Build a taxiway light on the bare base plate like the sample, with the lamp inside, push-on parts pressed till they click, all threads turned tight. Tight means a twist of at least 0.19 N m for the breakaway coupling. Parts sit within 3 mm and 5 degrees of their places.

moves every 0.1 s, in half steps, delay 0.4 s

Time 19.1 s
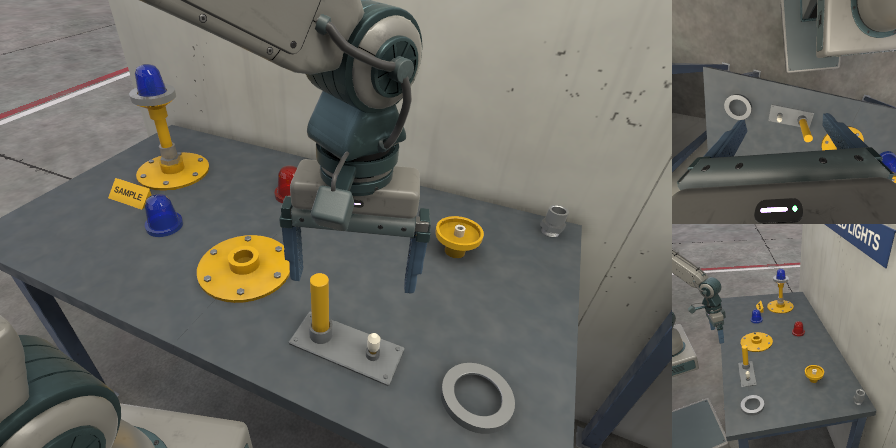C538 R506583330499600500401499514110e441487283

hold
B502500496
B507500487
B515500472
B523499457
R501500502 B529499445
B535498436
R502500499 B539498430
B542497424
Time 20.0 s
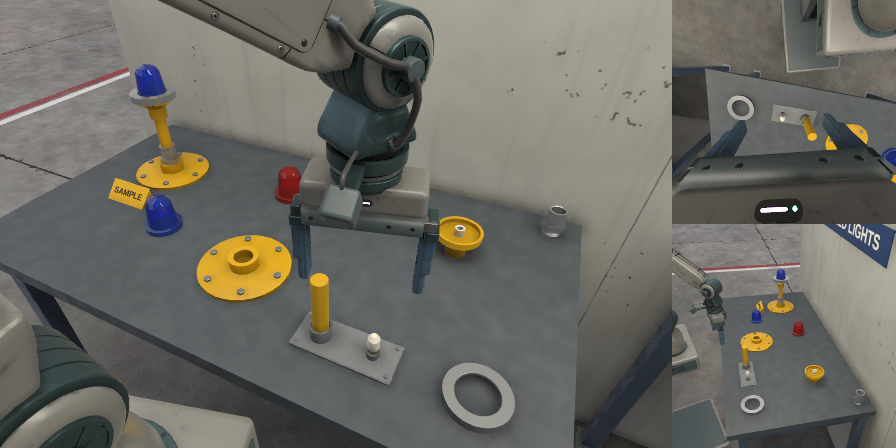C538 R509583331499600500402499518110e442487286

B542497422
B542497421
B541497424
B539497430
B535497438
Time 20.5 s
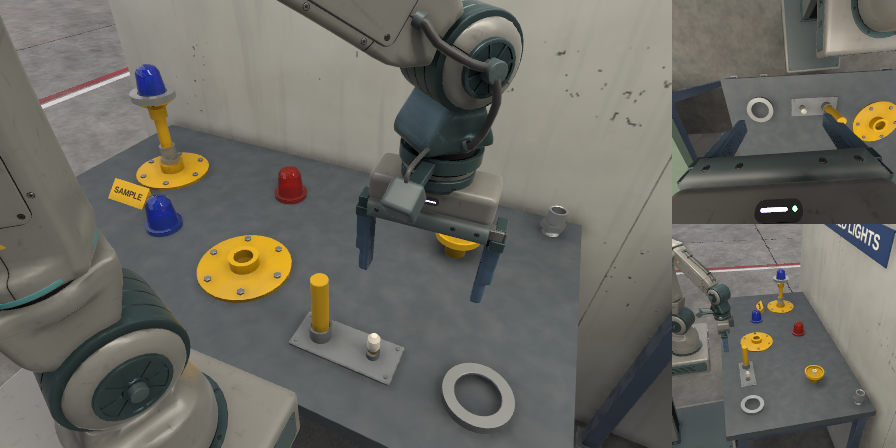C538 R525583331499600500409499542110e449487303

B529498449
B522499461
B515499475
B507499487
R499500502
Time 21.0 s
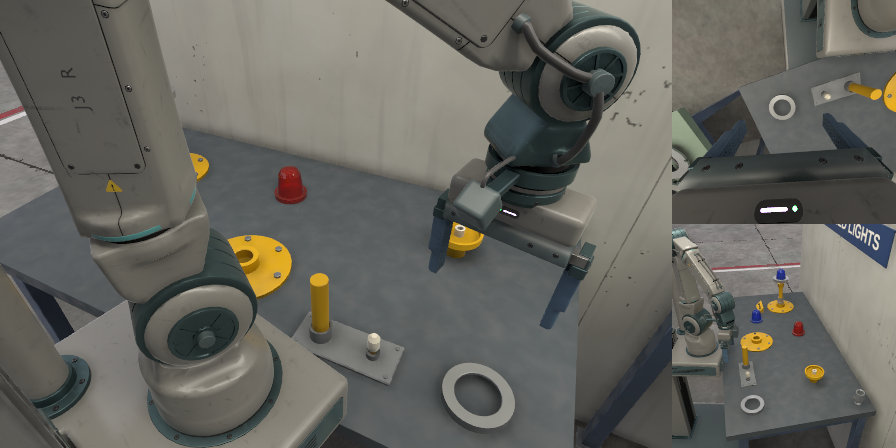C538 R542583326499600500423499564110e461487319

hold
hold
hold
hold
B500500500
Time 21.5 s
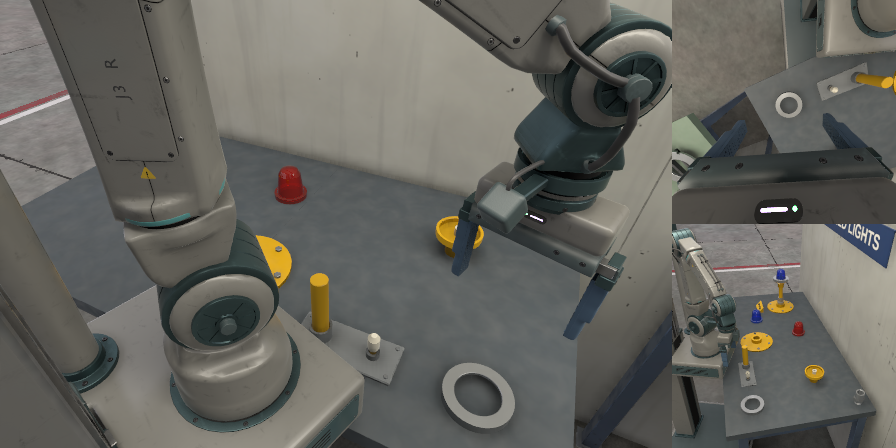C538 R546583325499600500427499569110e466487324

R502500501
R511498504
R524498509499500497500
R538498517498500495500
R553496525496498494500
R568496535497498492500
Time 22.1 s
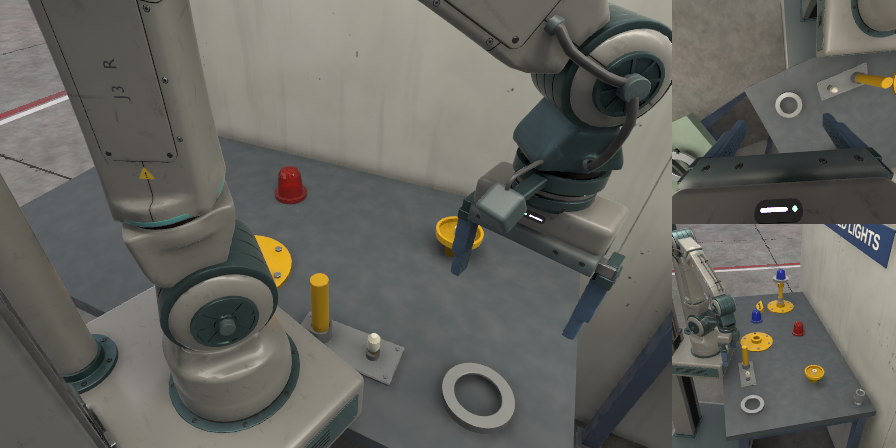C538 R546583325499600500427499568110e466487324

R582500544497498490500
R591502554497498490500
R598506568498496489500
R606514581501496487500
R610520594501494485500
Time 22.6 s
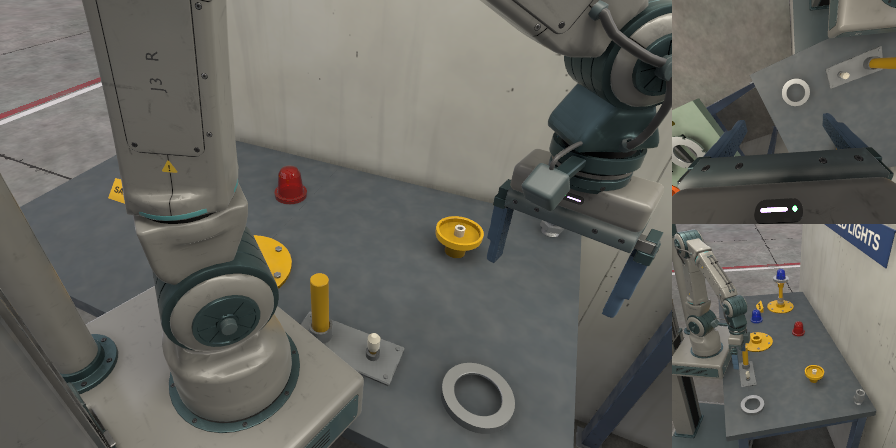C538 R559582331504600498427505568110e475487328

R609528606503494486500
R606536620505494487500e589540553
R602546631509494488500e589548553
R595554637511492489500e585556556
R584562644512492490500e580564559
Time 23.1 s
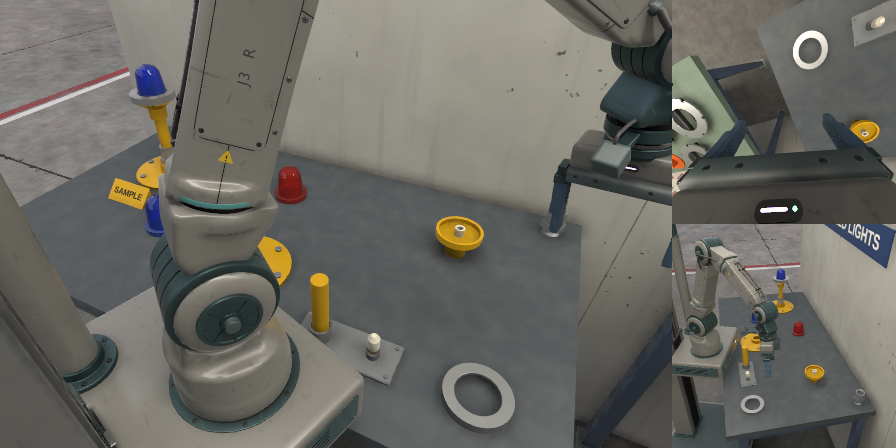C538 R586585351514599497425513565110e495491340

R573568646514494491500
R561572643516496491500
R550574639518496492500
R537574632519496495500
R528570622519498496500
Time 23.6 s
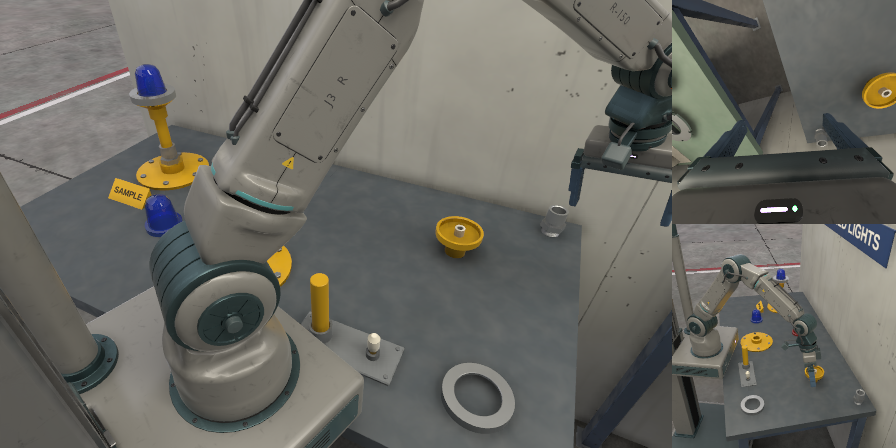C538 R611599386523597506422515561110e519504355

R521568613518500498500
R513562601516500498500
R508556585515500499500
R505548570515502501500
R504540557513502501500
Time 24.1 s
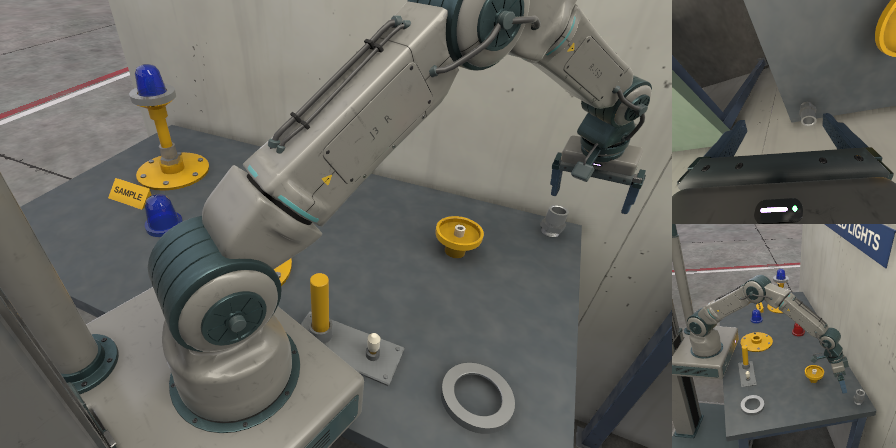C538 R621618420526594521421509561110e534524369

R501530543509500499500
R500518528
R499510515503500499500
hold
hold
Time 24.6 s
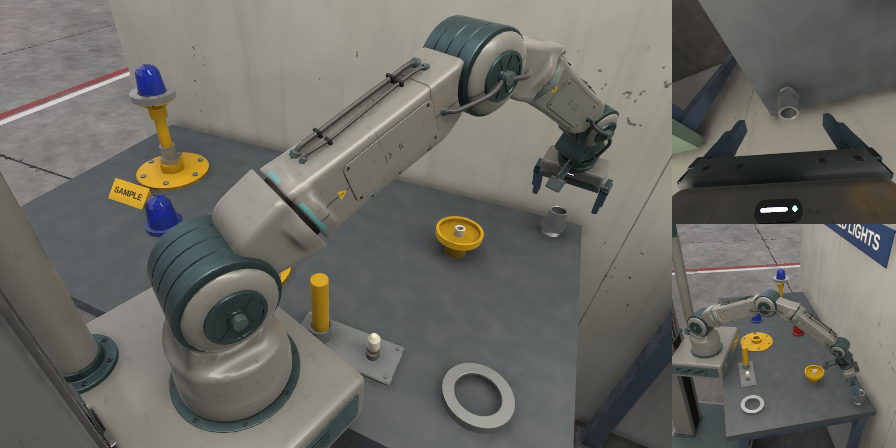C538 R623632440526591531422501563110e540540377

hold
hold
R507514505500500500460
R512528509
R517542513
R518544515502500501500
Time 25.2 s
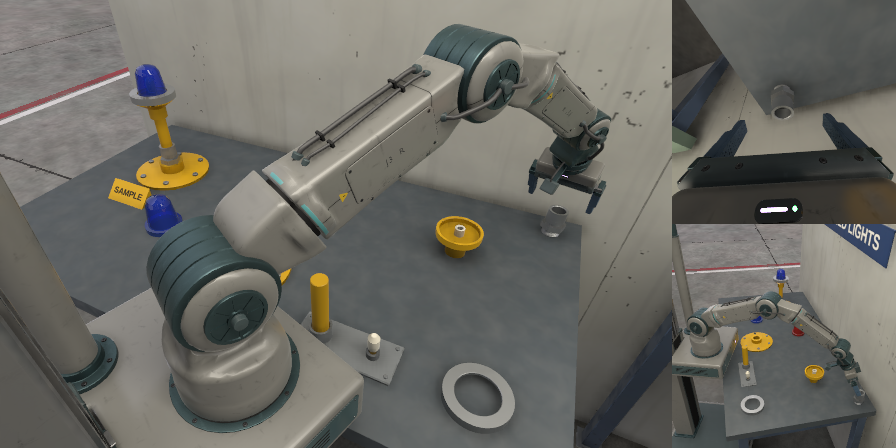C538 R623634443527591533422500563110e541543379

R514542514
R513536511
R510530512
R508528512
R507526509
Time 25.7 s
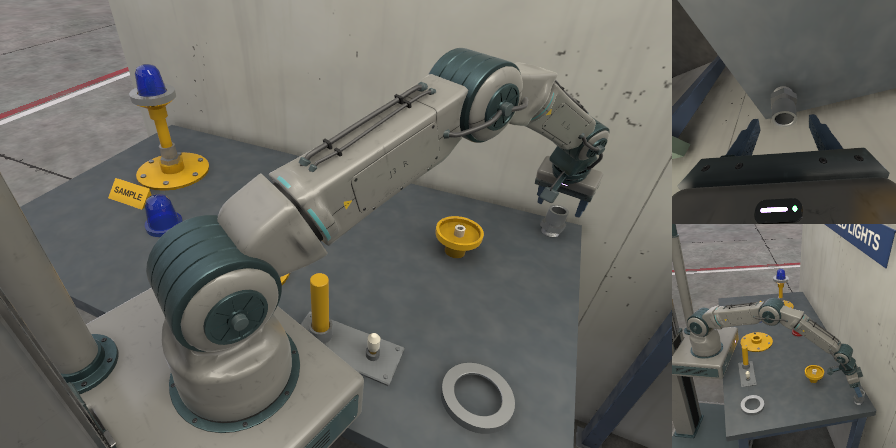C538 R626641445526591533422500563070e544552381

R504518506
R503508503
hold
hold
hold
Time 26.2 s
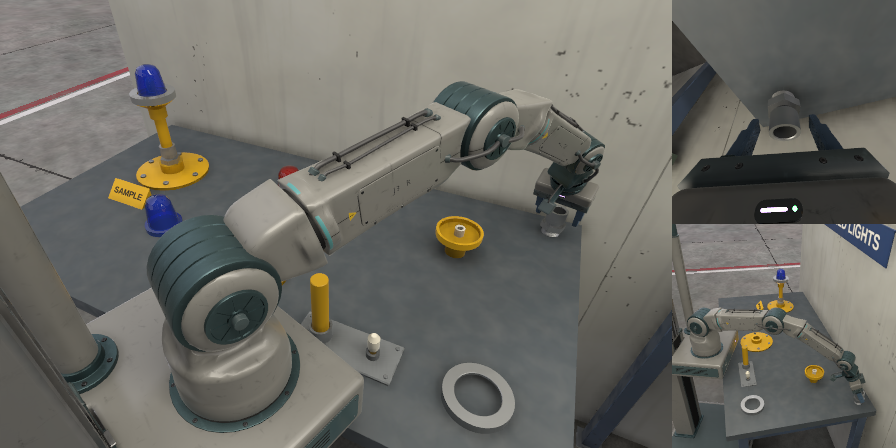C538 R628650448526591533422500563070e546562383

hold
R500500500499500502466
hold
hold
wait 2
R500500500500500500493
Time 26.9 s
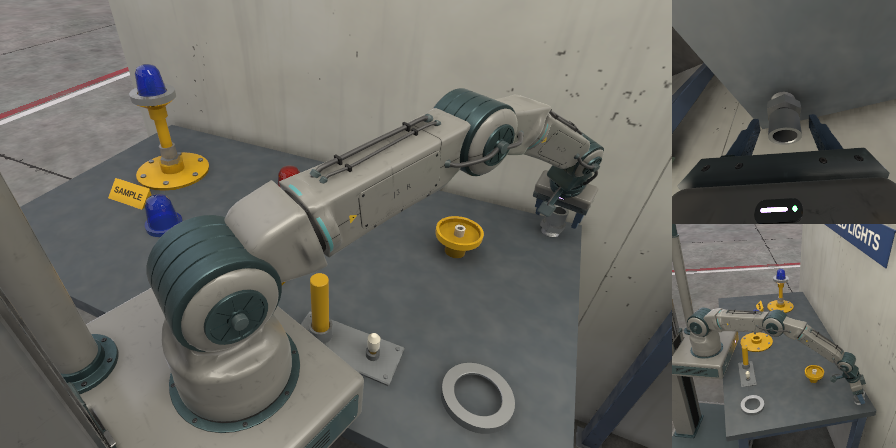C538 R629651448526591533422499563070e546564383

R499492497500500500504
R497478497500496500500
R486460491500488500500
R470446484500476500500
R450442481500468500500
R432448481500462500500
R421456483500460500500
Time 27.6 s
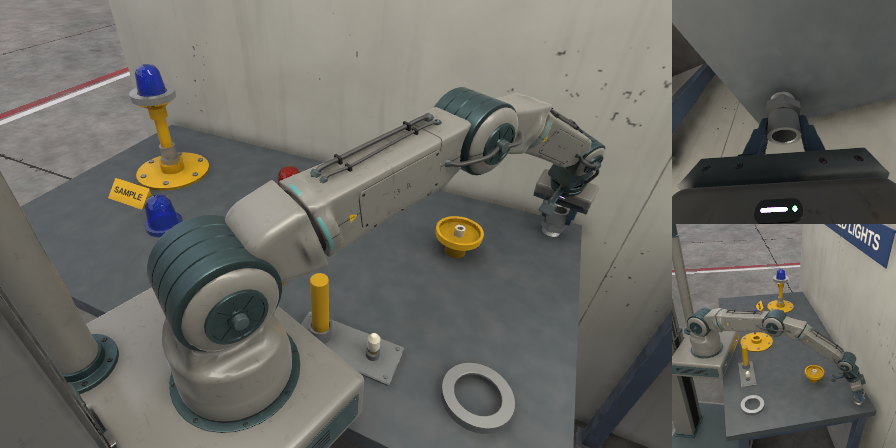C538 R629649448525591533421499562041e546563382

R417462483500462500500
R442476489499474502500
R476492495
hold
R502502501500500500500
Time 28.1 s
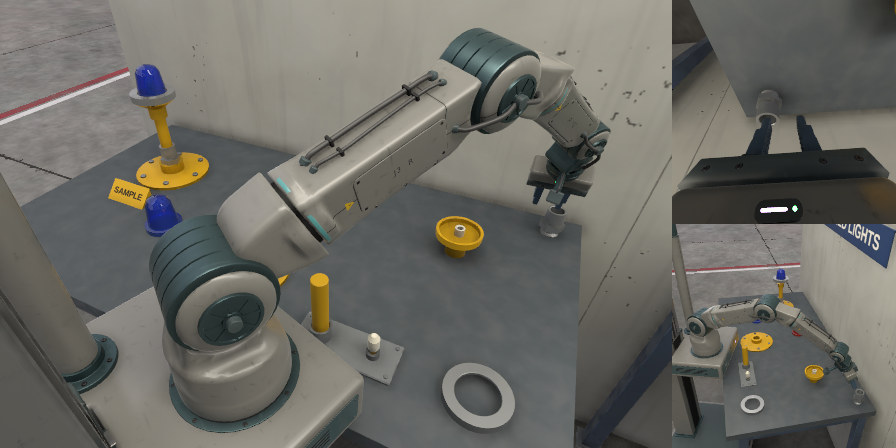C538 R615636444516590540407500537035e544541373

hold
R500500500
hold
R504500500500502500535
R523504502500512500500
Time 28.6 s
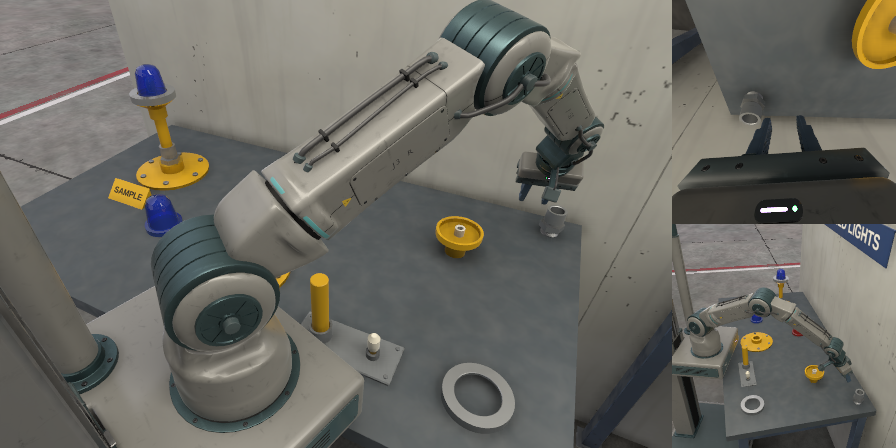C538 R608633442511591541404499526035e542536369

R542512503500522500500
R557520507500530500500
R561526508500534500500
R557534513500536500500
R548538514500532500500
R534540513501522498500
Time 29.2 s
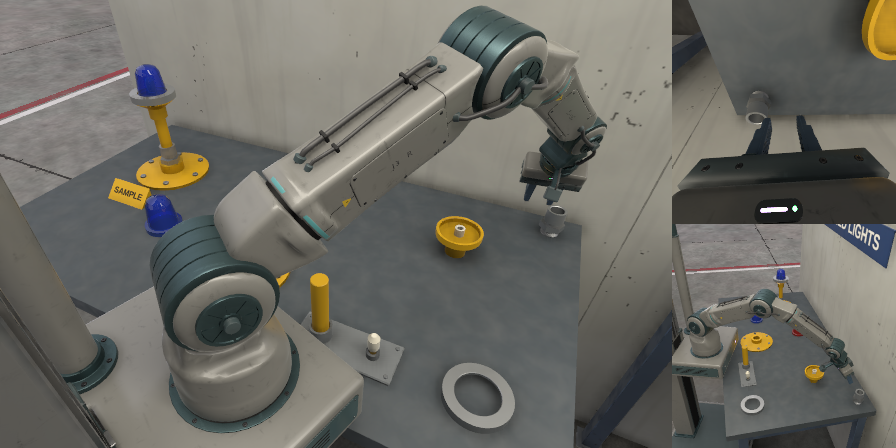C538 R612634443514591540406500534035e543538371

R519538512501512498500
R512536513501506498500
R509534514
R509528510
R506518507
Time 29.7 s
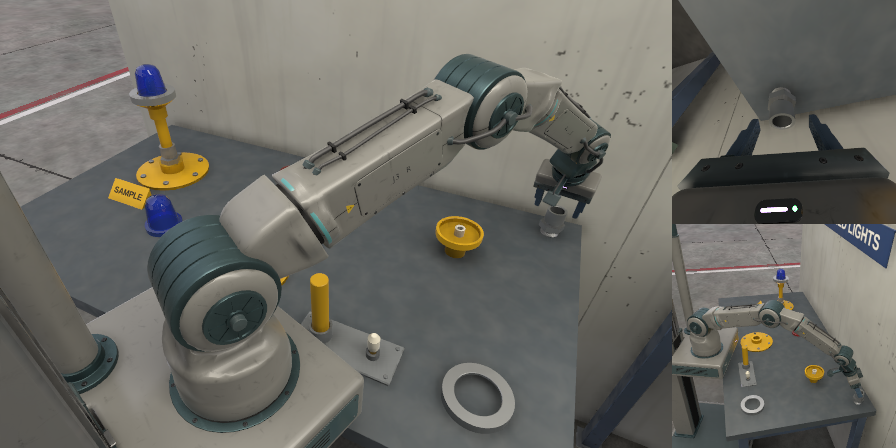C538 R625643446524591534419500558070e545553380

R503510503
hold
hold
hold
hold
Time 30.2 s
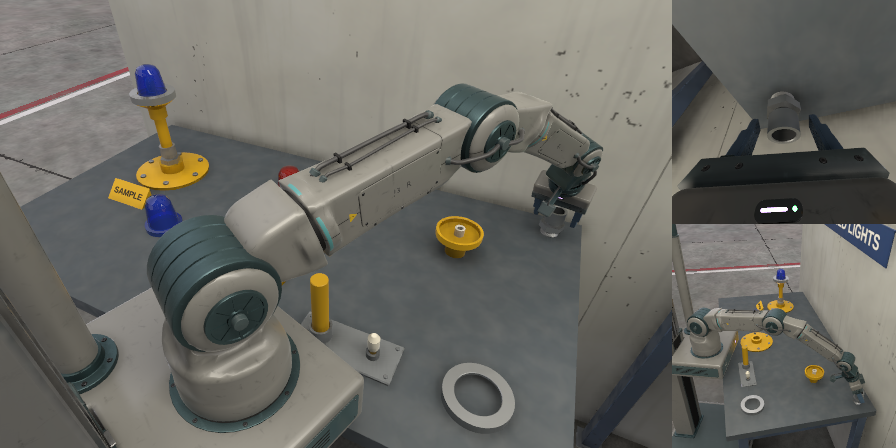C538 R628651449526590534420500560070e546563383

R498498499500500500460
R498498499500500500460
R500500500500500500460
R500502500500500500460
hold
hold
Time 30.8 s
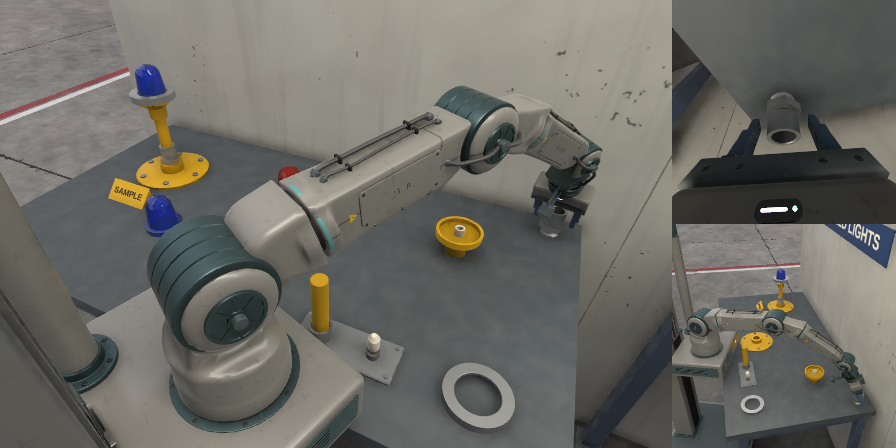C538 R628651449526590534420500560052e546563383

R499486497500498500500
R496472494500492500500
R481452488500482500500
R460444482500472500500
R439442481500466500500
R426448480498462499500
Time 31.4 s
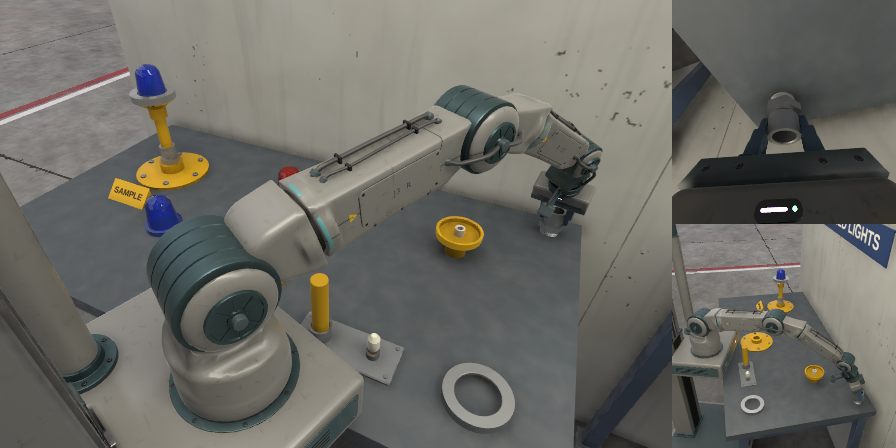C538 R627651448525591534420500560040e546562382

R419456482497462501500
R415462482499460502500
R412470483499460502500
R411474485500462500500
R409476486500462500500
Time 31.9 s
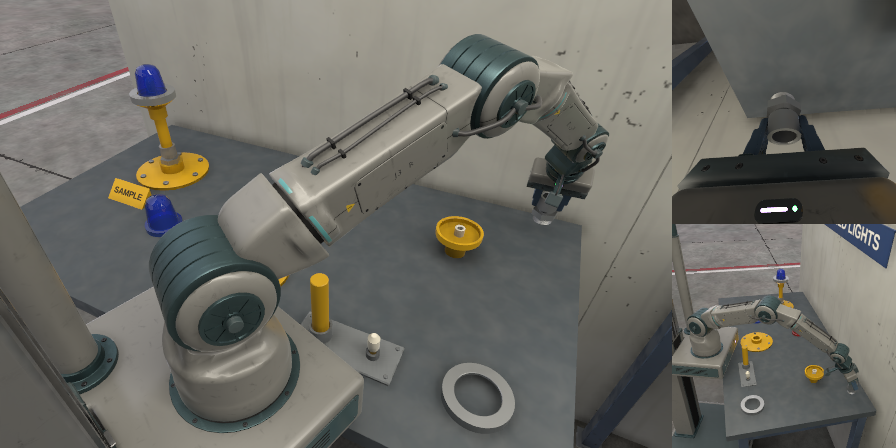C538 R616638444517590539408501538040e544543374

R409478486500460500500
R409482486499460502500
R408486488499462502500
R406488488499462502500
R407488486500462500500
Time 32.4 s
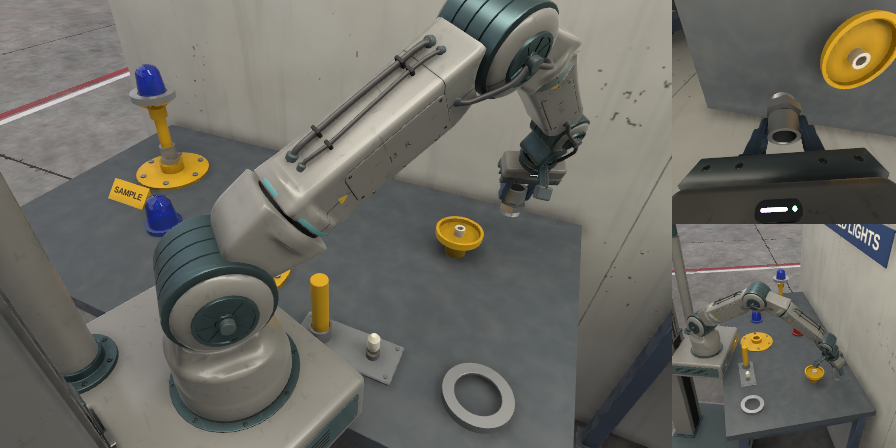C538 R593630440502591542400500505040e540528363

R406492488500462500500
R408494488498462499500
R408496488500460500500
R406498488499460502500
R407500486499462502500
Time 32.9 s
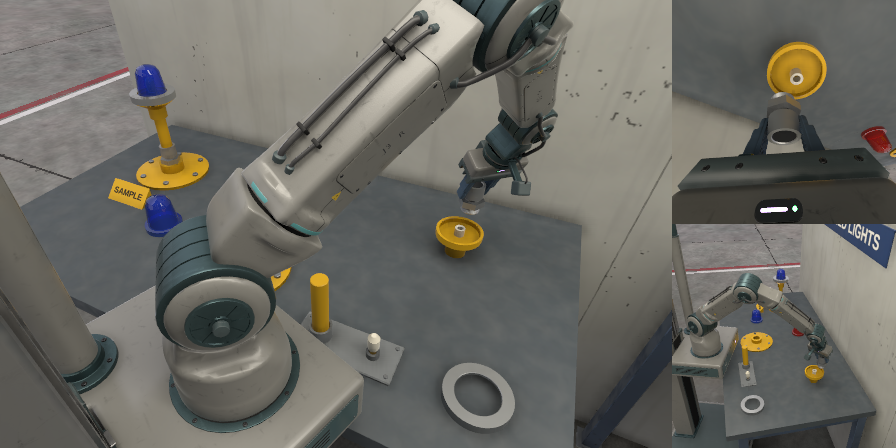C538 R569626437487591540405500470040e536519356

R408504488500462500500
R408508488500462500500
R408510488500462500500
R410516489500462500500
R414524489500462500500e493502525
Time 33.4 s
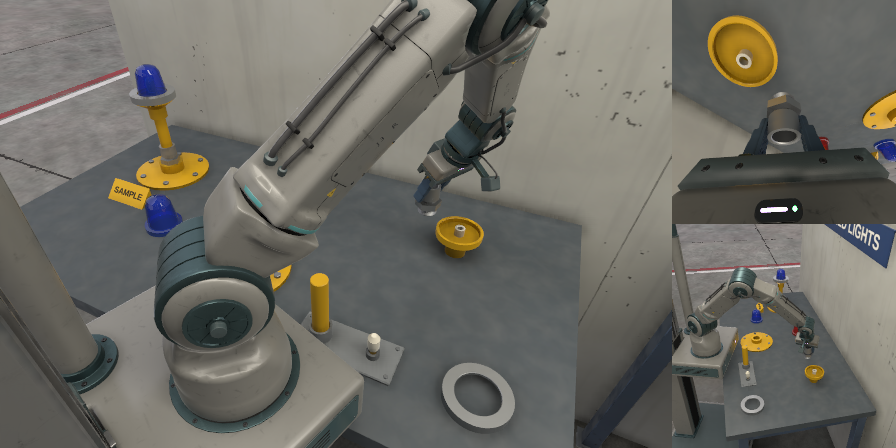C538 R545625434474591533421500439040e532514353

R429532490499466502500e499512530
R445538492500472500500e506520528
R468534494500480500500e513522522
R486526497500486500500
R498514499
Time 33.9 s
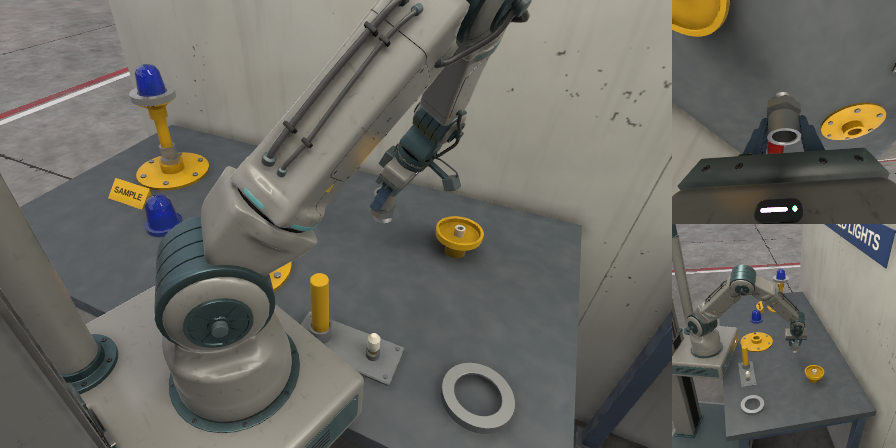C538 R521629431464591523447500415040e529513356

R500504500
hold
hold
B499500501
B495500509
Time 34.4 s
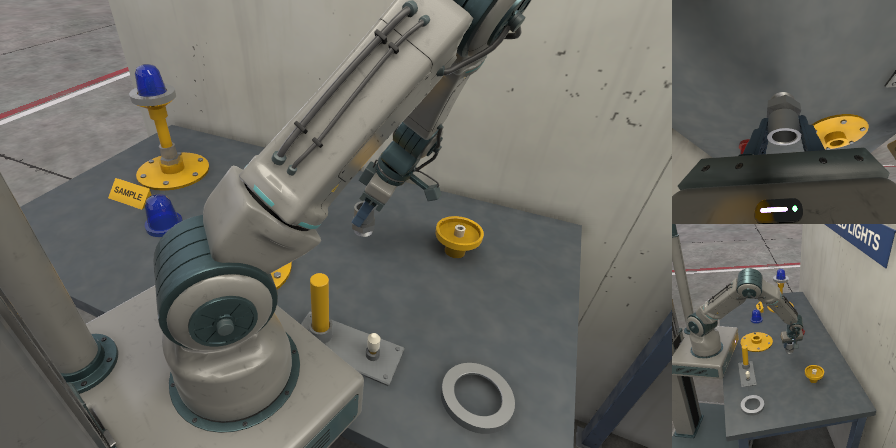C538 R513637429461590516462500407040e532517361

B487500523
R498498499 B478499542
R496498500 B470498557
R496498500 B464498567
B461498570
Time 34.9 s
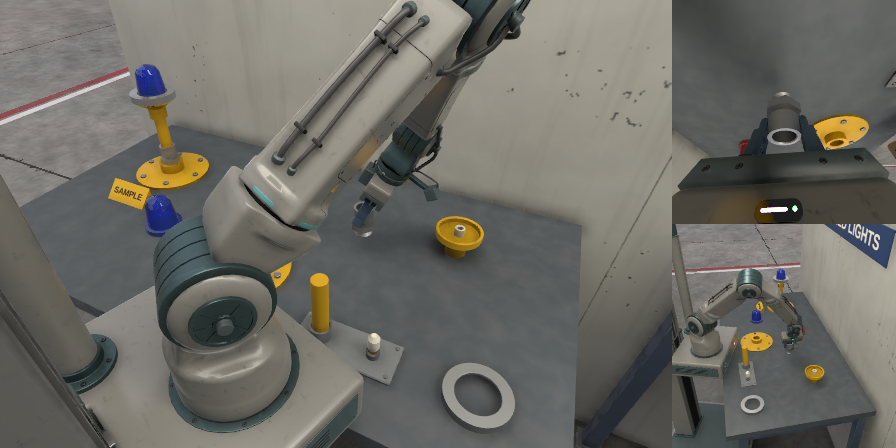C538 R512637429461591516462500407040e531517361

B460497570
B462498568
B467498559
B474499546
B482499533
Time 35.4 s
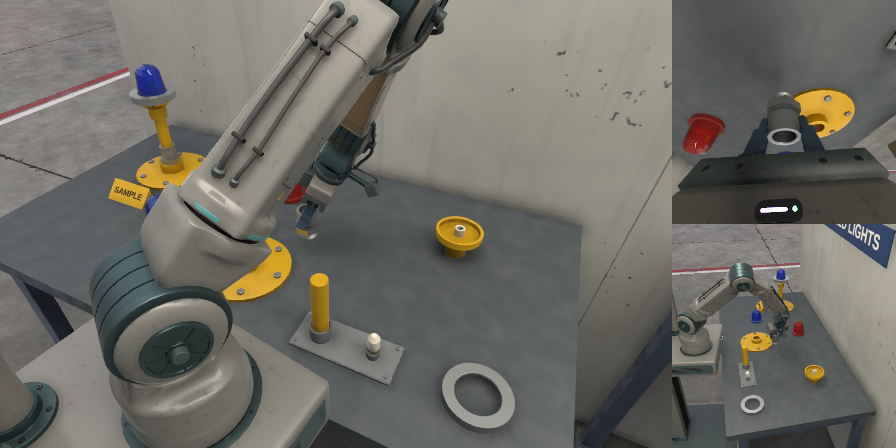C538 R479636425458591508481500402040e511517363

B491500515
R504500501
hold
hold
hold
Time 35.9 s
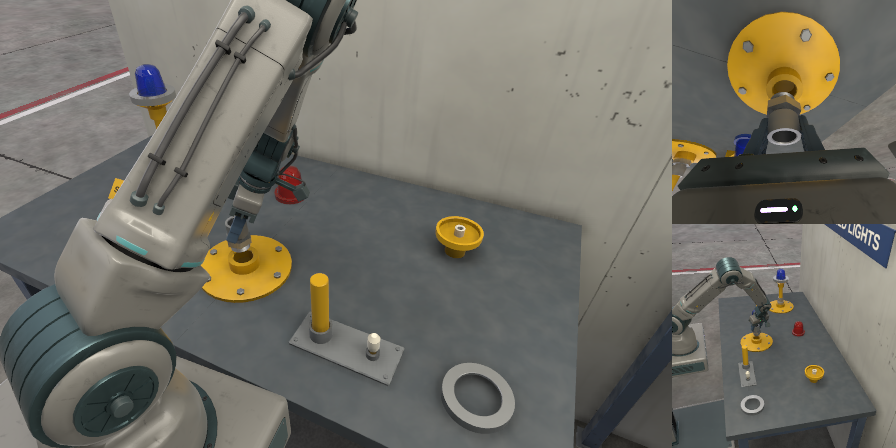C538 R447636414458591500501500400040e492517359

hold
R510508498
R520516497
R518522498
R508522500
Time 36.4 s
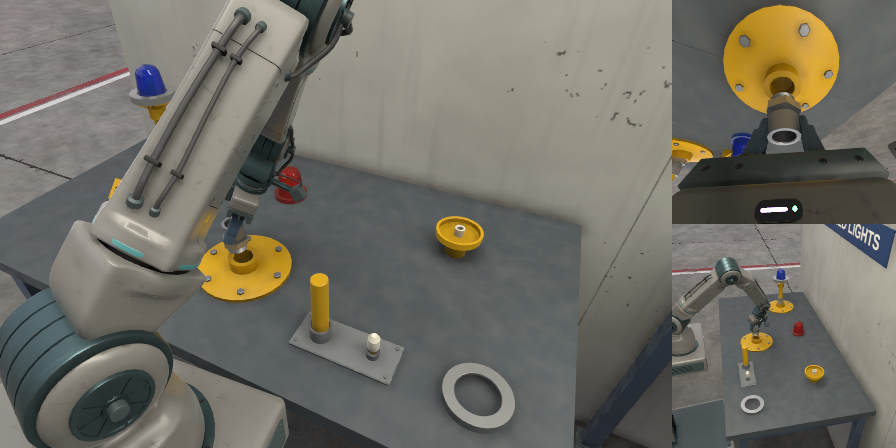C538 R447636414458591499502500400040e492517359

R500518500
R499514499
R500512500
R500512500
hold
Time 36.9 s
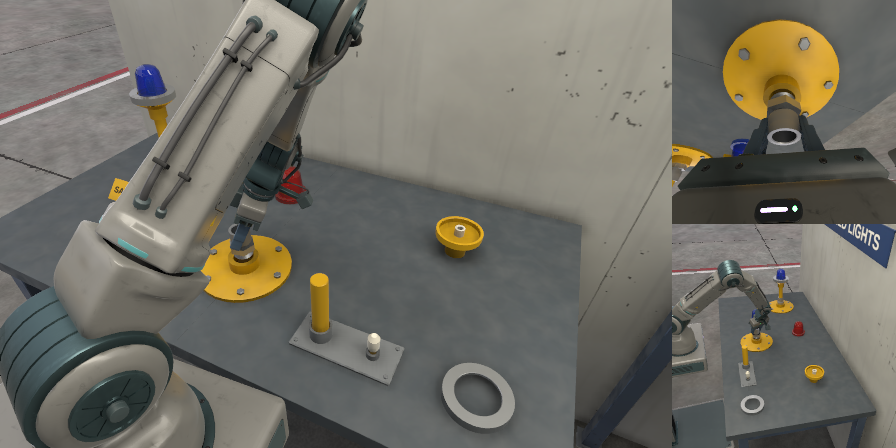C538 R450641414457590499502500400040e494520360

hold
R503502497
hold
R500500500500500500500
hold
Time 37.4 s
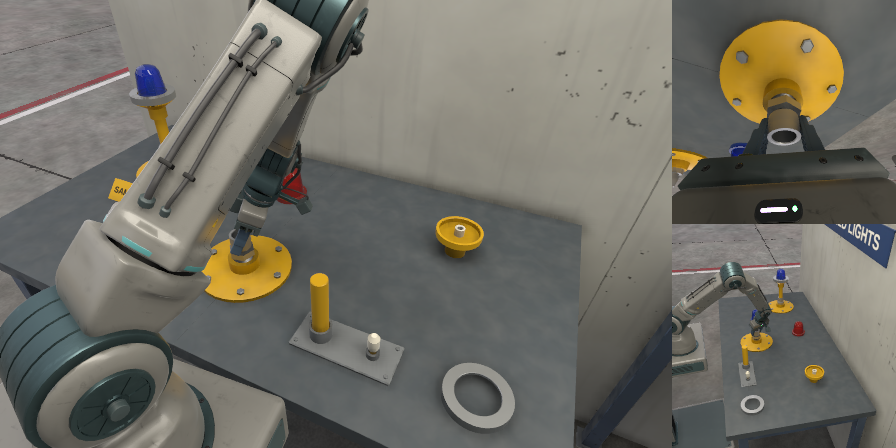C538 R450644414457590499502500400040e494522362

hold
hold
R500500500500500500514
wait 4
R501502499501500490500
R504502499500500477500
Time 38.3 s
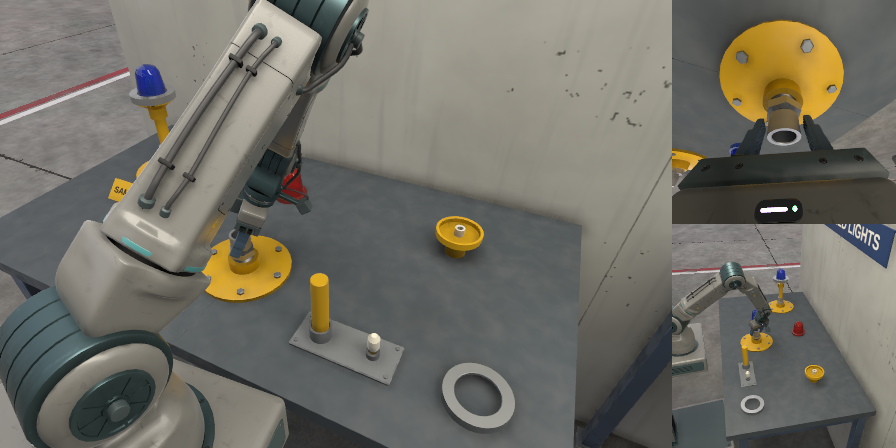C538 R450644414457590499502500400054e494522362

R501502499501500467500
R503500500501500462500
R504498501501500462500
R503498500500500463500
R503500500501500470500
R501498501501500479500
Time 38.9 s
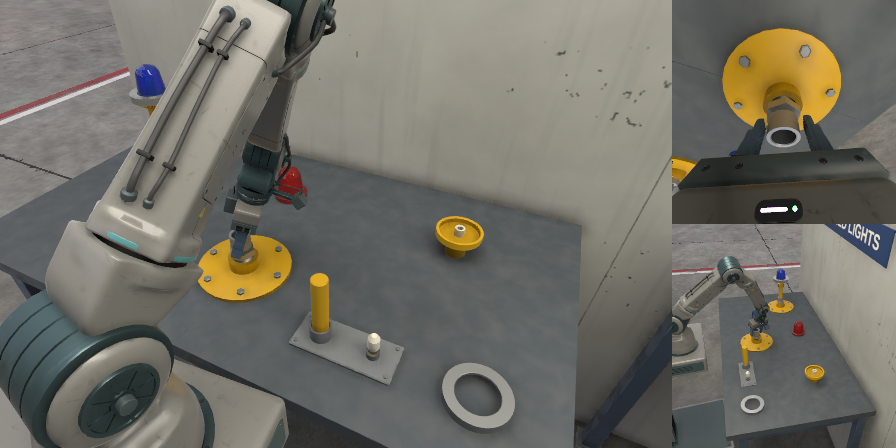C538 R450644414470595499502500400054e484517364

hold
hold
hold
R500500500501500499500
hold
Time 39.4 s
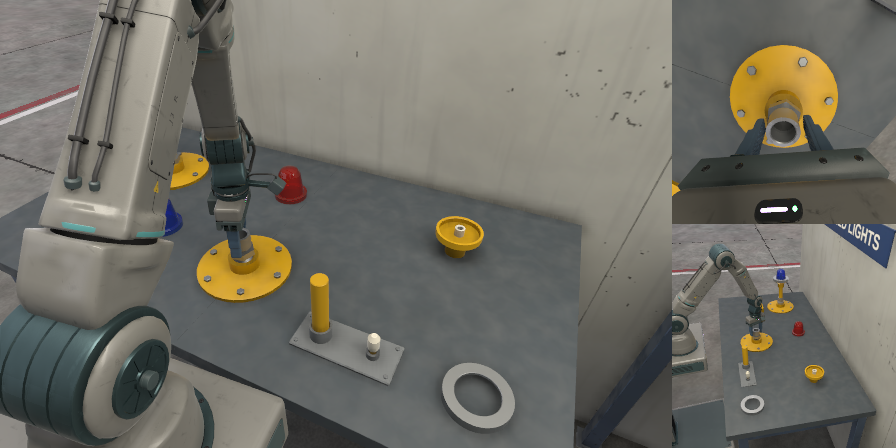C538 R451644414498600500502500400054e461511367

hold
hold
R501502499500500500481
R503502500
R503502500
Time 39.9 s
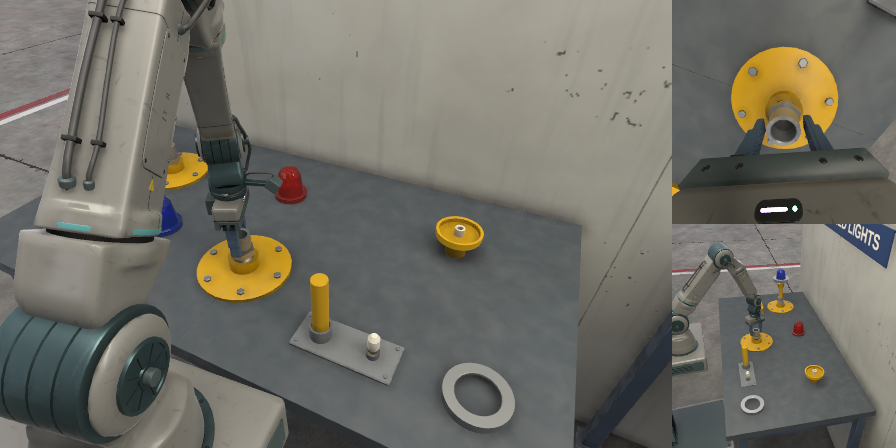C538 R451644414500600501502501400054e460511367

hold
R503504500
R503504500500508500494
R501504499500544500500
R501506499499586501500
R501506499499608501500
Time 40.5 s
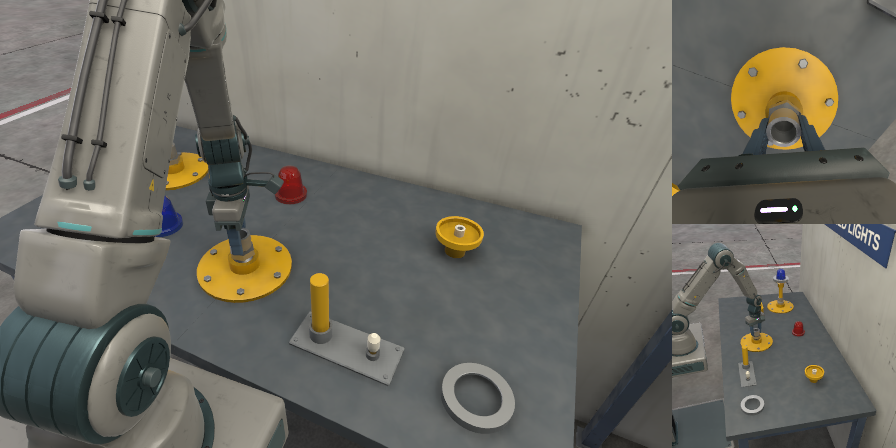C538 R451644414500600500502500400041e460511367

R501506499499612501500
R501506496500612500500
R501506496500614500500
R500506494499614501500
R499506493499612501500
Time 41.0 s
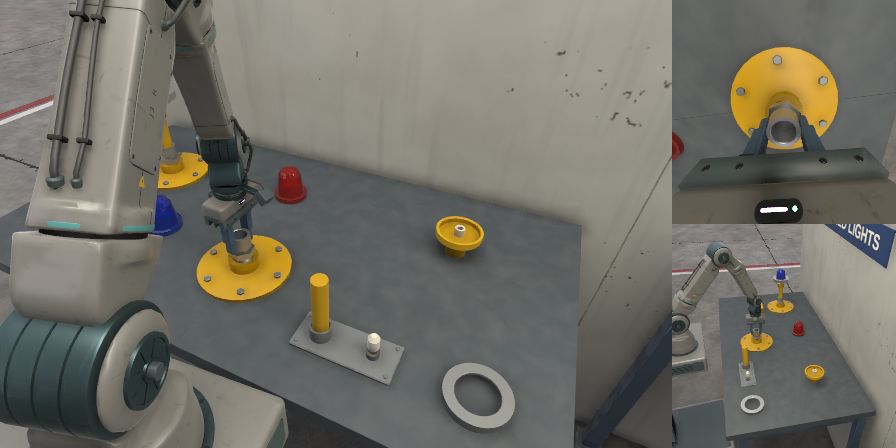C538 R452644415500600500445500416040e455510368

R499506493499612501500e453506505
R496506493500612503500
R496506493500614503500
R493506493500612503500
R493506493500612503500
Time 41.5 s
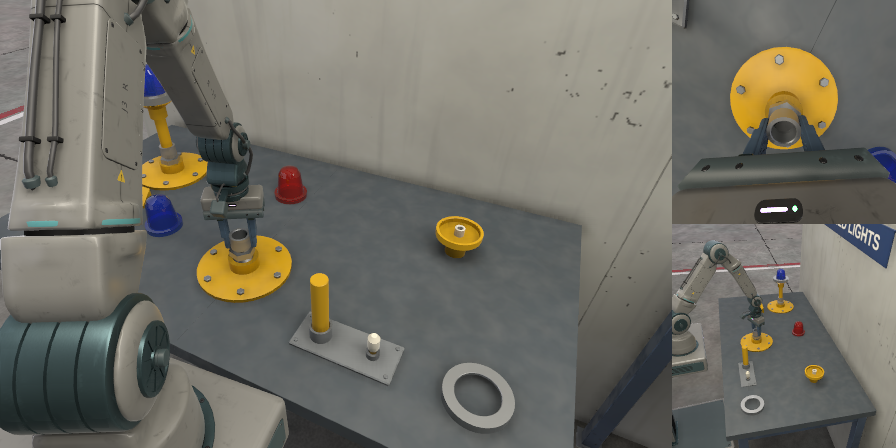C538 R452644415500600500400500502040e445510368

R491506494500612503500
R491506494500612503500
R490506496500612503500
R490506496500612503500
R489506497500612503500
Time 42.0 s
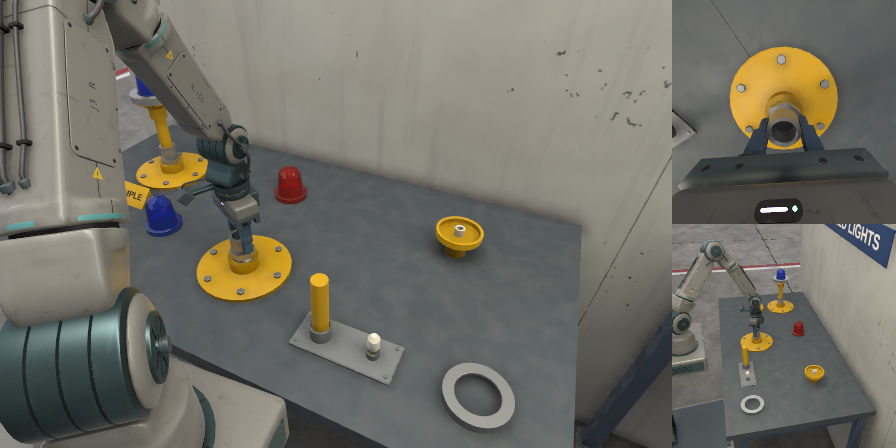C538 R453644415501600500448501585040e433512369

R489506497500612503500
R490506499501612501500e449524503
R490506499501614501500e449528503
R490506502501606501500e456526502
R490506502501568501500e473518502
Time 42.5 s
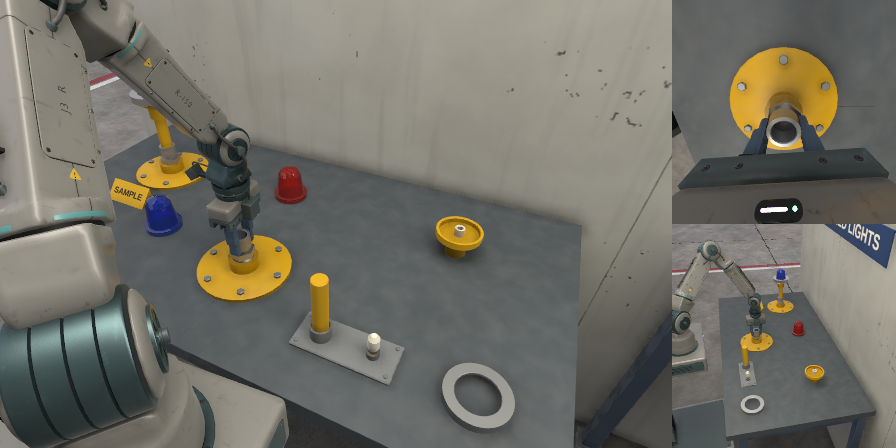C538 R453644414501600500544500590040e422516369

R493506501
hold
hold
R500500500500500500500
hold
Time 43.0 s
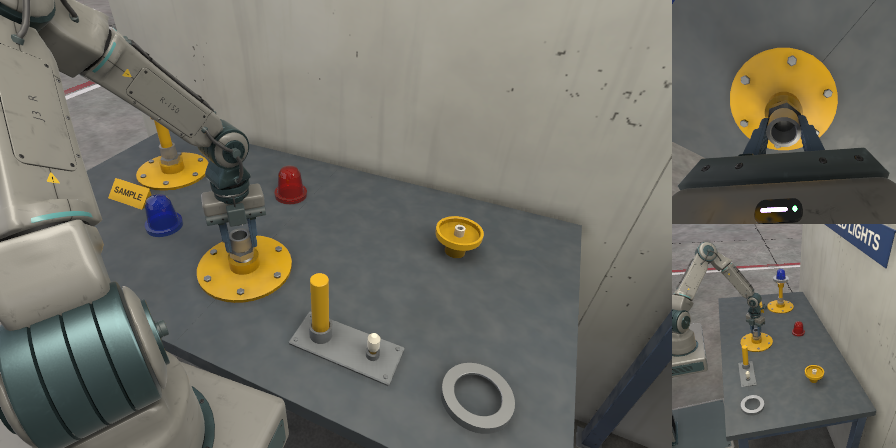C538 R452644414501600500595500531040e412521369

hold
hold
R496504501500486500513
R493506501501464501500
R494506503500430500500
R500500500500402500500
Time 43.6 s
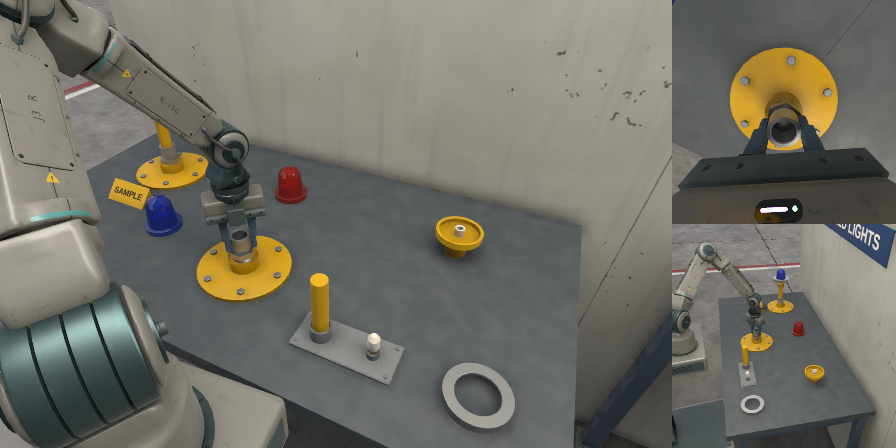C538 R452644414500600500595500531040e411521369

R500498500500388500500
R500498500500386500500
R501500501501384499500
R500500500501384499500
R500498500500384500500
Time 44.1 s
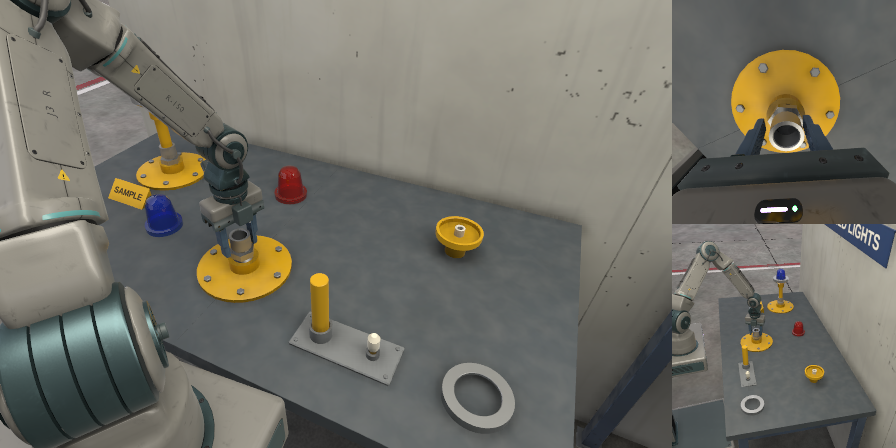C538 R452645414500600500564500577053e417518370

R500500500500384500500
R501500501500386500500e540490500
R501500499500386500500
R500498500500384500500
R500498500500384500500
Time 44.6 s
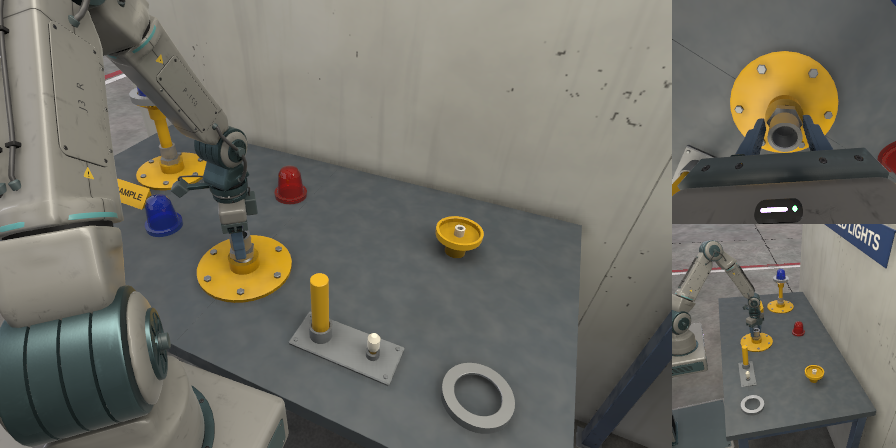C538 R452645414500600500466500594053e429513369

R500500500501386499500
R500500500501386499500
R500500500499384499500
R501500501499384499500
R500500500500386500500
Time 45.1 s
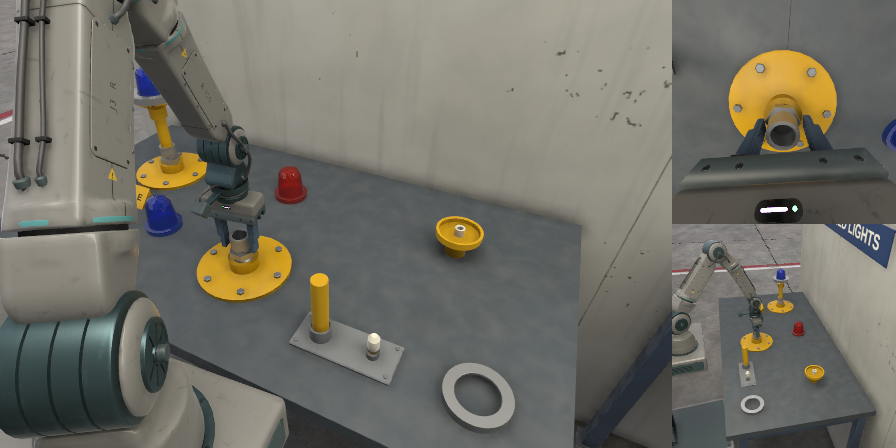C538 R452645414500600500401500517053e440511369

R500500500501386499500
R501500499501386499500
R500500500500386500500
R501500499500386500500
R501500501500384500500e535506498
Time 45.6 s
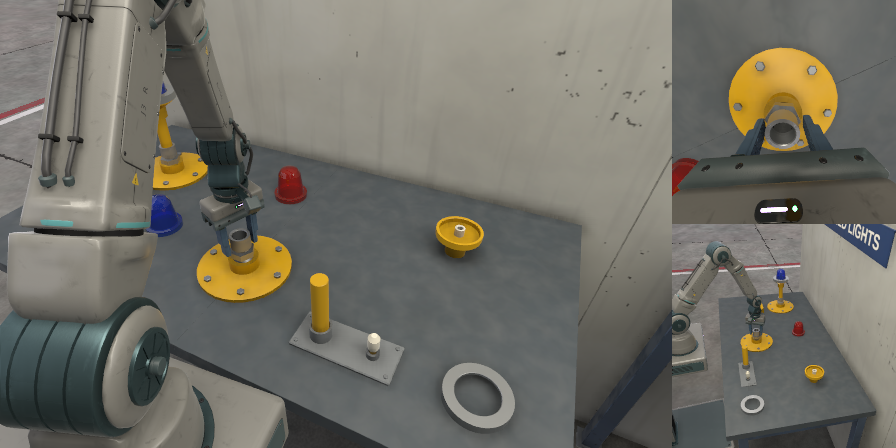C538 R452645414500600500436500423053e451511368

R500500500501384499500
R500500500501384499500
R501500499500386497500
R501500501499394499500
R500500500500432500500
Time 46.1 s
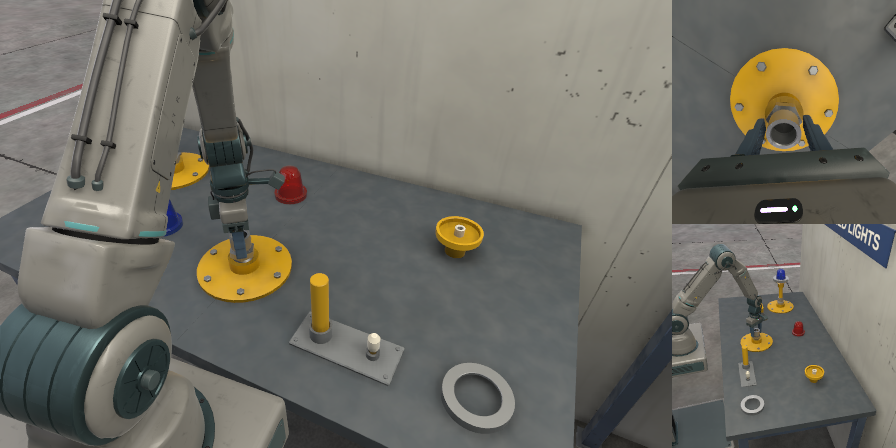C538 R452645414500600500534500406053e462512368

R500500500501474501500
R499500499500496500500
R500500500
hold
hold
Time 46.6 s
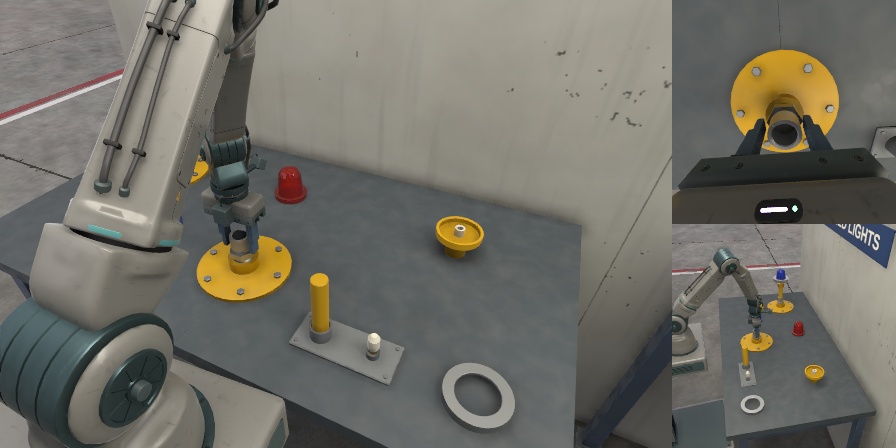C538 R452645414500600500592500462053e472514367

hold
R500500500500516500482
R500500500500536500500
R497500500500568500500
R497500500501598501500
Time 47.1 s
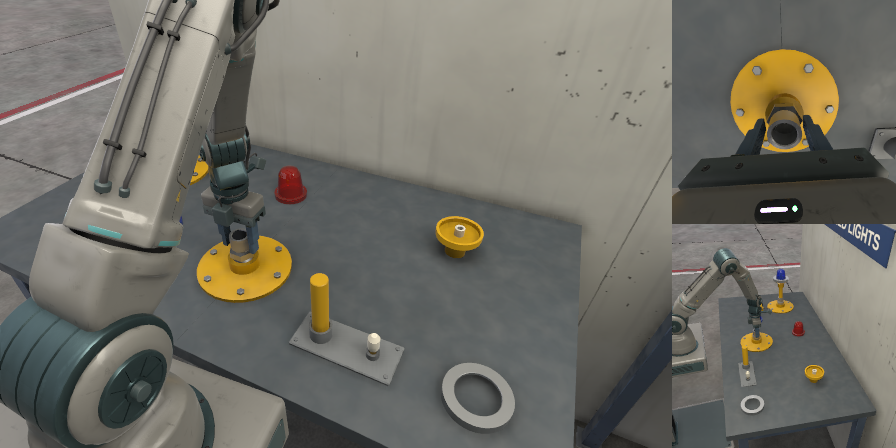C538 R452645414500600500592500462053e472514367

R497500500501614501493
R497500500500616503504
R497500500500616503500
R497500500501616501500
R497500500501616501500
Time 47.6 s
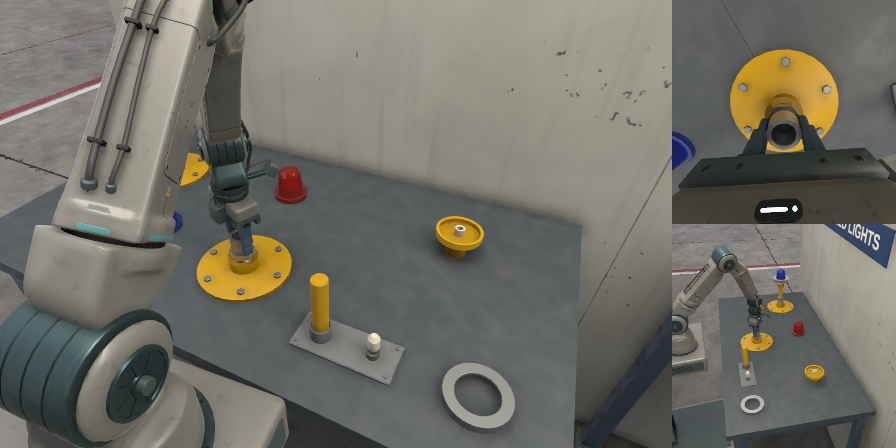C538 R452645414500600500558500418042e467513368

R497500500501616501500
R497500500501614501500
R497500500501614501500
R496500499501616501500
R496500499501616501500
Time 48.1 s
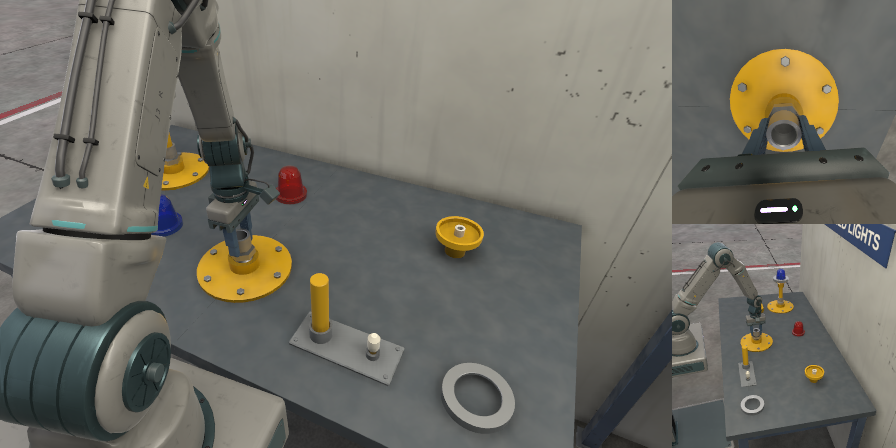C538 R452645414500600500458500409042e456511368

R496500499500616503500e451502502
R496500499500616503500
R496500499500616503500
R496500499500614503500
R496500499500614503500
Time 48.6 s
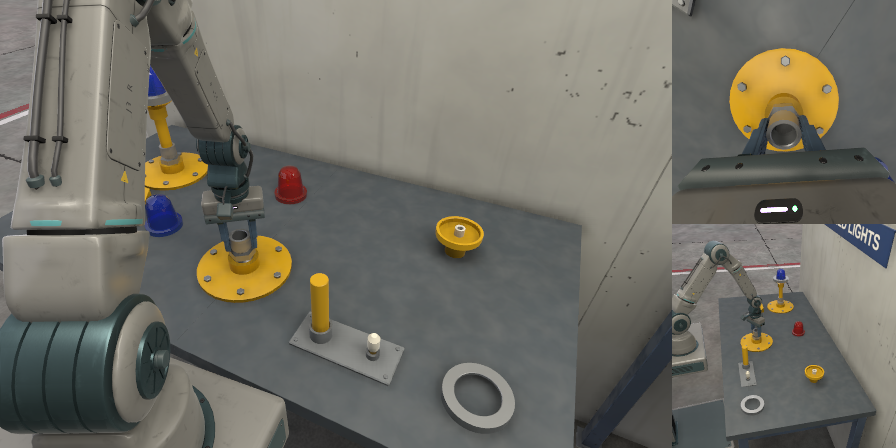C538 R452645414500600500400500491042e446511369

R494500497500616503500
R494500497500616503500
R494500497500616503500
R494502497500616503500
R494502497501616501500
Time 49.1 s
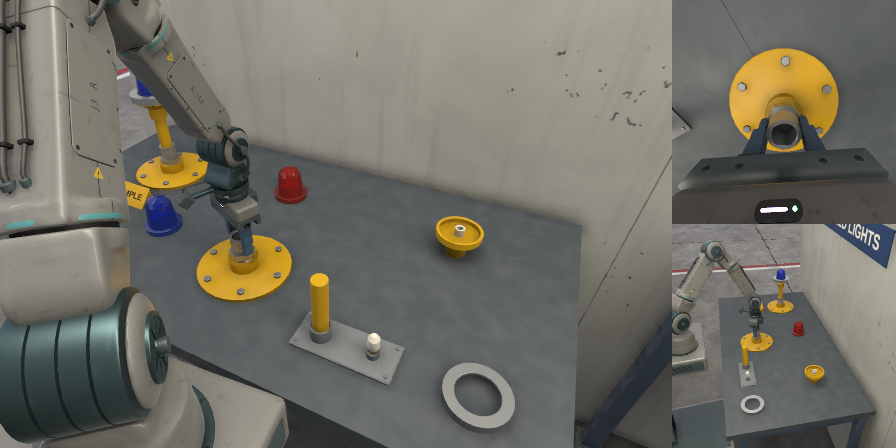C538 R452645414501600500442501581042e433513369

R494502497501616501500
R494502497501616501500
R494502497500614500500
R494502497499606501500
R494502497500570500500
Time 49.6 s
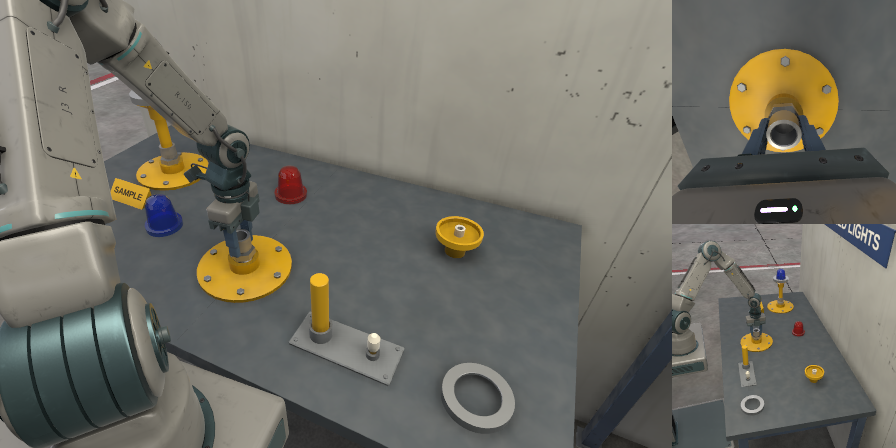C538 R452645414500600500542500591042e422516370

hold
hold
hold
R500500500500500500500
hold
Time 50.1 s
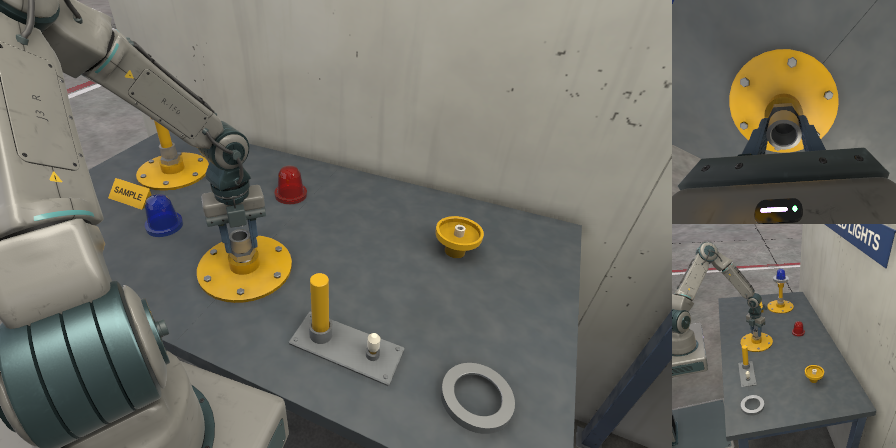C538 R452645414500600500595500530042e412521370

hold
hold
R500500500500500500500
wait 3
R497500500500482500511
R494500497500462500500
R494500497500430500500
R499500499500402500500
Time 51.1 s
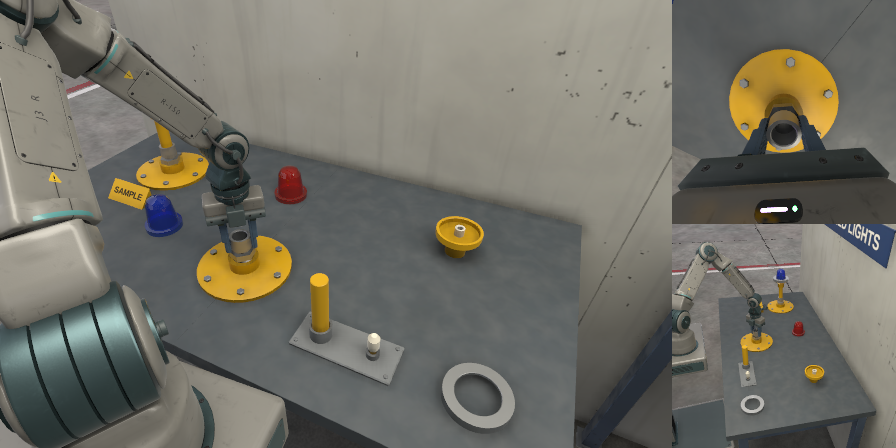C538 R452645414500600500596500529042e412521370

R503500500500386500500
R501500501500384500500
R500500500500384500500
R500500500500384500500
R500498500500384500500
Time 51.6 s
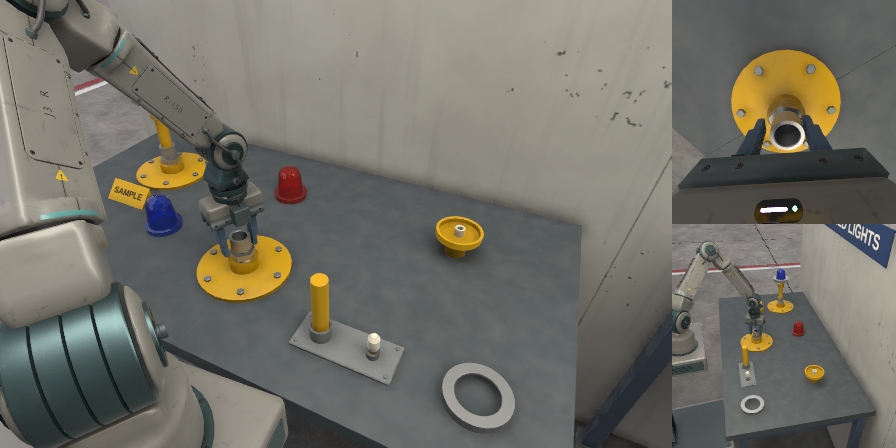C538 R451645414500600500572500569053e417518370

R500498500500386500500
R501498501501386499500
R500500500501384499500
R500500500500384500500e538494498
R500500500500386500500
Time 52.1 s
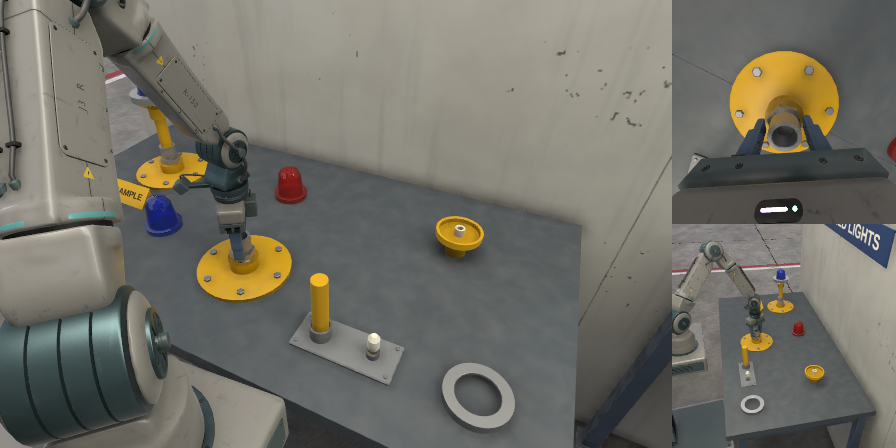C538 R452645414500600500476500597053e430514370

R501500499500386500500
R501500499500384500500
R500500500501384499500
R501500501501386499500
R500498500500386497500
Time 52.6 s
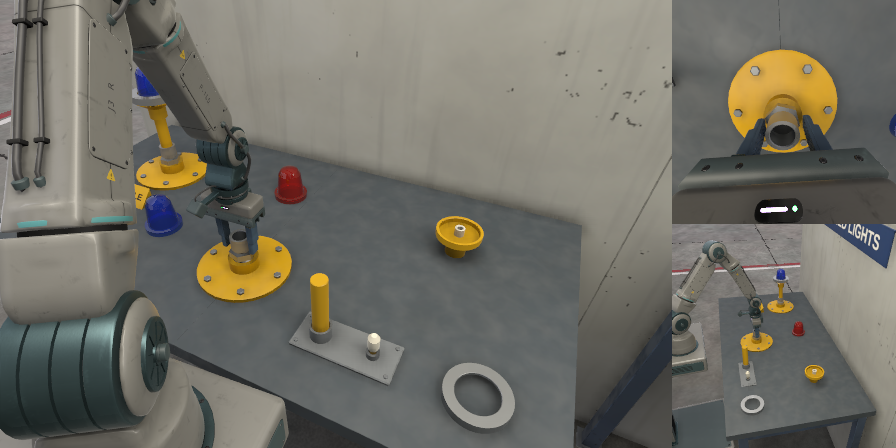C538 R452645414500600500404500528053e441511369

R500498500499386499500
R500500500500386500500
R503500500500384500500
R501500499501384499500
R500500500501386499500
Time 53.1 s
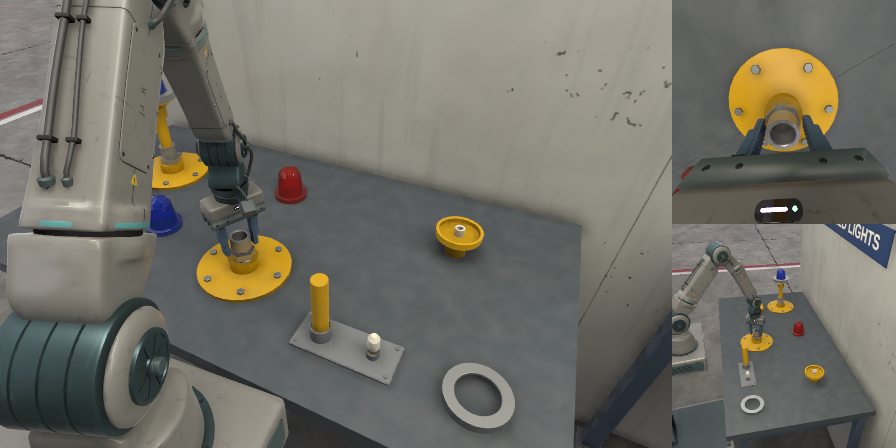C538 R452645414500600500428500431053e452511368

R500500500500386500500e537508500
R500500500499386499500
R500500500500384497500
R500500500501392499500
R501500499500432500500
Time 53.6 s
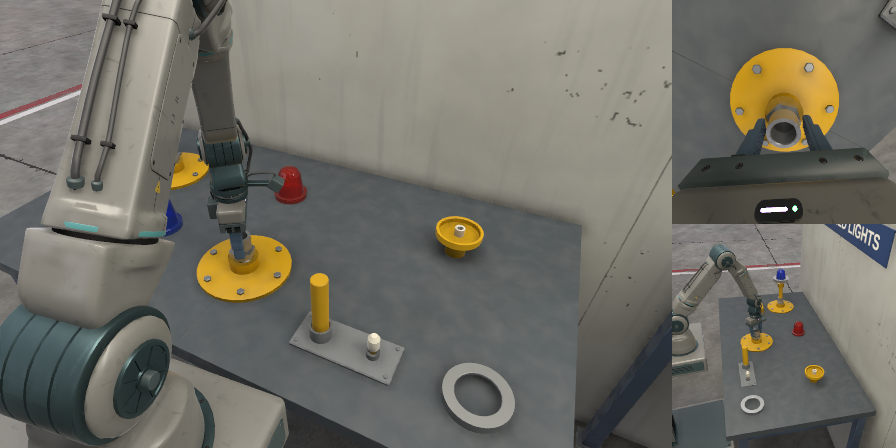C538 R452645414500600500524500403053e463512368

R500500500500474500500
hold
hold
R501500499500516500483
R500500500499538501500
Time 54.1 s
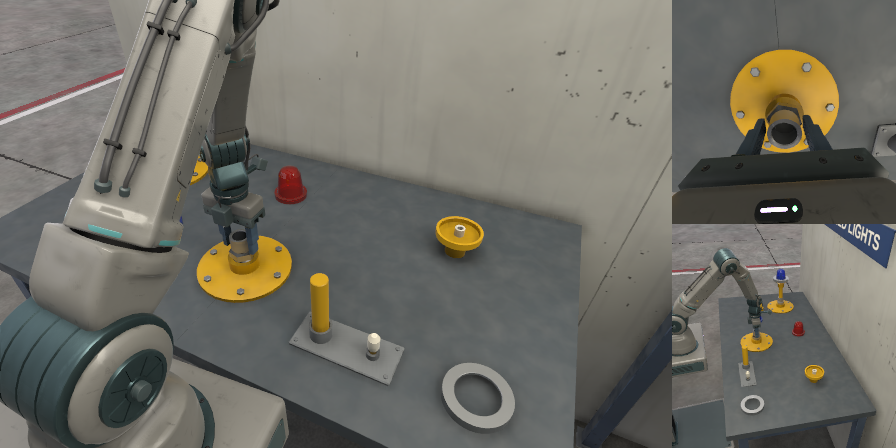C538 R452645414500600500592500460053e472514367

R497500500500570503500
R497500500501598501500
R499500501501612501494
R497500500500616503500
R497500500500616503500
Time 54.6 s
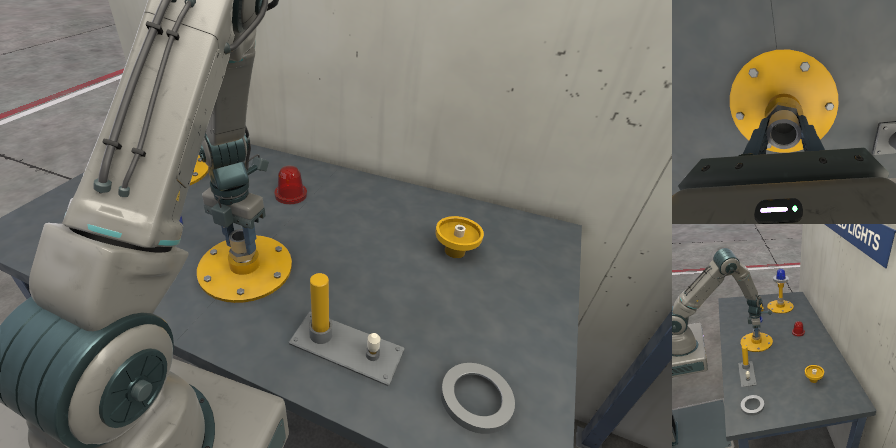C538 R452645414500600500587500451040e472514368

R497500500500616503500
R499500499501616501500
R499500499501616501500
R499500499501616501500
R499500499501616501500
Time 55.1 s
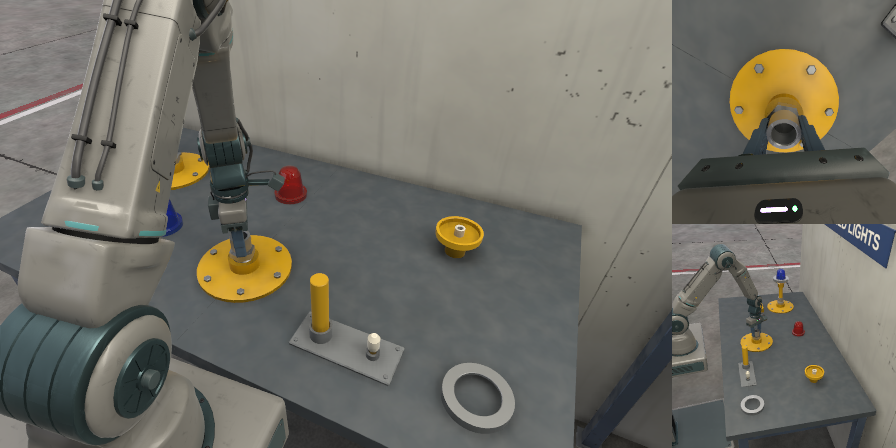C538 R452645414500600500509499400040e461512368

R499500499501616501500
R497500497501616501500
R497500497501616501500
R497500497500614500500e451504502
R497500497499614501500
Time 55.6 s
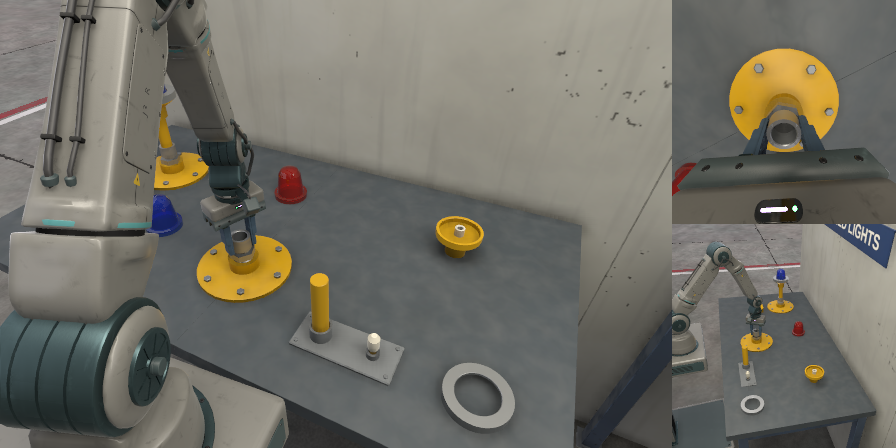C538 R452645414500600499418500442040e451511369

R497500497500616503500
R494500497500616503500
R494500497500616503500
R494500497500616503500
R494500497500616503500
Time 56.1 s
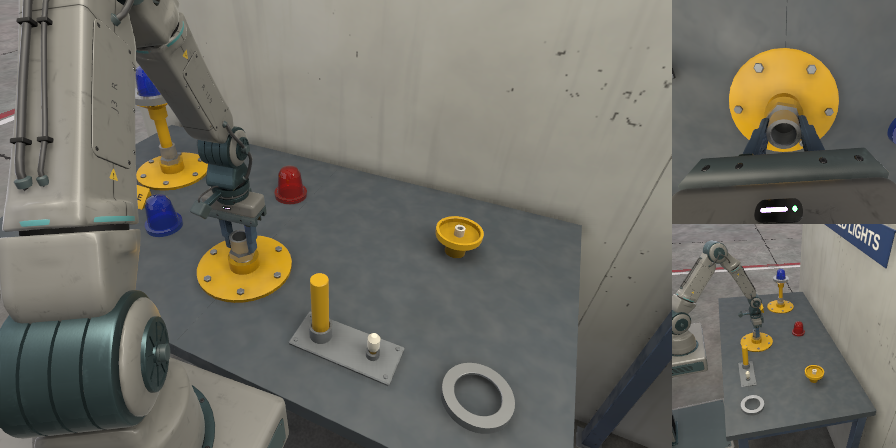C538 R452646414500600500409500542040e439512369

R494500497500616503500e452516500
R494502497500616503500
R494502497501614501500
R494502497501614501500
R494502497501616501500
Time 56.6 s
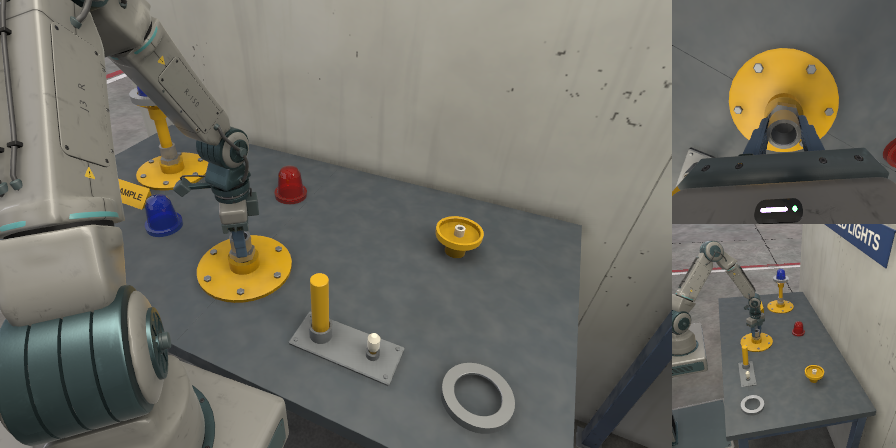C538 R452645414501600500491500600040e428514370

R494502497501608501500
R496502499500570500500
hold
hold
hold
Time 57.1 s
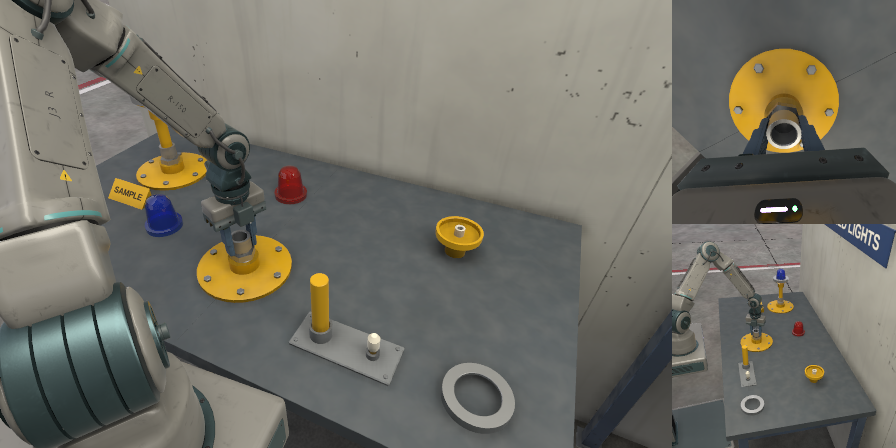C538 R452645414500600500582500558040e416519370

R500500500500500500500
hold
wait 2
R500500500500500500500
hold
hold
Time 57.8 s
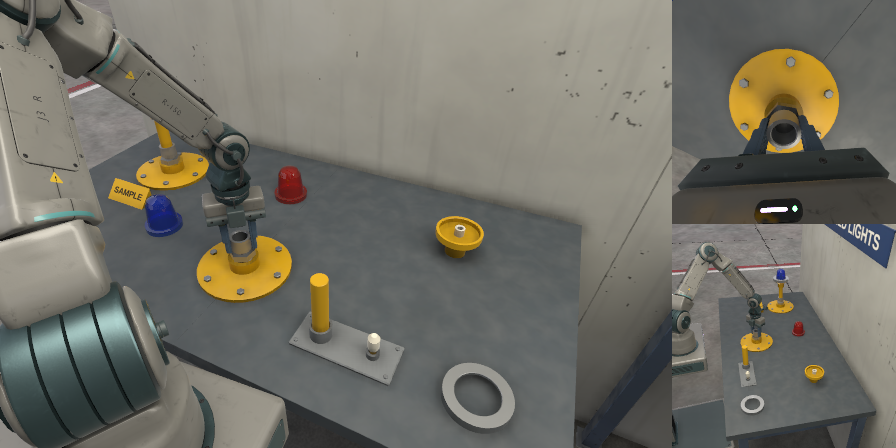C538 R452645414500600500596500529040e412521370

hold
R497500500500482500513
R496500499500462500500
R496500499500430500500
R499500499500402500500
R503500500500388500500
R503500500500384500500
R500498500500384500500
R500498500501384499500
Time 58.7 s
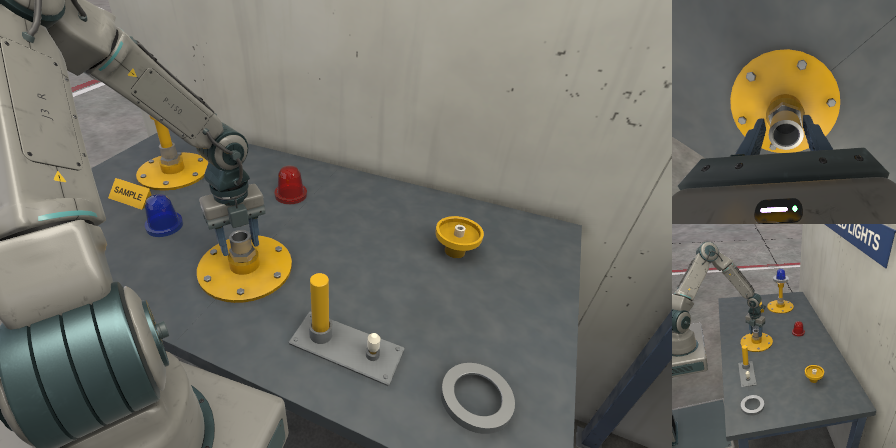C538 R451646414500600500584500554053e415520370

R500500500501386499500
R500500500500386500500
R500500500500384500500
R500500500500384500500
R500500500500384500500e538494498
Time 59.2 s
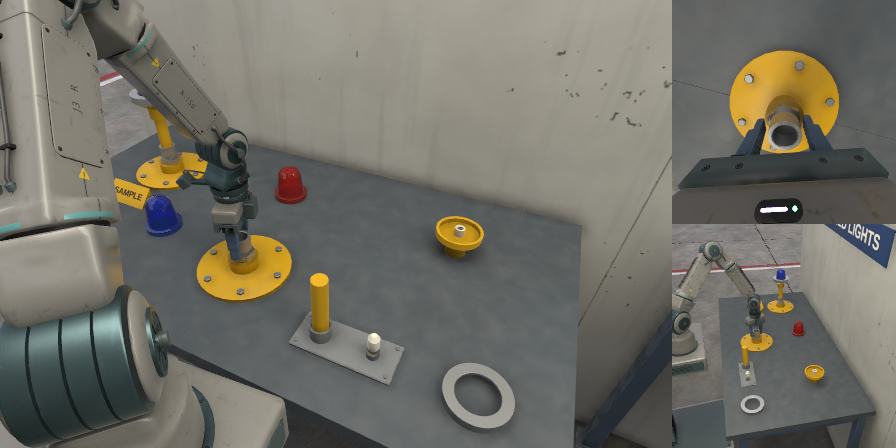C538 R452646414500600500496500600053e428514369

R501498501500386500500
R500498500500386500500
R501500499501386499500
R501500499501384499500
R500500500500384497500
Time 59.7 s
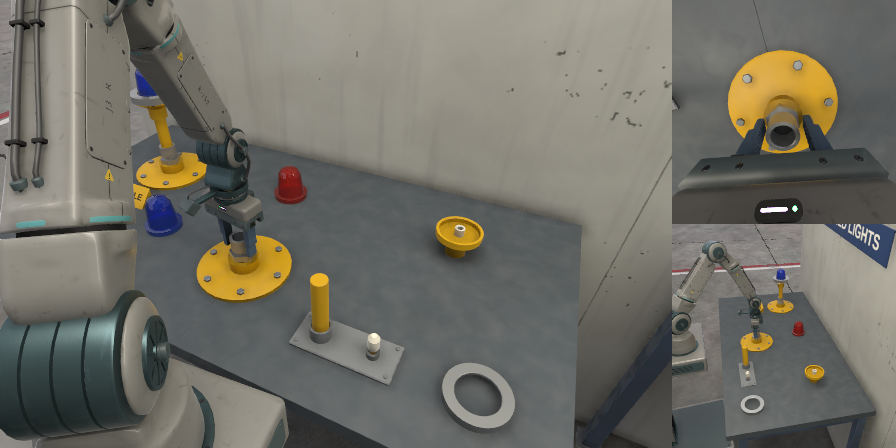C538 R452646414500600500412500547053e439512369

R500500500499386499500
R500500500500386500500
R501500501500386500500
R500500500501384499500
R500500500501384499500
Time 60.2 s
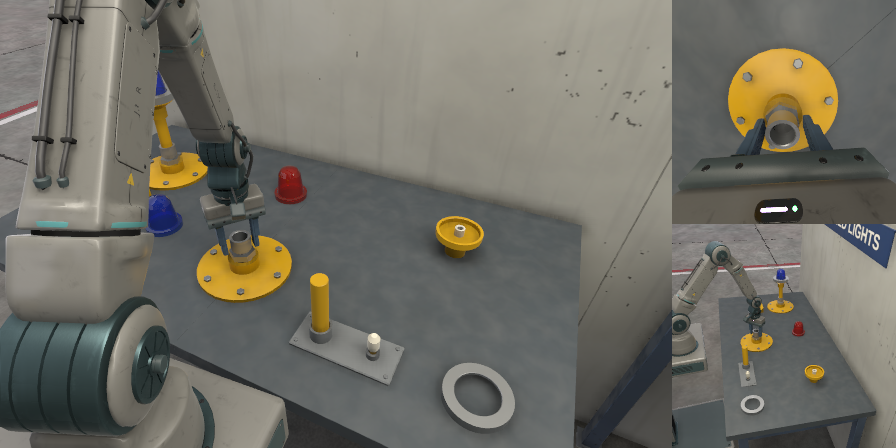C538 R452646414500600500415500447053e450511369

R501500499500386500500
R501500499499386499500
R500500500500386497500e535508498
R499500501501384499500
R500500500500392500500
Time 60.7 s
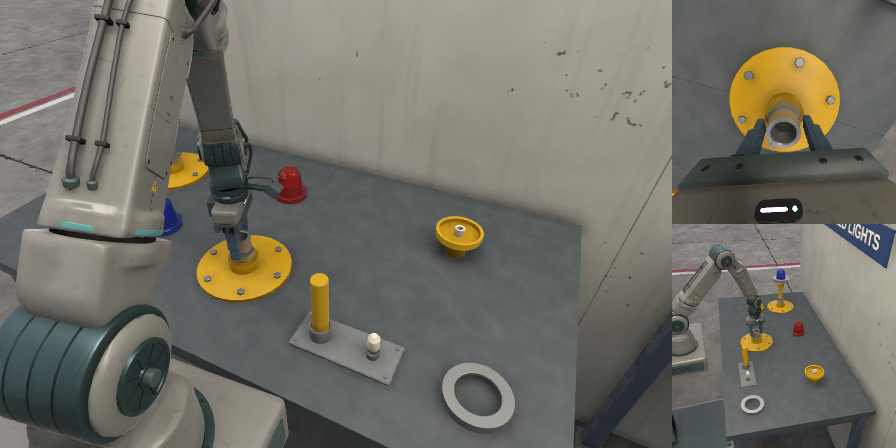C538 R452646414500600500504500400053e461512368

R503500500500432500500
R500500500500474500500
hold
hold
R501500499500518500482
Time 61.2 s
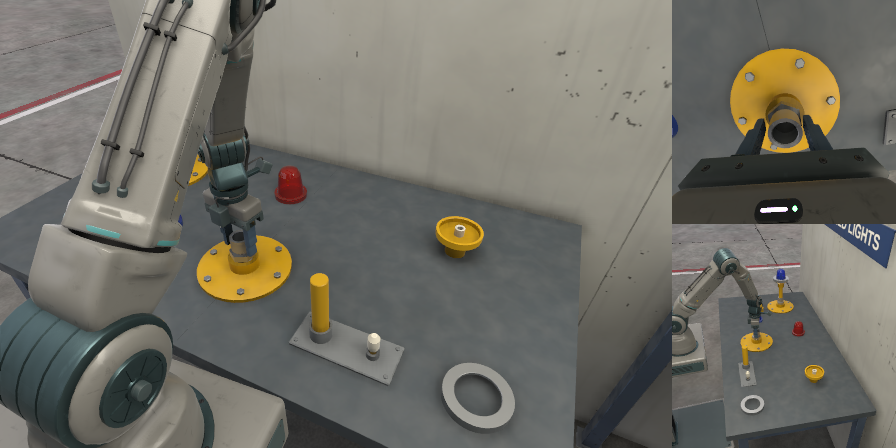C538 R452646414500600500587500452053e473515368

R500498500500538500500
R497498500500568500500
R497500500501598501500
R497500500500614503493
R497500500500616503504
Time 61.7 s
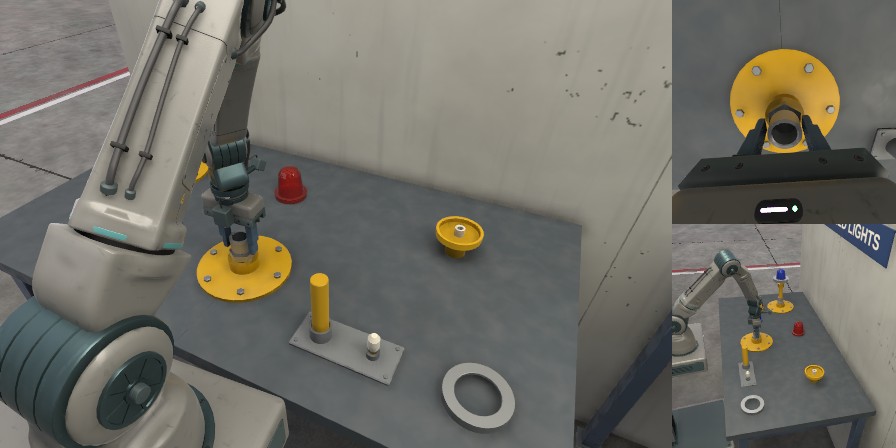C538 R452646414500600500591500458041e474515367

R497500500501616501500
R497500500501616501500e451490502
R497500500501616501500
R497500500501616501500
R497500500501616501500
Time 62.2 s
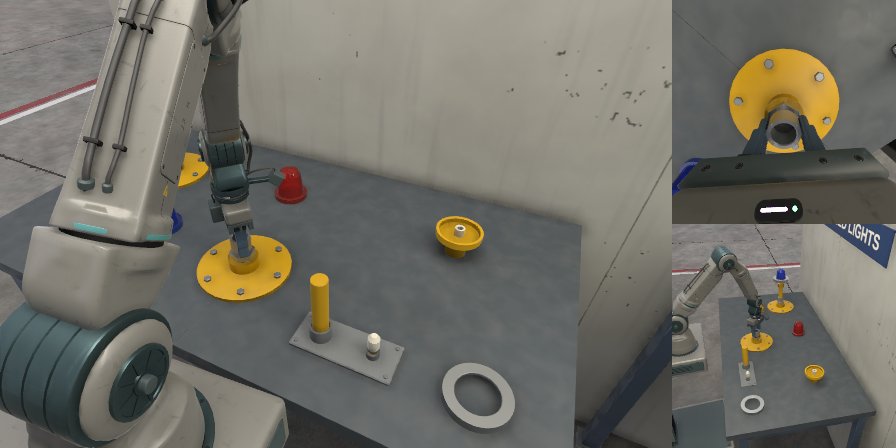C538 R452646414500600500530500405041e464513368

R496500499501616501500
R496500499501616501500
R496500499501616501500
R496500499500616503500
R496500499500616503500
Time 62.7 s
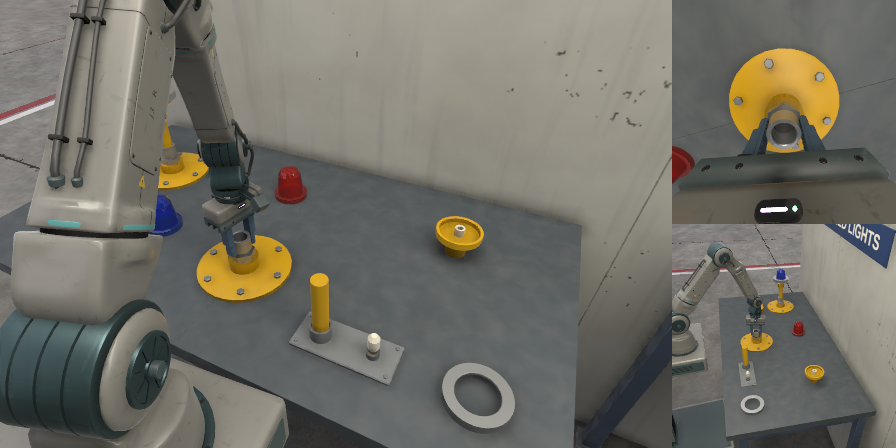C538 R452646414500600500432500426042e453511369

R494500497500616503500
R494500497500616503500
R494500497500616503500e452508500
R494500497500616503500
R494500497500616503500
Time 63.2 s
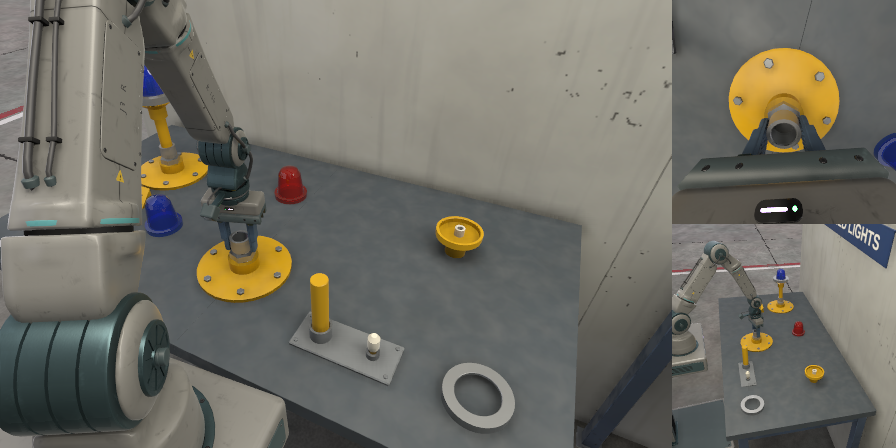C538 R452646414501600500402500522042e442512369

R494500497500616503500
R494500497501616501500
R494500497501616501500
R494500497501616501500
R494500497501616501500
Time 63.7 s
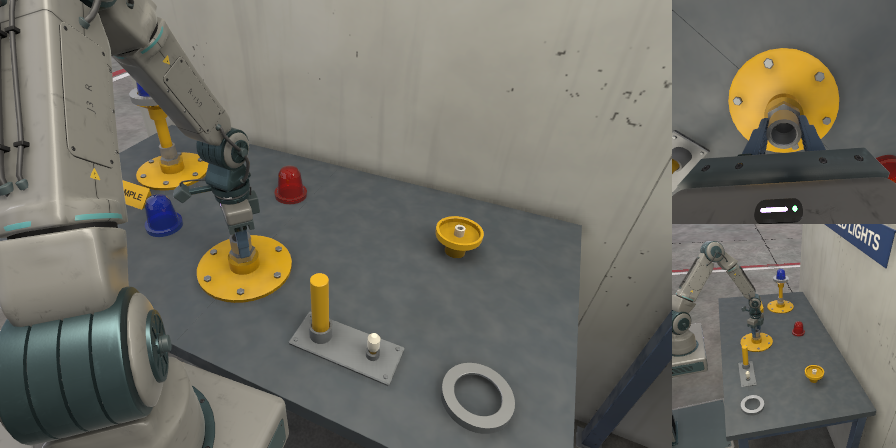C538 R452646414501600500470501595042e430514370

R494500497501616501500
R494502497499608501500
R494500497499570501500
R496500499500528500500
hold
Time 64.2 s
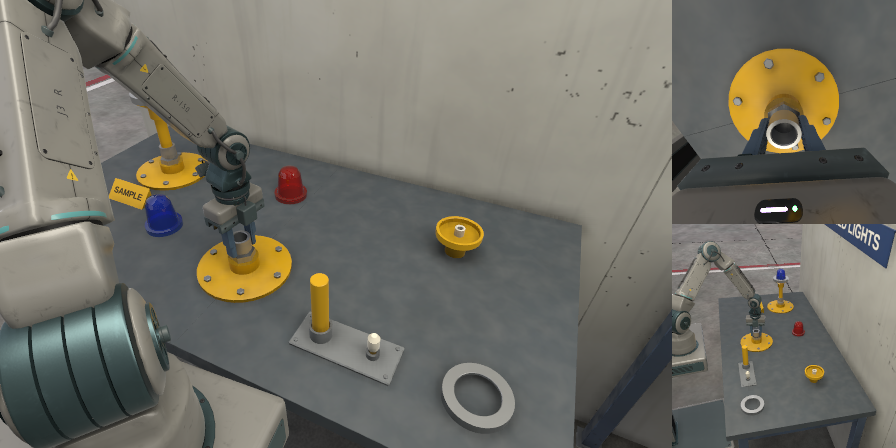C538 R452646414500600500568500574042e419518370

hold
R500500500500500500500
hold
hold
hold
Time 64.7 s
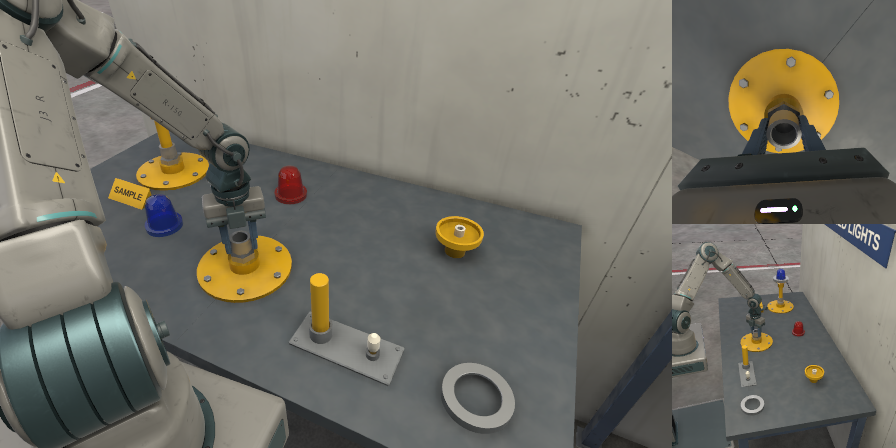C538 R452646414500600500595500530042e413521370

R496500499500482500512
R494500497500462500500
R496500499500430500500
R500500500500402500500
R501500501500388500500
R503500500500384500500
R500498500500384500500
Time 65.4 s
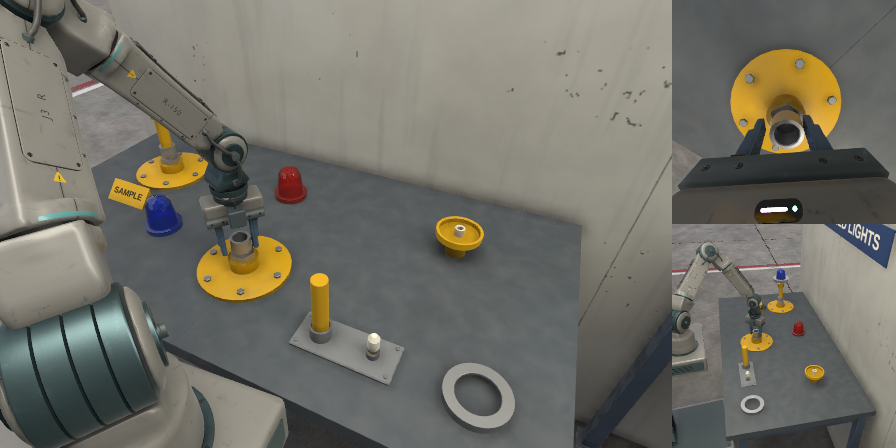C538 R451646414500600500588500547054e414520370

R500498500500384500500
R500498500501386499500
R501500501501386499500
R500500500500384500500
R500500500500384500500
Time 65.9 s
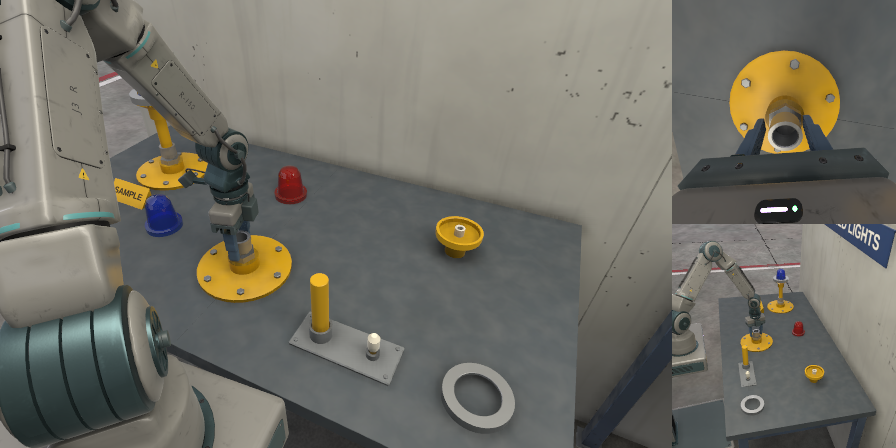C538 R452646414500600500507500600054e426515370

R500498500500386500500
R500498500500386500500
R501500499500384500500
R501500499501384499500e534498500
R500500500501386499500
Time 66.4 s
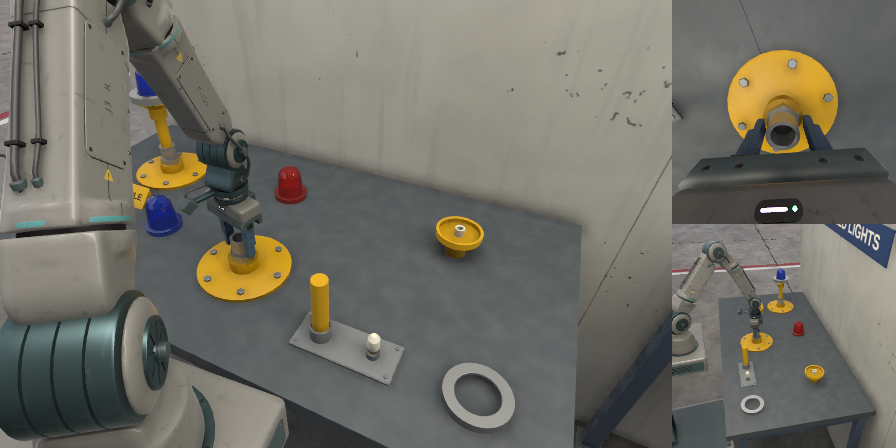C538 R452646414500600500417500556054e438512369

R500500500500386497500
R501500501499386499500
R500500500500384500500
R500500500500384500500
R501500499501386499500
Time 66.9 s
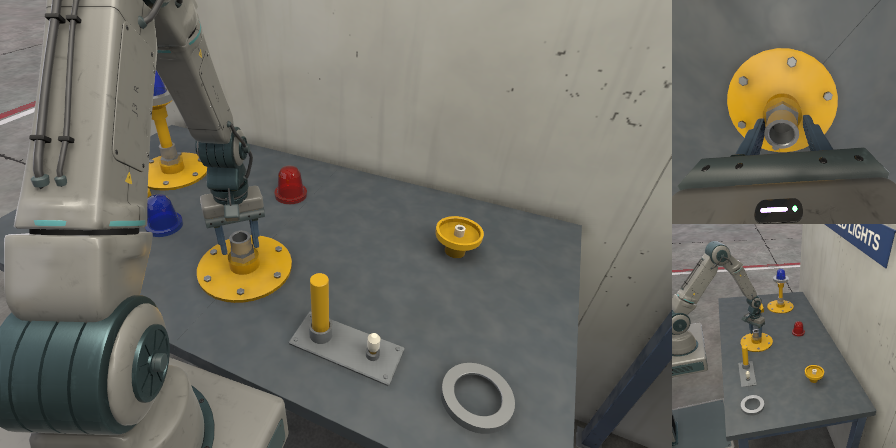C538 R451646414500600500410500456054e448511369

R500500500501386499500
R500500500501386499500
R500500500499384499500
R501500499499384499500
R501500501500386500500
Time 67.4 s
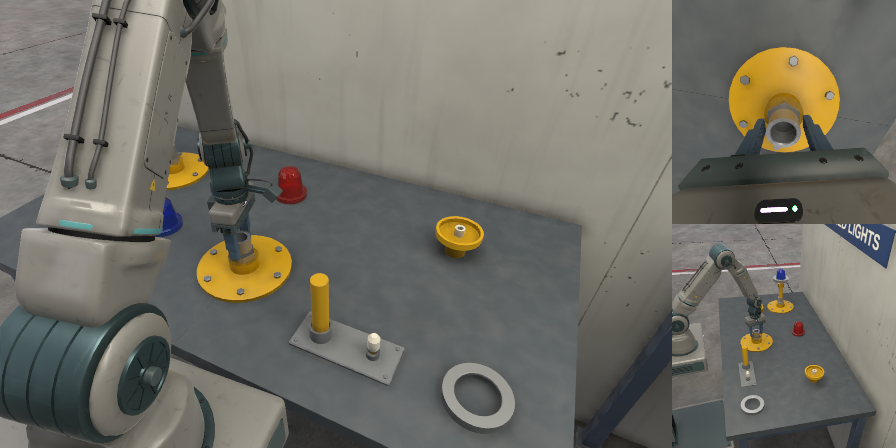C538 R452646414500600500493500400054e459512369

R501498501500394500500
R500500500501432499500
R500500500500474500500
R499500499500496500500
hold
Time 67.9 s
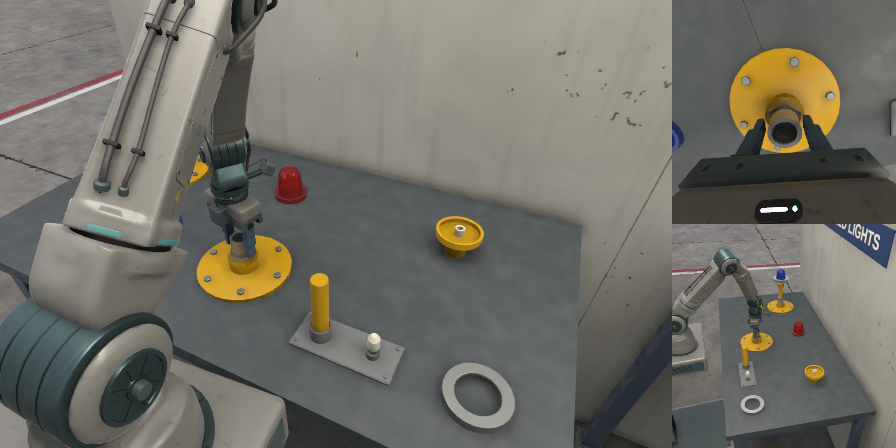C538 R452646414500600500583500444054e472515368

R500500500
R500500500500504500482
R500500500500516500500
R500500500500534500500
R499500501501564501500
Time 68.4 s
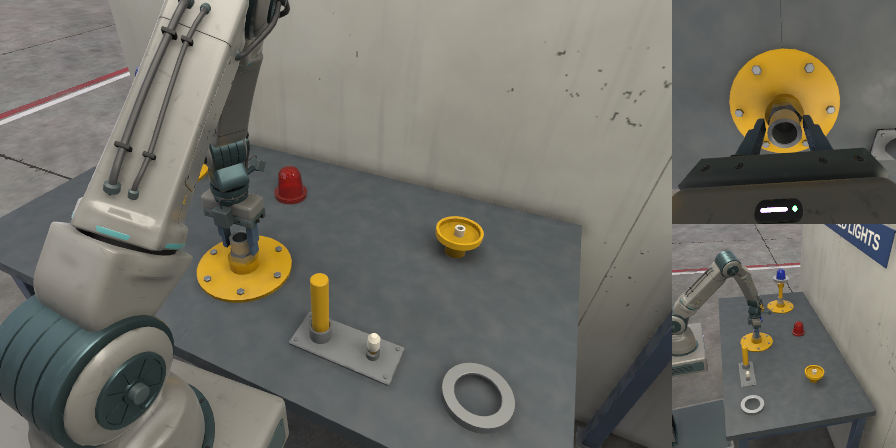C538 R452646414500600500593500462054e475516368

R499500501501590501500e458486500
R497500500501604501493
R497500500500606503504
R497500500500606503500
R497500500501604501500
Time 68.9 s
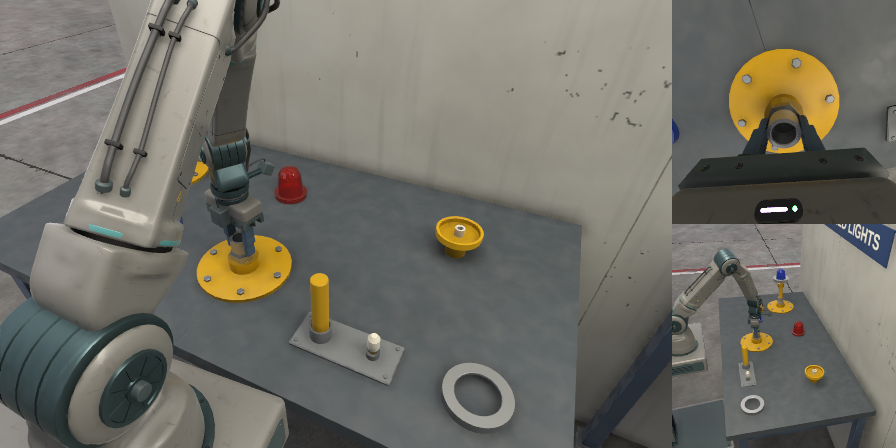C538 R452646414500600500575500433041e472515368

R497500500501604501500
R497500500501606501500
R499500499501606501500
R499500499501606501500
R499500499501606501500
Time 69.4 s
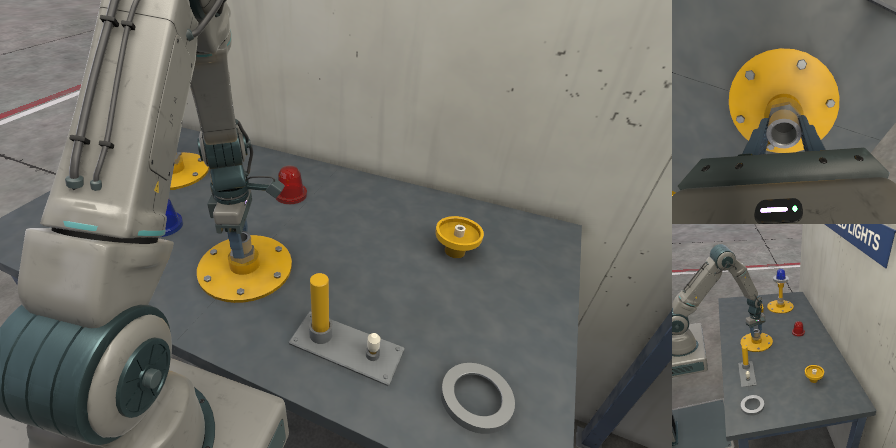C538 R452646414500600499489499401041e461512369

R497500497501604501500
R497500497500604500500
R497500497500606500500
R497500497500606500500
R496500496499604501500
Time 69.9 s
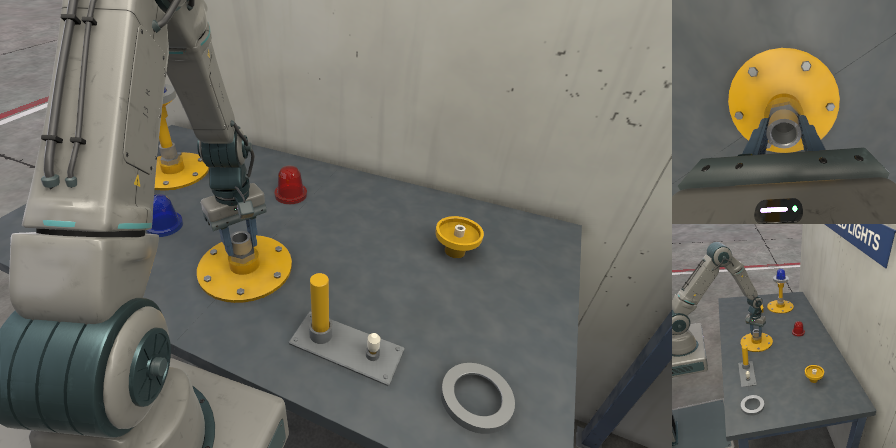C538 R452646414500600500412500452041e452511369

R494500497500604503500e455504500
R494500497500606503500
R494500497500606503500
R494500497500602503500
R494500497500586503500
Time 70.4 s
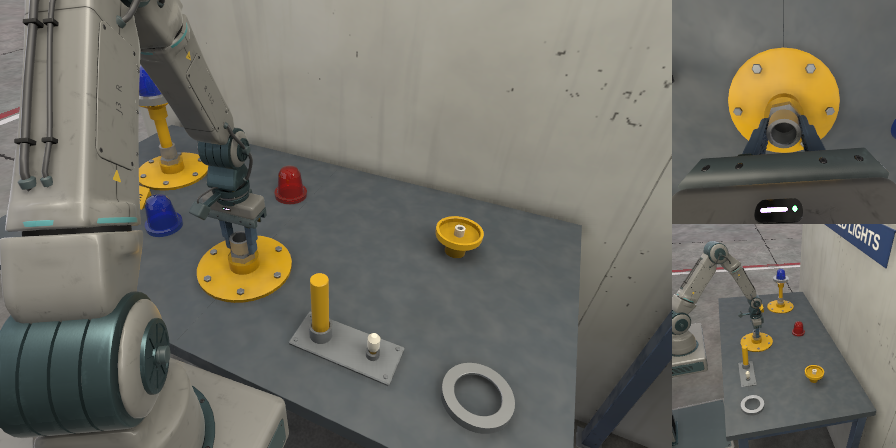C538 R452646414500600500410500543041e442512369

R494500497500570503500
R499500499501560501500
R499500499501558501500
R499500499501560501500
R499500499501556501500
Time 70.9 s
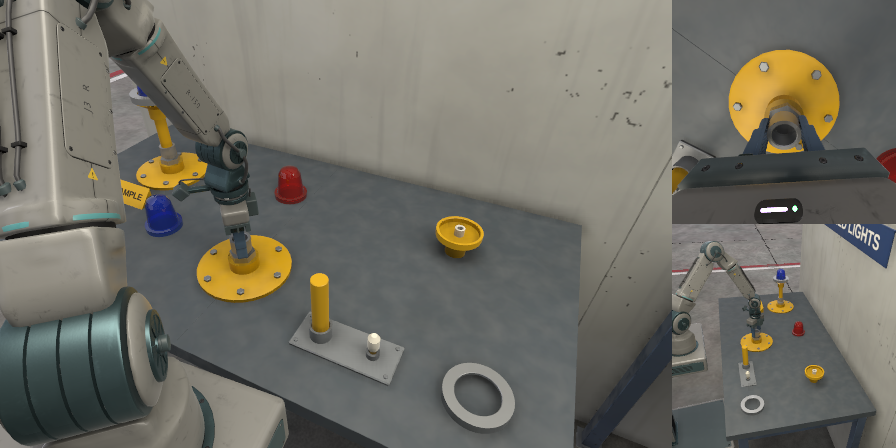C538 R452646414501600500475501597040e430514370

R500502497501538501500
hold
hold
R500500500500500500500
hold
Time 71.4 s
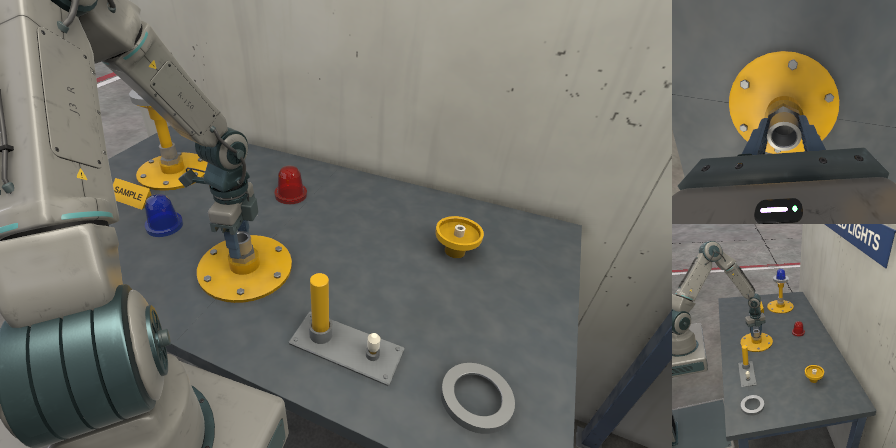C538 R451646414500600500522500597042e425516370

hold
hold
R501500499500500500518
hold
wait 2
R499500501
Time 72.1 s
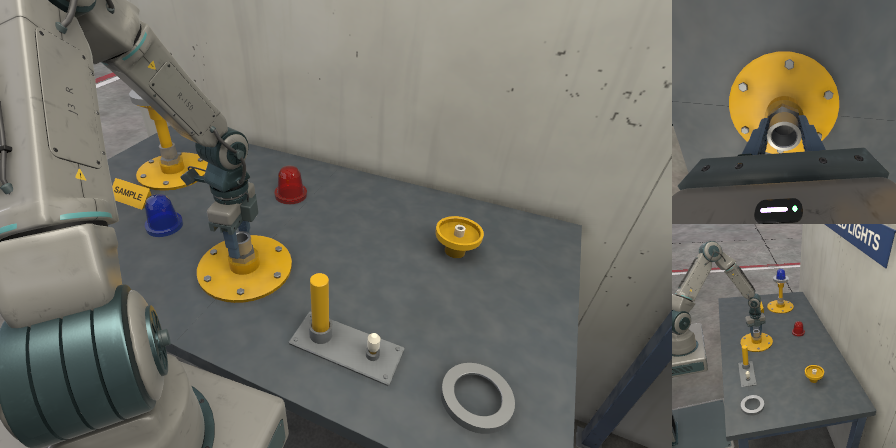C538 R451646414500600500525500597044e424516370

hold
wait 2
R500476497500502500500
R501452496
R504430493501494501500
R511422489500486500500
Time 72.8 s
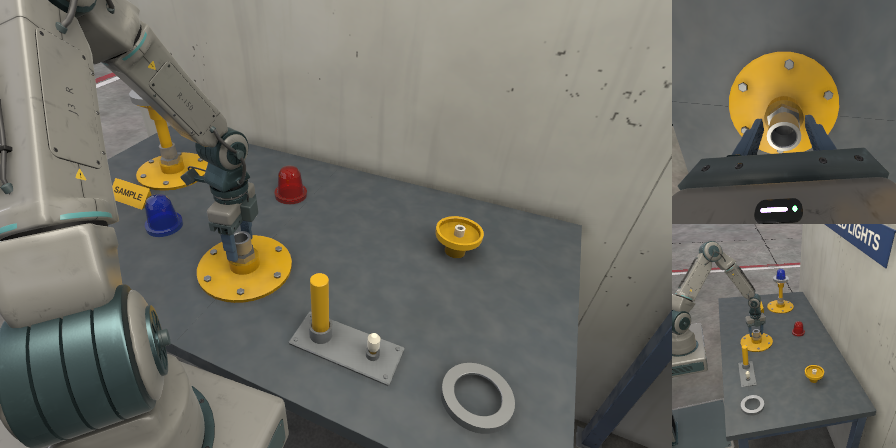C538 R451646415500600500525500597060e424516370

R525420474500474500500
R541426459500466500500
R555436447500462500500
R562446440499460499500
R563454436499460499500
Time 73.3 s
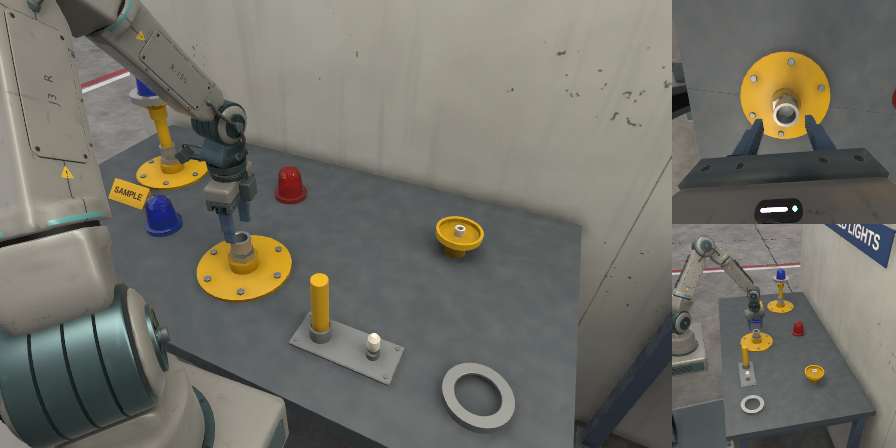C538 R453631413500600500519500598060e425508362

R565460434500460500500
R566468433500462500500
R567474432499462499500
R569480430499460499500
R570486429499460499500
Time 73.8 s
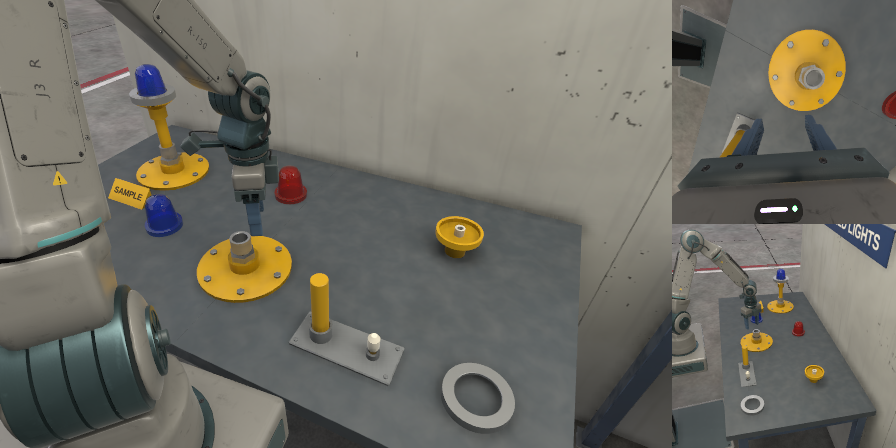C538 R467616398500600500484500599060e436496345

R569500430499462499500
R563514436499464499500
R549532450500468500500
R534540466500472500500
R518538484499482499500
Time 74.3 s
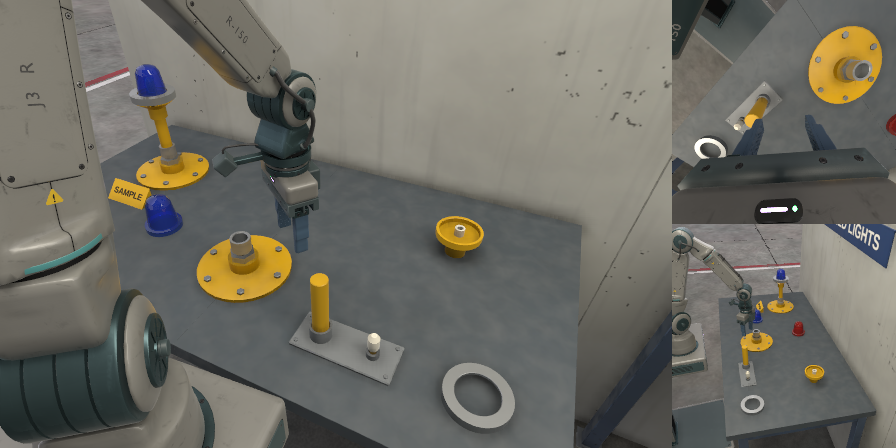C538 R485610380500600500451500587060e447490330

R507526496499490499500
R500514500
hold
hold
hold
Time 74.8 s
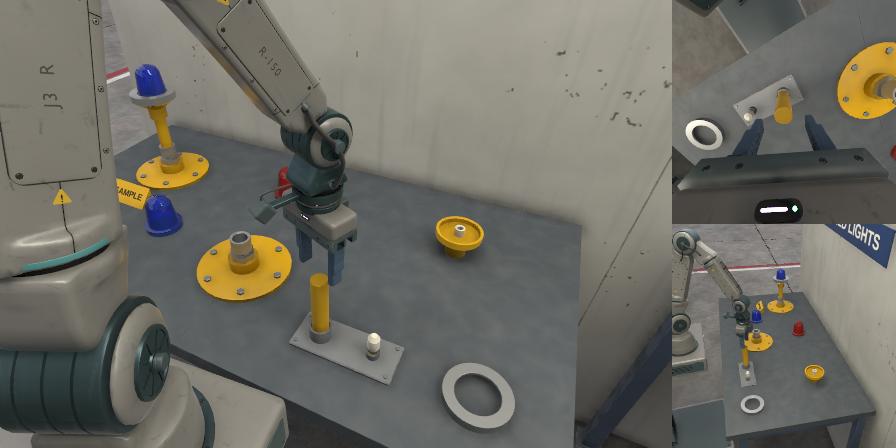C538 R495619370500600500432500573060e453491333

hold
R499512499
R497528497
R499536499
R500536500
R500536500501500499500
R500534500
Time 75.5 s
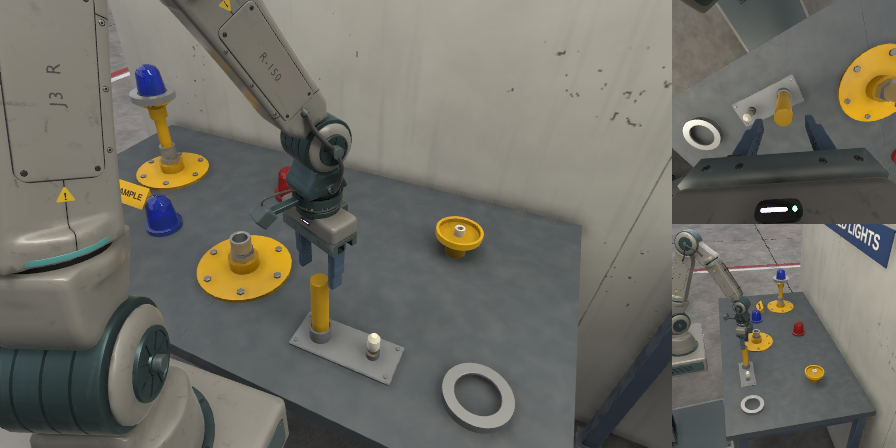C538 R494620370500600500431500572060e453492336

R500528500
R500520500e507510521
Re502506513
R500502500
hold
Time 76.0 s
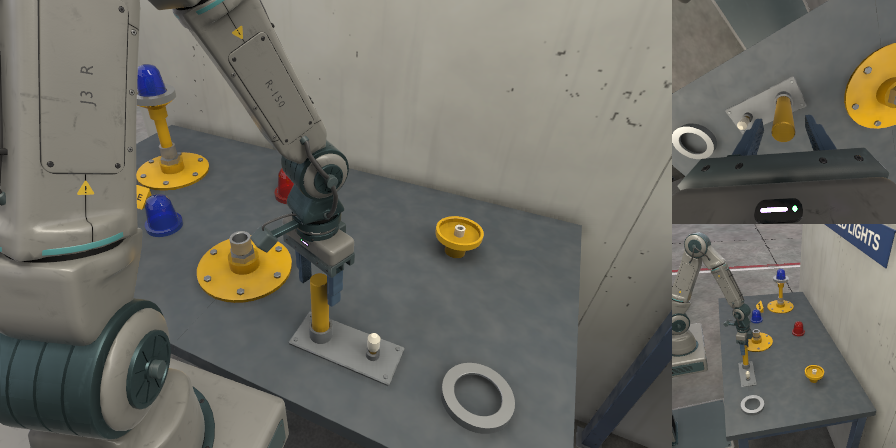C538 R494630370500600500431500572060e457495344

hold
hold
R500500500500500500460
R500500500500500500460
R500500500500500500460
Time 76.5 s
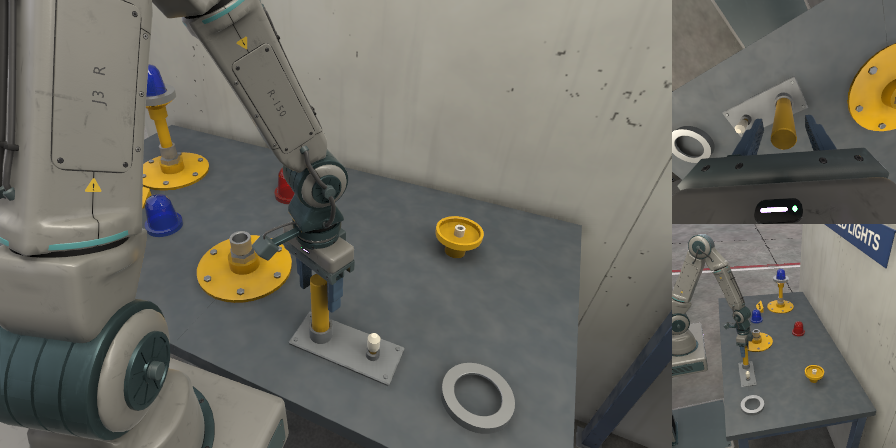C538 R494633370500600500431500572060e458497347

R500500500500500500490
R500490500500500500490
R500474500500500500490
R499456501501498501500
R497444503501494501500
R487436513500486500500
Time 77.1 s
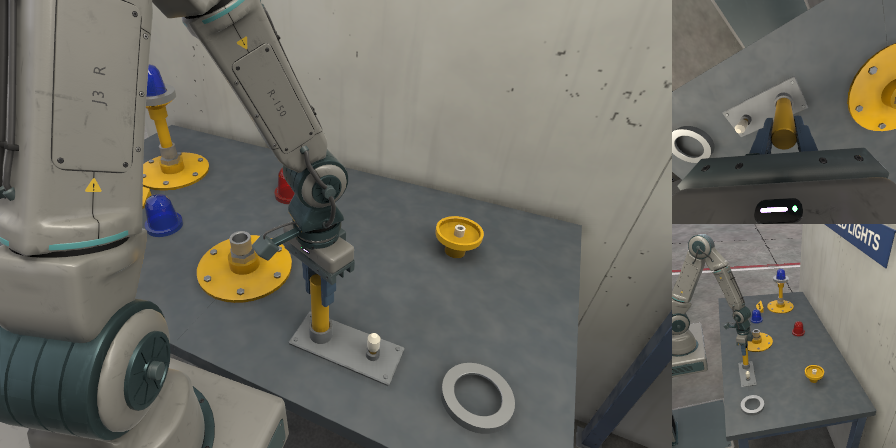C538 R494633370500600500431500572029e458497347

R469430531500478500500
R452432548500472500500
R443440558500470500500
R437448567500470500500
R433456571500470500500
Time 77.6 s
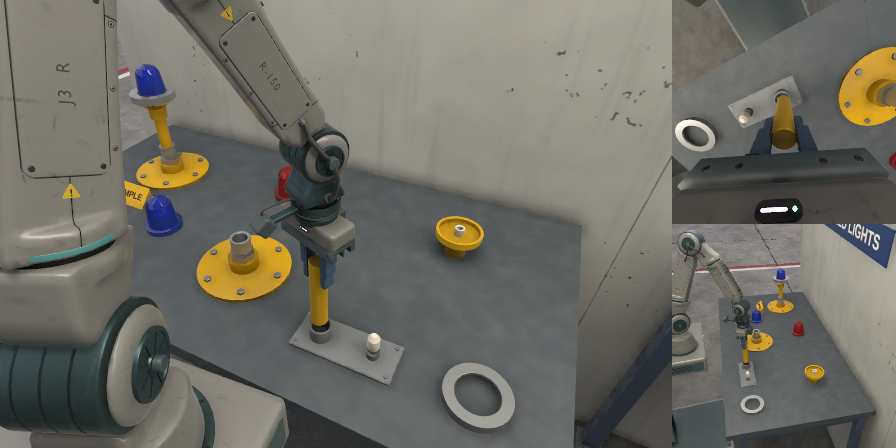C538 R493621371500600501427499569029e453492336

R431464573500468500500
R428472573500468500500
R427478574500468500500
R427486577501470501500
R430500574501470501500e469518548
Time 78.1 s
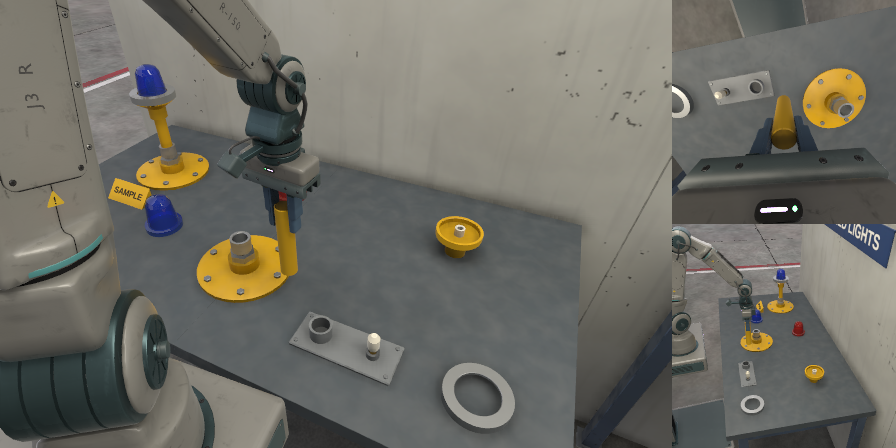C538 R479606386500600500412500548029e448489327

R436516568500472500500
R448528553500476500500
R466538534501480501500
R483536517501486501500
R494528509500492500500
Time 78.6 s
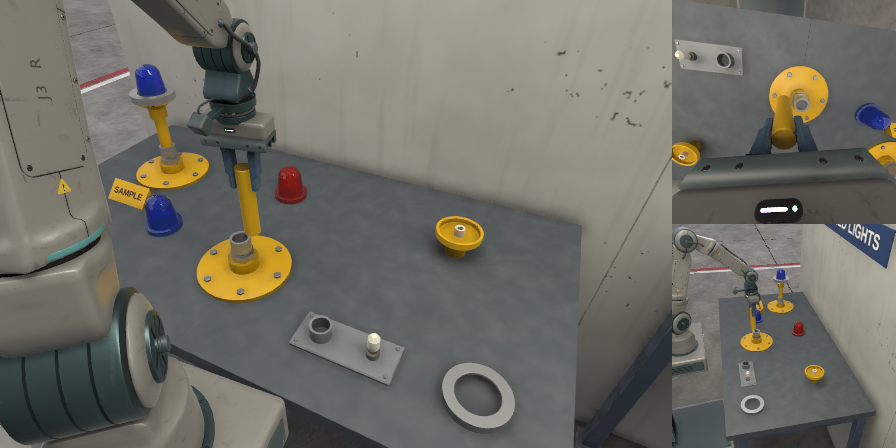C538 R460602406500600500402500521029e442492336

R499516501
hold
R501500499
hold
hold
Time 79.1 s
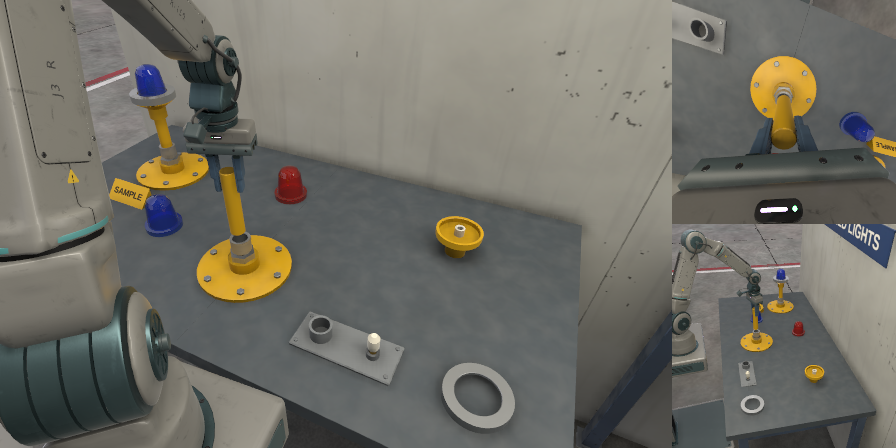C538 R452610414500600500400500505029e437496346

hold
R501508501
R501516504
R500518503
R501516501
R501518499
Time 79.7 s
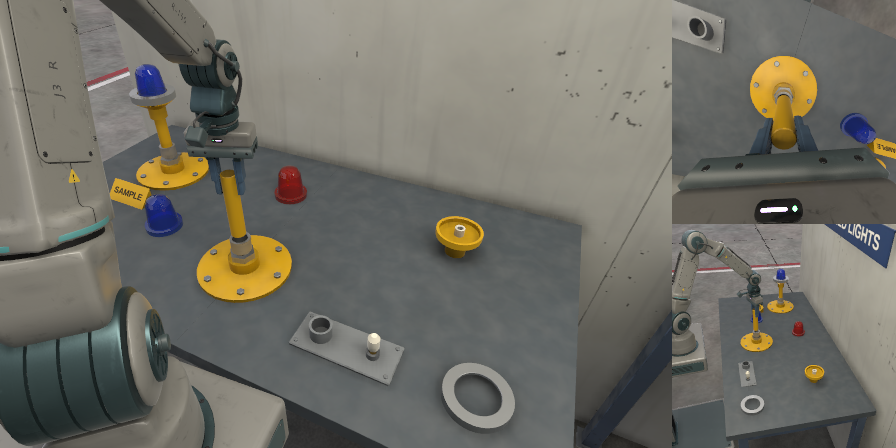C538 R452611414500600500400500505029e437497347

R501522499
R500526500
R500524500
R500522500
R500520500
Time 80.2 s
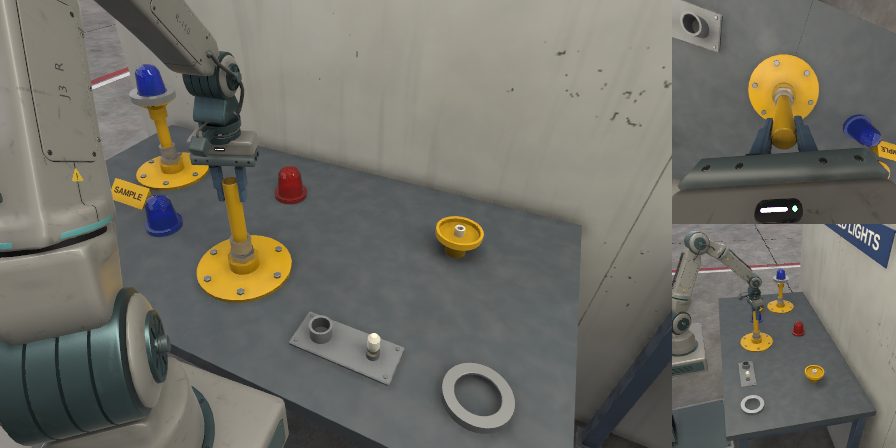C538 R452616415500600500400500505029e437498350

R500518500
R500522500
R500524500
R500520503
R500514503
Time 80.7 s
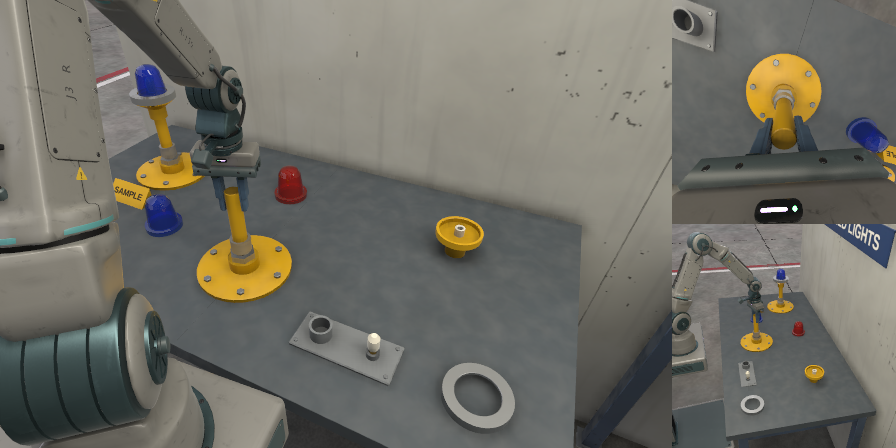C538 R452621415500600500400500505029e437500353

R501506501
R501504501
hold
hold
R500500500
hold
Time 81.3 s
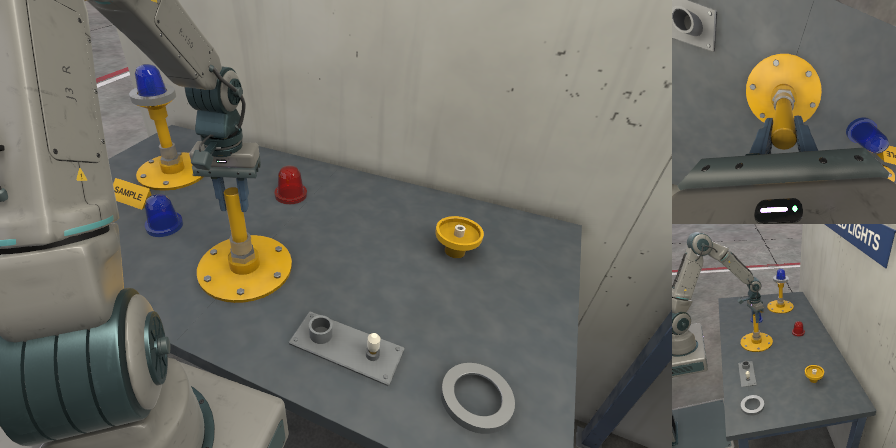C538 R452621415500600500400500505029e437500353

hold
hold
R501500501500500500521
hold
hold
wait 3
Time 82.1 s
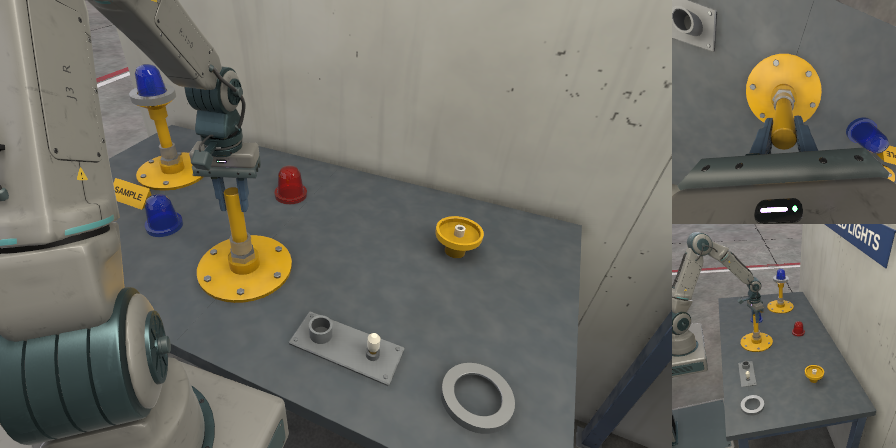C538 R452621414500600500400500505029e437500353

R500480500
R499458499
R499438499
R503434500500500500540
R517440503500502500540
R538452504500504500540
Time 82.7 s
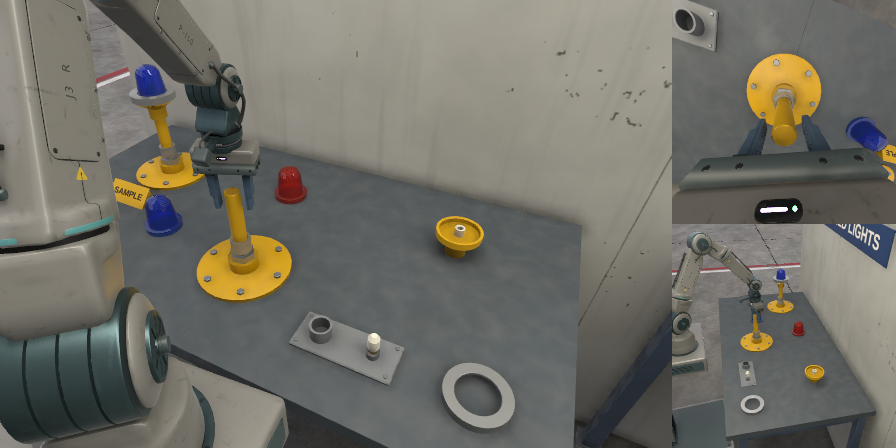C538 R452618415500600500400500505050e437500352

R569468509500508500520
R593480513500510500500
R606492515500512500500
R610500513500512500500
R612508515500512500500
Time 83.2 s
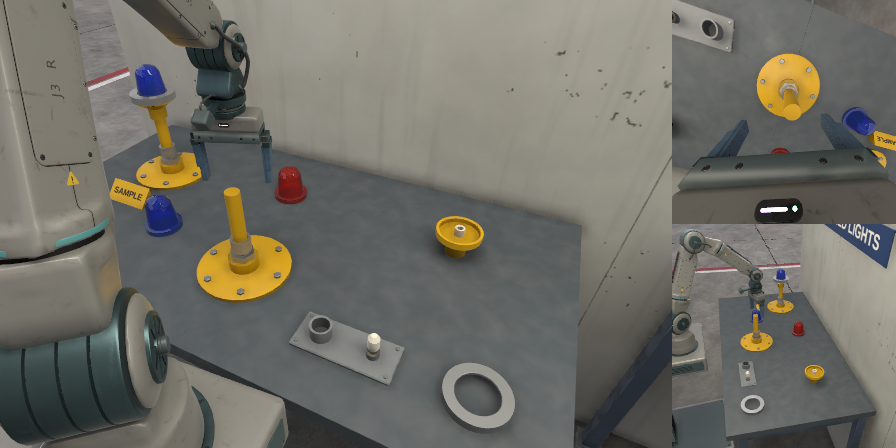C538 R457603415500600501400500507110e440495344

R612512515500510500500
R609516515499510499500
R609516515500512500500e540534548
R609520515500512500500
R609524515501512499500
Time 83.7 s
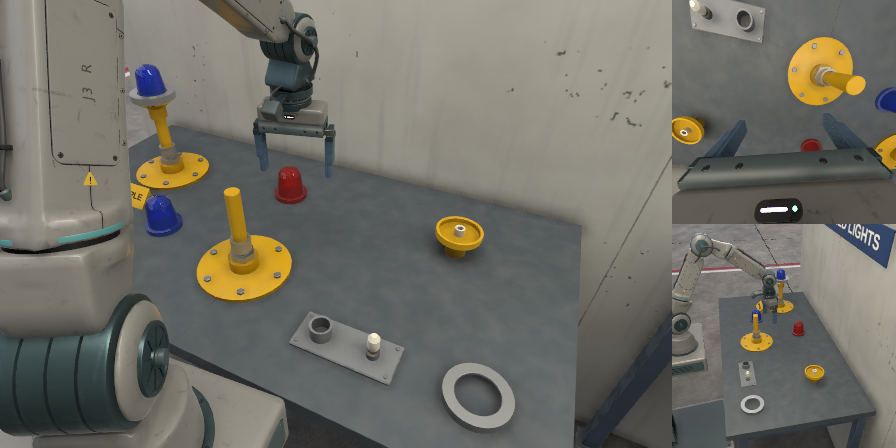C538 R485603419499600501402499517110e448498351

R608526513501510499500
R608528513501510499500
R606532515500512500500
R606534515500512500500
R605538513500512500500
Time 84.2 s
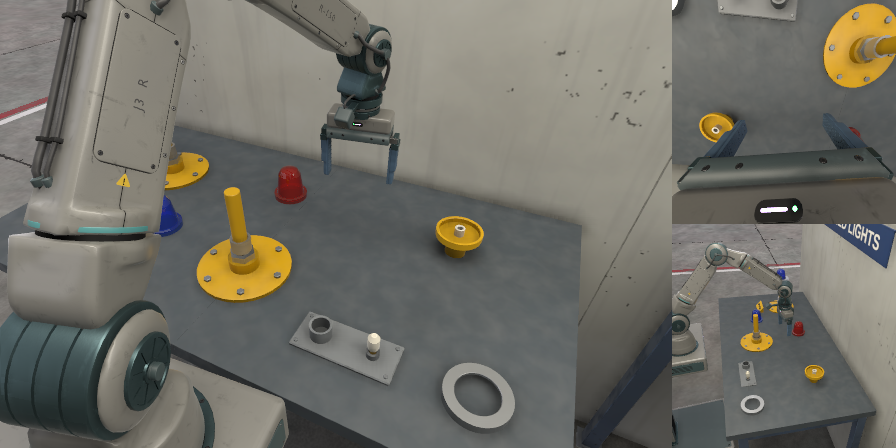C538 R514608423500600500404500527110e460507363

R602542513501512499500
R599548513501512499500
R595552512501510499500
R586560512501510499500
R574564511500510500500
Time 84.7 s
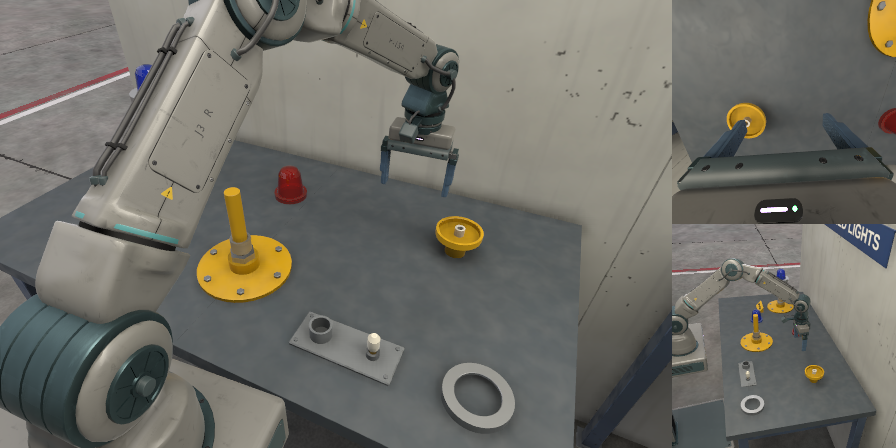C538 R542617426499600500407499537110e478522373

R554562508500508500500
R534556505501508499500
R514540503
R506526500
R501512499
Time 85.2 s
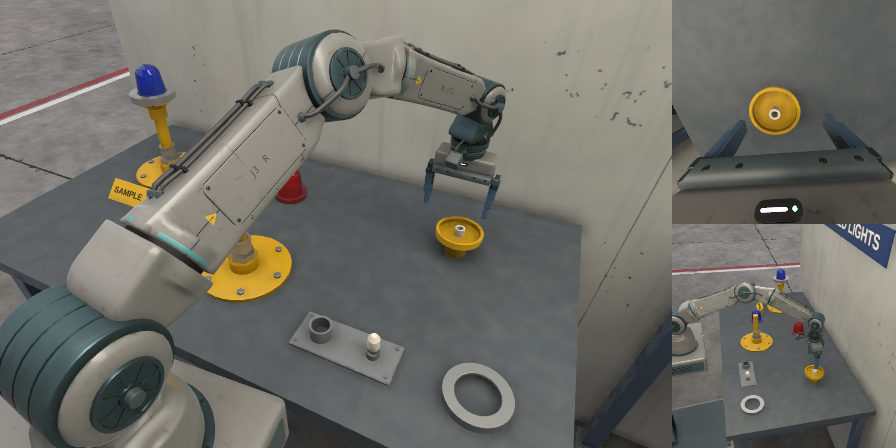C538 R564632429499600500411499545110e496545377

R500504500
hold
hold
hold
R500516497
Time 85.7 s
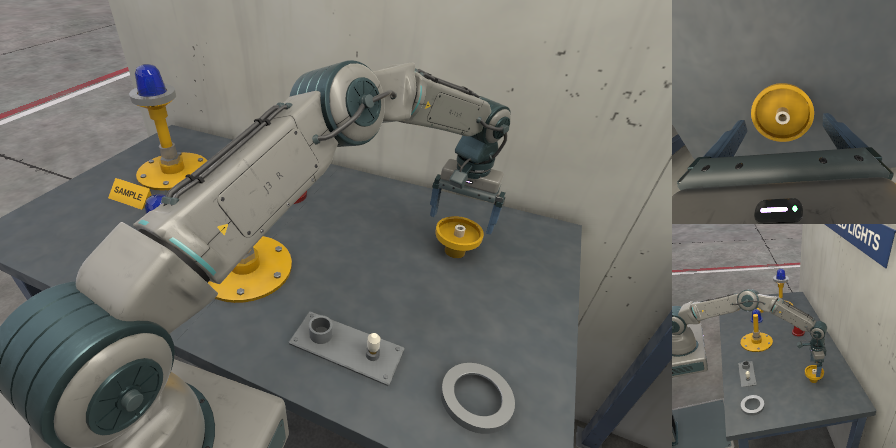C538 R567640430500600500412500548110e501553378

R501530496
R501540496e501524510
R500536500
R499530501
R500524500
hold
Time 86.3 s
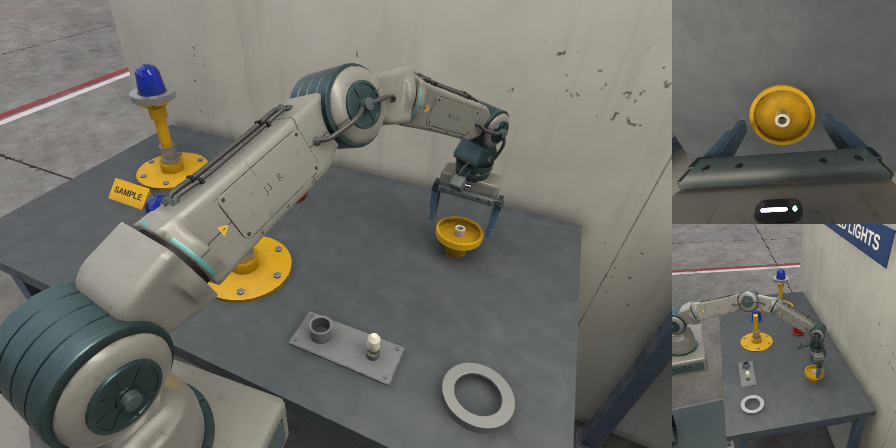C538 R567643429500600500412500548110e501555378

R500504500
hold
hold
hold
R500500500499500501460
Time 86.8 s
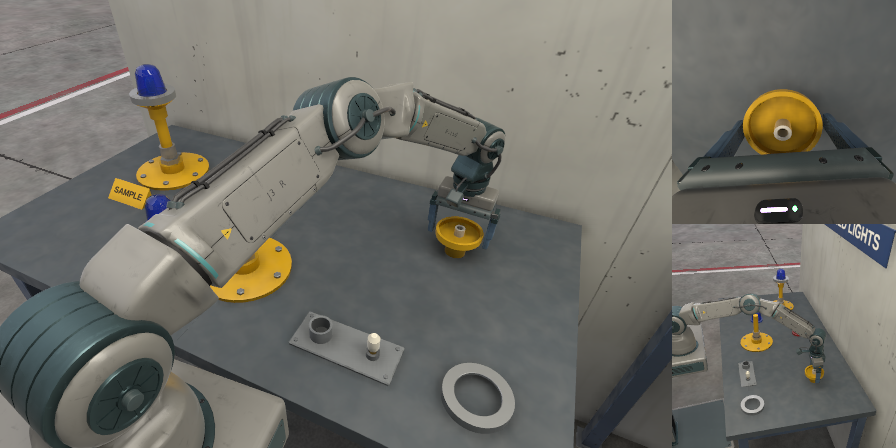C538 R567650429500600500412500548110e501559380

R500500500499500501460
R501500499500500500460
R500500500500500500490
R497488500500500500490
R497468500500498500490
R483442500501496499500
R460422498499492499500
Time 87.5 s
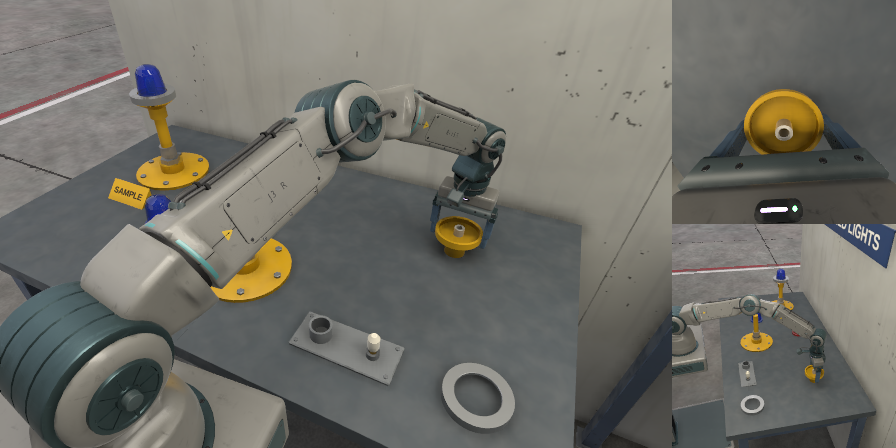C538 R567650429499600500412499548099e502559379

R436416499499490499500
R424420501500490500500
R415428498500490500500
R411432497499490501500
R407436498499490501500
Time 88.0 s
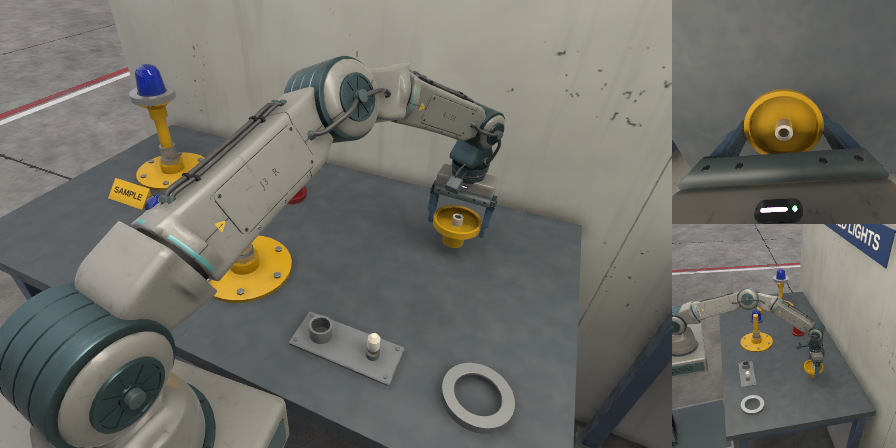C538 R563640429500600500411500545099e498550379

R407442498499488501500
R405446497499488501500
R404446498500490500500e432444475
R401448498500490500500e432448472
R401450498500490500500e436452468
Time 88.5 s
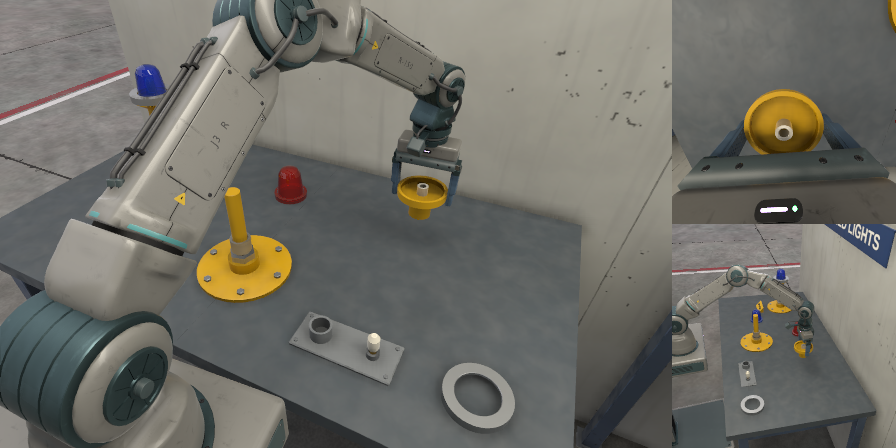C538 R542622429500600500407500537099e480527376

R401454498499490501500
R400456497499490501500
R398458495500488500500
R397460497500488500500
R397462497500490500500
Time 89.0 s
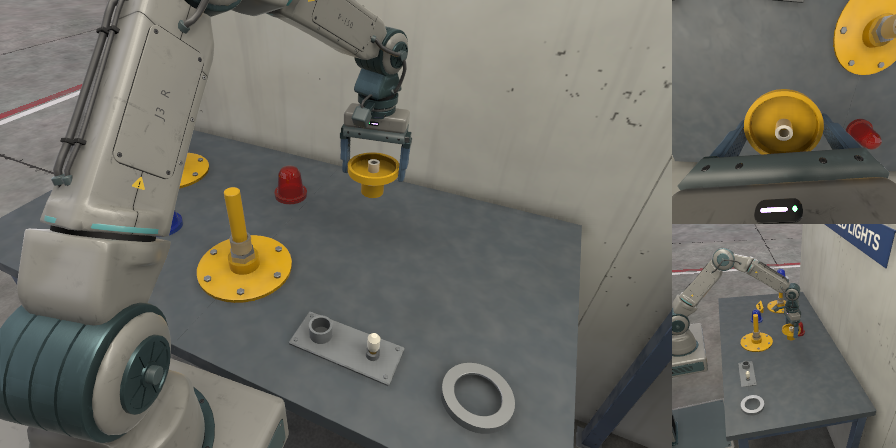C538 R516608428500600500404500528099e463512368

R395466498499490501500
R395468498499490501500
R395472498500490500500
R397480497501490501500
R400490497501490501500
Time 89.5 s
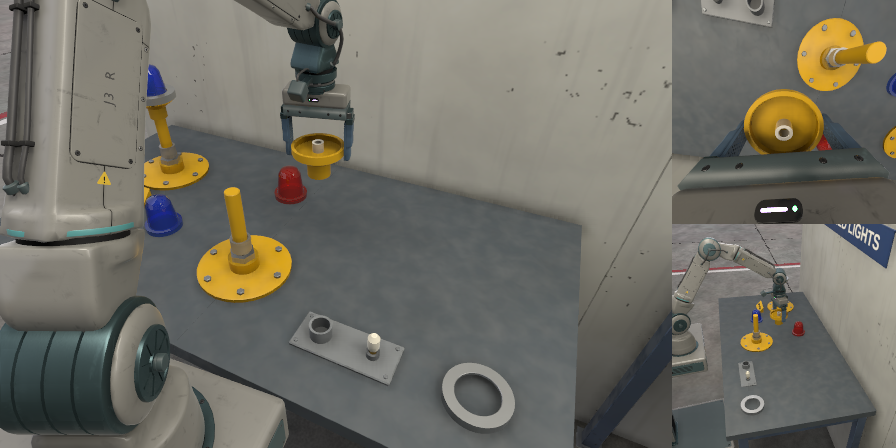C538 R489598427500600500402500518099e450502357

R415502498500492500500
R436516499499494501500e473500499
R460524498499494501500
R482524499
R497516500
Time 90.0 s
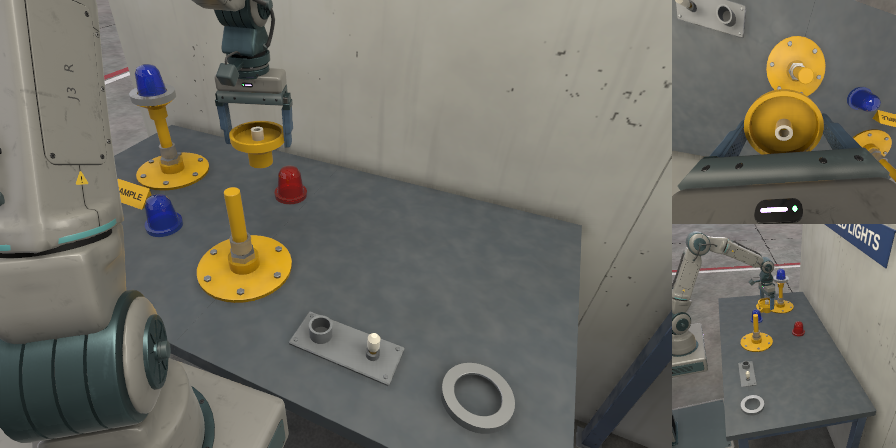C538 R462592427500600500400500509099e441497349

hold
hold
hold
hold
hold
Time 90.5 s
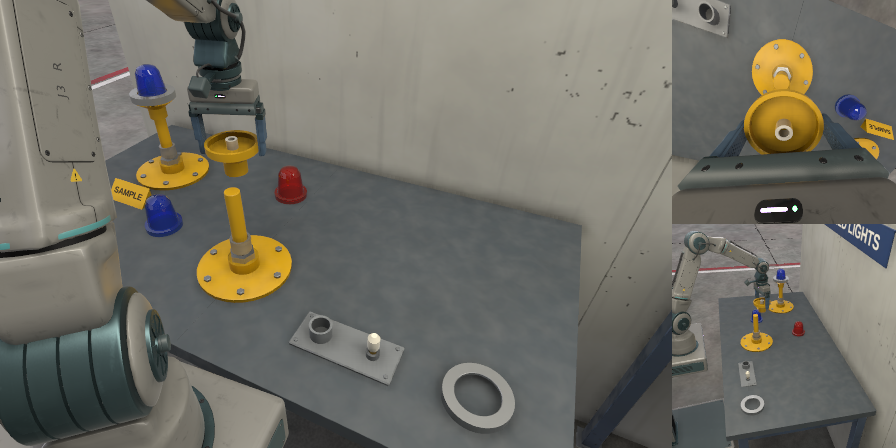C538 R453597427500600499400500505099e437498350

R500498480
R497498460
R497498449
R497502449
R497510463500500500500
R498514479
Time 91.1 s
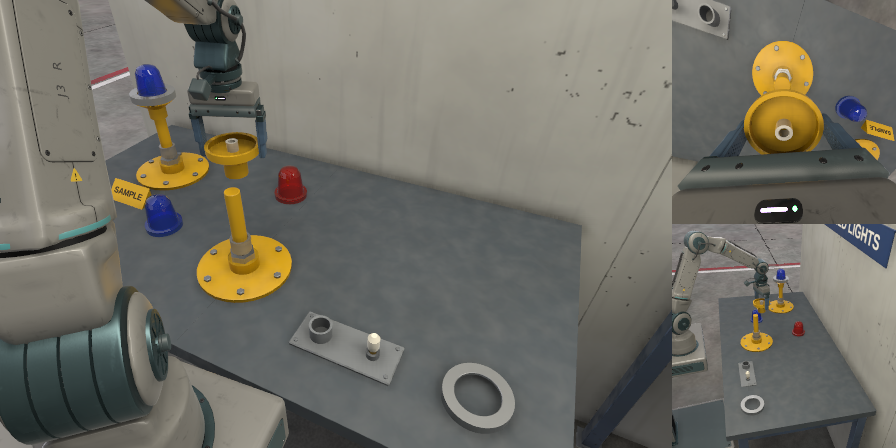C538 R453597424500600499400500505099e437498349

R500514492
R500514497
R501518499
R500522500
R500524500
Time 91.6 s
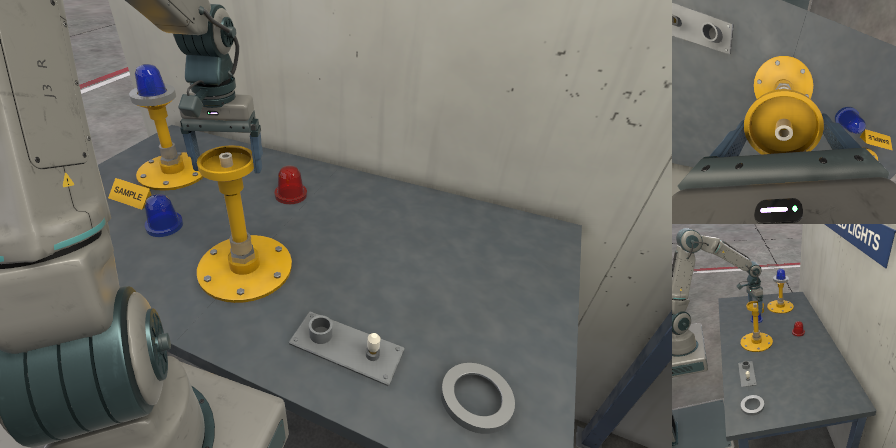C538 R452600415500600500400500505099e439494341

R500524500
R500526500
R500524500
R500530500
R500530500
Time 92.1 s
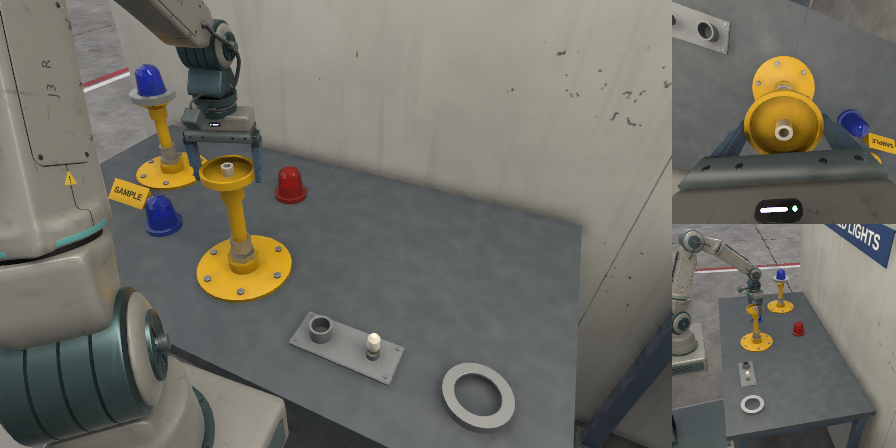C538 R452605415500600500400500505099e438495344

R500518500
hold
R500510500
R499504499
R500502500
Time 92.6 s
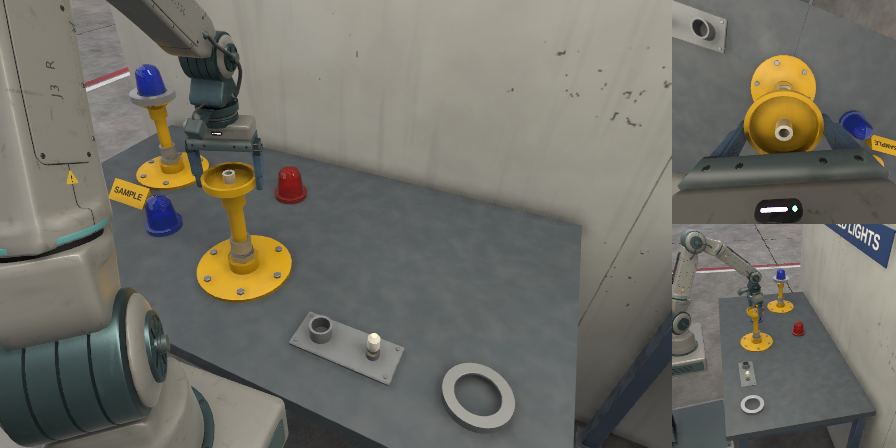C538 R452608415499600500400499505099e438496346

hold
hold
R500498500500500500500
hold
hold
hold
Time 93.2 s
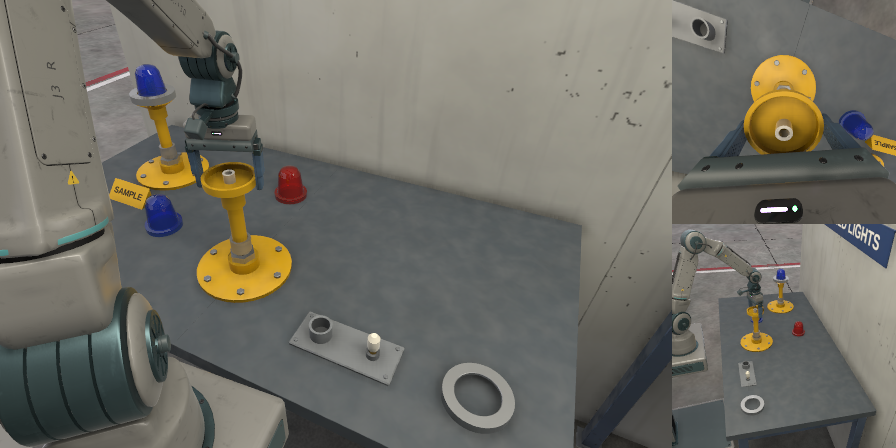C538 R452608415500600500400500505099e438496346

R500500500500500500511
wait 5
R501480499
R501460499
R501442499
R504438496500502500460
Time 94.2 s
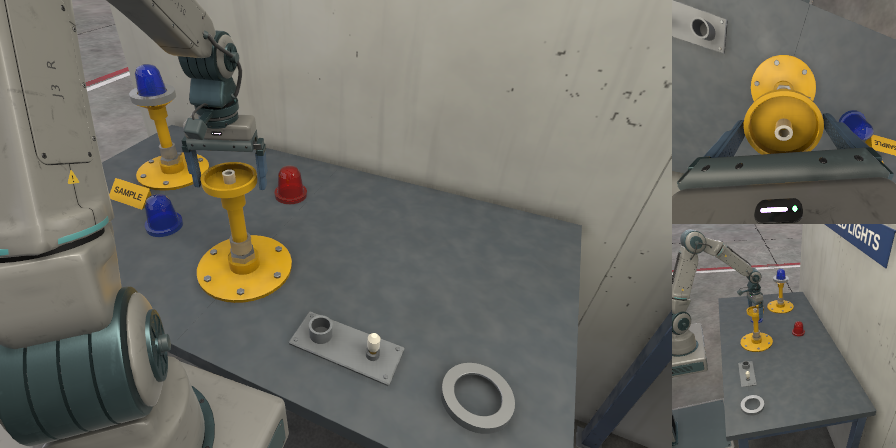C538 R452608415500600500400500505110e438496345

R520448483499504499460
R539466466499506499460
R560488447500508500473
R573504437500508500500
R581518431500510500500
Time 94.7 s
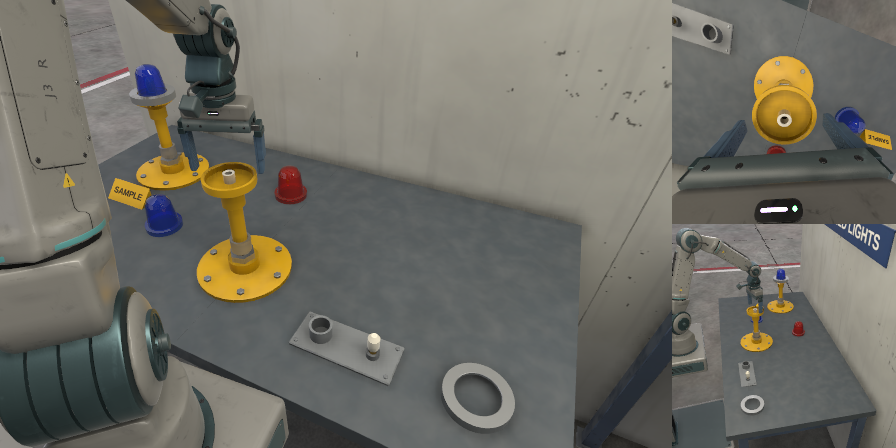C538 R452597415500600500400500506108e439493339

R581526431500510500500
R580532433500510500500
R579536434500510500500
R576542434499510499500
R574544436499510499500
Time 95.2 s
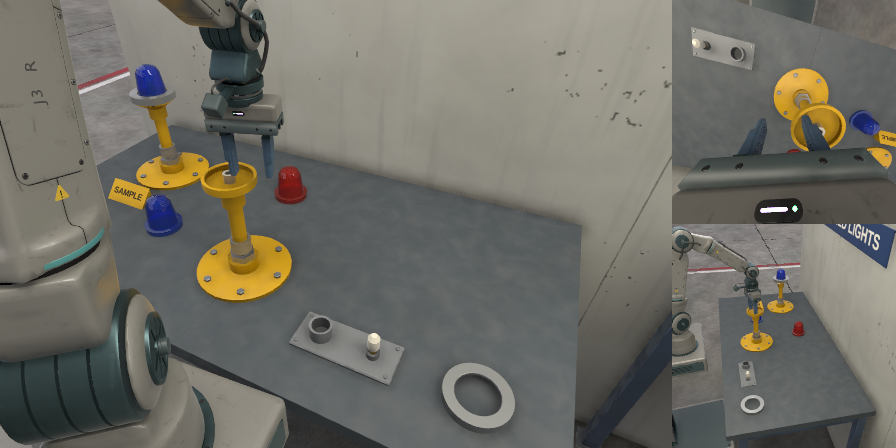C538 R468595401500600500401500513050e445490329

R573548437500510500500
R574552439500510500500
R573556440499510499500
R570560443499510499500
R566566444500510500500e540524553
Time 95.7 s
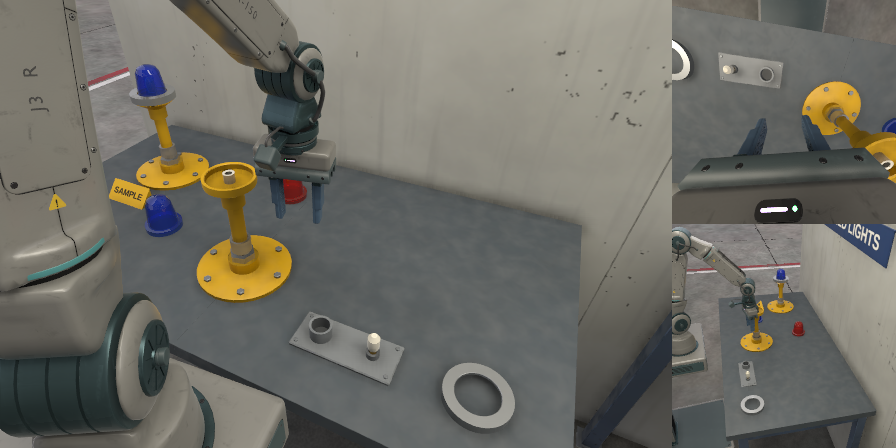C538 R488605384500600500402500522050e451489327

R562570449500510500500
R553574454499508499500
R544574461499508499500
R529568473500508500500
R518556484501506499500
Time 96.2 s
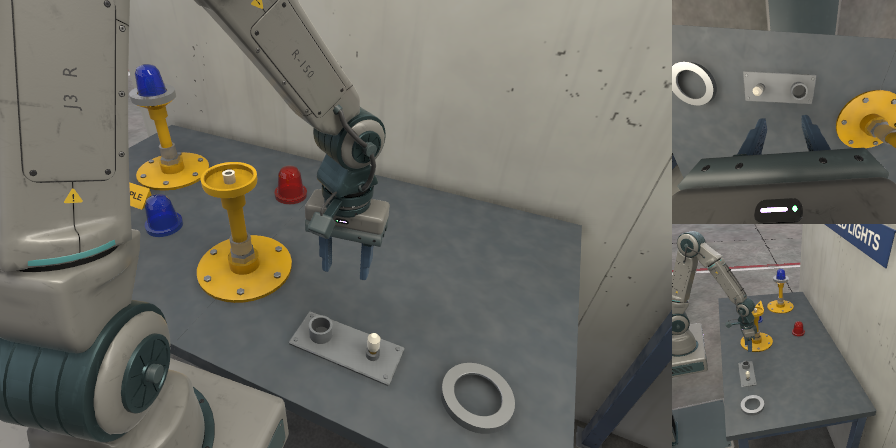C538 R506620368499600500405499530050e459493338

R508540494
R501526499500502500500
R500512500
hold
hold
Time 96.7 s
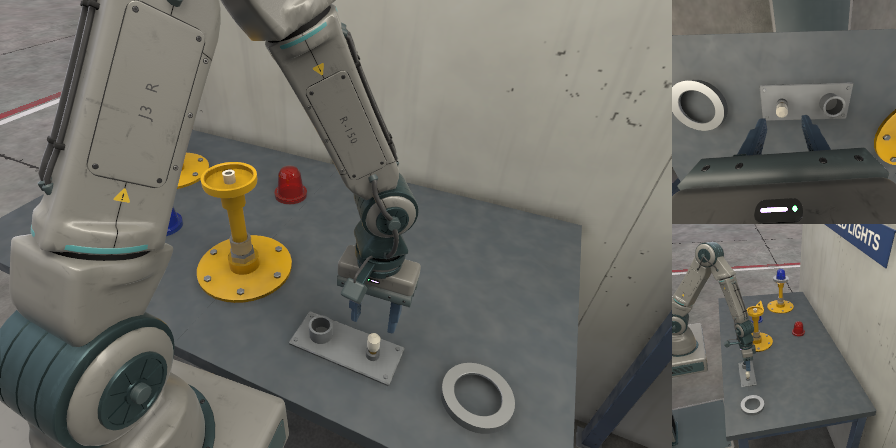C538 R516638359500600500407500537050e475502348

hold
hold
R500514500
R500530500
R501538501
R501538501501500499500
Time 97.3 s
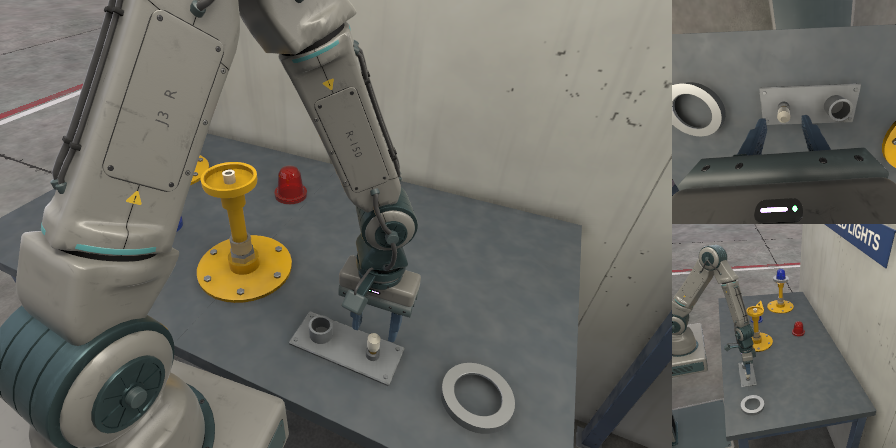C538 R517641359500600500407500538050e478504350

R500530500
R499522499
R499512501
R500504500
hold
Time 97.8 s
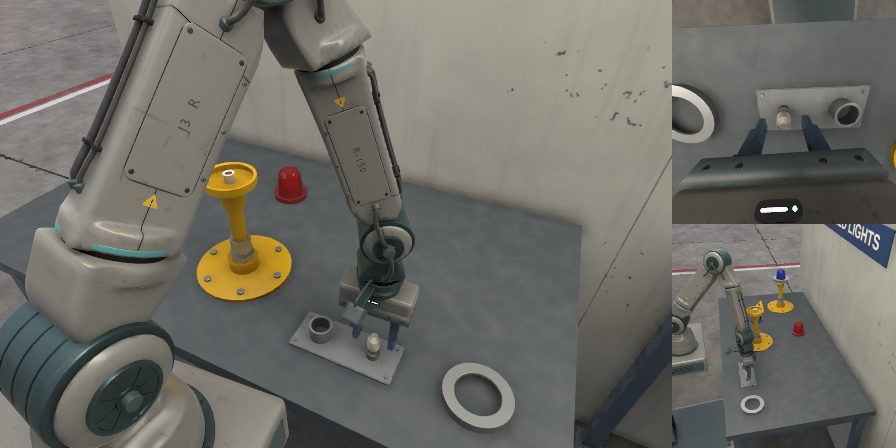C538 R517648359500600500407500538050e484508352

hold
hold
R500500500500500500465
hold
hold
hold
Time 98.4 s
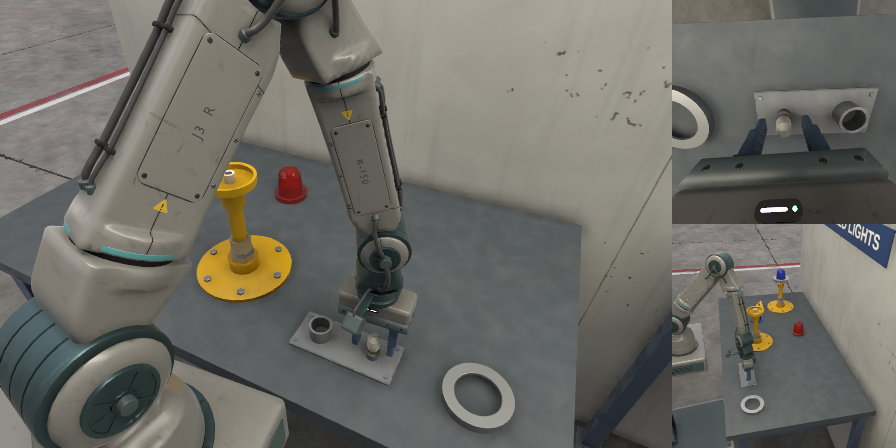C538 R517651359500600500407500538050e487510352

R500490500
R500470500500500500495
R494448503500498500500
R487428510500496500500
R475416520500492500500
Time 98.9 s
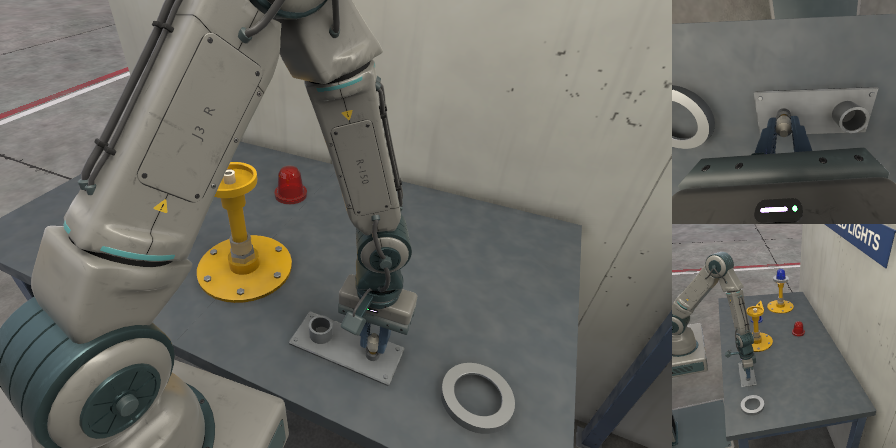C538 R517651359500600500407500538020e487510352

R462410533499490501500
R449412543499490501500e406458464
R442416550499490499500
R435420554500490500500
R434424556500490500500
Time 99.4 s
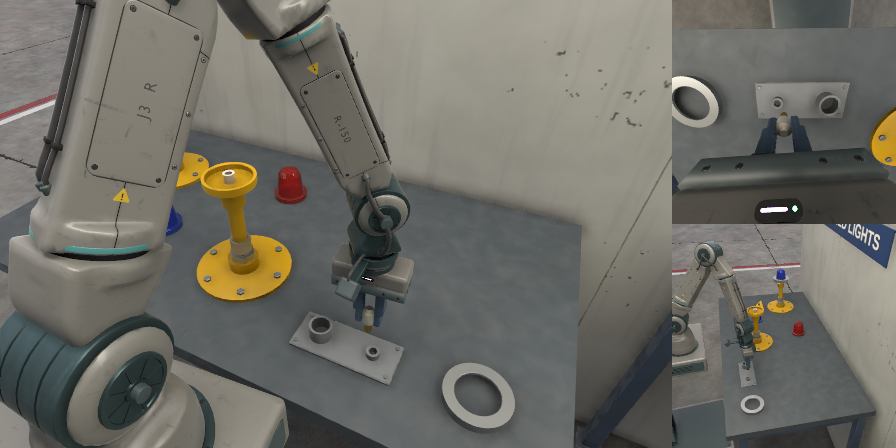C538 R513634362500600501406500534020e473501347

R433428557499490501500
R430432560499490501500
R427436563500490500500
R426438561501490501500
R424440563501490501500
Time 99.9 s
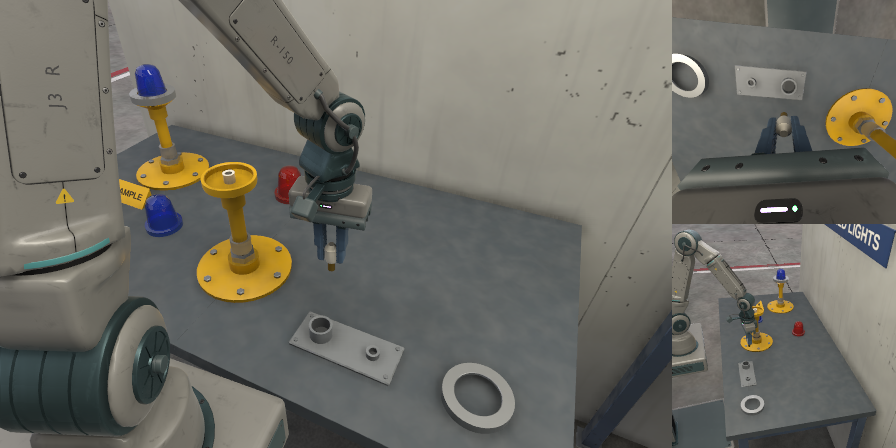C538 R497613376501600500403500525020e453492335

R424444566500490500500
R421448569500490500500
R420452570500490500500
R420460567501490501500
R423472564500490503500
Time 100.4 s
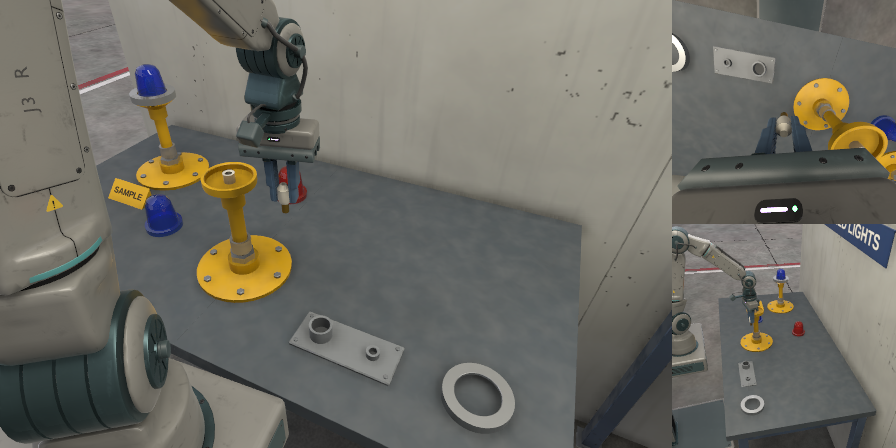C538 R478596392500600500401500517020e448489325

R433490557500492503500
R449512546500494500500
R468524527500494500500
R486524511
R497518503
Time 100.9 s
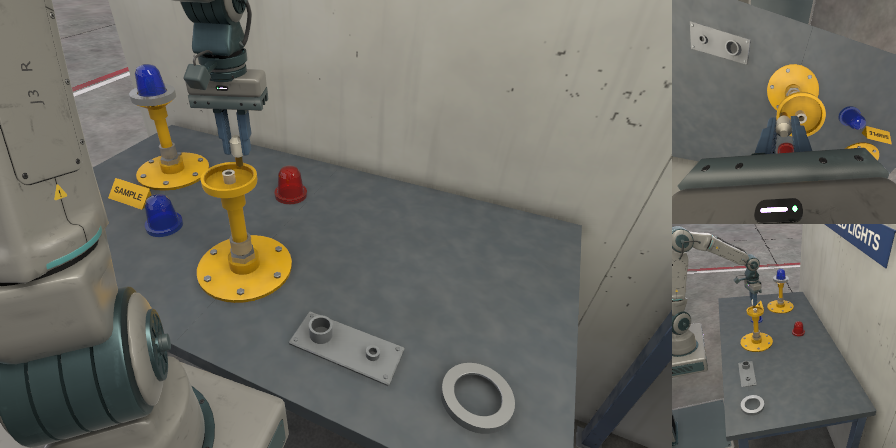C538 R458586409500600500400500508020e443490330

hold
hold
hold
hold
hold
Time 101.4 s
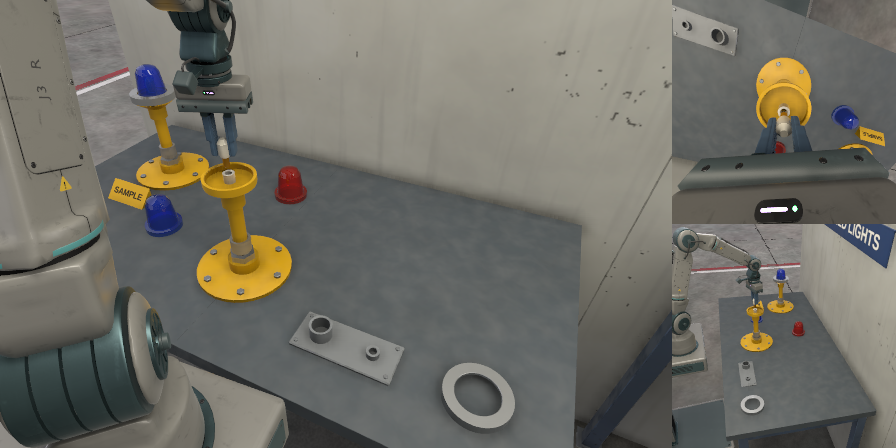C538 R452591415500600500400500505020e440492337

R500510500
R501520501
R500522503
R499516501e490504507
R500512500
R500510500
hold
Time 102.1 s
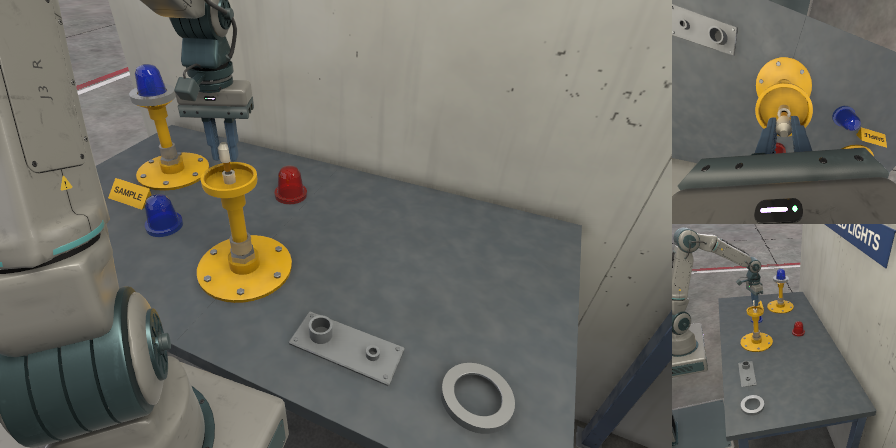C538 R452594415500600500400500505020e439493338

R500502500501500499500
hold
hold
R500508500
R500516500
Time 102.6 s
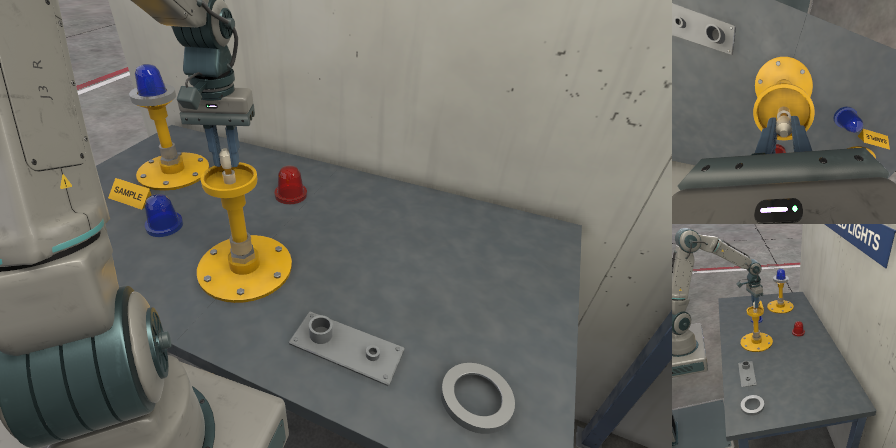C538 R452596415500600500400500505020e438494340

R500520500
R500518500
R500518500
R500522500
hold
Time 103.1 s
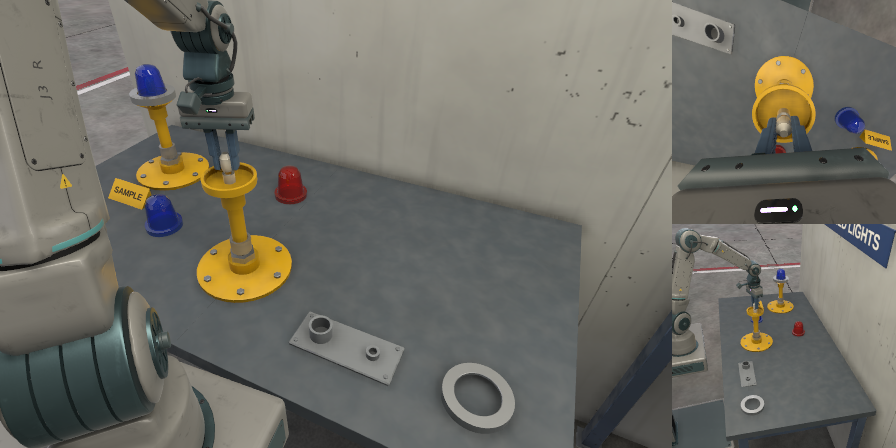C538 R452599415501600500400501505020e438494340

hold
R500514500
R500510500
R500508500
hold
hold
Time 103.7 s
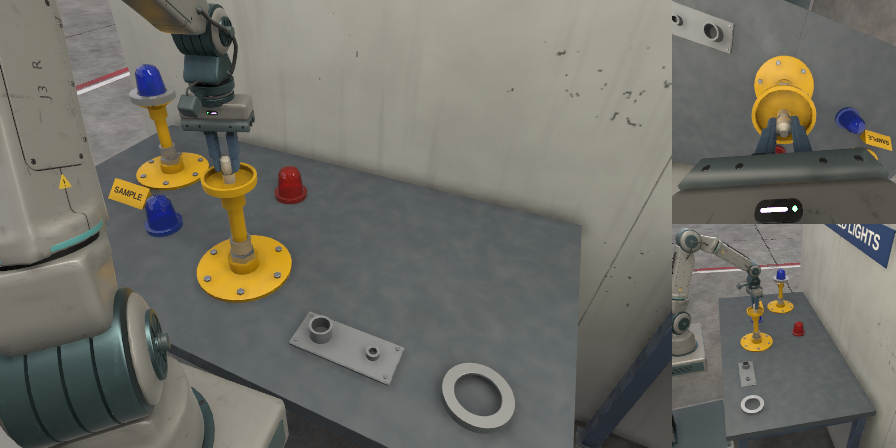C538 R452599415500600500400500505020e438494341

R500500500
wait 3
R501500501500500500520
hold
R500500500
hold
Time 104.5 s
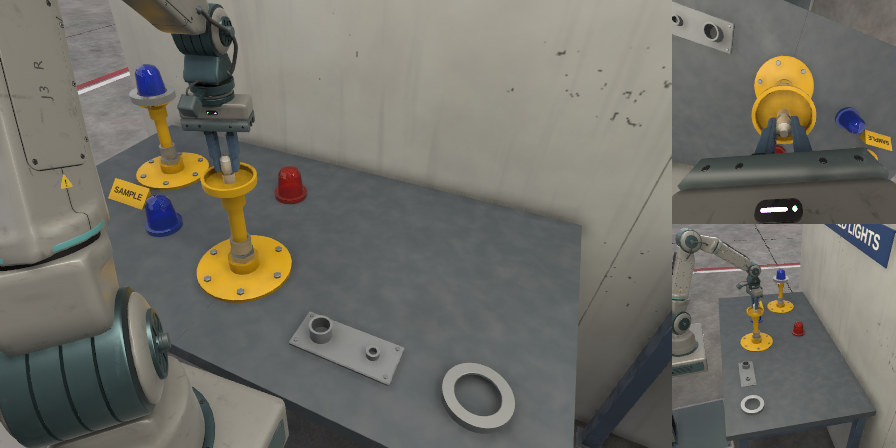C538 R452599415500600500400500505020e438494340

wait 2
R500484500
R501464499
R501444499
R496436501500500500540
R482446510500500500540
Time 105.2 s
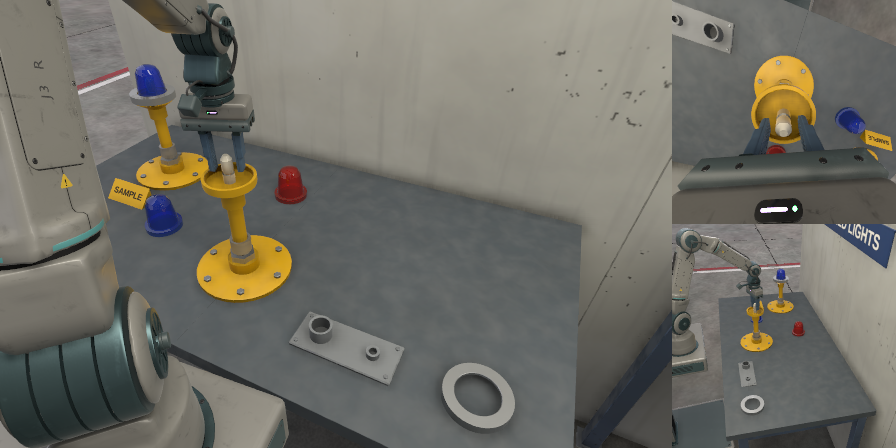C538 R452599415500600500400500505040e438494341

R465464522499500501540
R442492536499500501515
R427512546500498500500
R417530550
R416540552
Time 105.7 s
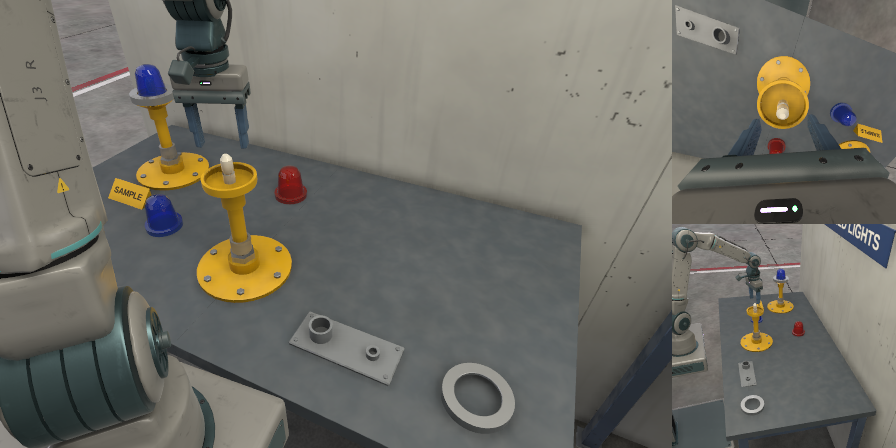C538 R451586416500600501400500505080e439492335

R417550550
R421556549500498500500
R424558546e452544554
R427562546e452548551
R428566544501498501500e455550551
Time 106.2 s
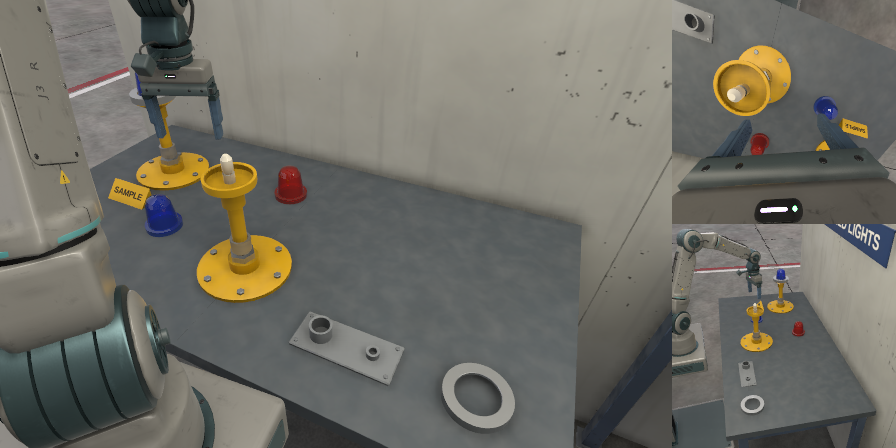C538 R432590427500600500400500504095e432497345

R431572542
R437576539
R441580537
R449580532
R461580523501498501500
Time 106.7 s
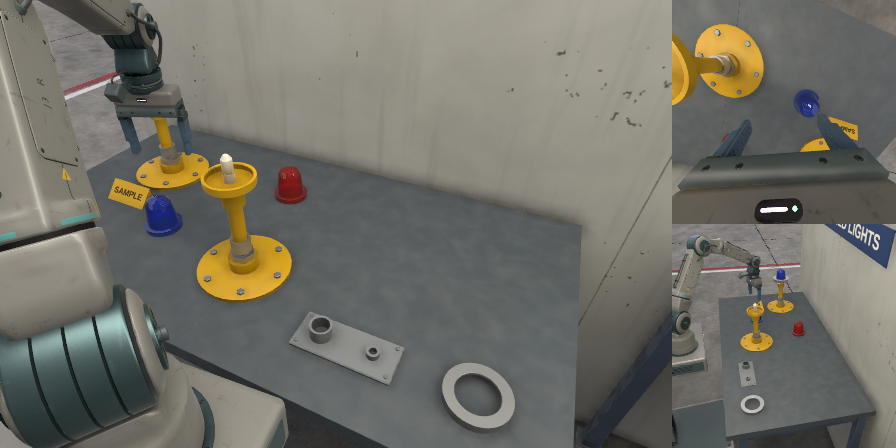C538 R412605439501600500400501502095e420509360

R473570516
R487558510
R494540506
R499524501
R500510500
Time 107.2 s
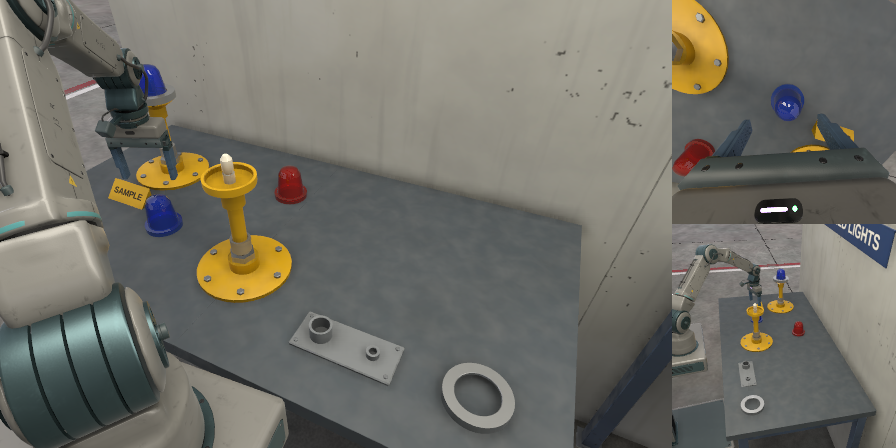C538 R398626448500600500400500502095e411524372

R501504499
hold
hold
hold
R506510503
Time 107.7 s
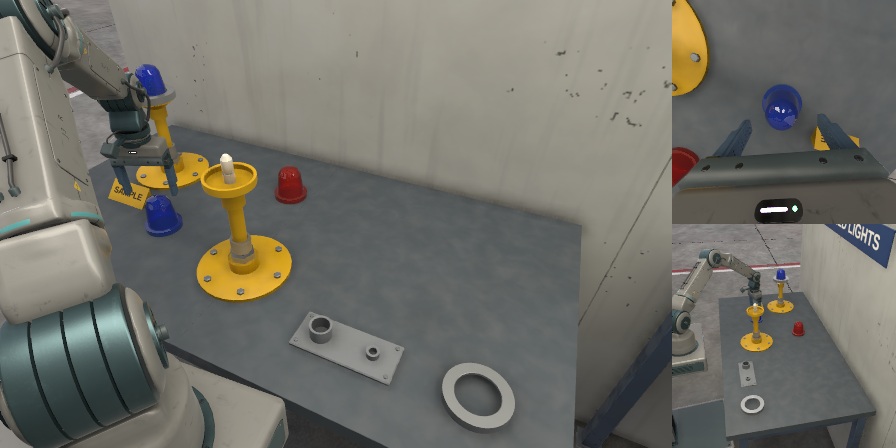C538 R396636449500600500400500501095e409530376

R509524506
R506534506
R501534501
R500536500
R500534500
R500530500
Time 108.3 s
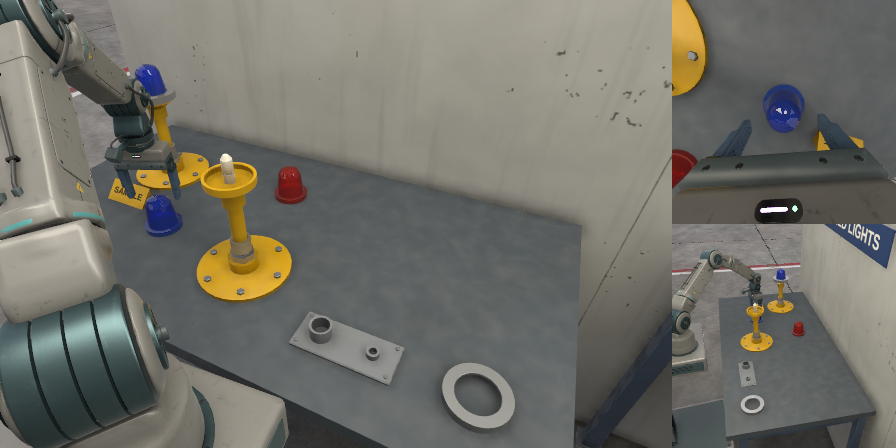C538 R397639450500600500400500501095e410531377

R500522497
hold
R500502500
hold
R500500500
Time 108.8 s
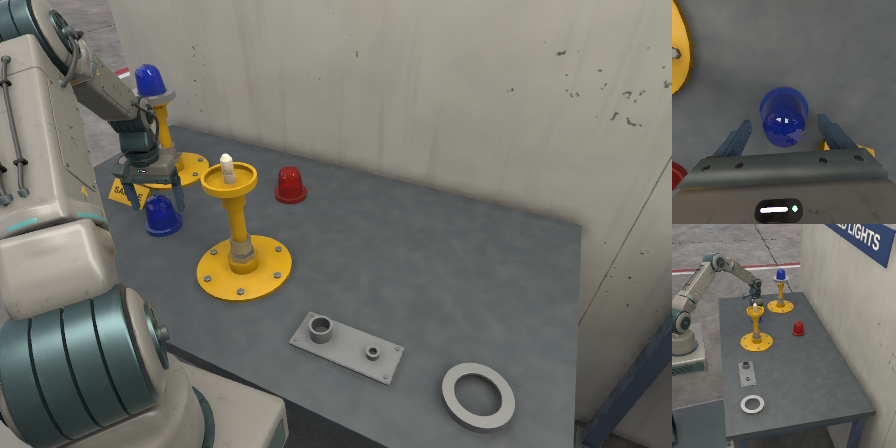C538 R397648450500600500400500501095e409536380

hold
hold
R500500500500500500460
hold
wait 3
R500500500500500500494
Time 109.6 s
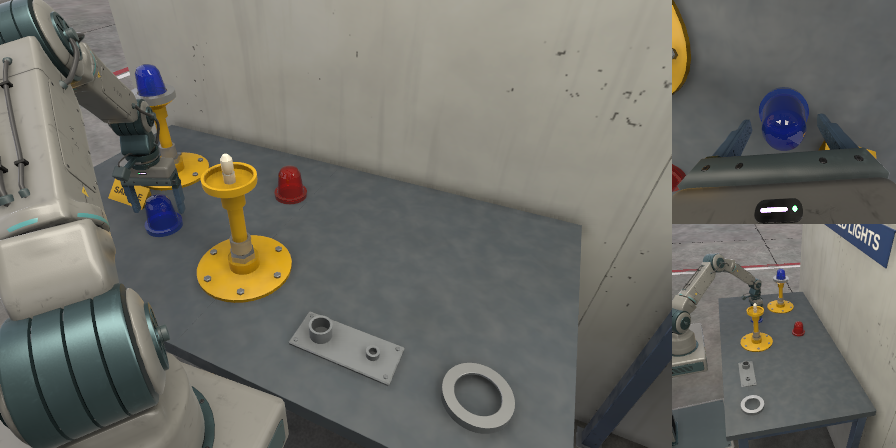C538 R397649450500600500400500501086e409537380

R501488499
R501466499
R507436496
R515410490
R527398484e515438462
R535398478497502500500
R541402473
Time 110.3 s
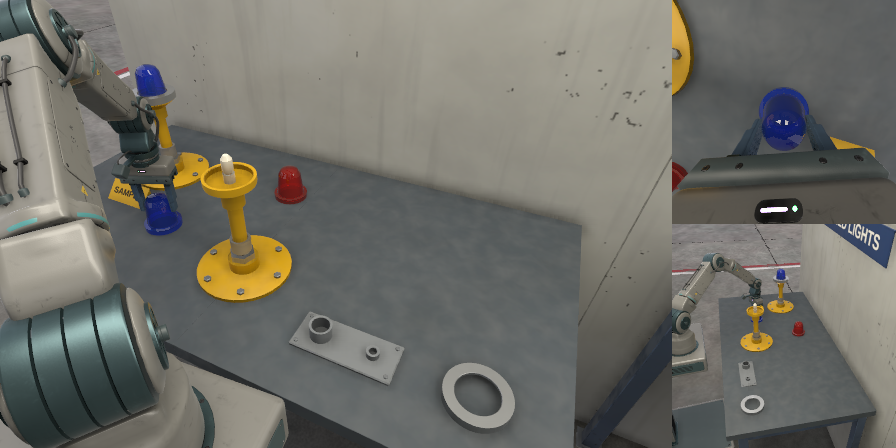C538 R397646450500600500400500501060e409535379

R549404470
R552406467
R555408464
R559412463499502499500
R563416461
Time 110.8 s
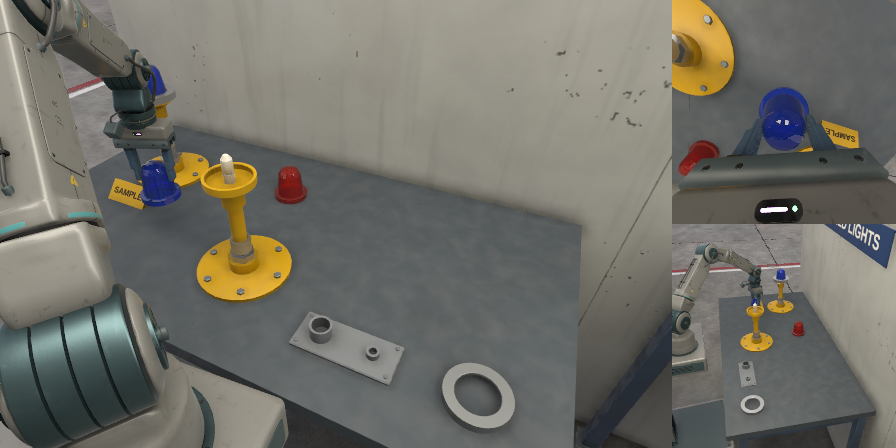C538 R404622446500600500400500502060e414520369

R565420460
R566422458
R569424456
R572426453500502500500
R575434453
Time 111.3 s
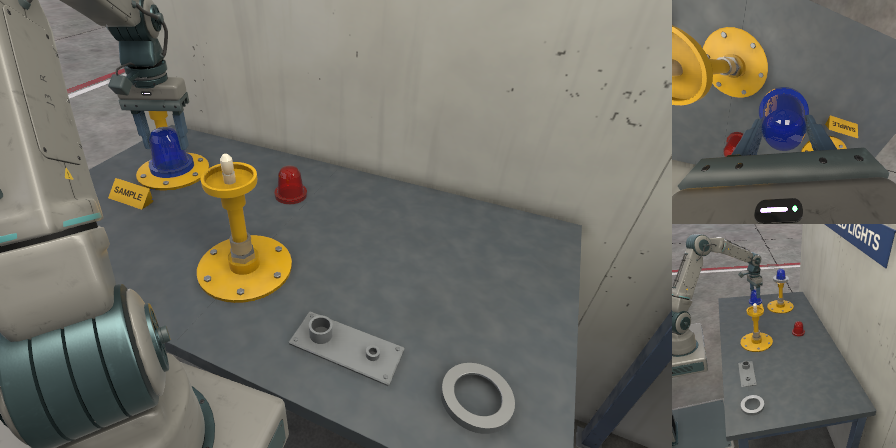C538 R419598436500600500400500503060e424504355

R575440453
R572456456
R563474458
R551500468
R531526480500502500500
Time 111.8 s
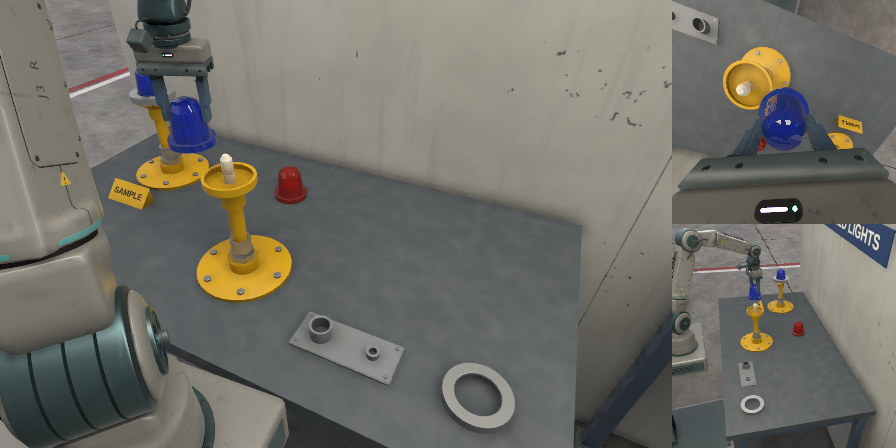C538 R437579425500600500400500504060e435494340

R515546490
R504554499
R500548500e486506517
R500536500e487506513
R499520499
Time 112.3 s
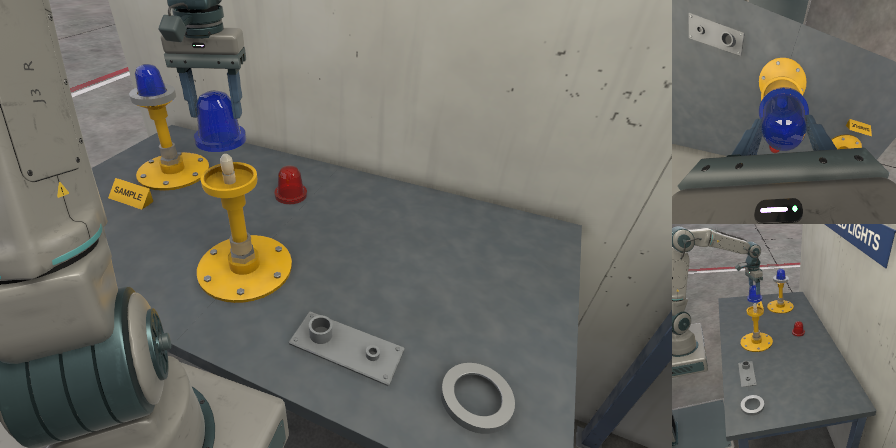C538 R452575415499600500400499504060e441491331

hold
hold
hold
hold
hold
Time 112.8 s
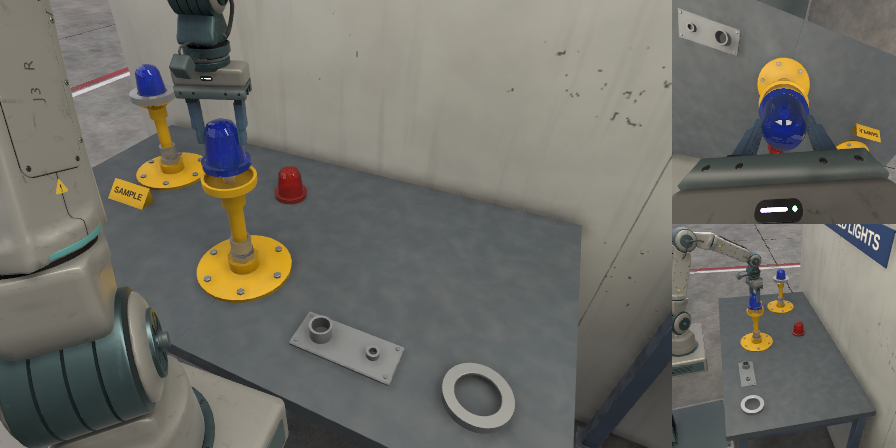C538 R452586415500600500400500505060e440492335

R500512500
R499526501
R499528501
R500520500
R500514497501500499500
R500516500
R499516501
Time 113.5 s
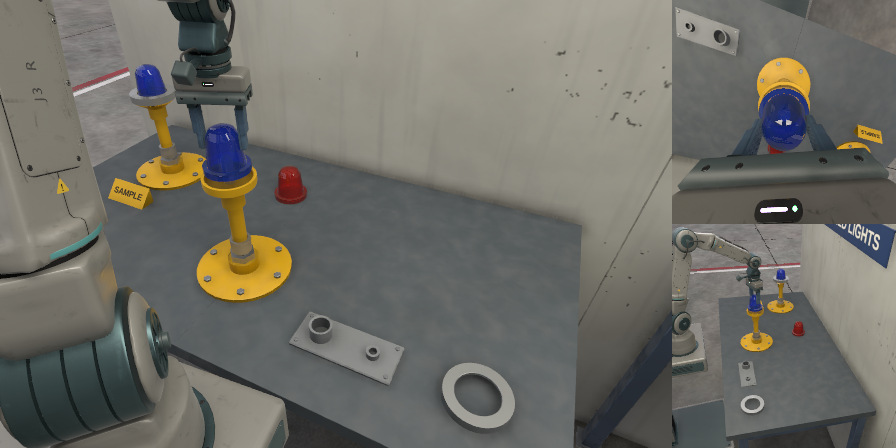C538 R452589415500600500400500505060e439492336

R500516500
hold
hold
hold
R500500500
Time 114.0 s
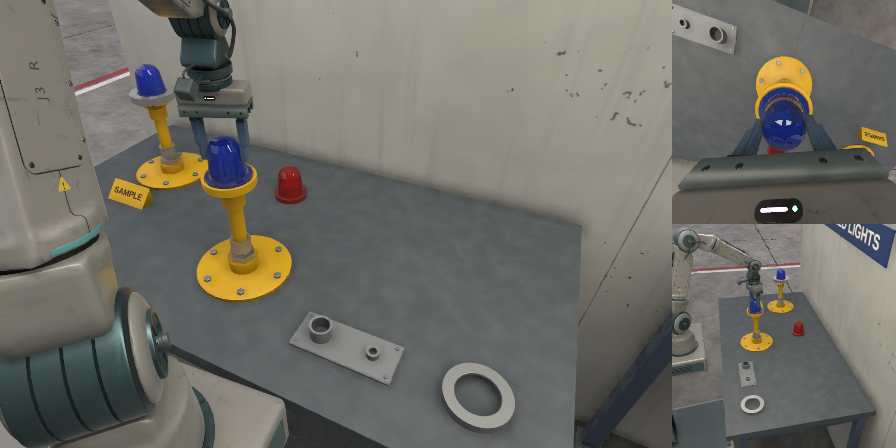C538 R452594415500600500400500505060e438493338

hold
hold
hold
R500500500500500500525
hold
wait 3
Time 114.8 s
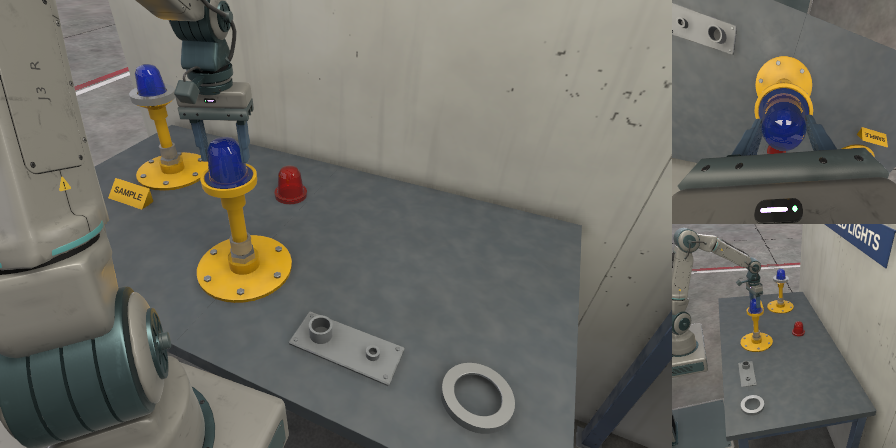C538 R452594415500600500400500505060e439493338

hold
R500480500
R501458499
R501438499
R503434497
R511444491499504499500
R525460480499510499525
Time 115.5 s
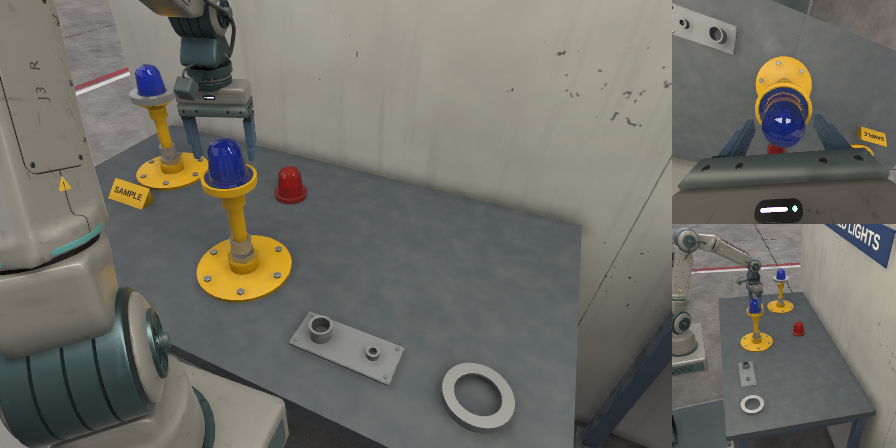C538 R452591415500600500400500505085e439493338

R551482463500516500500
R570500446500522500500
R584514434500524500500
R587524434500524500500
R587530434500526500500
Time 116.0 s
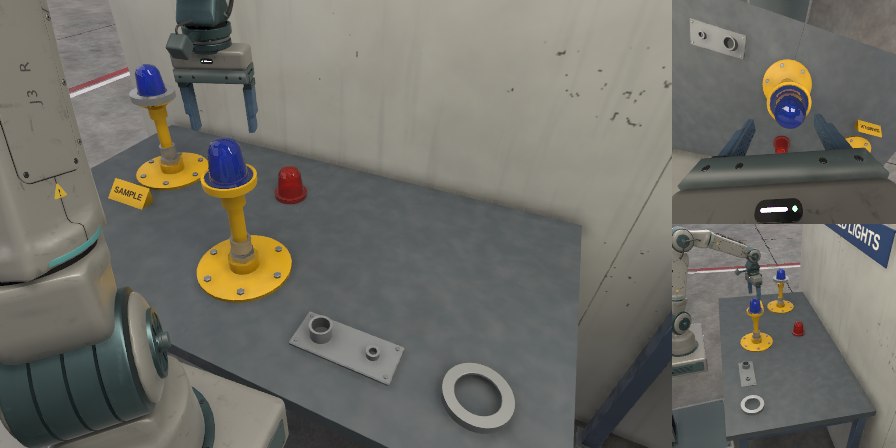C538 R455578412501600500400501509100e441490331

R586534436500526500500
R586538436500526500500
R584542437500524500500
R581544437499524499500
R581546437499526499500
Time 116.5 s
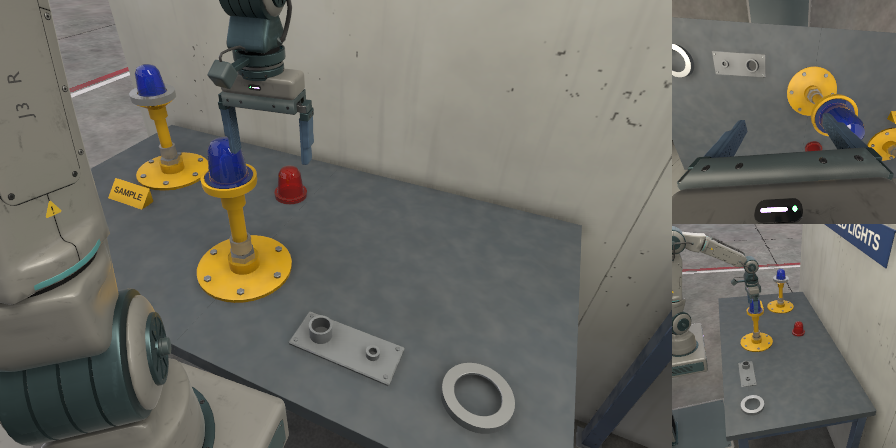C538 R477583395500600500405500531110e448488321

R581548437500526500500
R582550440500526500500
R579550440500526500500e515512551
R579552440499524499500e522516558
R577556441499524499500
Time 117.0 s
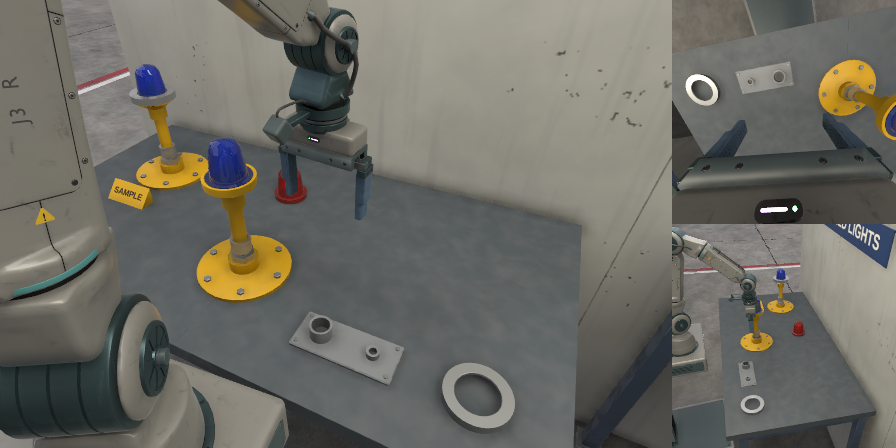C538 R499594379500600500415500552110e451488320

R577560441500526500500
R576562443500526500500
R574562444499526499500
R572566447500524497500
R569570447501524499500
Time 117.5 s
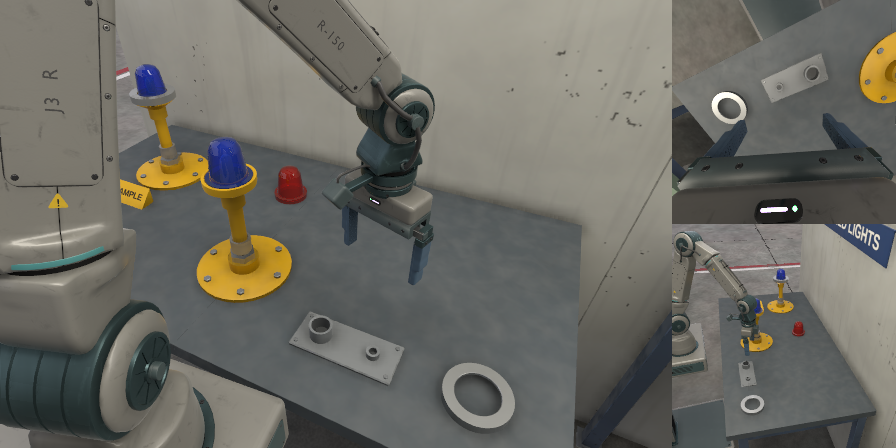C538 R519609363500600500429500570110e457492333

R566574450500526500500
R563580453500526500500
R553584460500524500500
R545584466501522499500
R531574477501520499500e562552514
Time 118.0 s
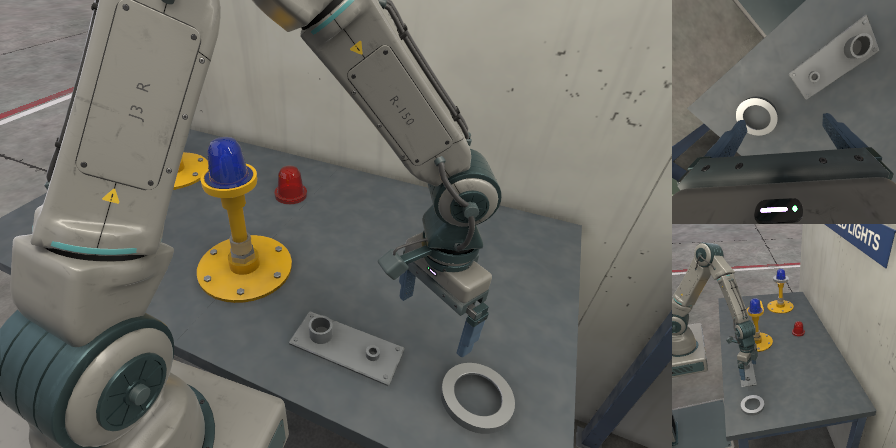C538 R538626348500600500447500585110e476501346

R518562487501516499500e547544512
R508544494499510499500e531530508
R503530497e518518501
R501514499500502500500e508508500
hold
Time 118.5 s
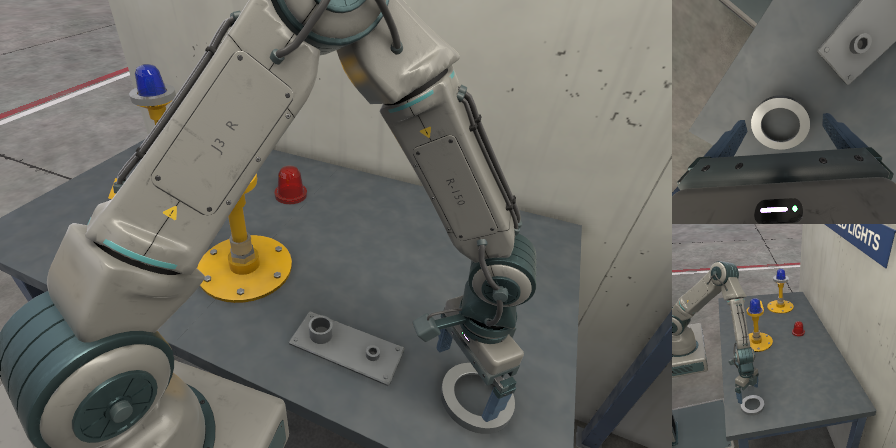C538 R550647339500600500465500594110e498516351

hold
hold
hold
R497510497
R497522494
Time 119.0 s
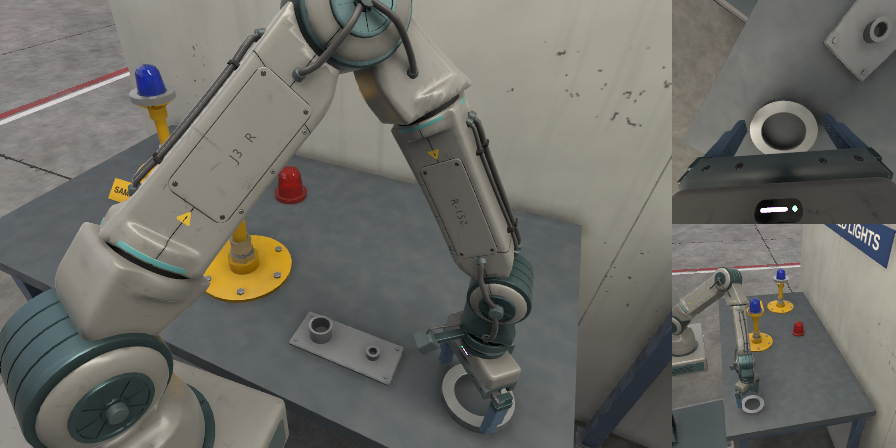C538 R551652339500600500469500595110e502521352

R501526496
R506524500
R507518504
R511512503
hold
R504500501
hold
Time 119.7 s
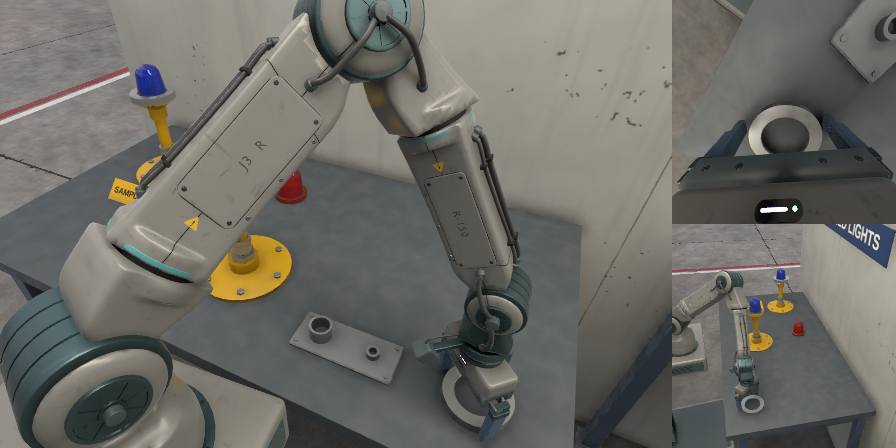C538 R551657338500600500468500595110e506524352

hold
R500500500
hold
hold
R500500500500500500460
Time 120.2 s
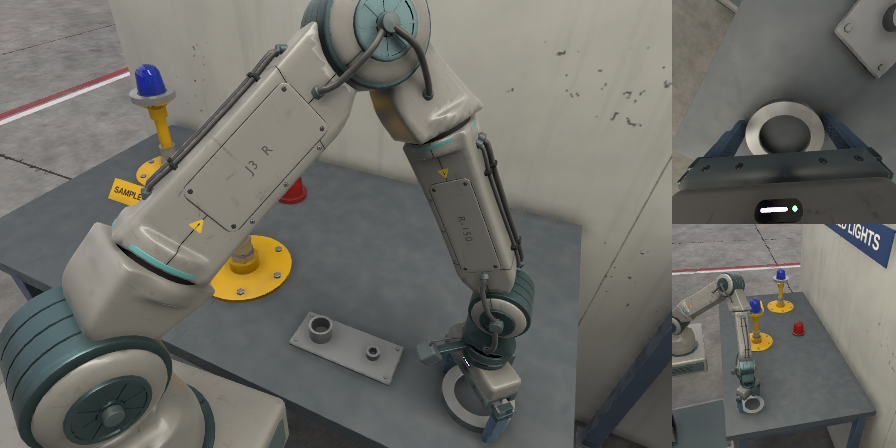C538 R552659339500600500469500595110e507525352

R500500500500500500460
R500500500500500500490
R500500500500500500490
R499488501500498500490
R496466501500496500500
R486442509500490500500
R469422520500482500500
R452414532500478500500
R442414539500476500500
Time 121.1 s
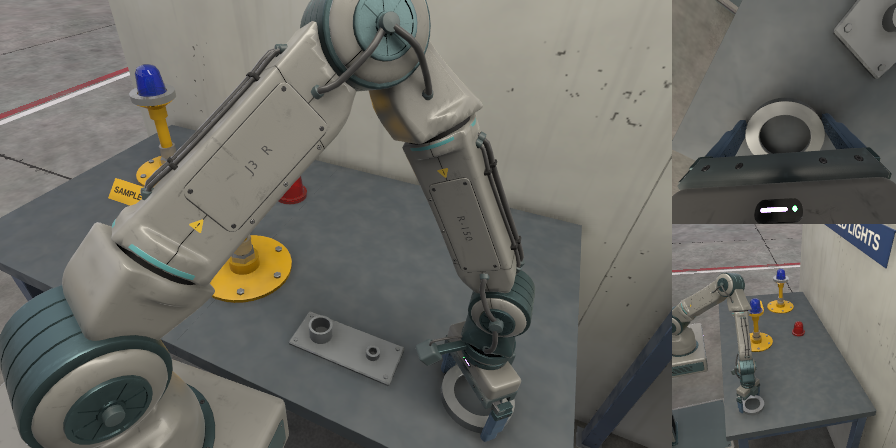C538 R552658339500600500468500595107e506525352

R438418543500476500500
R437422544500476500500e405446488
R434424547500476500500
R431428547499474501500
R430430549499476501500
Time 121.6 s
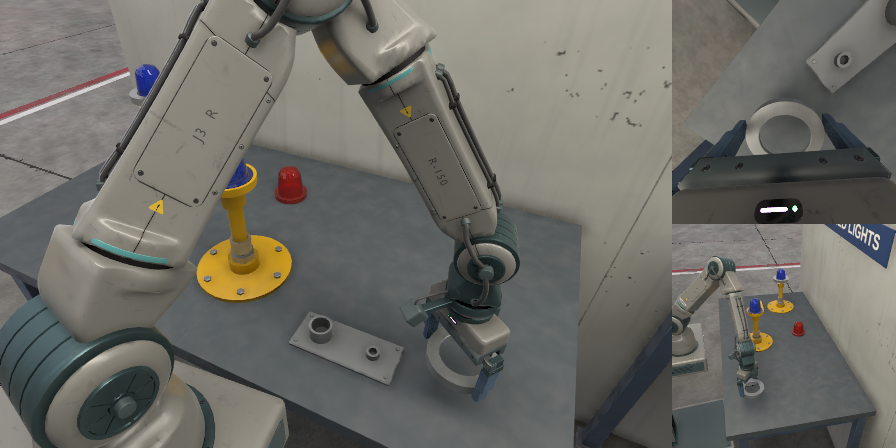C538 R544639345500600500454500589107e490510351

R428432550500476500500
R427432552500476500500
R425434550500476500500
R427436552500476500500
R427438552500476500500
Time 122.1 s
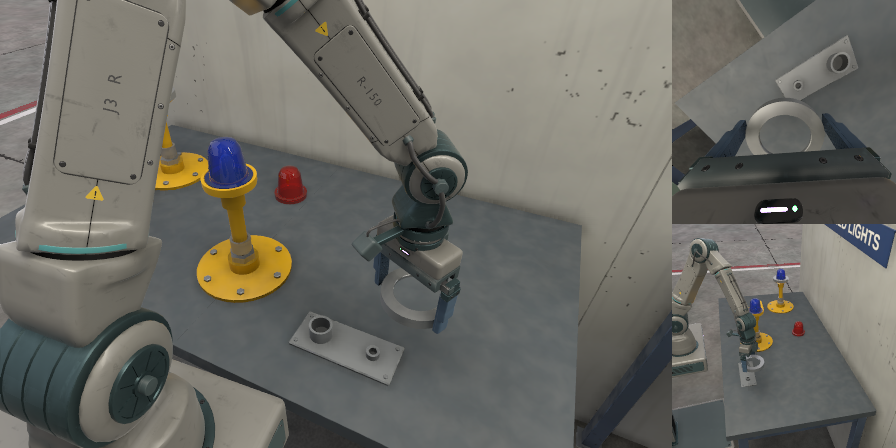C538 R526619357500600500435500576107e466497343

R425440553501476501500
R423440553501476501500
R423440556500474500500
R423442556500474500500
R421446557500476500500
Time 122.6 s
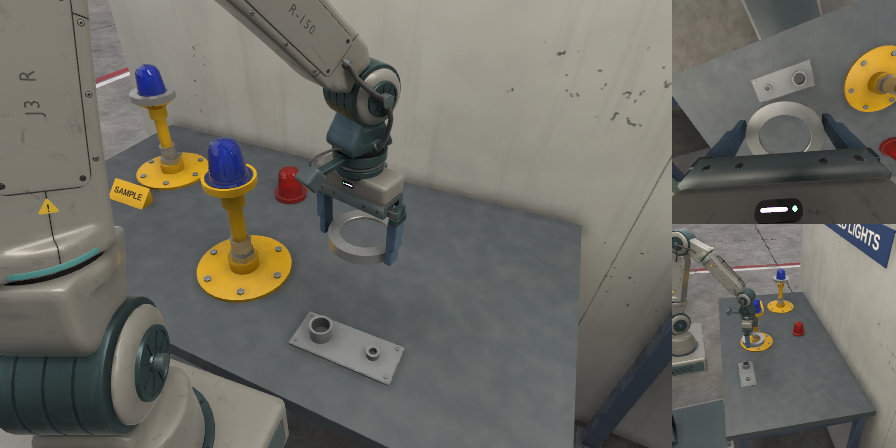C538 R507602371501600500420501560107e453489326

R420448556500476503500
R418450554500476503500
R417454556500476500500
R417458559500476500500
R416462560500476500500
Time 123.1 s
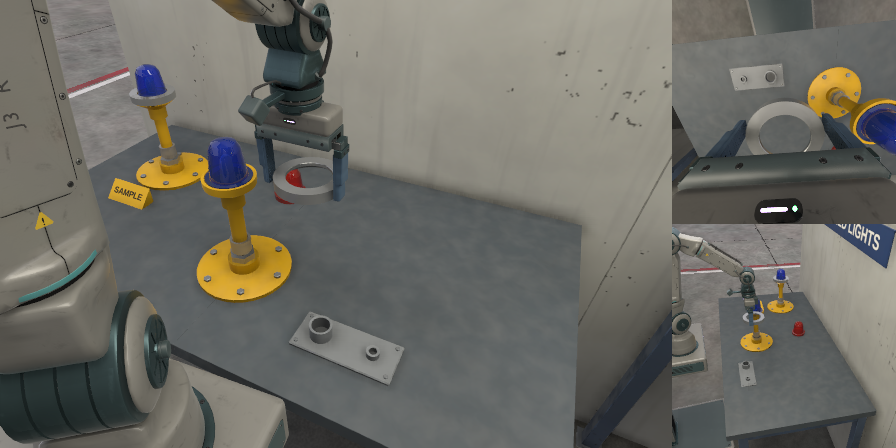C538 R487587385501600500409501541107e450487316

R418474557500476500500
R424490552501480501500
R440512542501482501500
R462534527500486500500
R482550513500490500500
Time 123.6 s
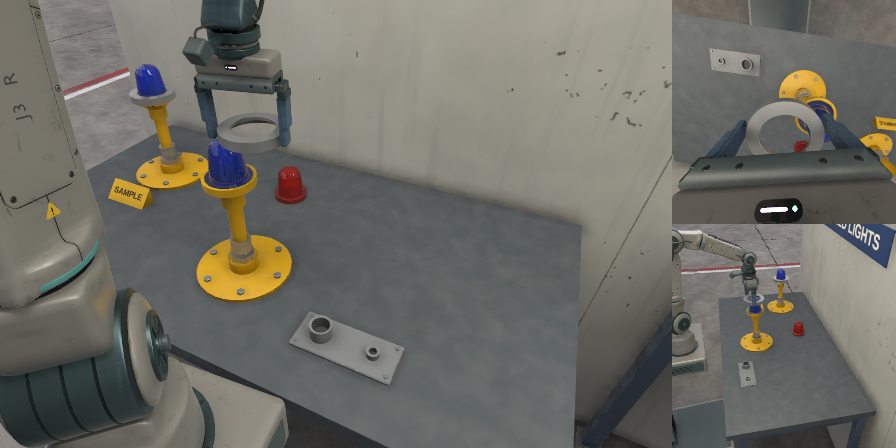C538 R465575400501600500402501520107e447488319

R494556506e485508524
R500548500e486506520
R500536500
R501520499
hold
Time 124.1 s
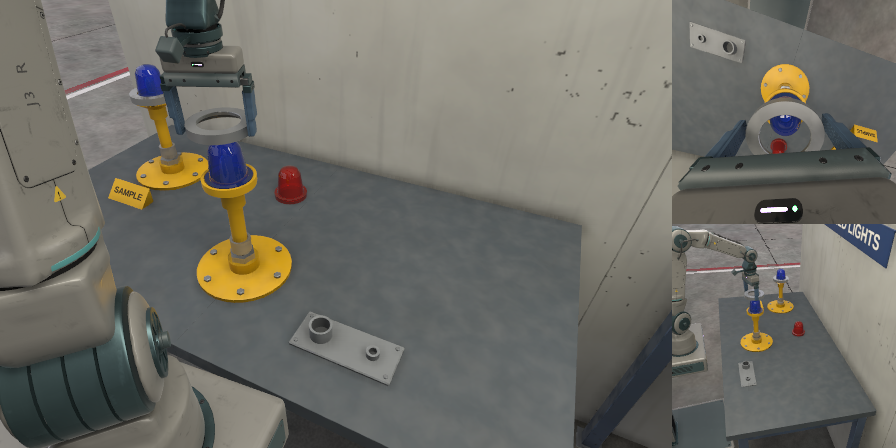C538 R451580410501600499400501505107e442490328

hold
R500498500
hold
hold
hold
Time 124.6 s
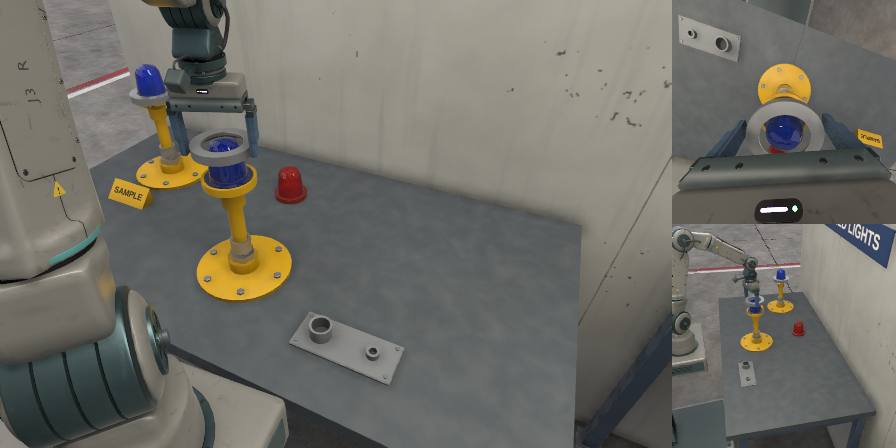C538 R451589410501600500400501505107e440491331

R501516501
R501534501
R501546501
R501546501
R501538499
R500528500501500501500
R500520500
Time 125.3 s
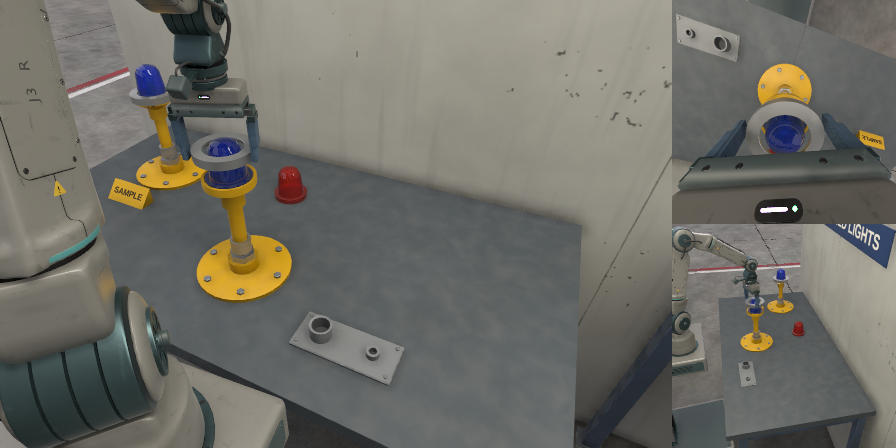C538 R452592410501600500400501505107e439491333

R500516500
R500516500
R500514500
R500508500
hold
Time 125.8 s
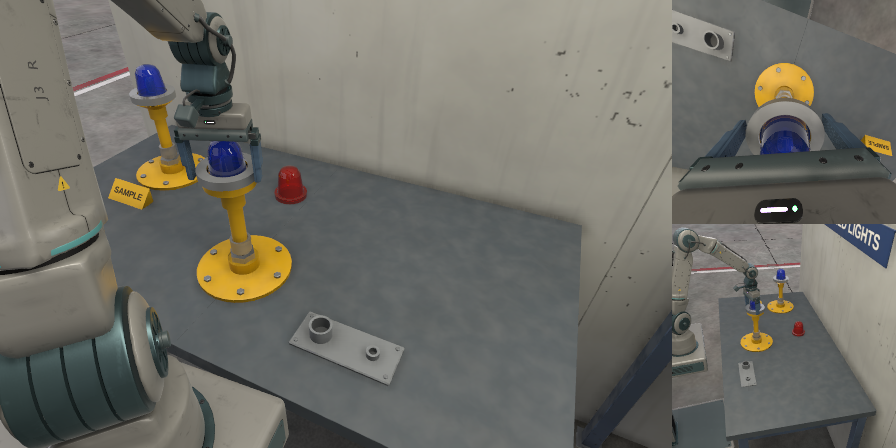C538 R452601410500600500400500505107e438493338

R500504500
hold
R500500500
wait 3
R500500500500500500510
hold
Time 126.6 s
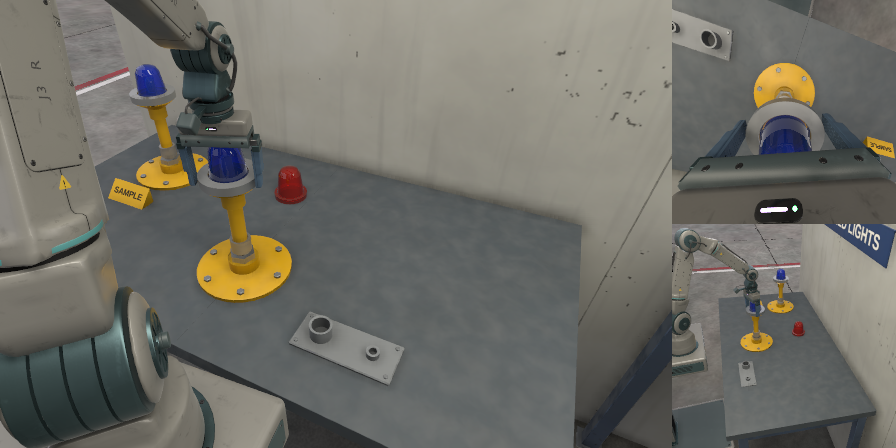C538 R452604410500600500400500505107e438494339

hold
R500490497
R500478492
R500474500
R502478516500500500473
R502488527
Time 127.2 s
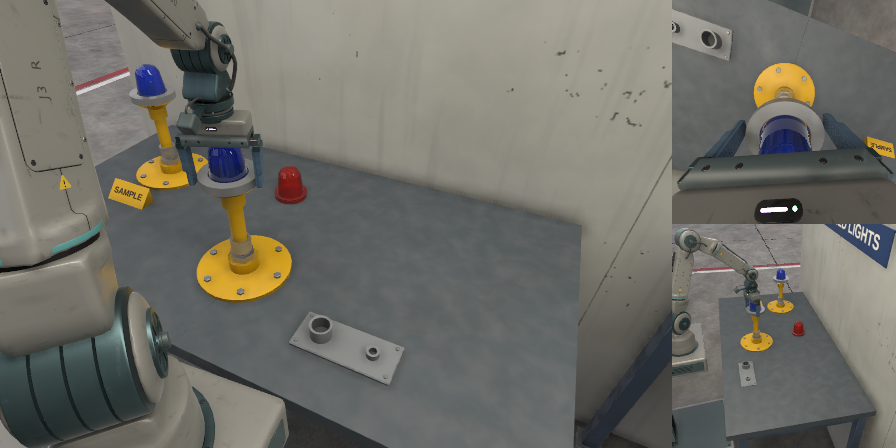C538 R452604410500600500400500505110e438494339

R502496530
R500498520
R500500508
hold
hold
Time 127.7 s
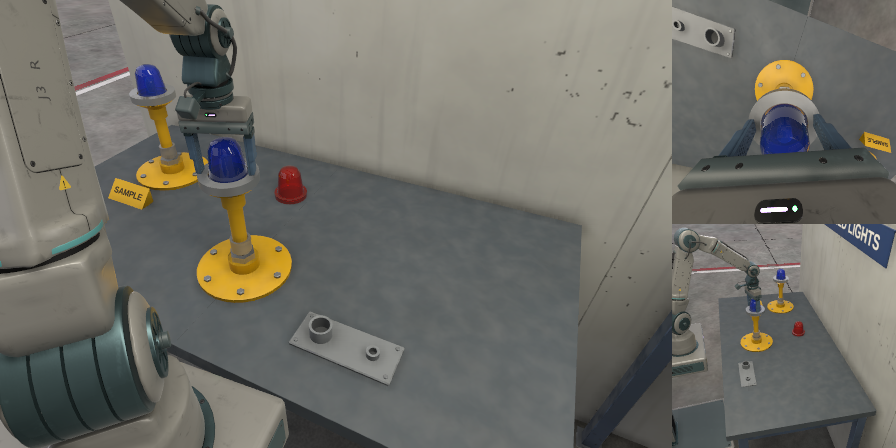C538 R452599413500600500400500505083e438493338

hold
R501508501
R501516501
R500520500
R500518500
R500524500
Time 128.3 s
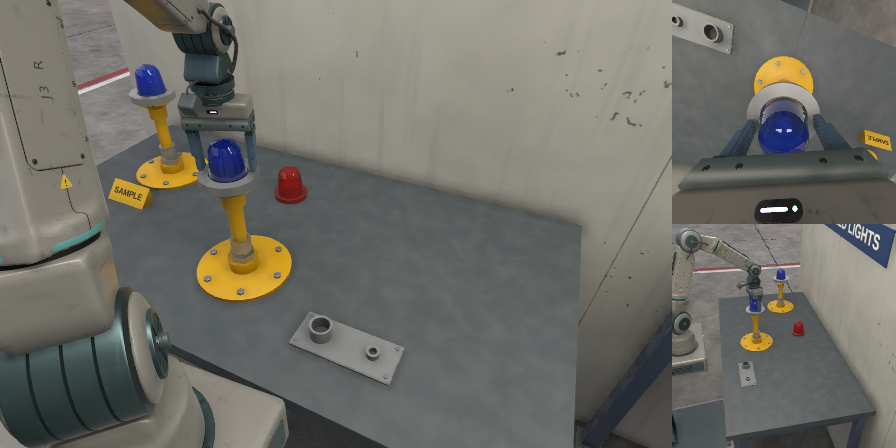C538 R452599415500600500400500505083e438494341

R500528500
R500528500
hold
R500518500
R500510500
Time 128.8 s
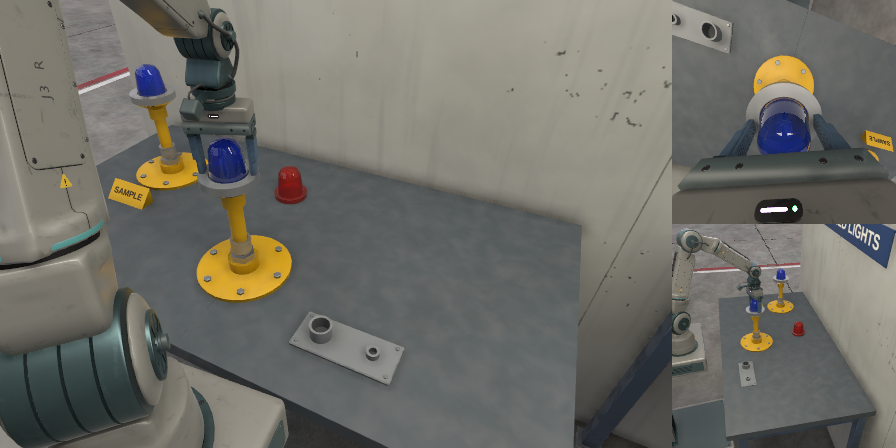C538 R452600415500600500400500505083e438495342

R500508500
hold
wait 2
R500484500
R500458500500500500527
R501422499
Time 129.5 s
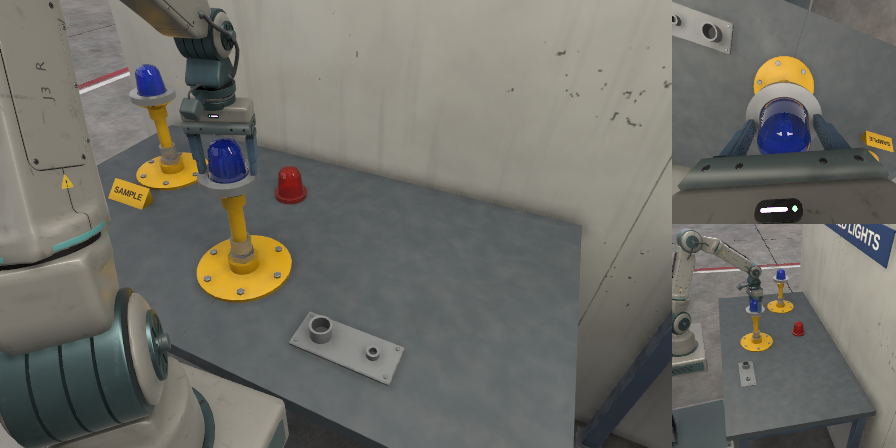C538 R452600415500600500400500505083e438495342

R501402496
R500398492
R500406480
R498422459
R497440443
R498462442
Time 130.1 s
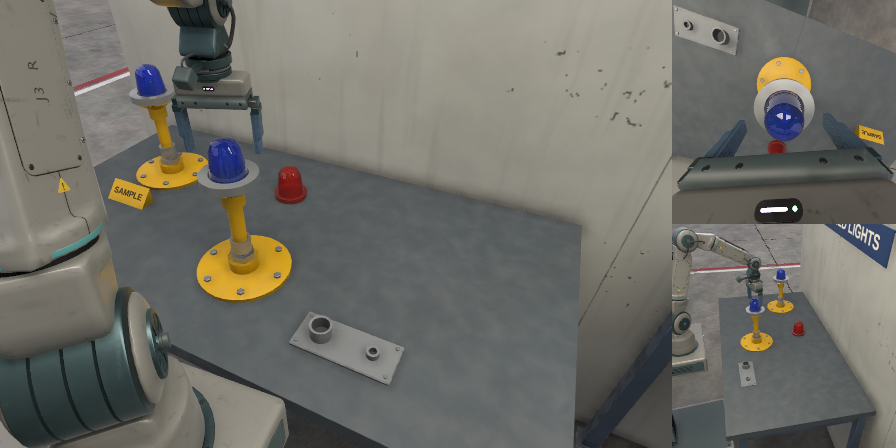C538 R452587415500600500400500505110e440492335

R498476453
R498488470500500500500
R500494483
hold
hold
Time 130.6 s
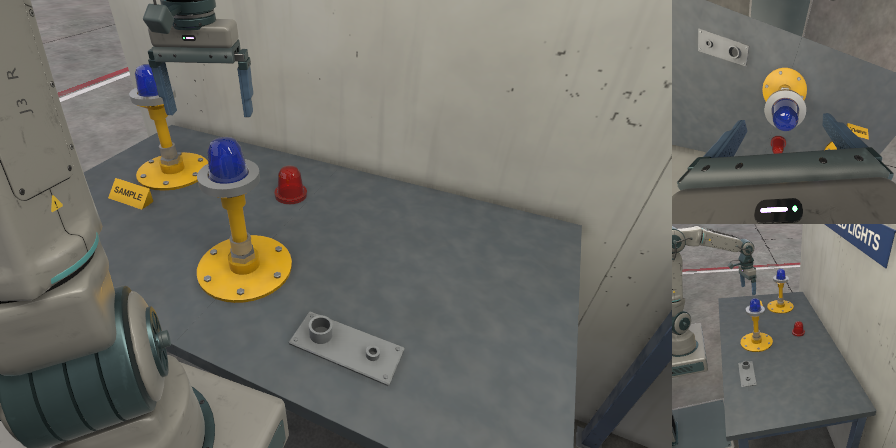C538 R452568404500600500400500505110e445488319

R500500500
hold
hold
hold
hold
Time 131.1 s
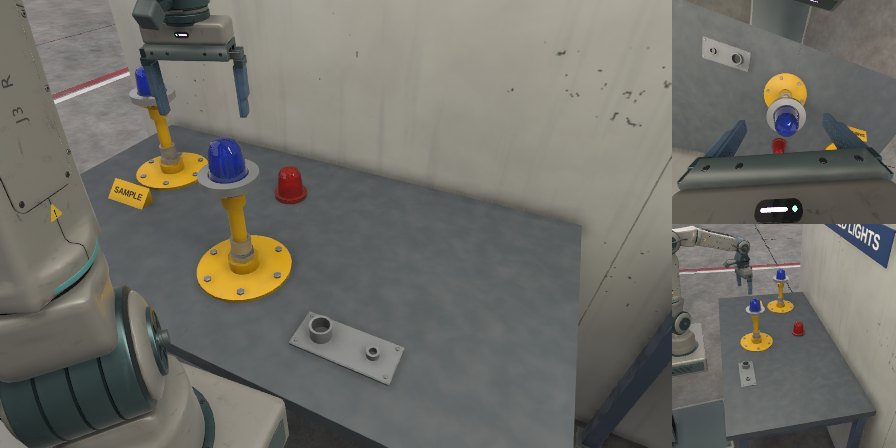C538 R451566400500600500400500505110e447487314

hold
hold
hold
hold
hold
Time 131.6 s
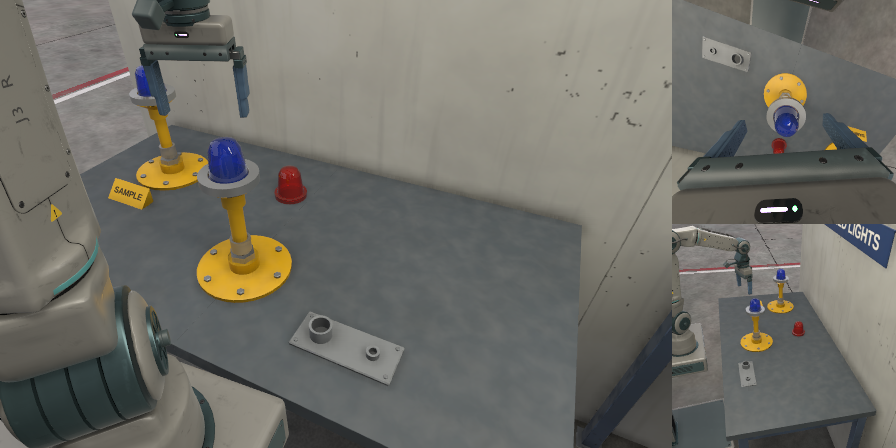C538 R451566400500600500400500505110e447487314

done
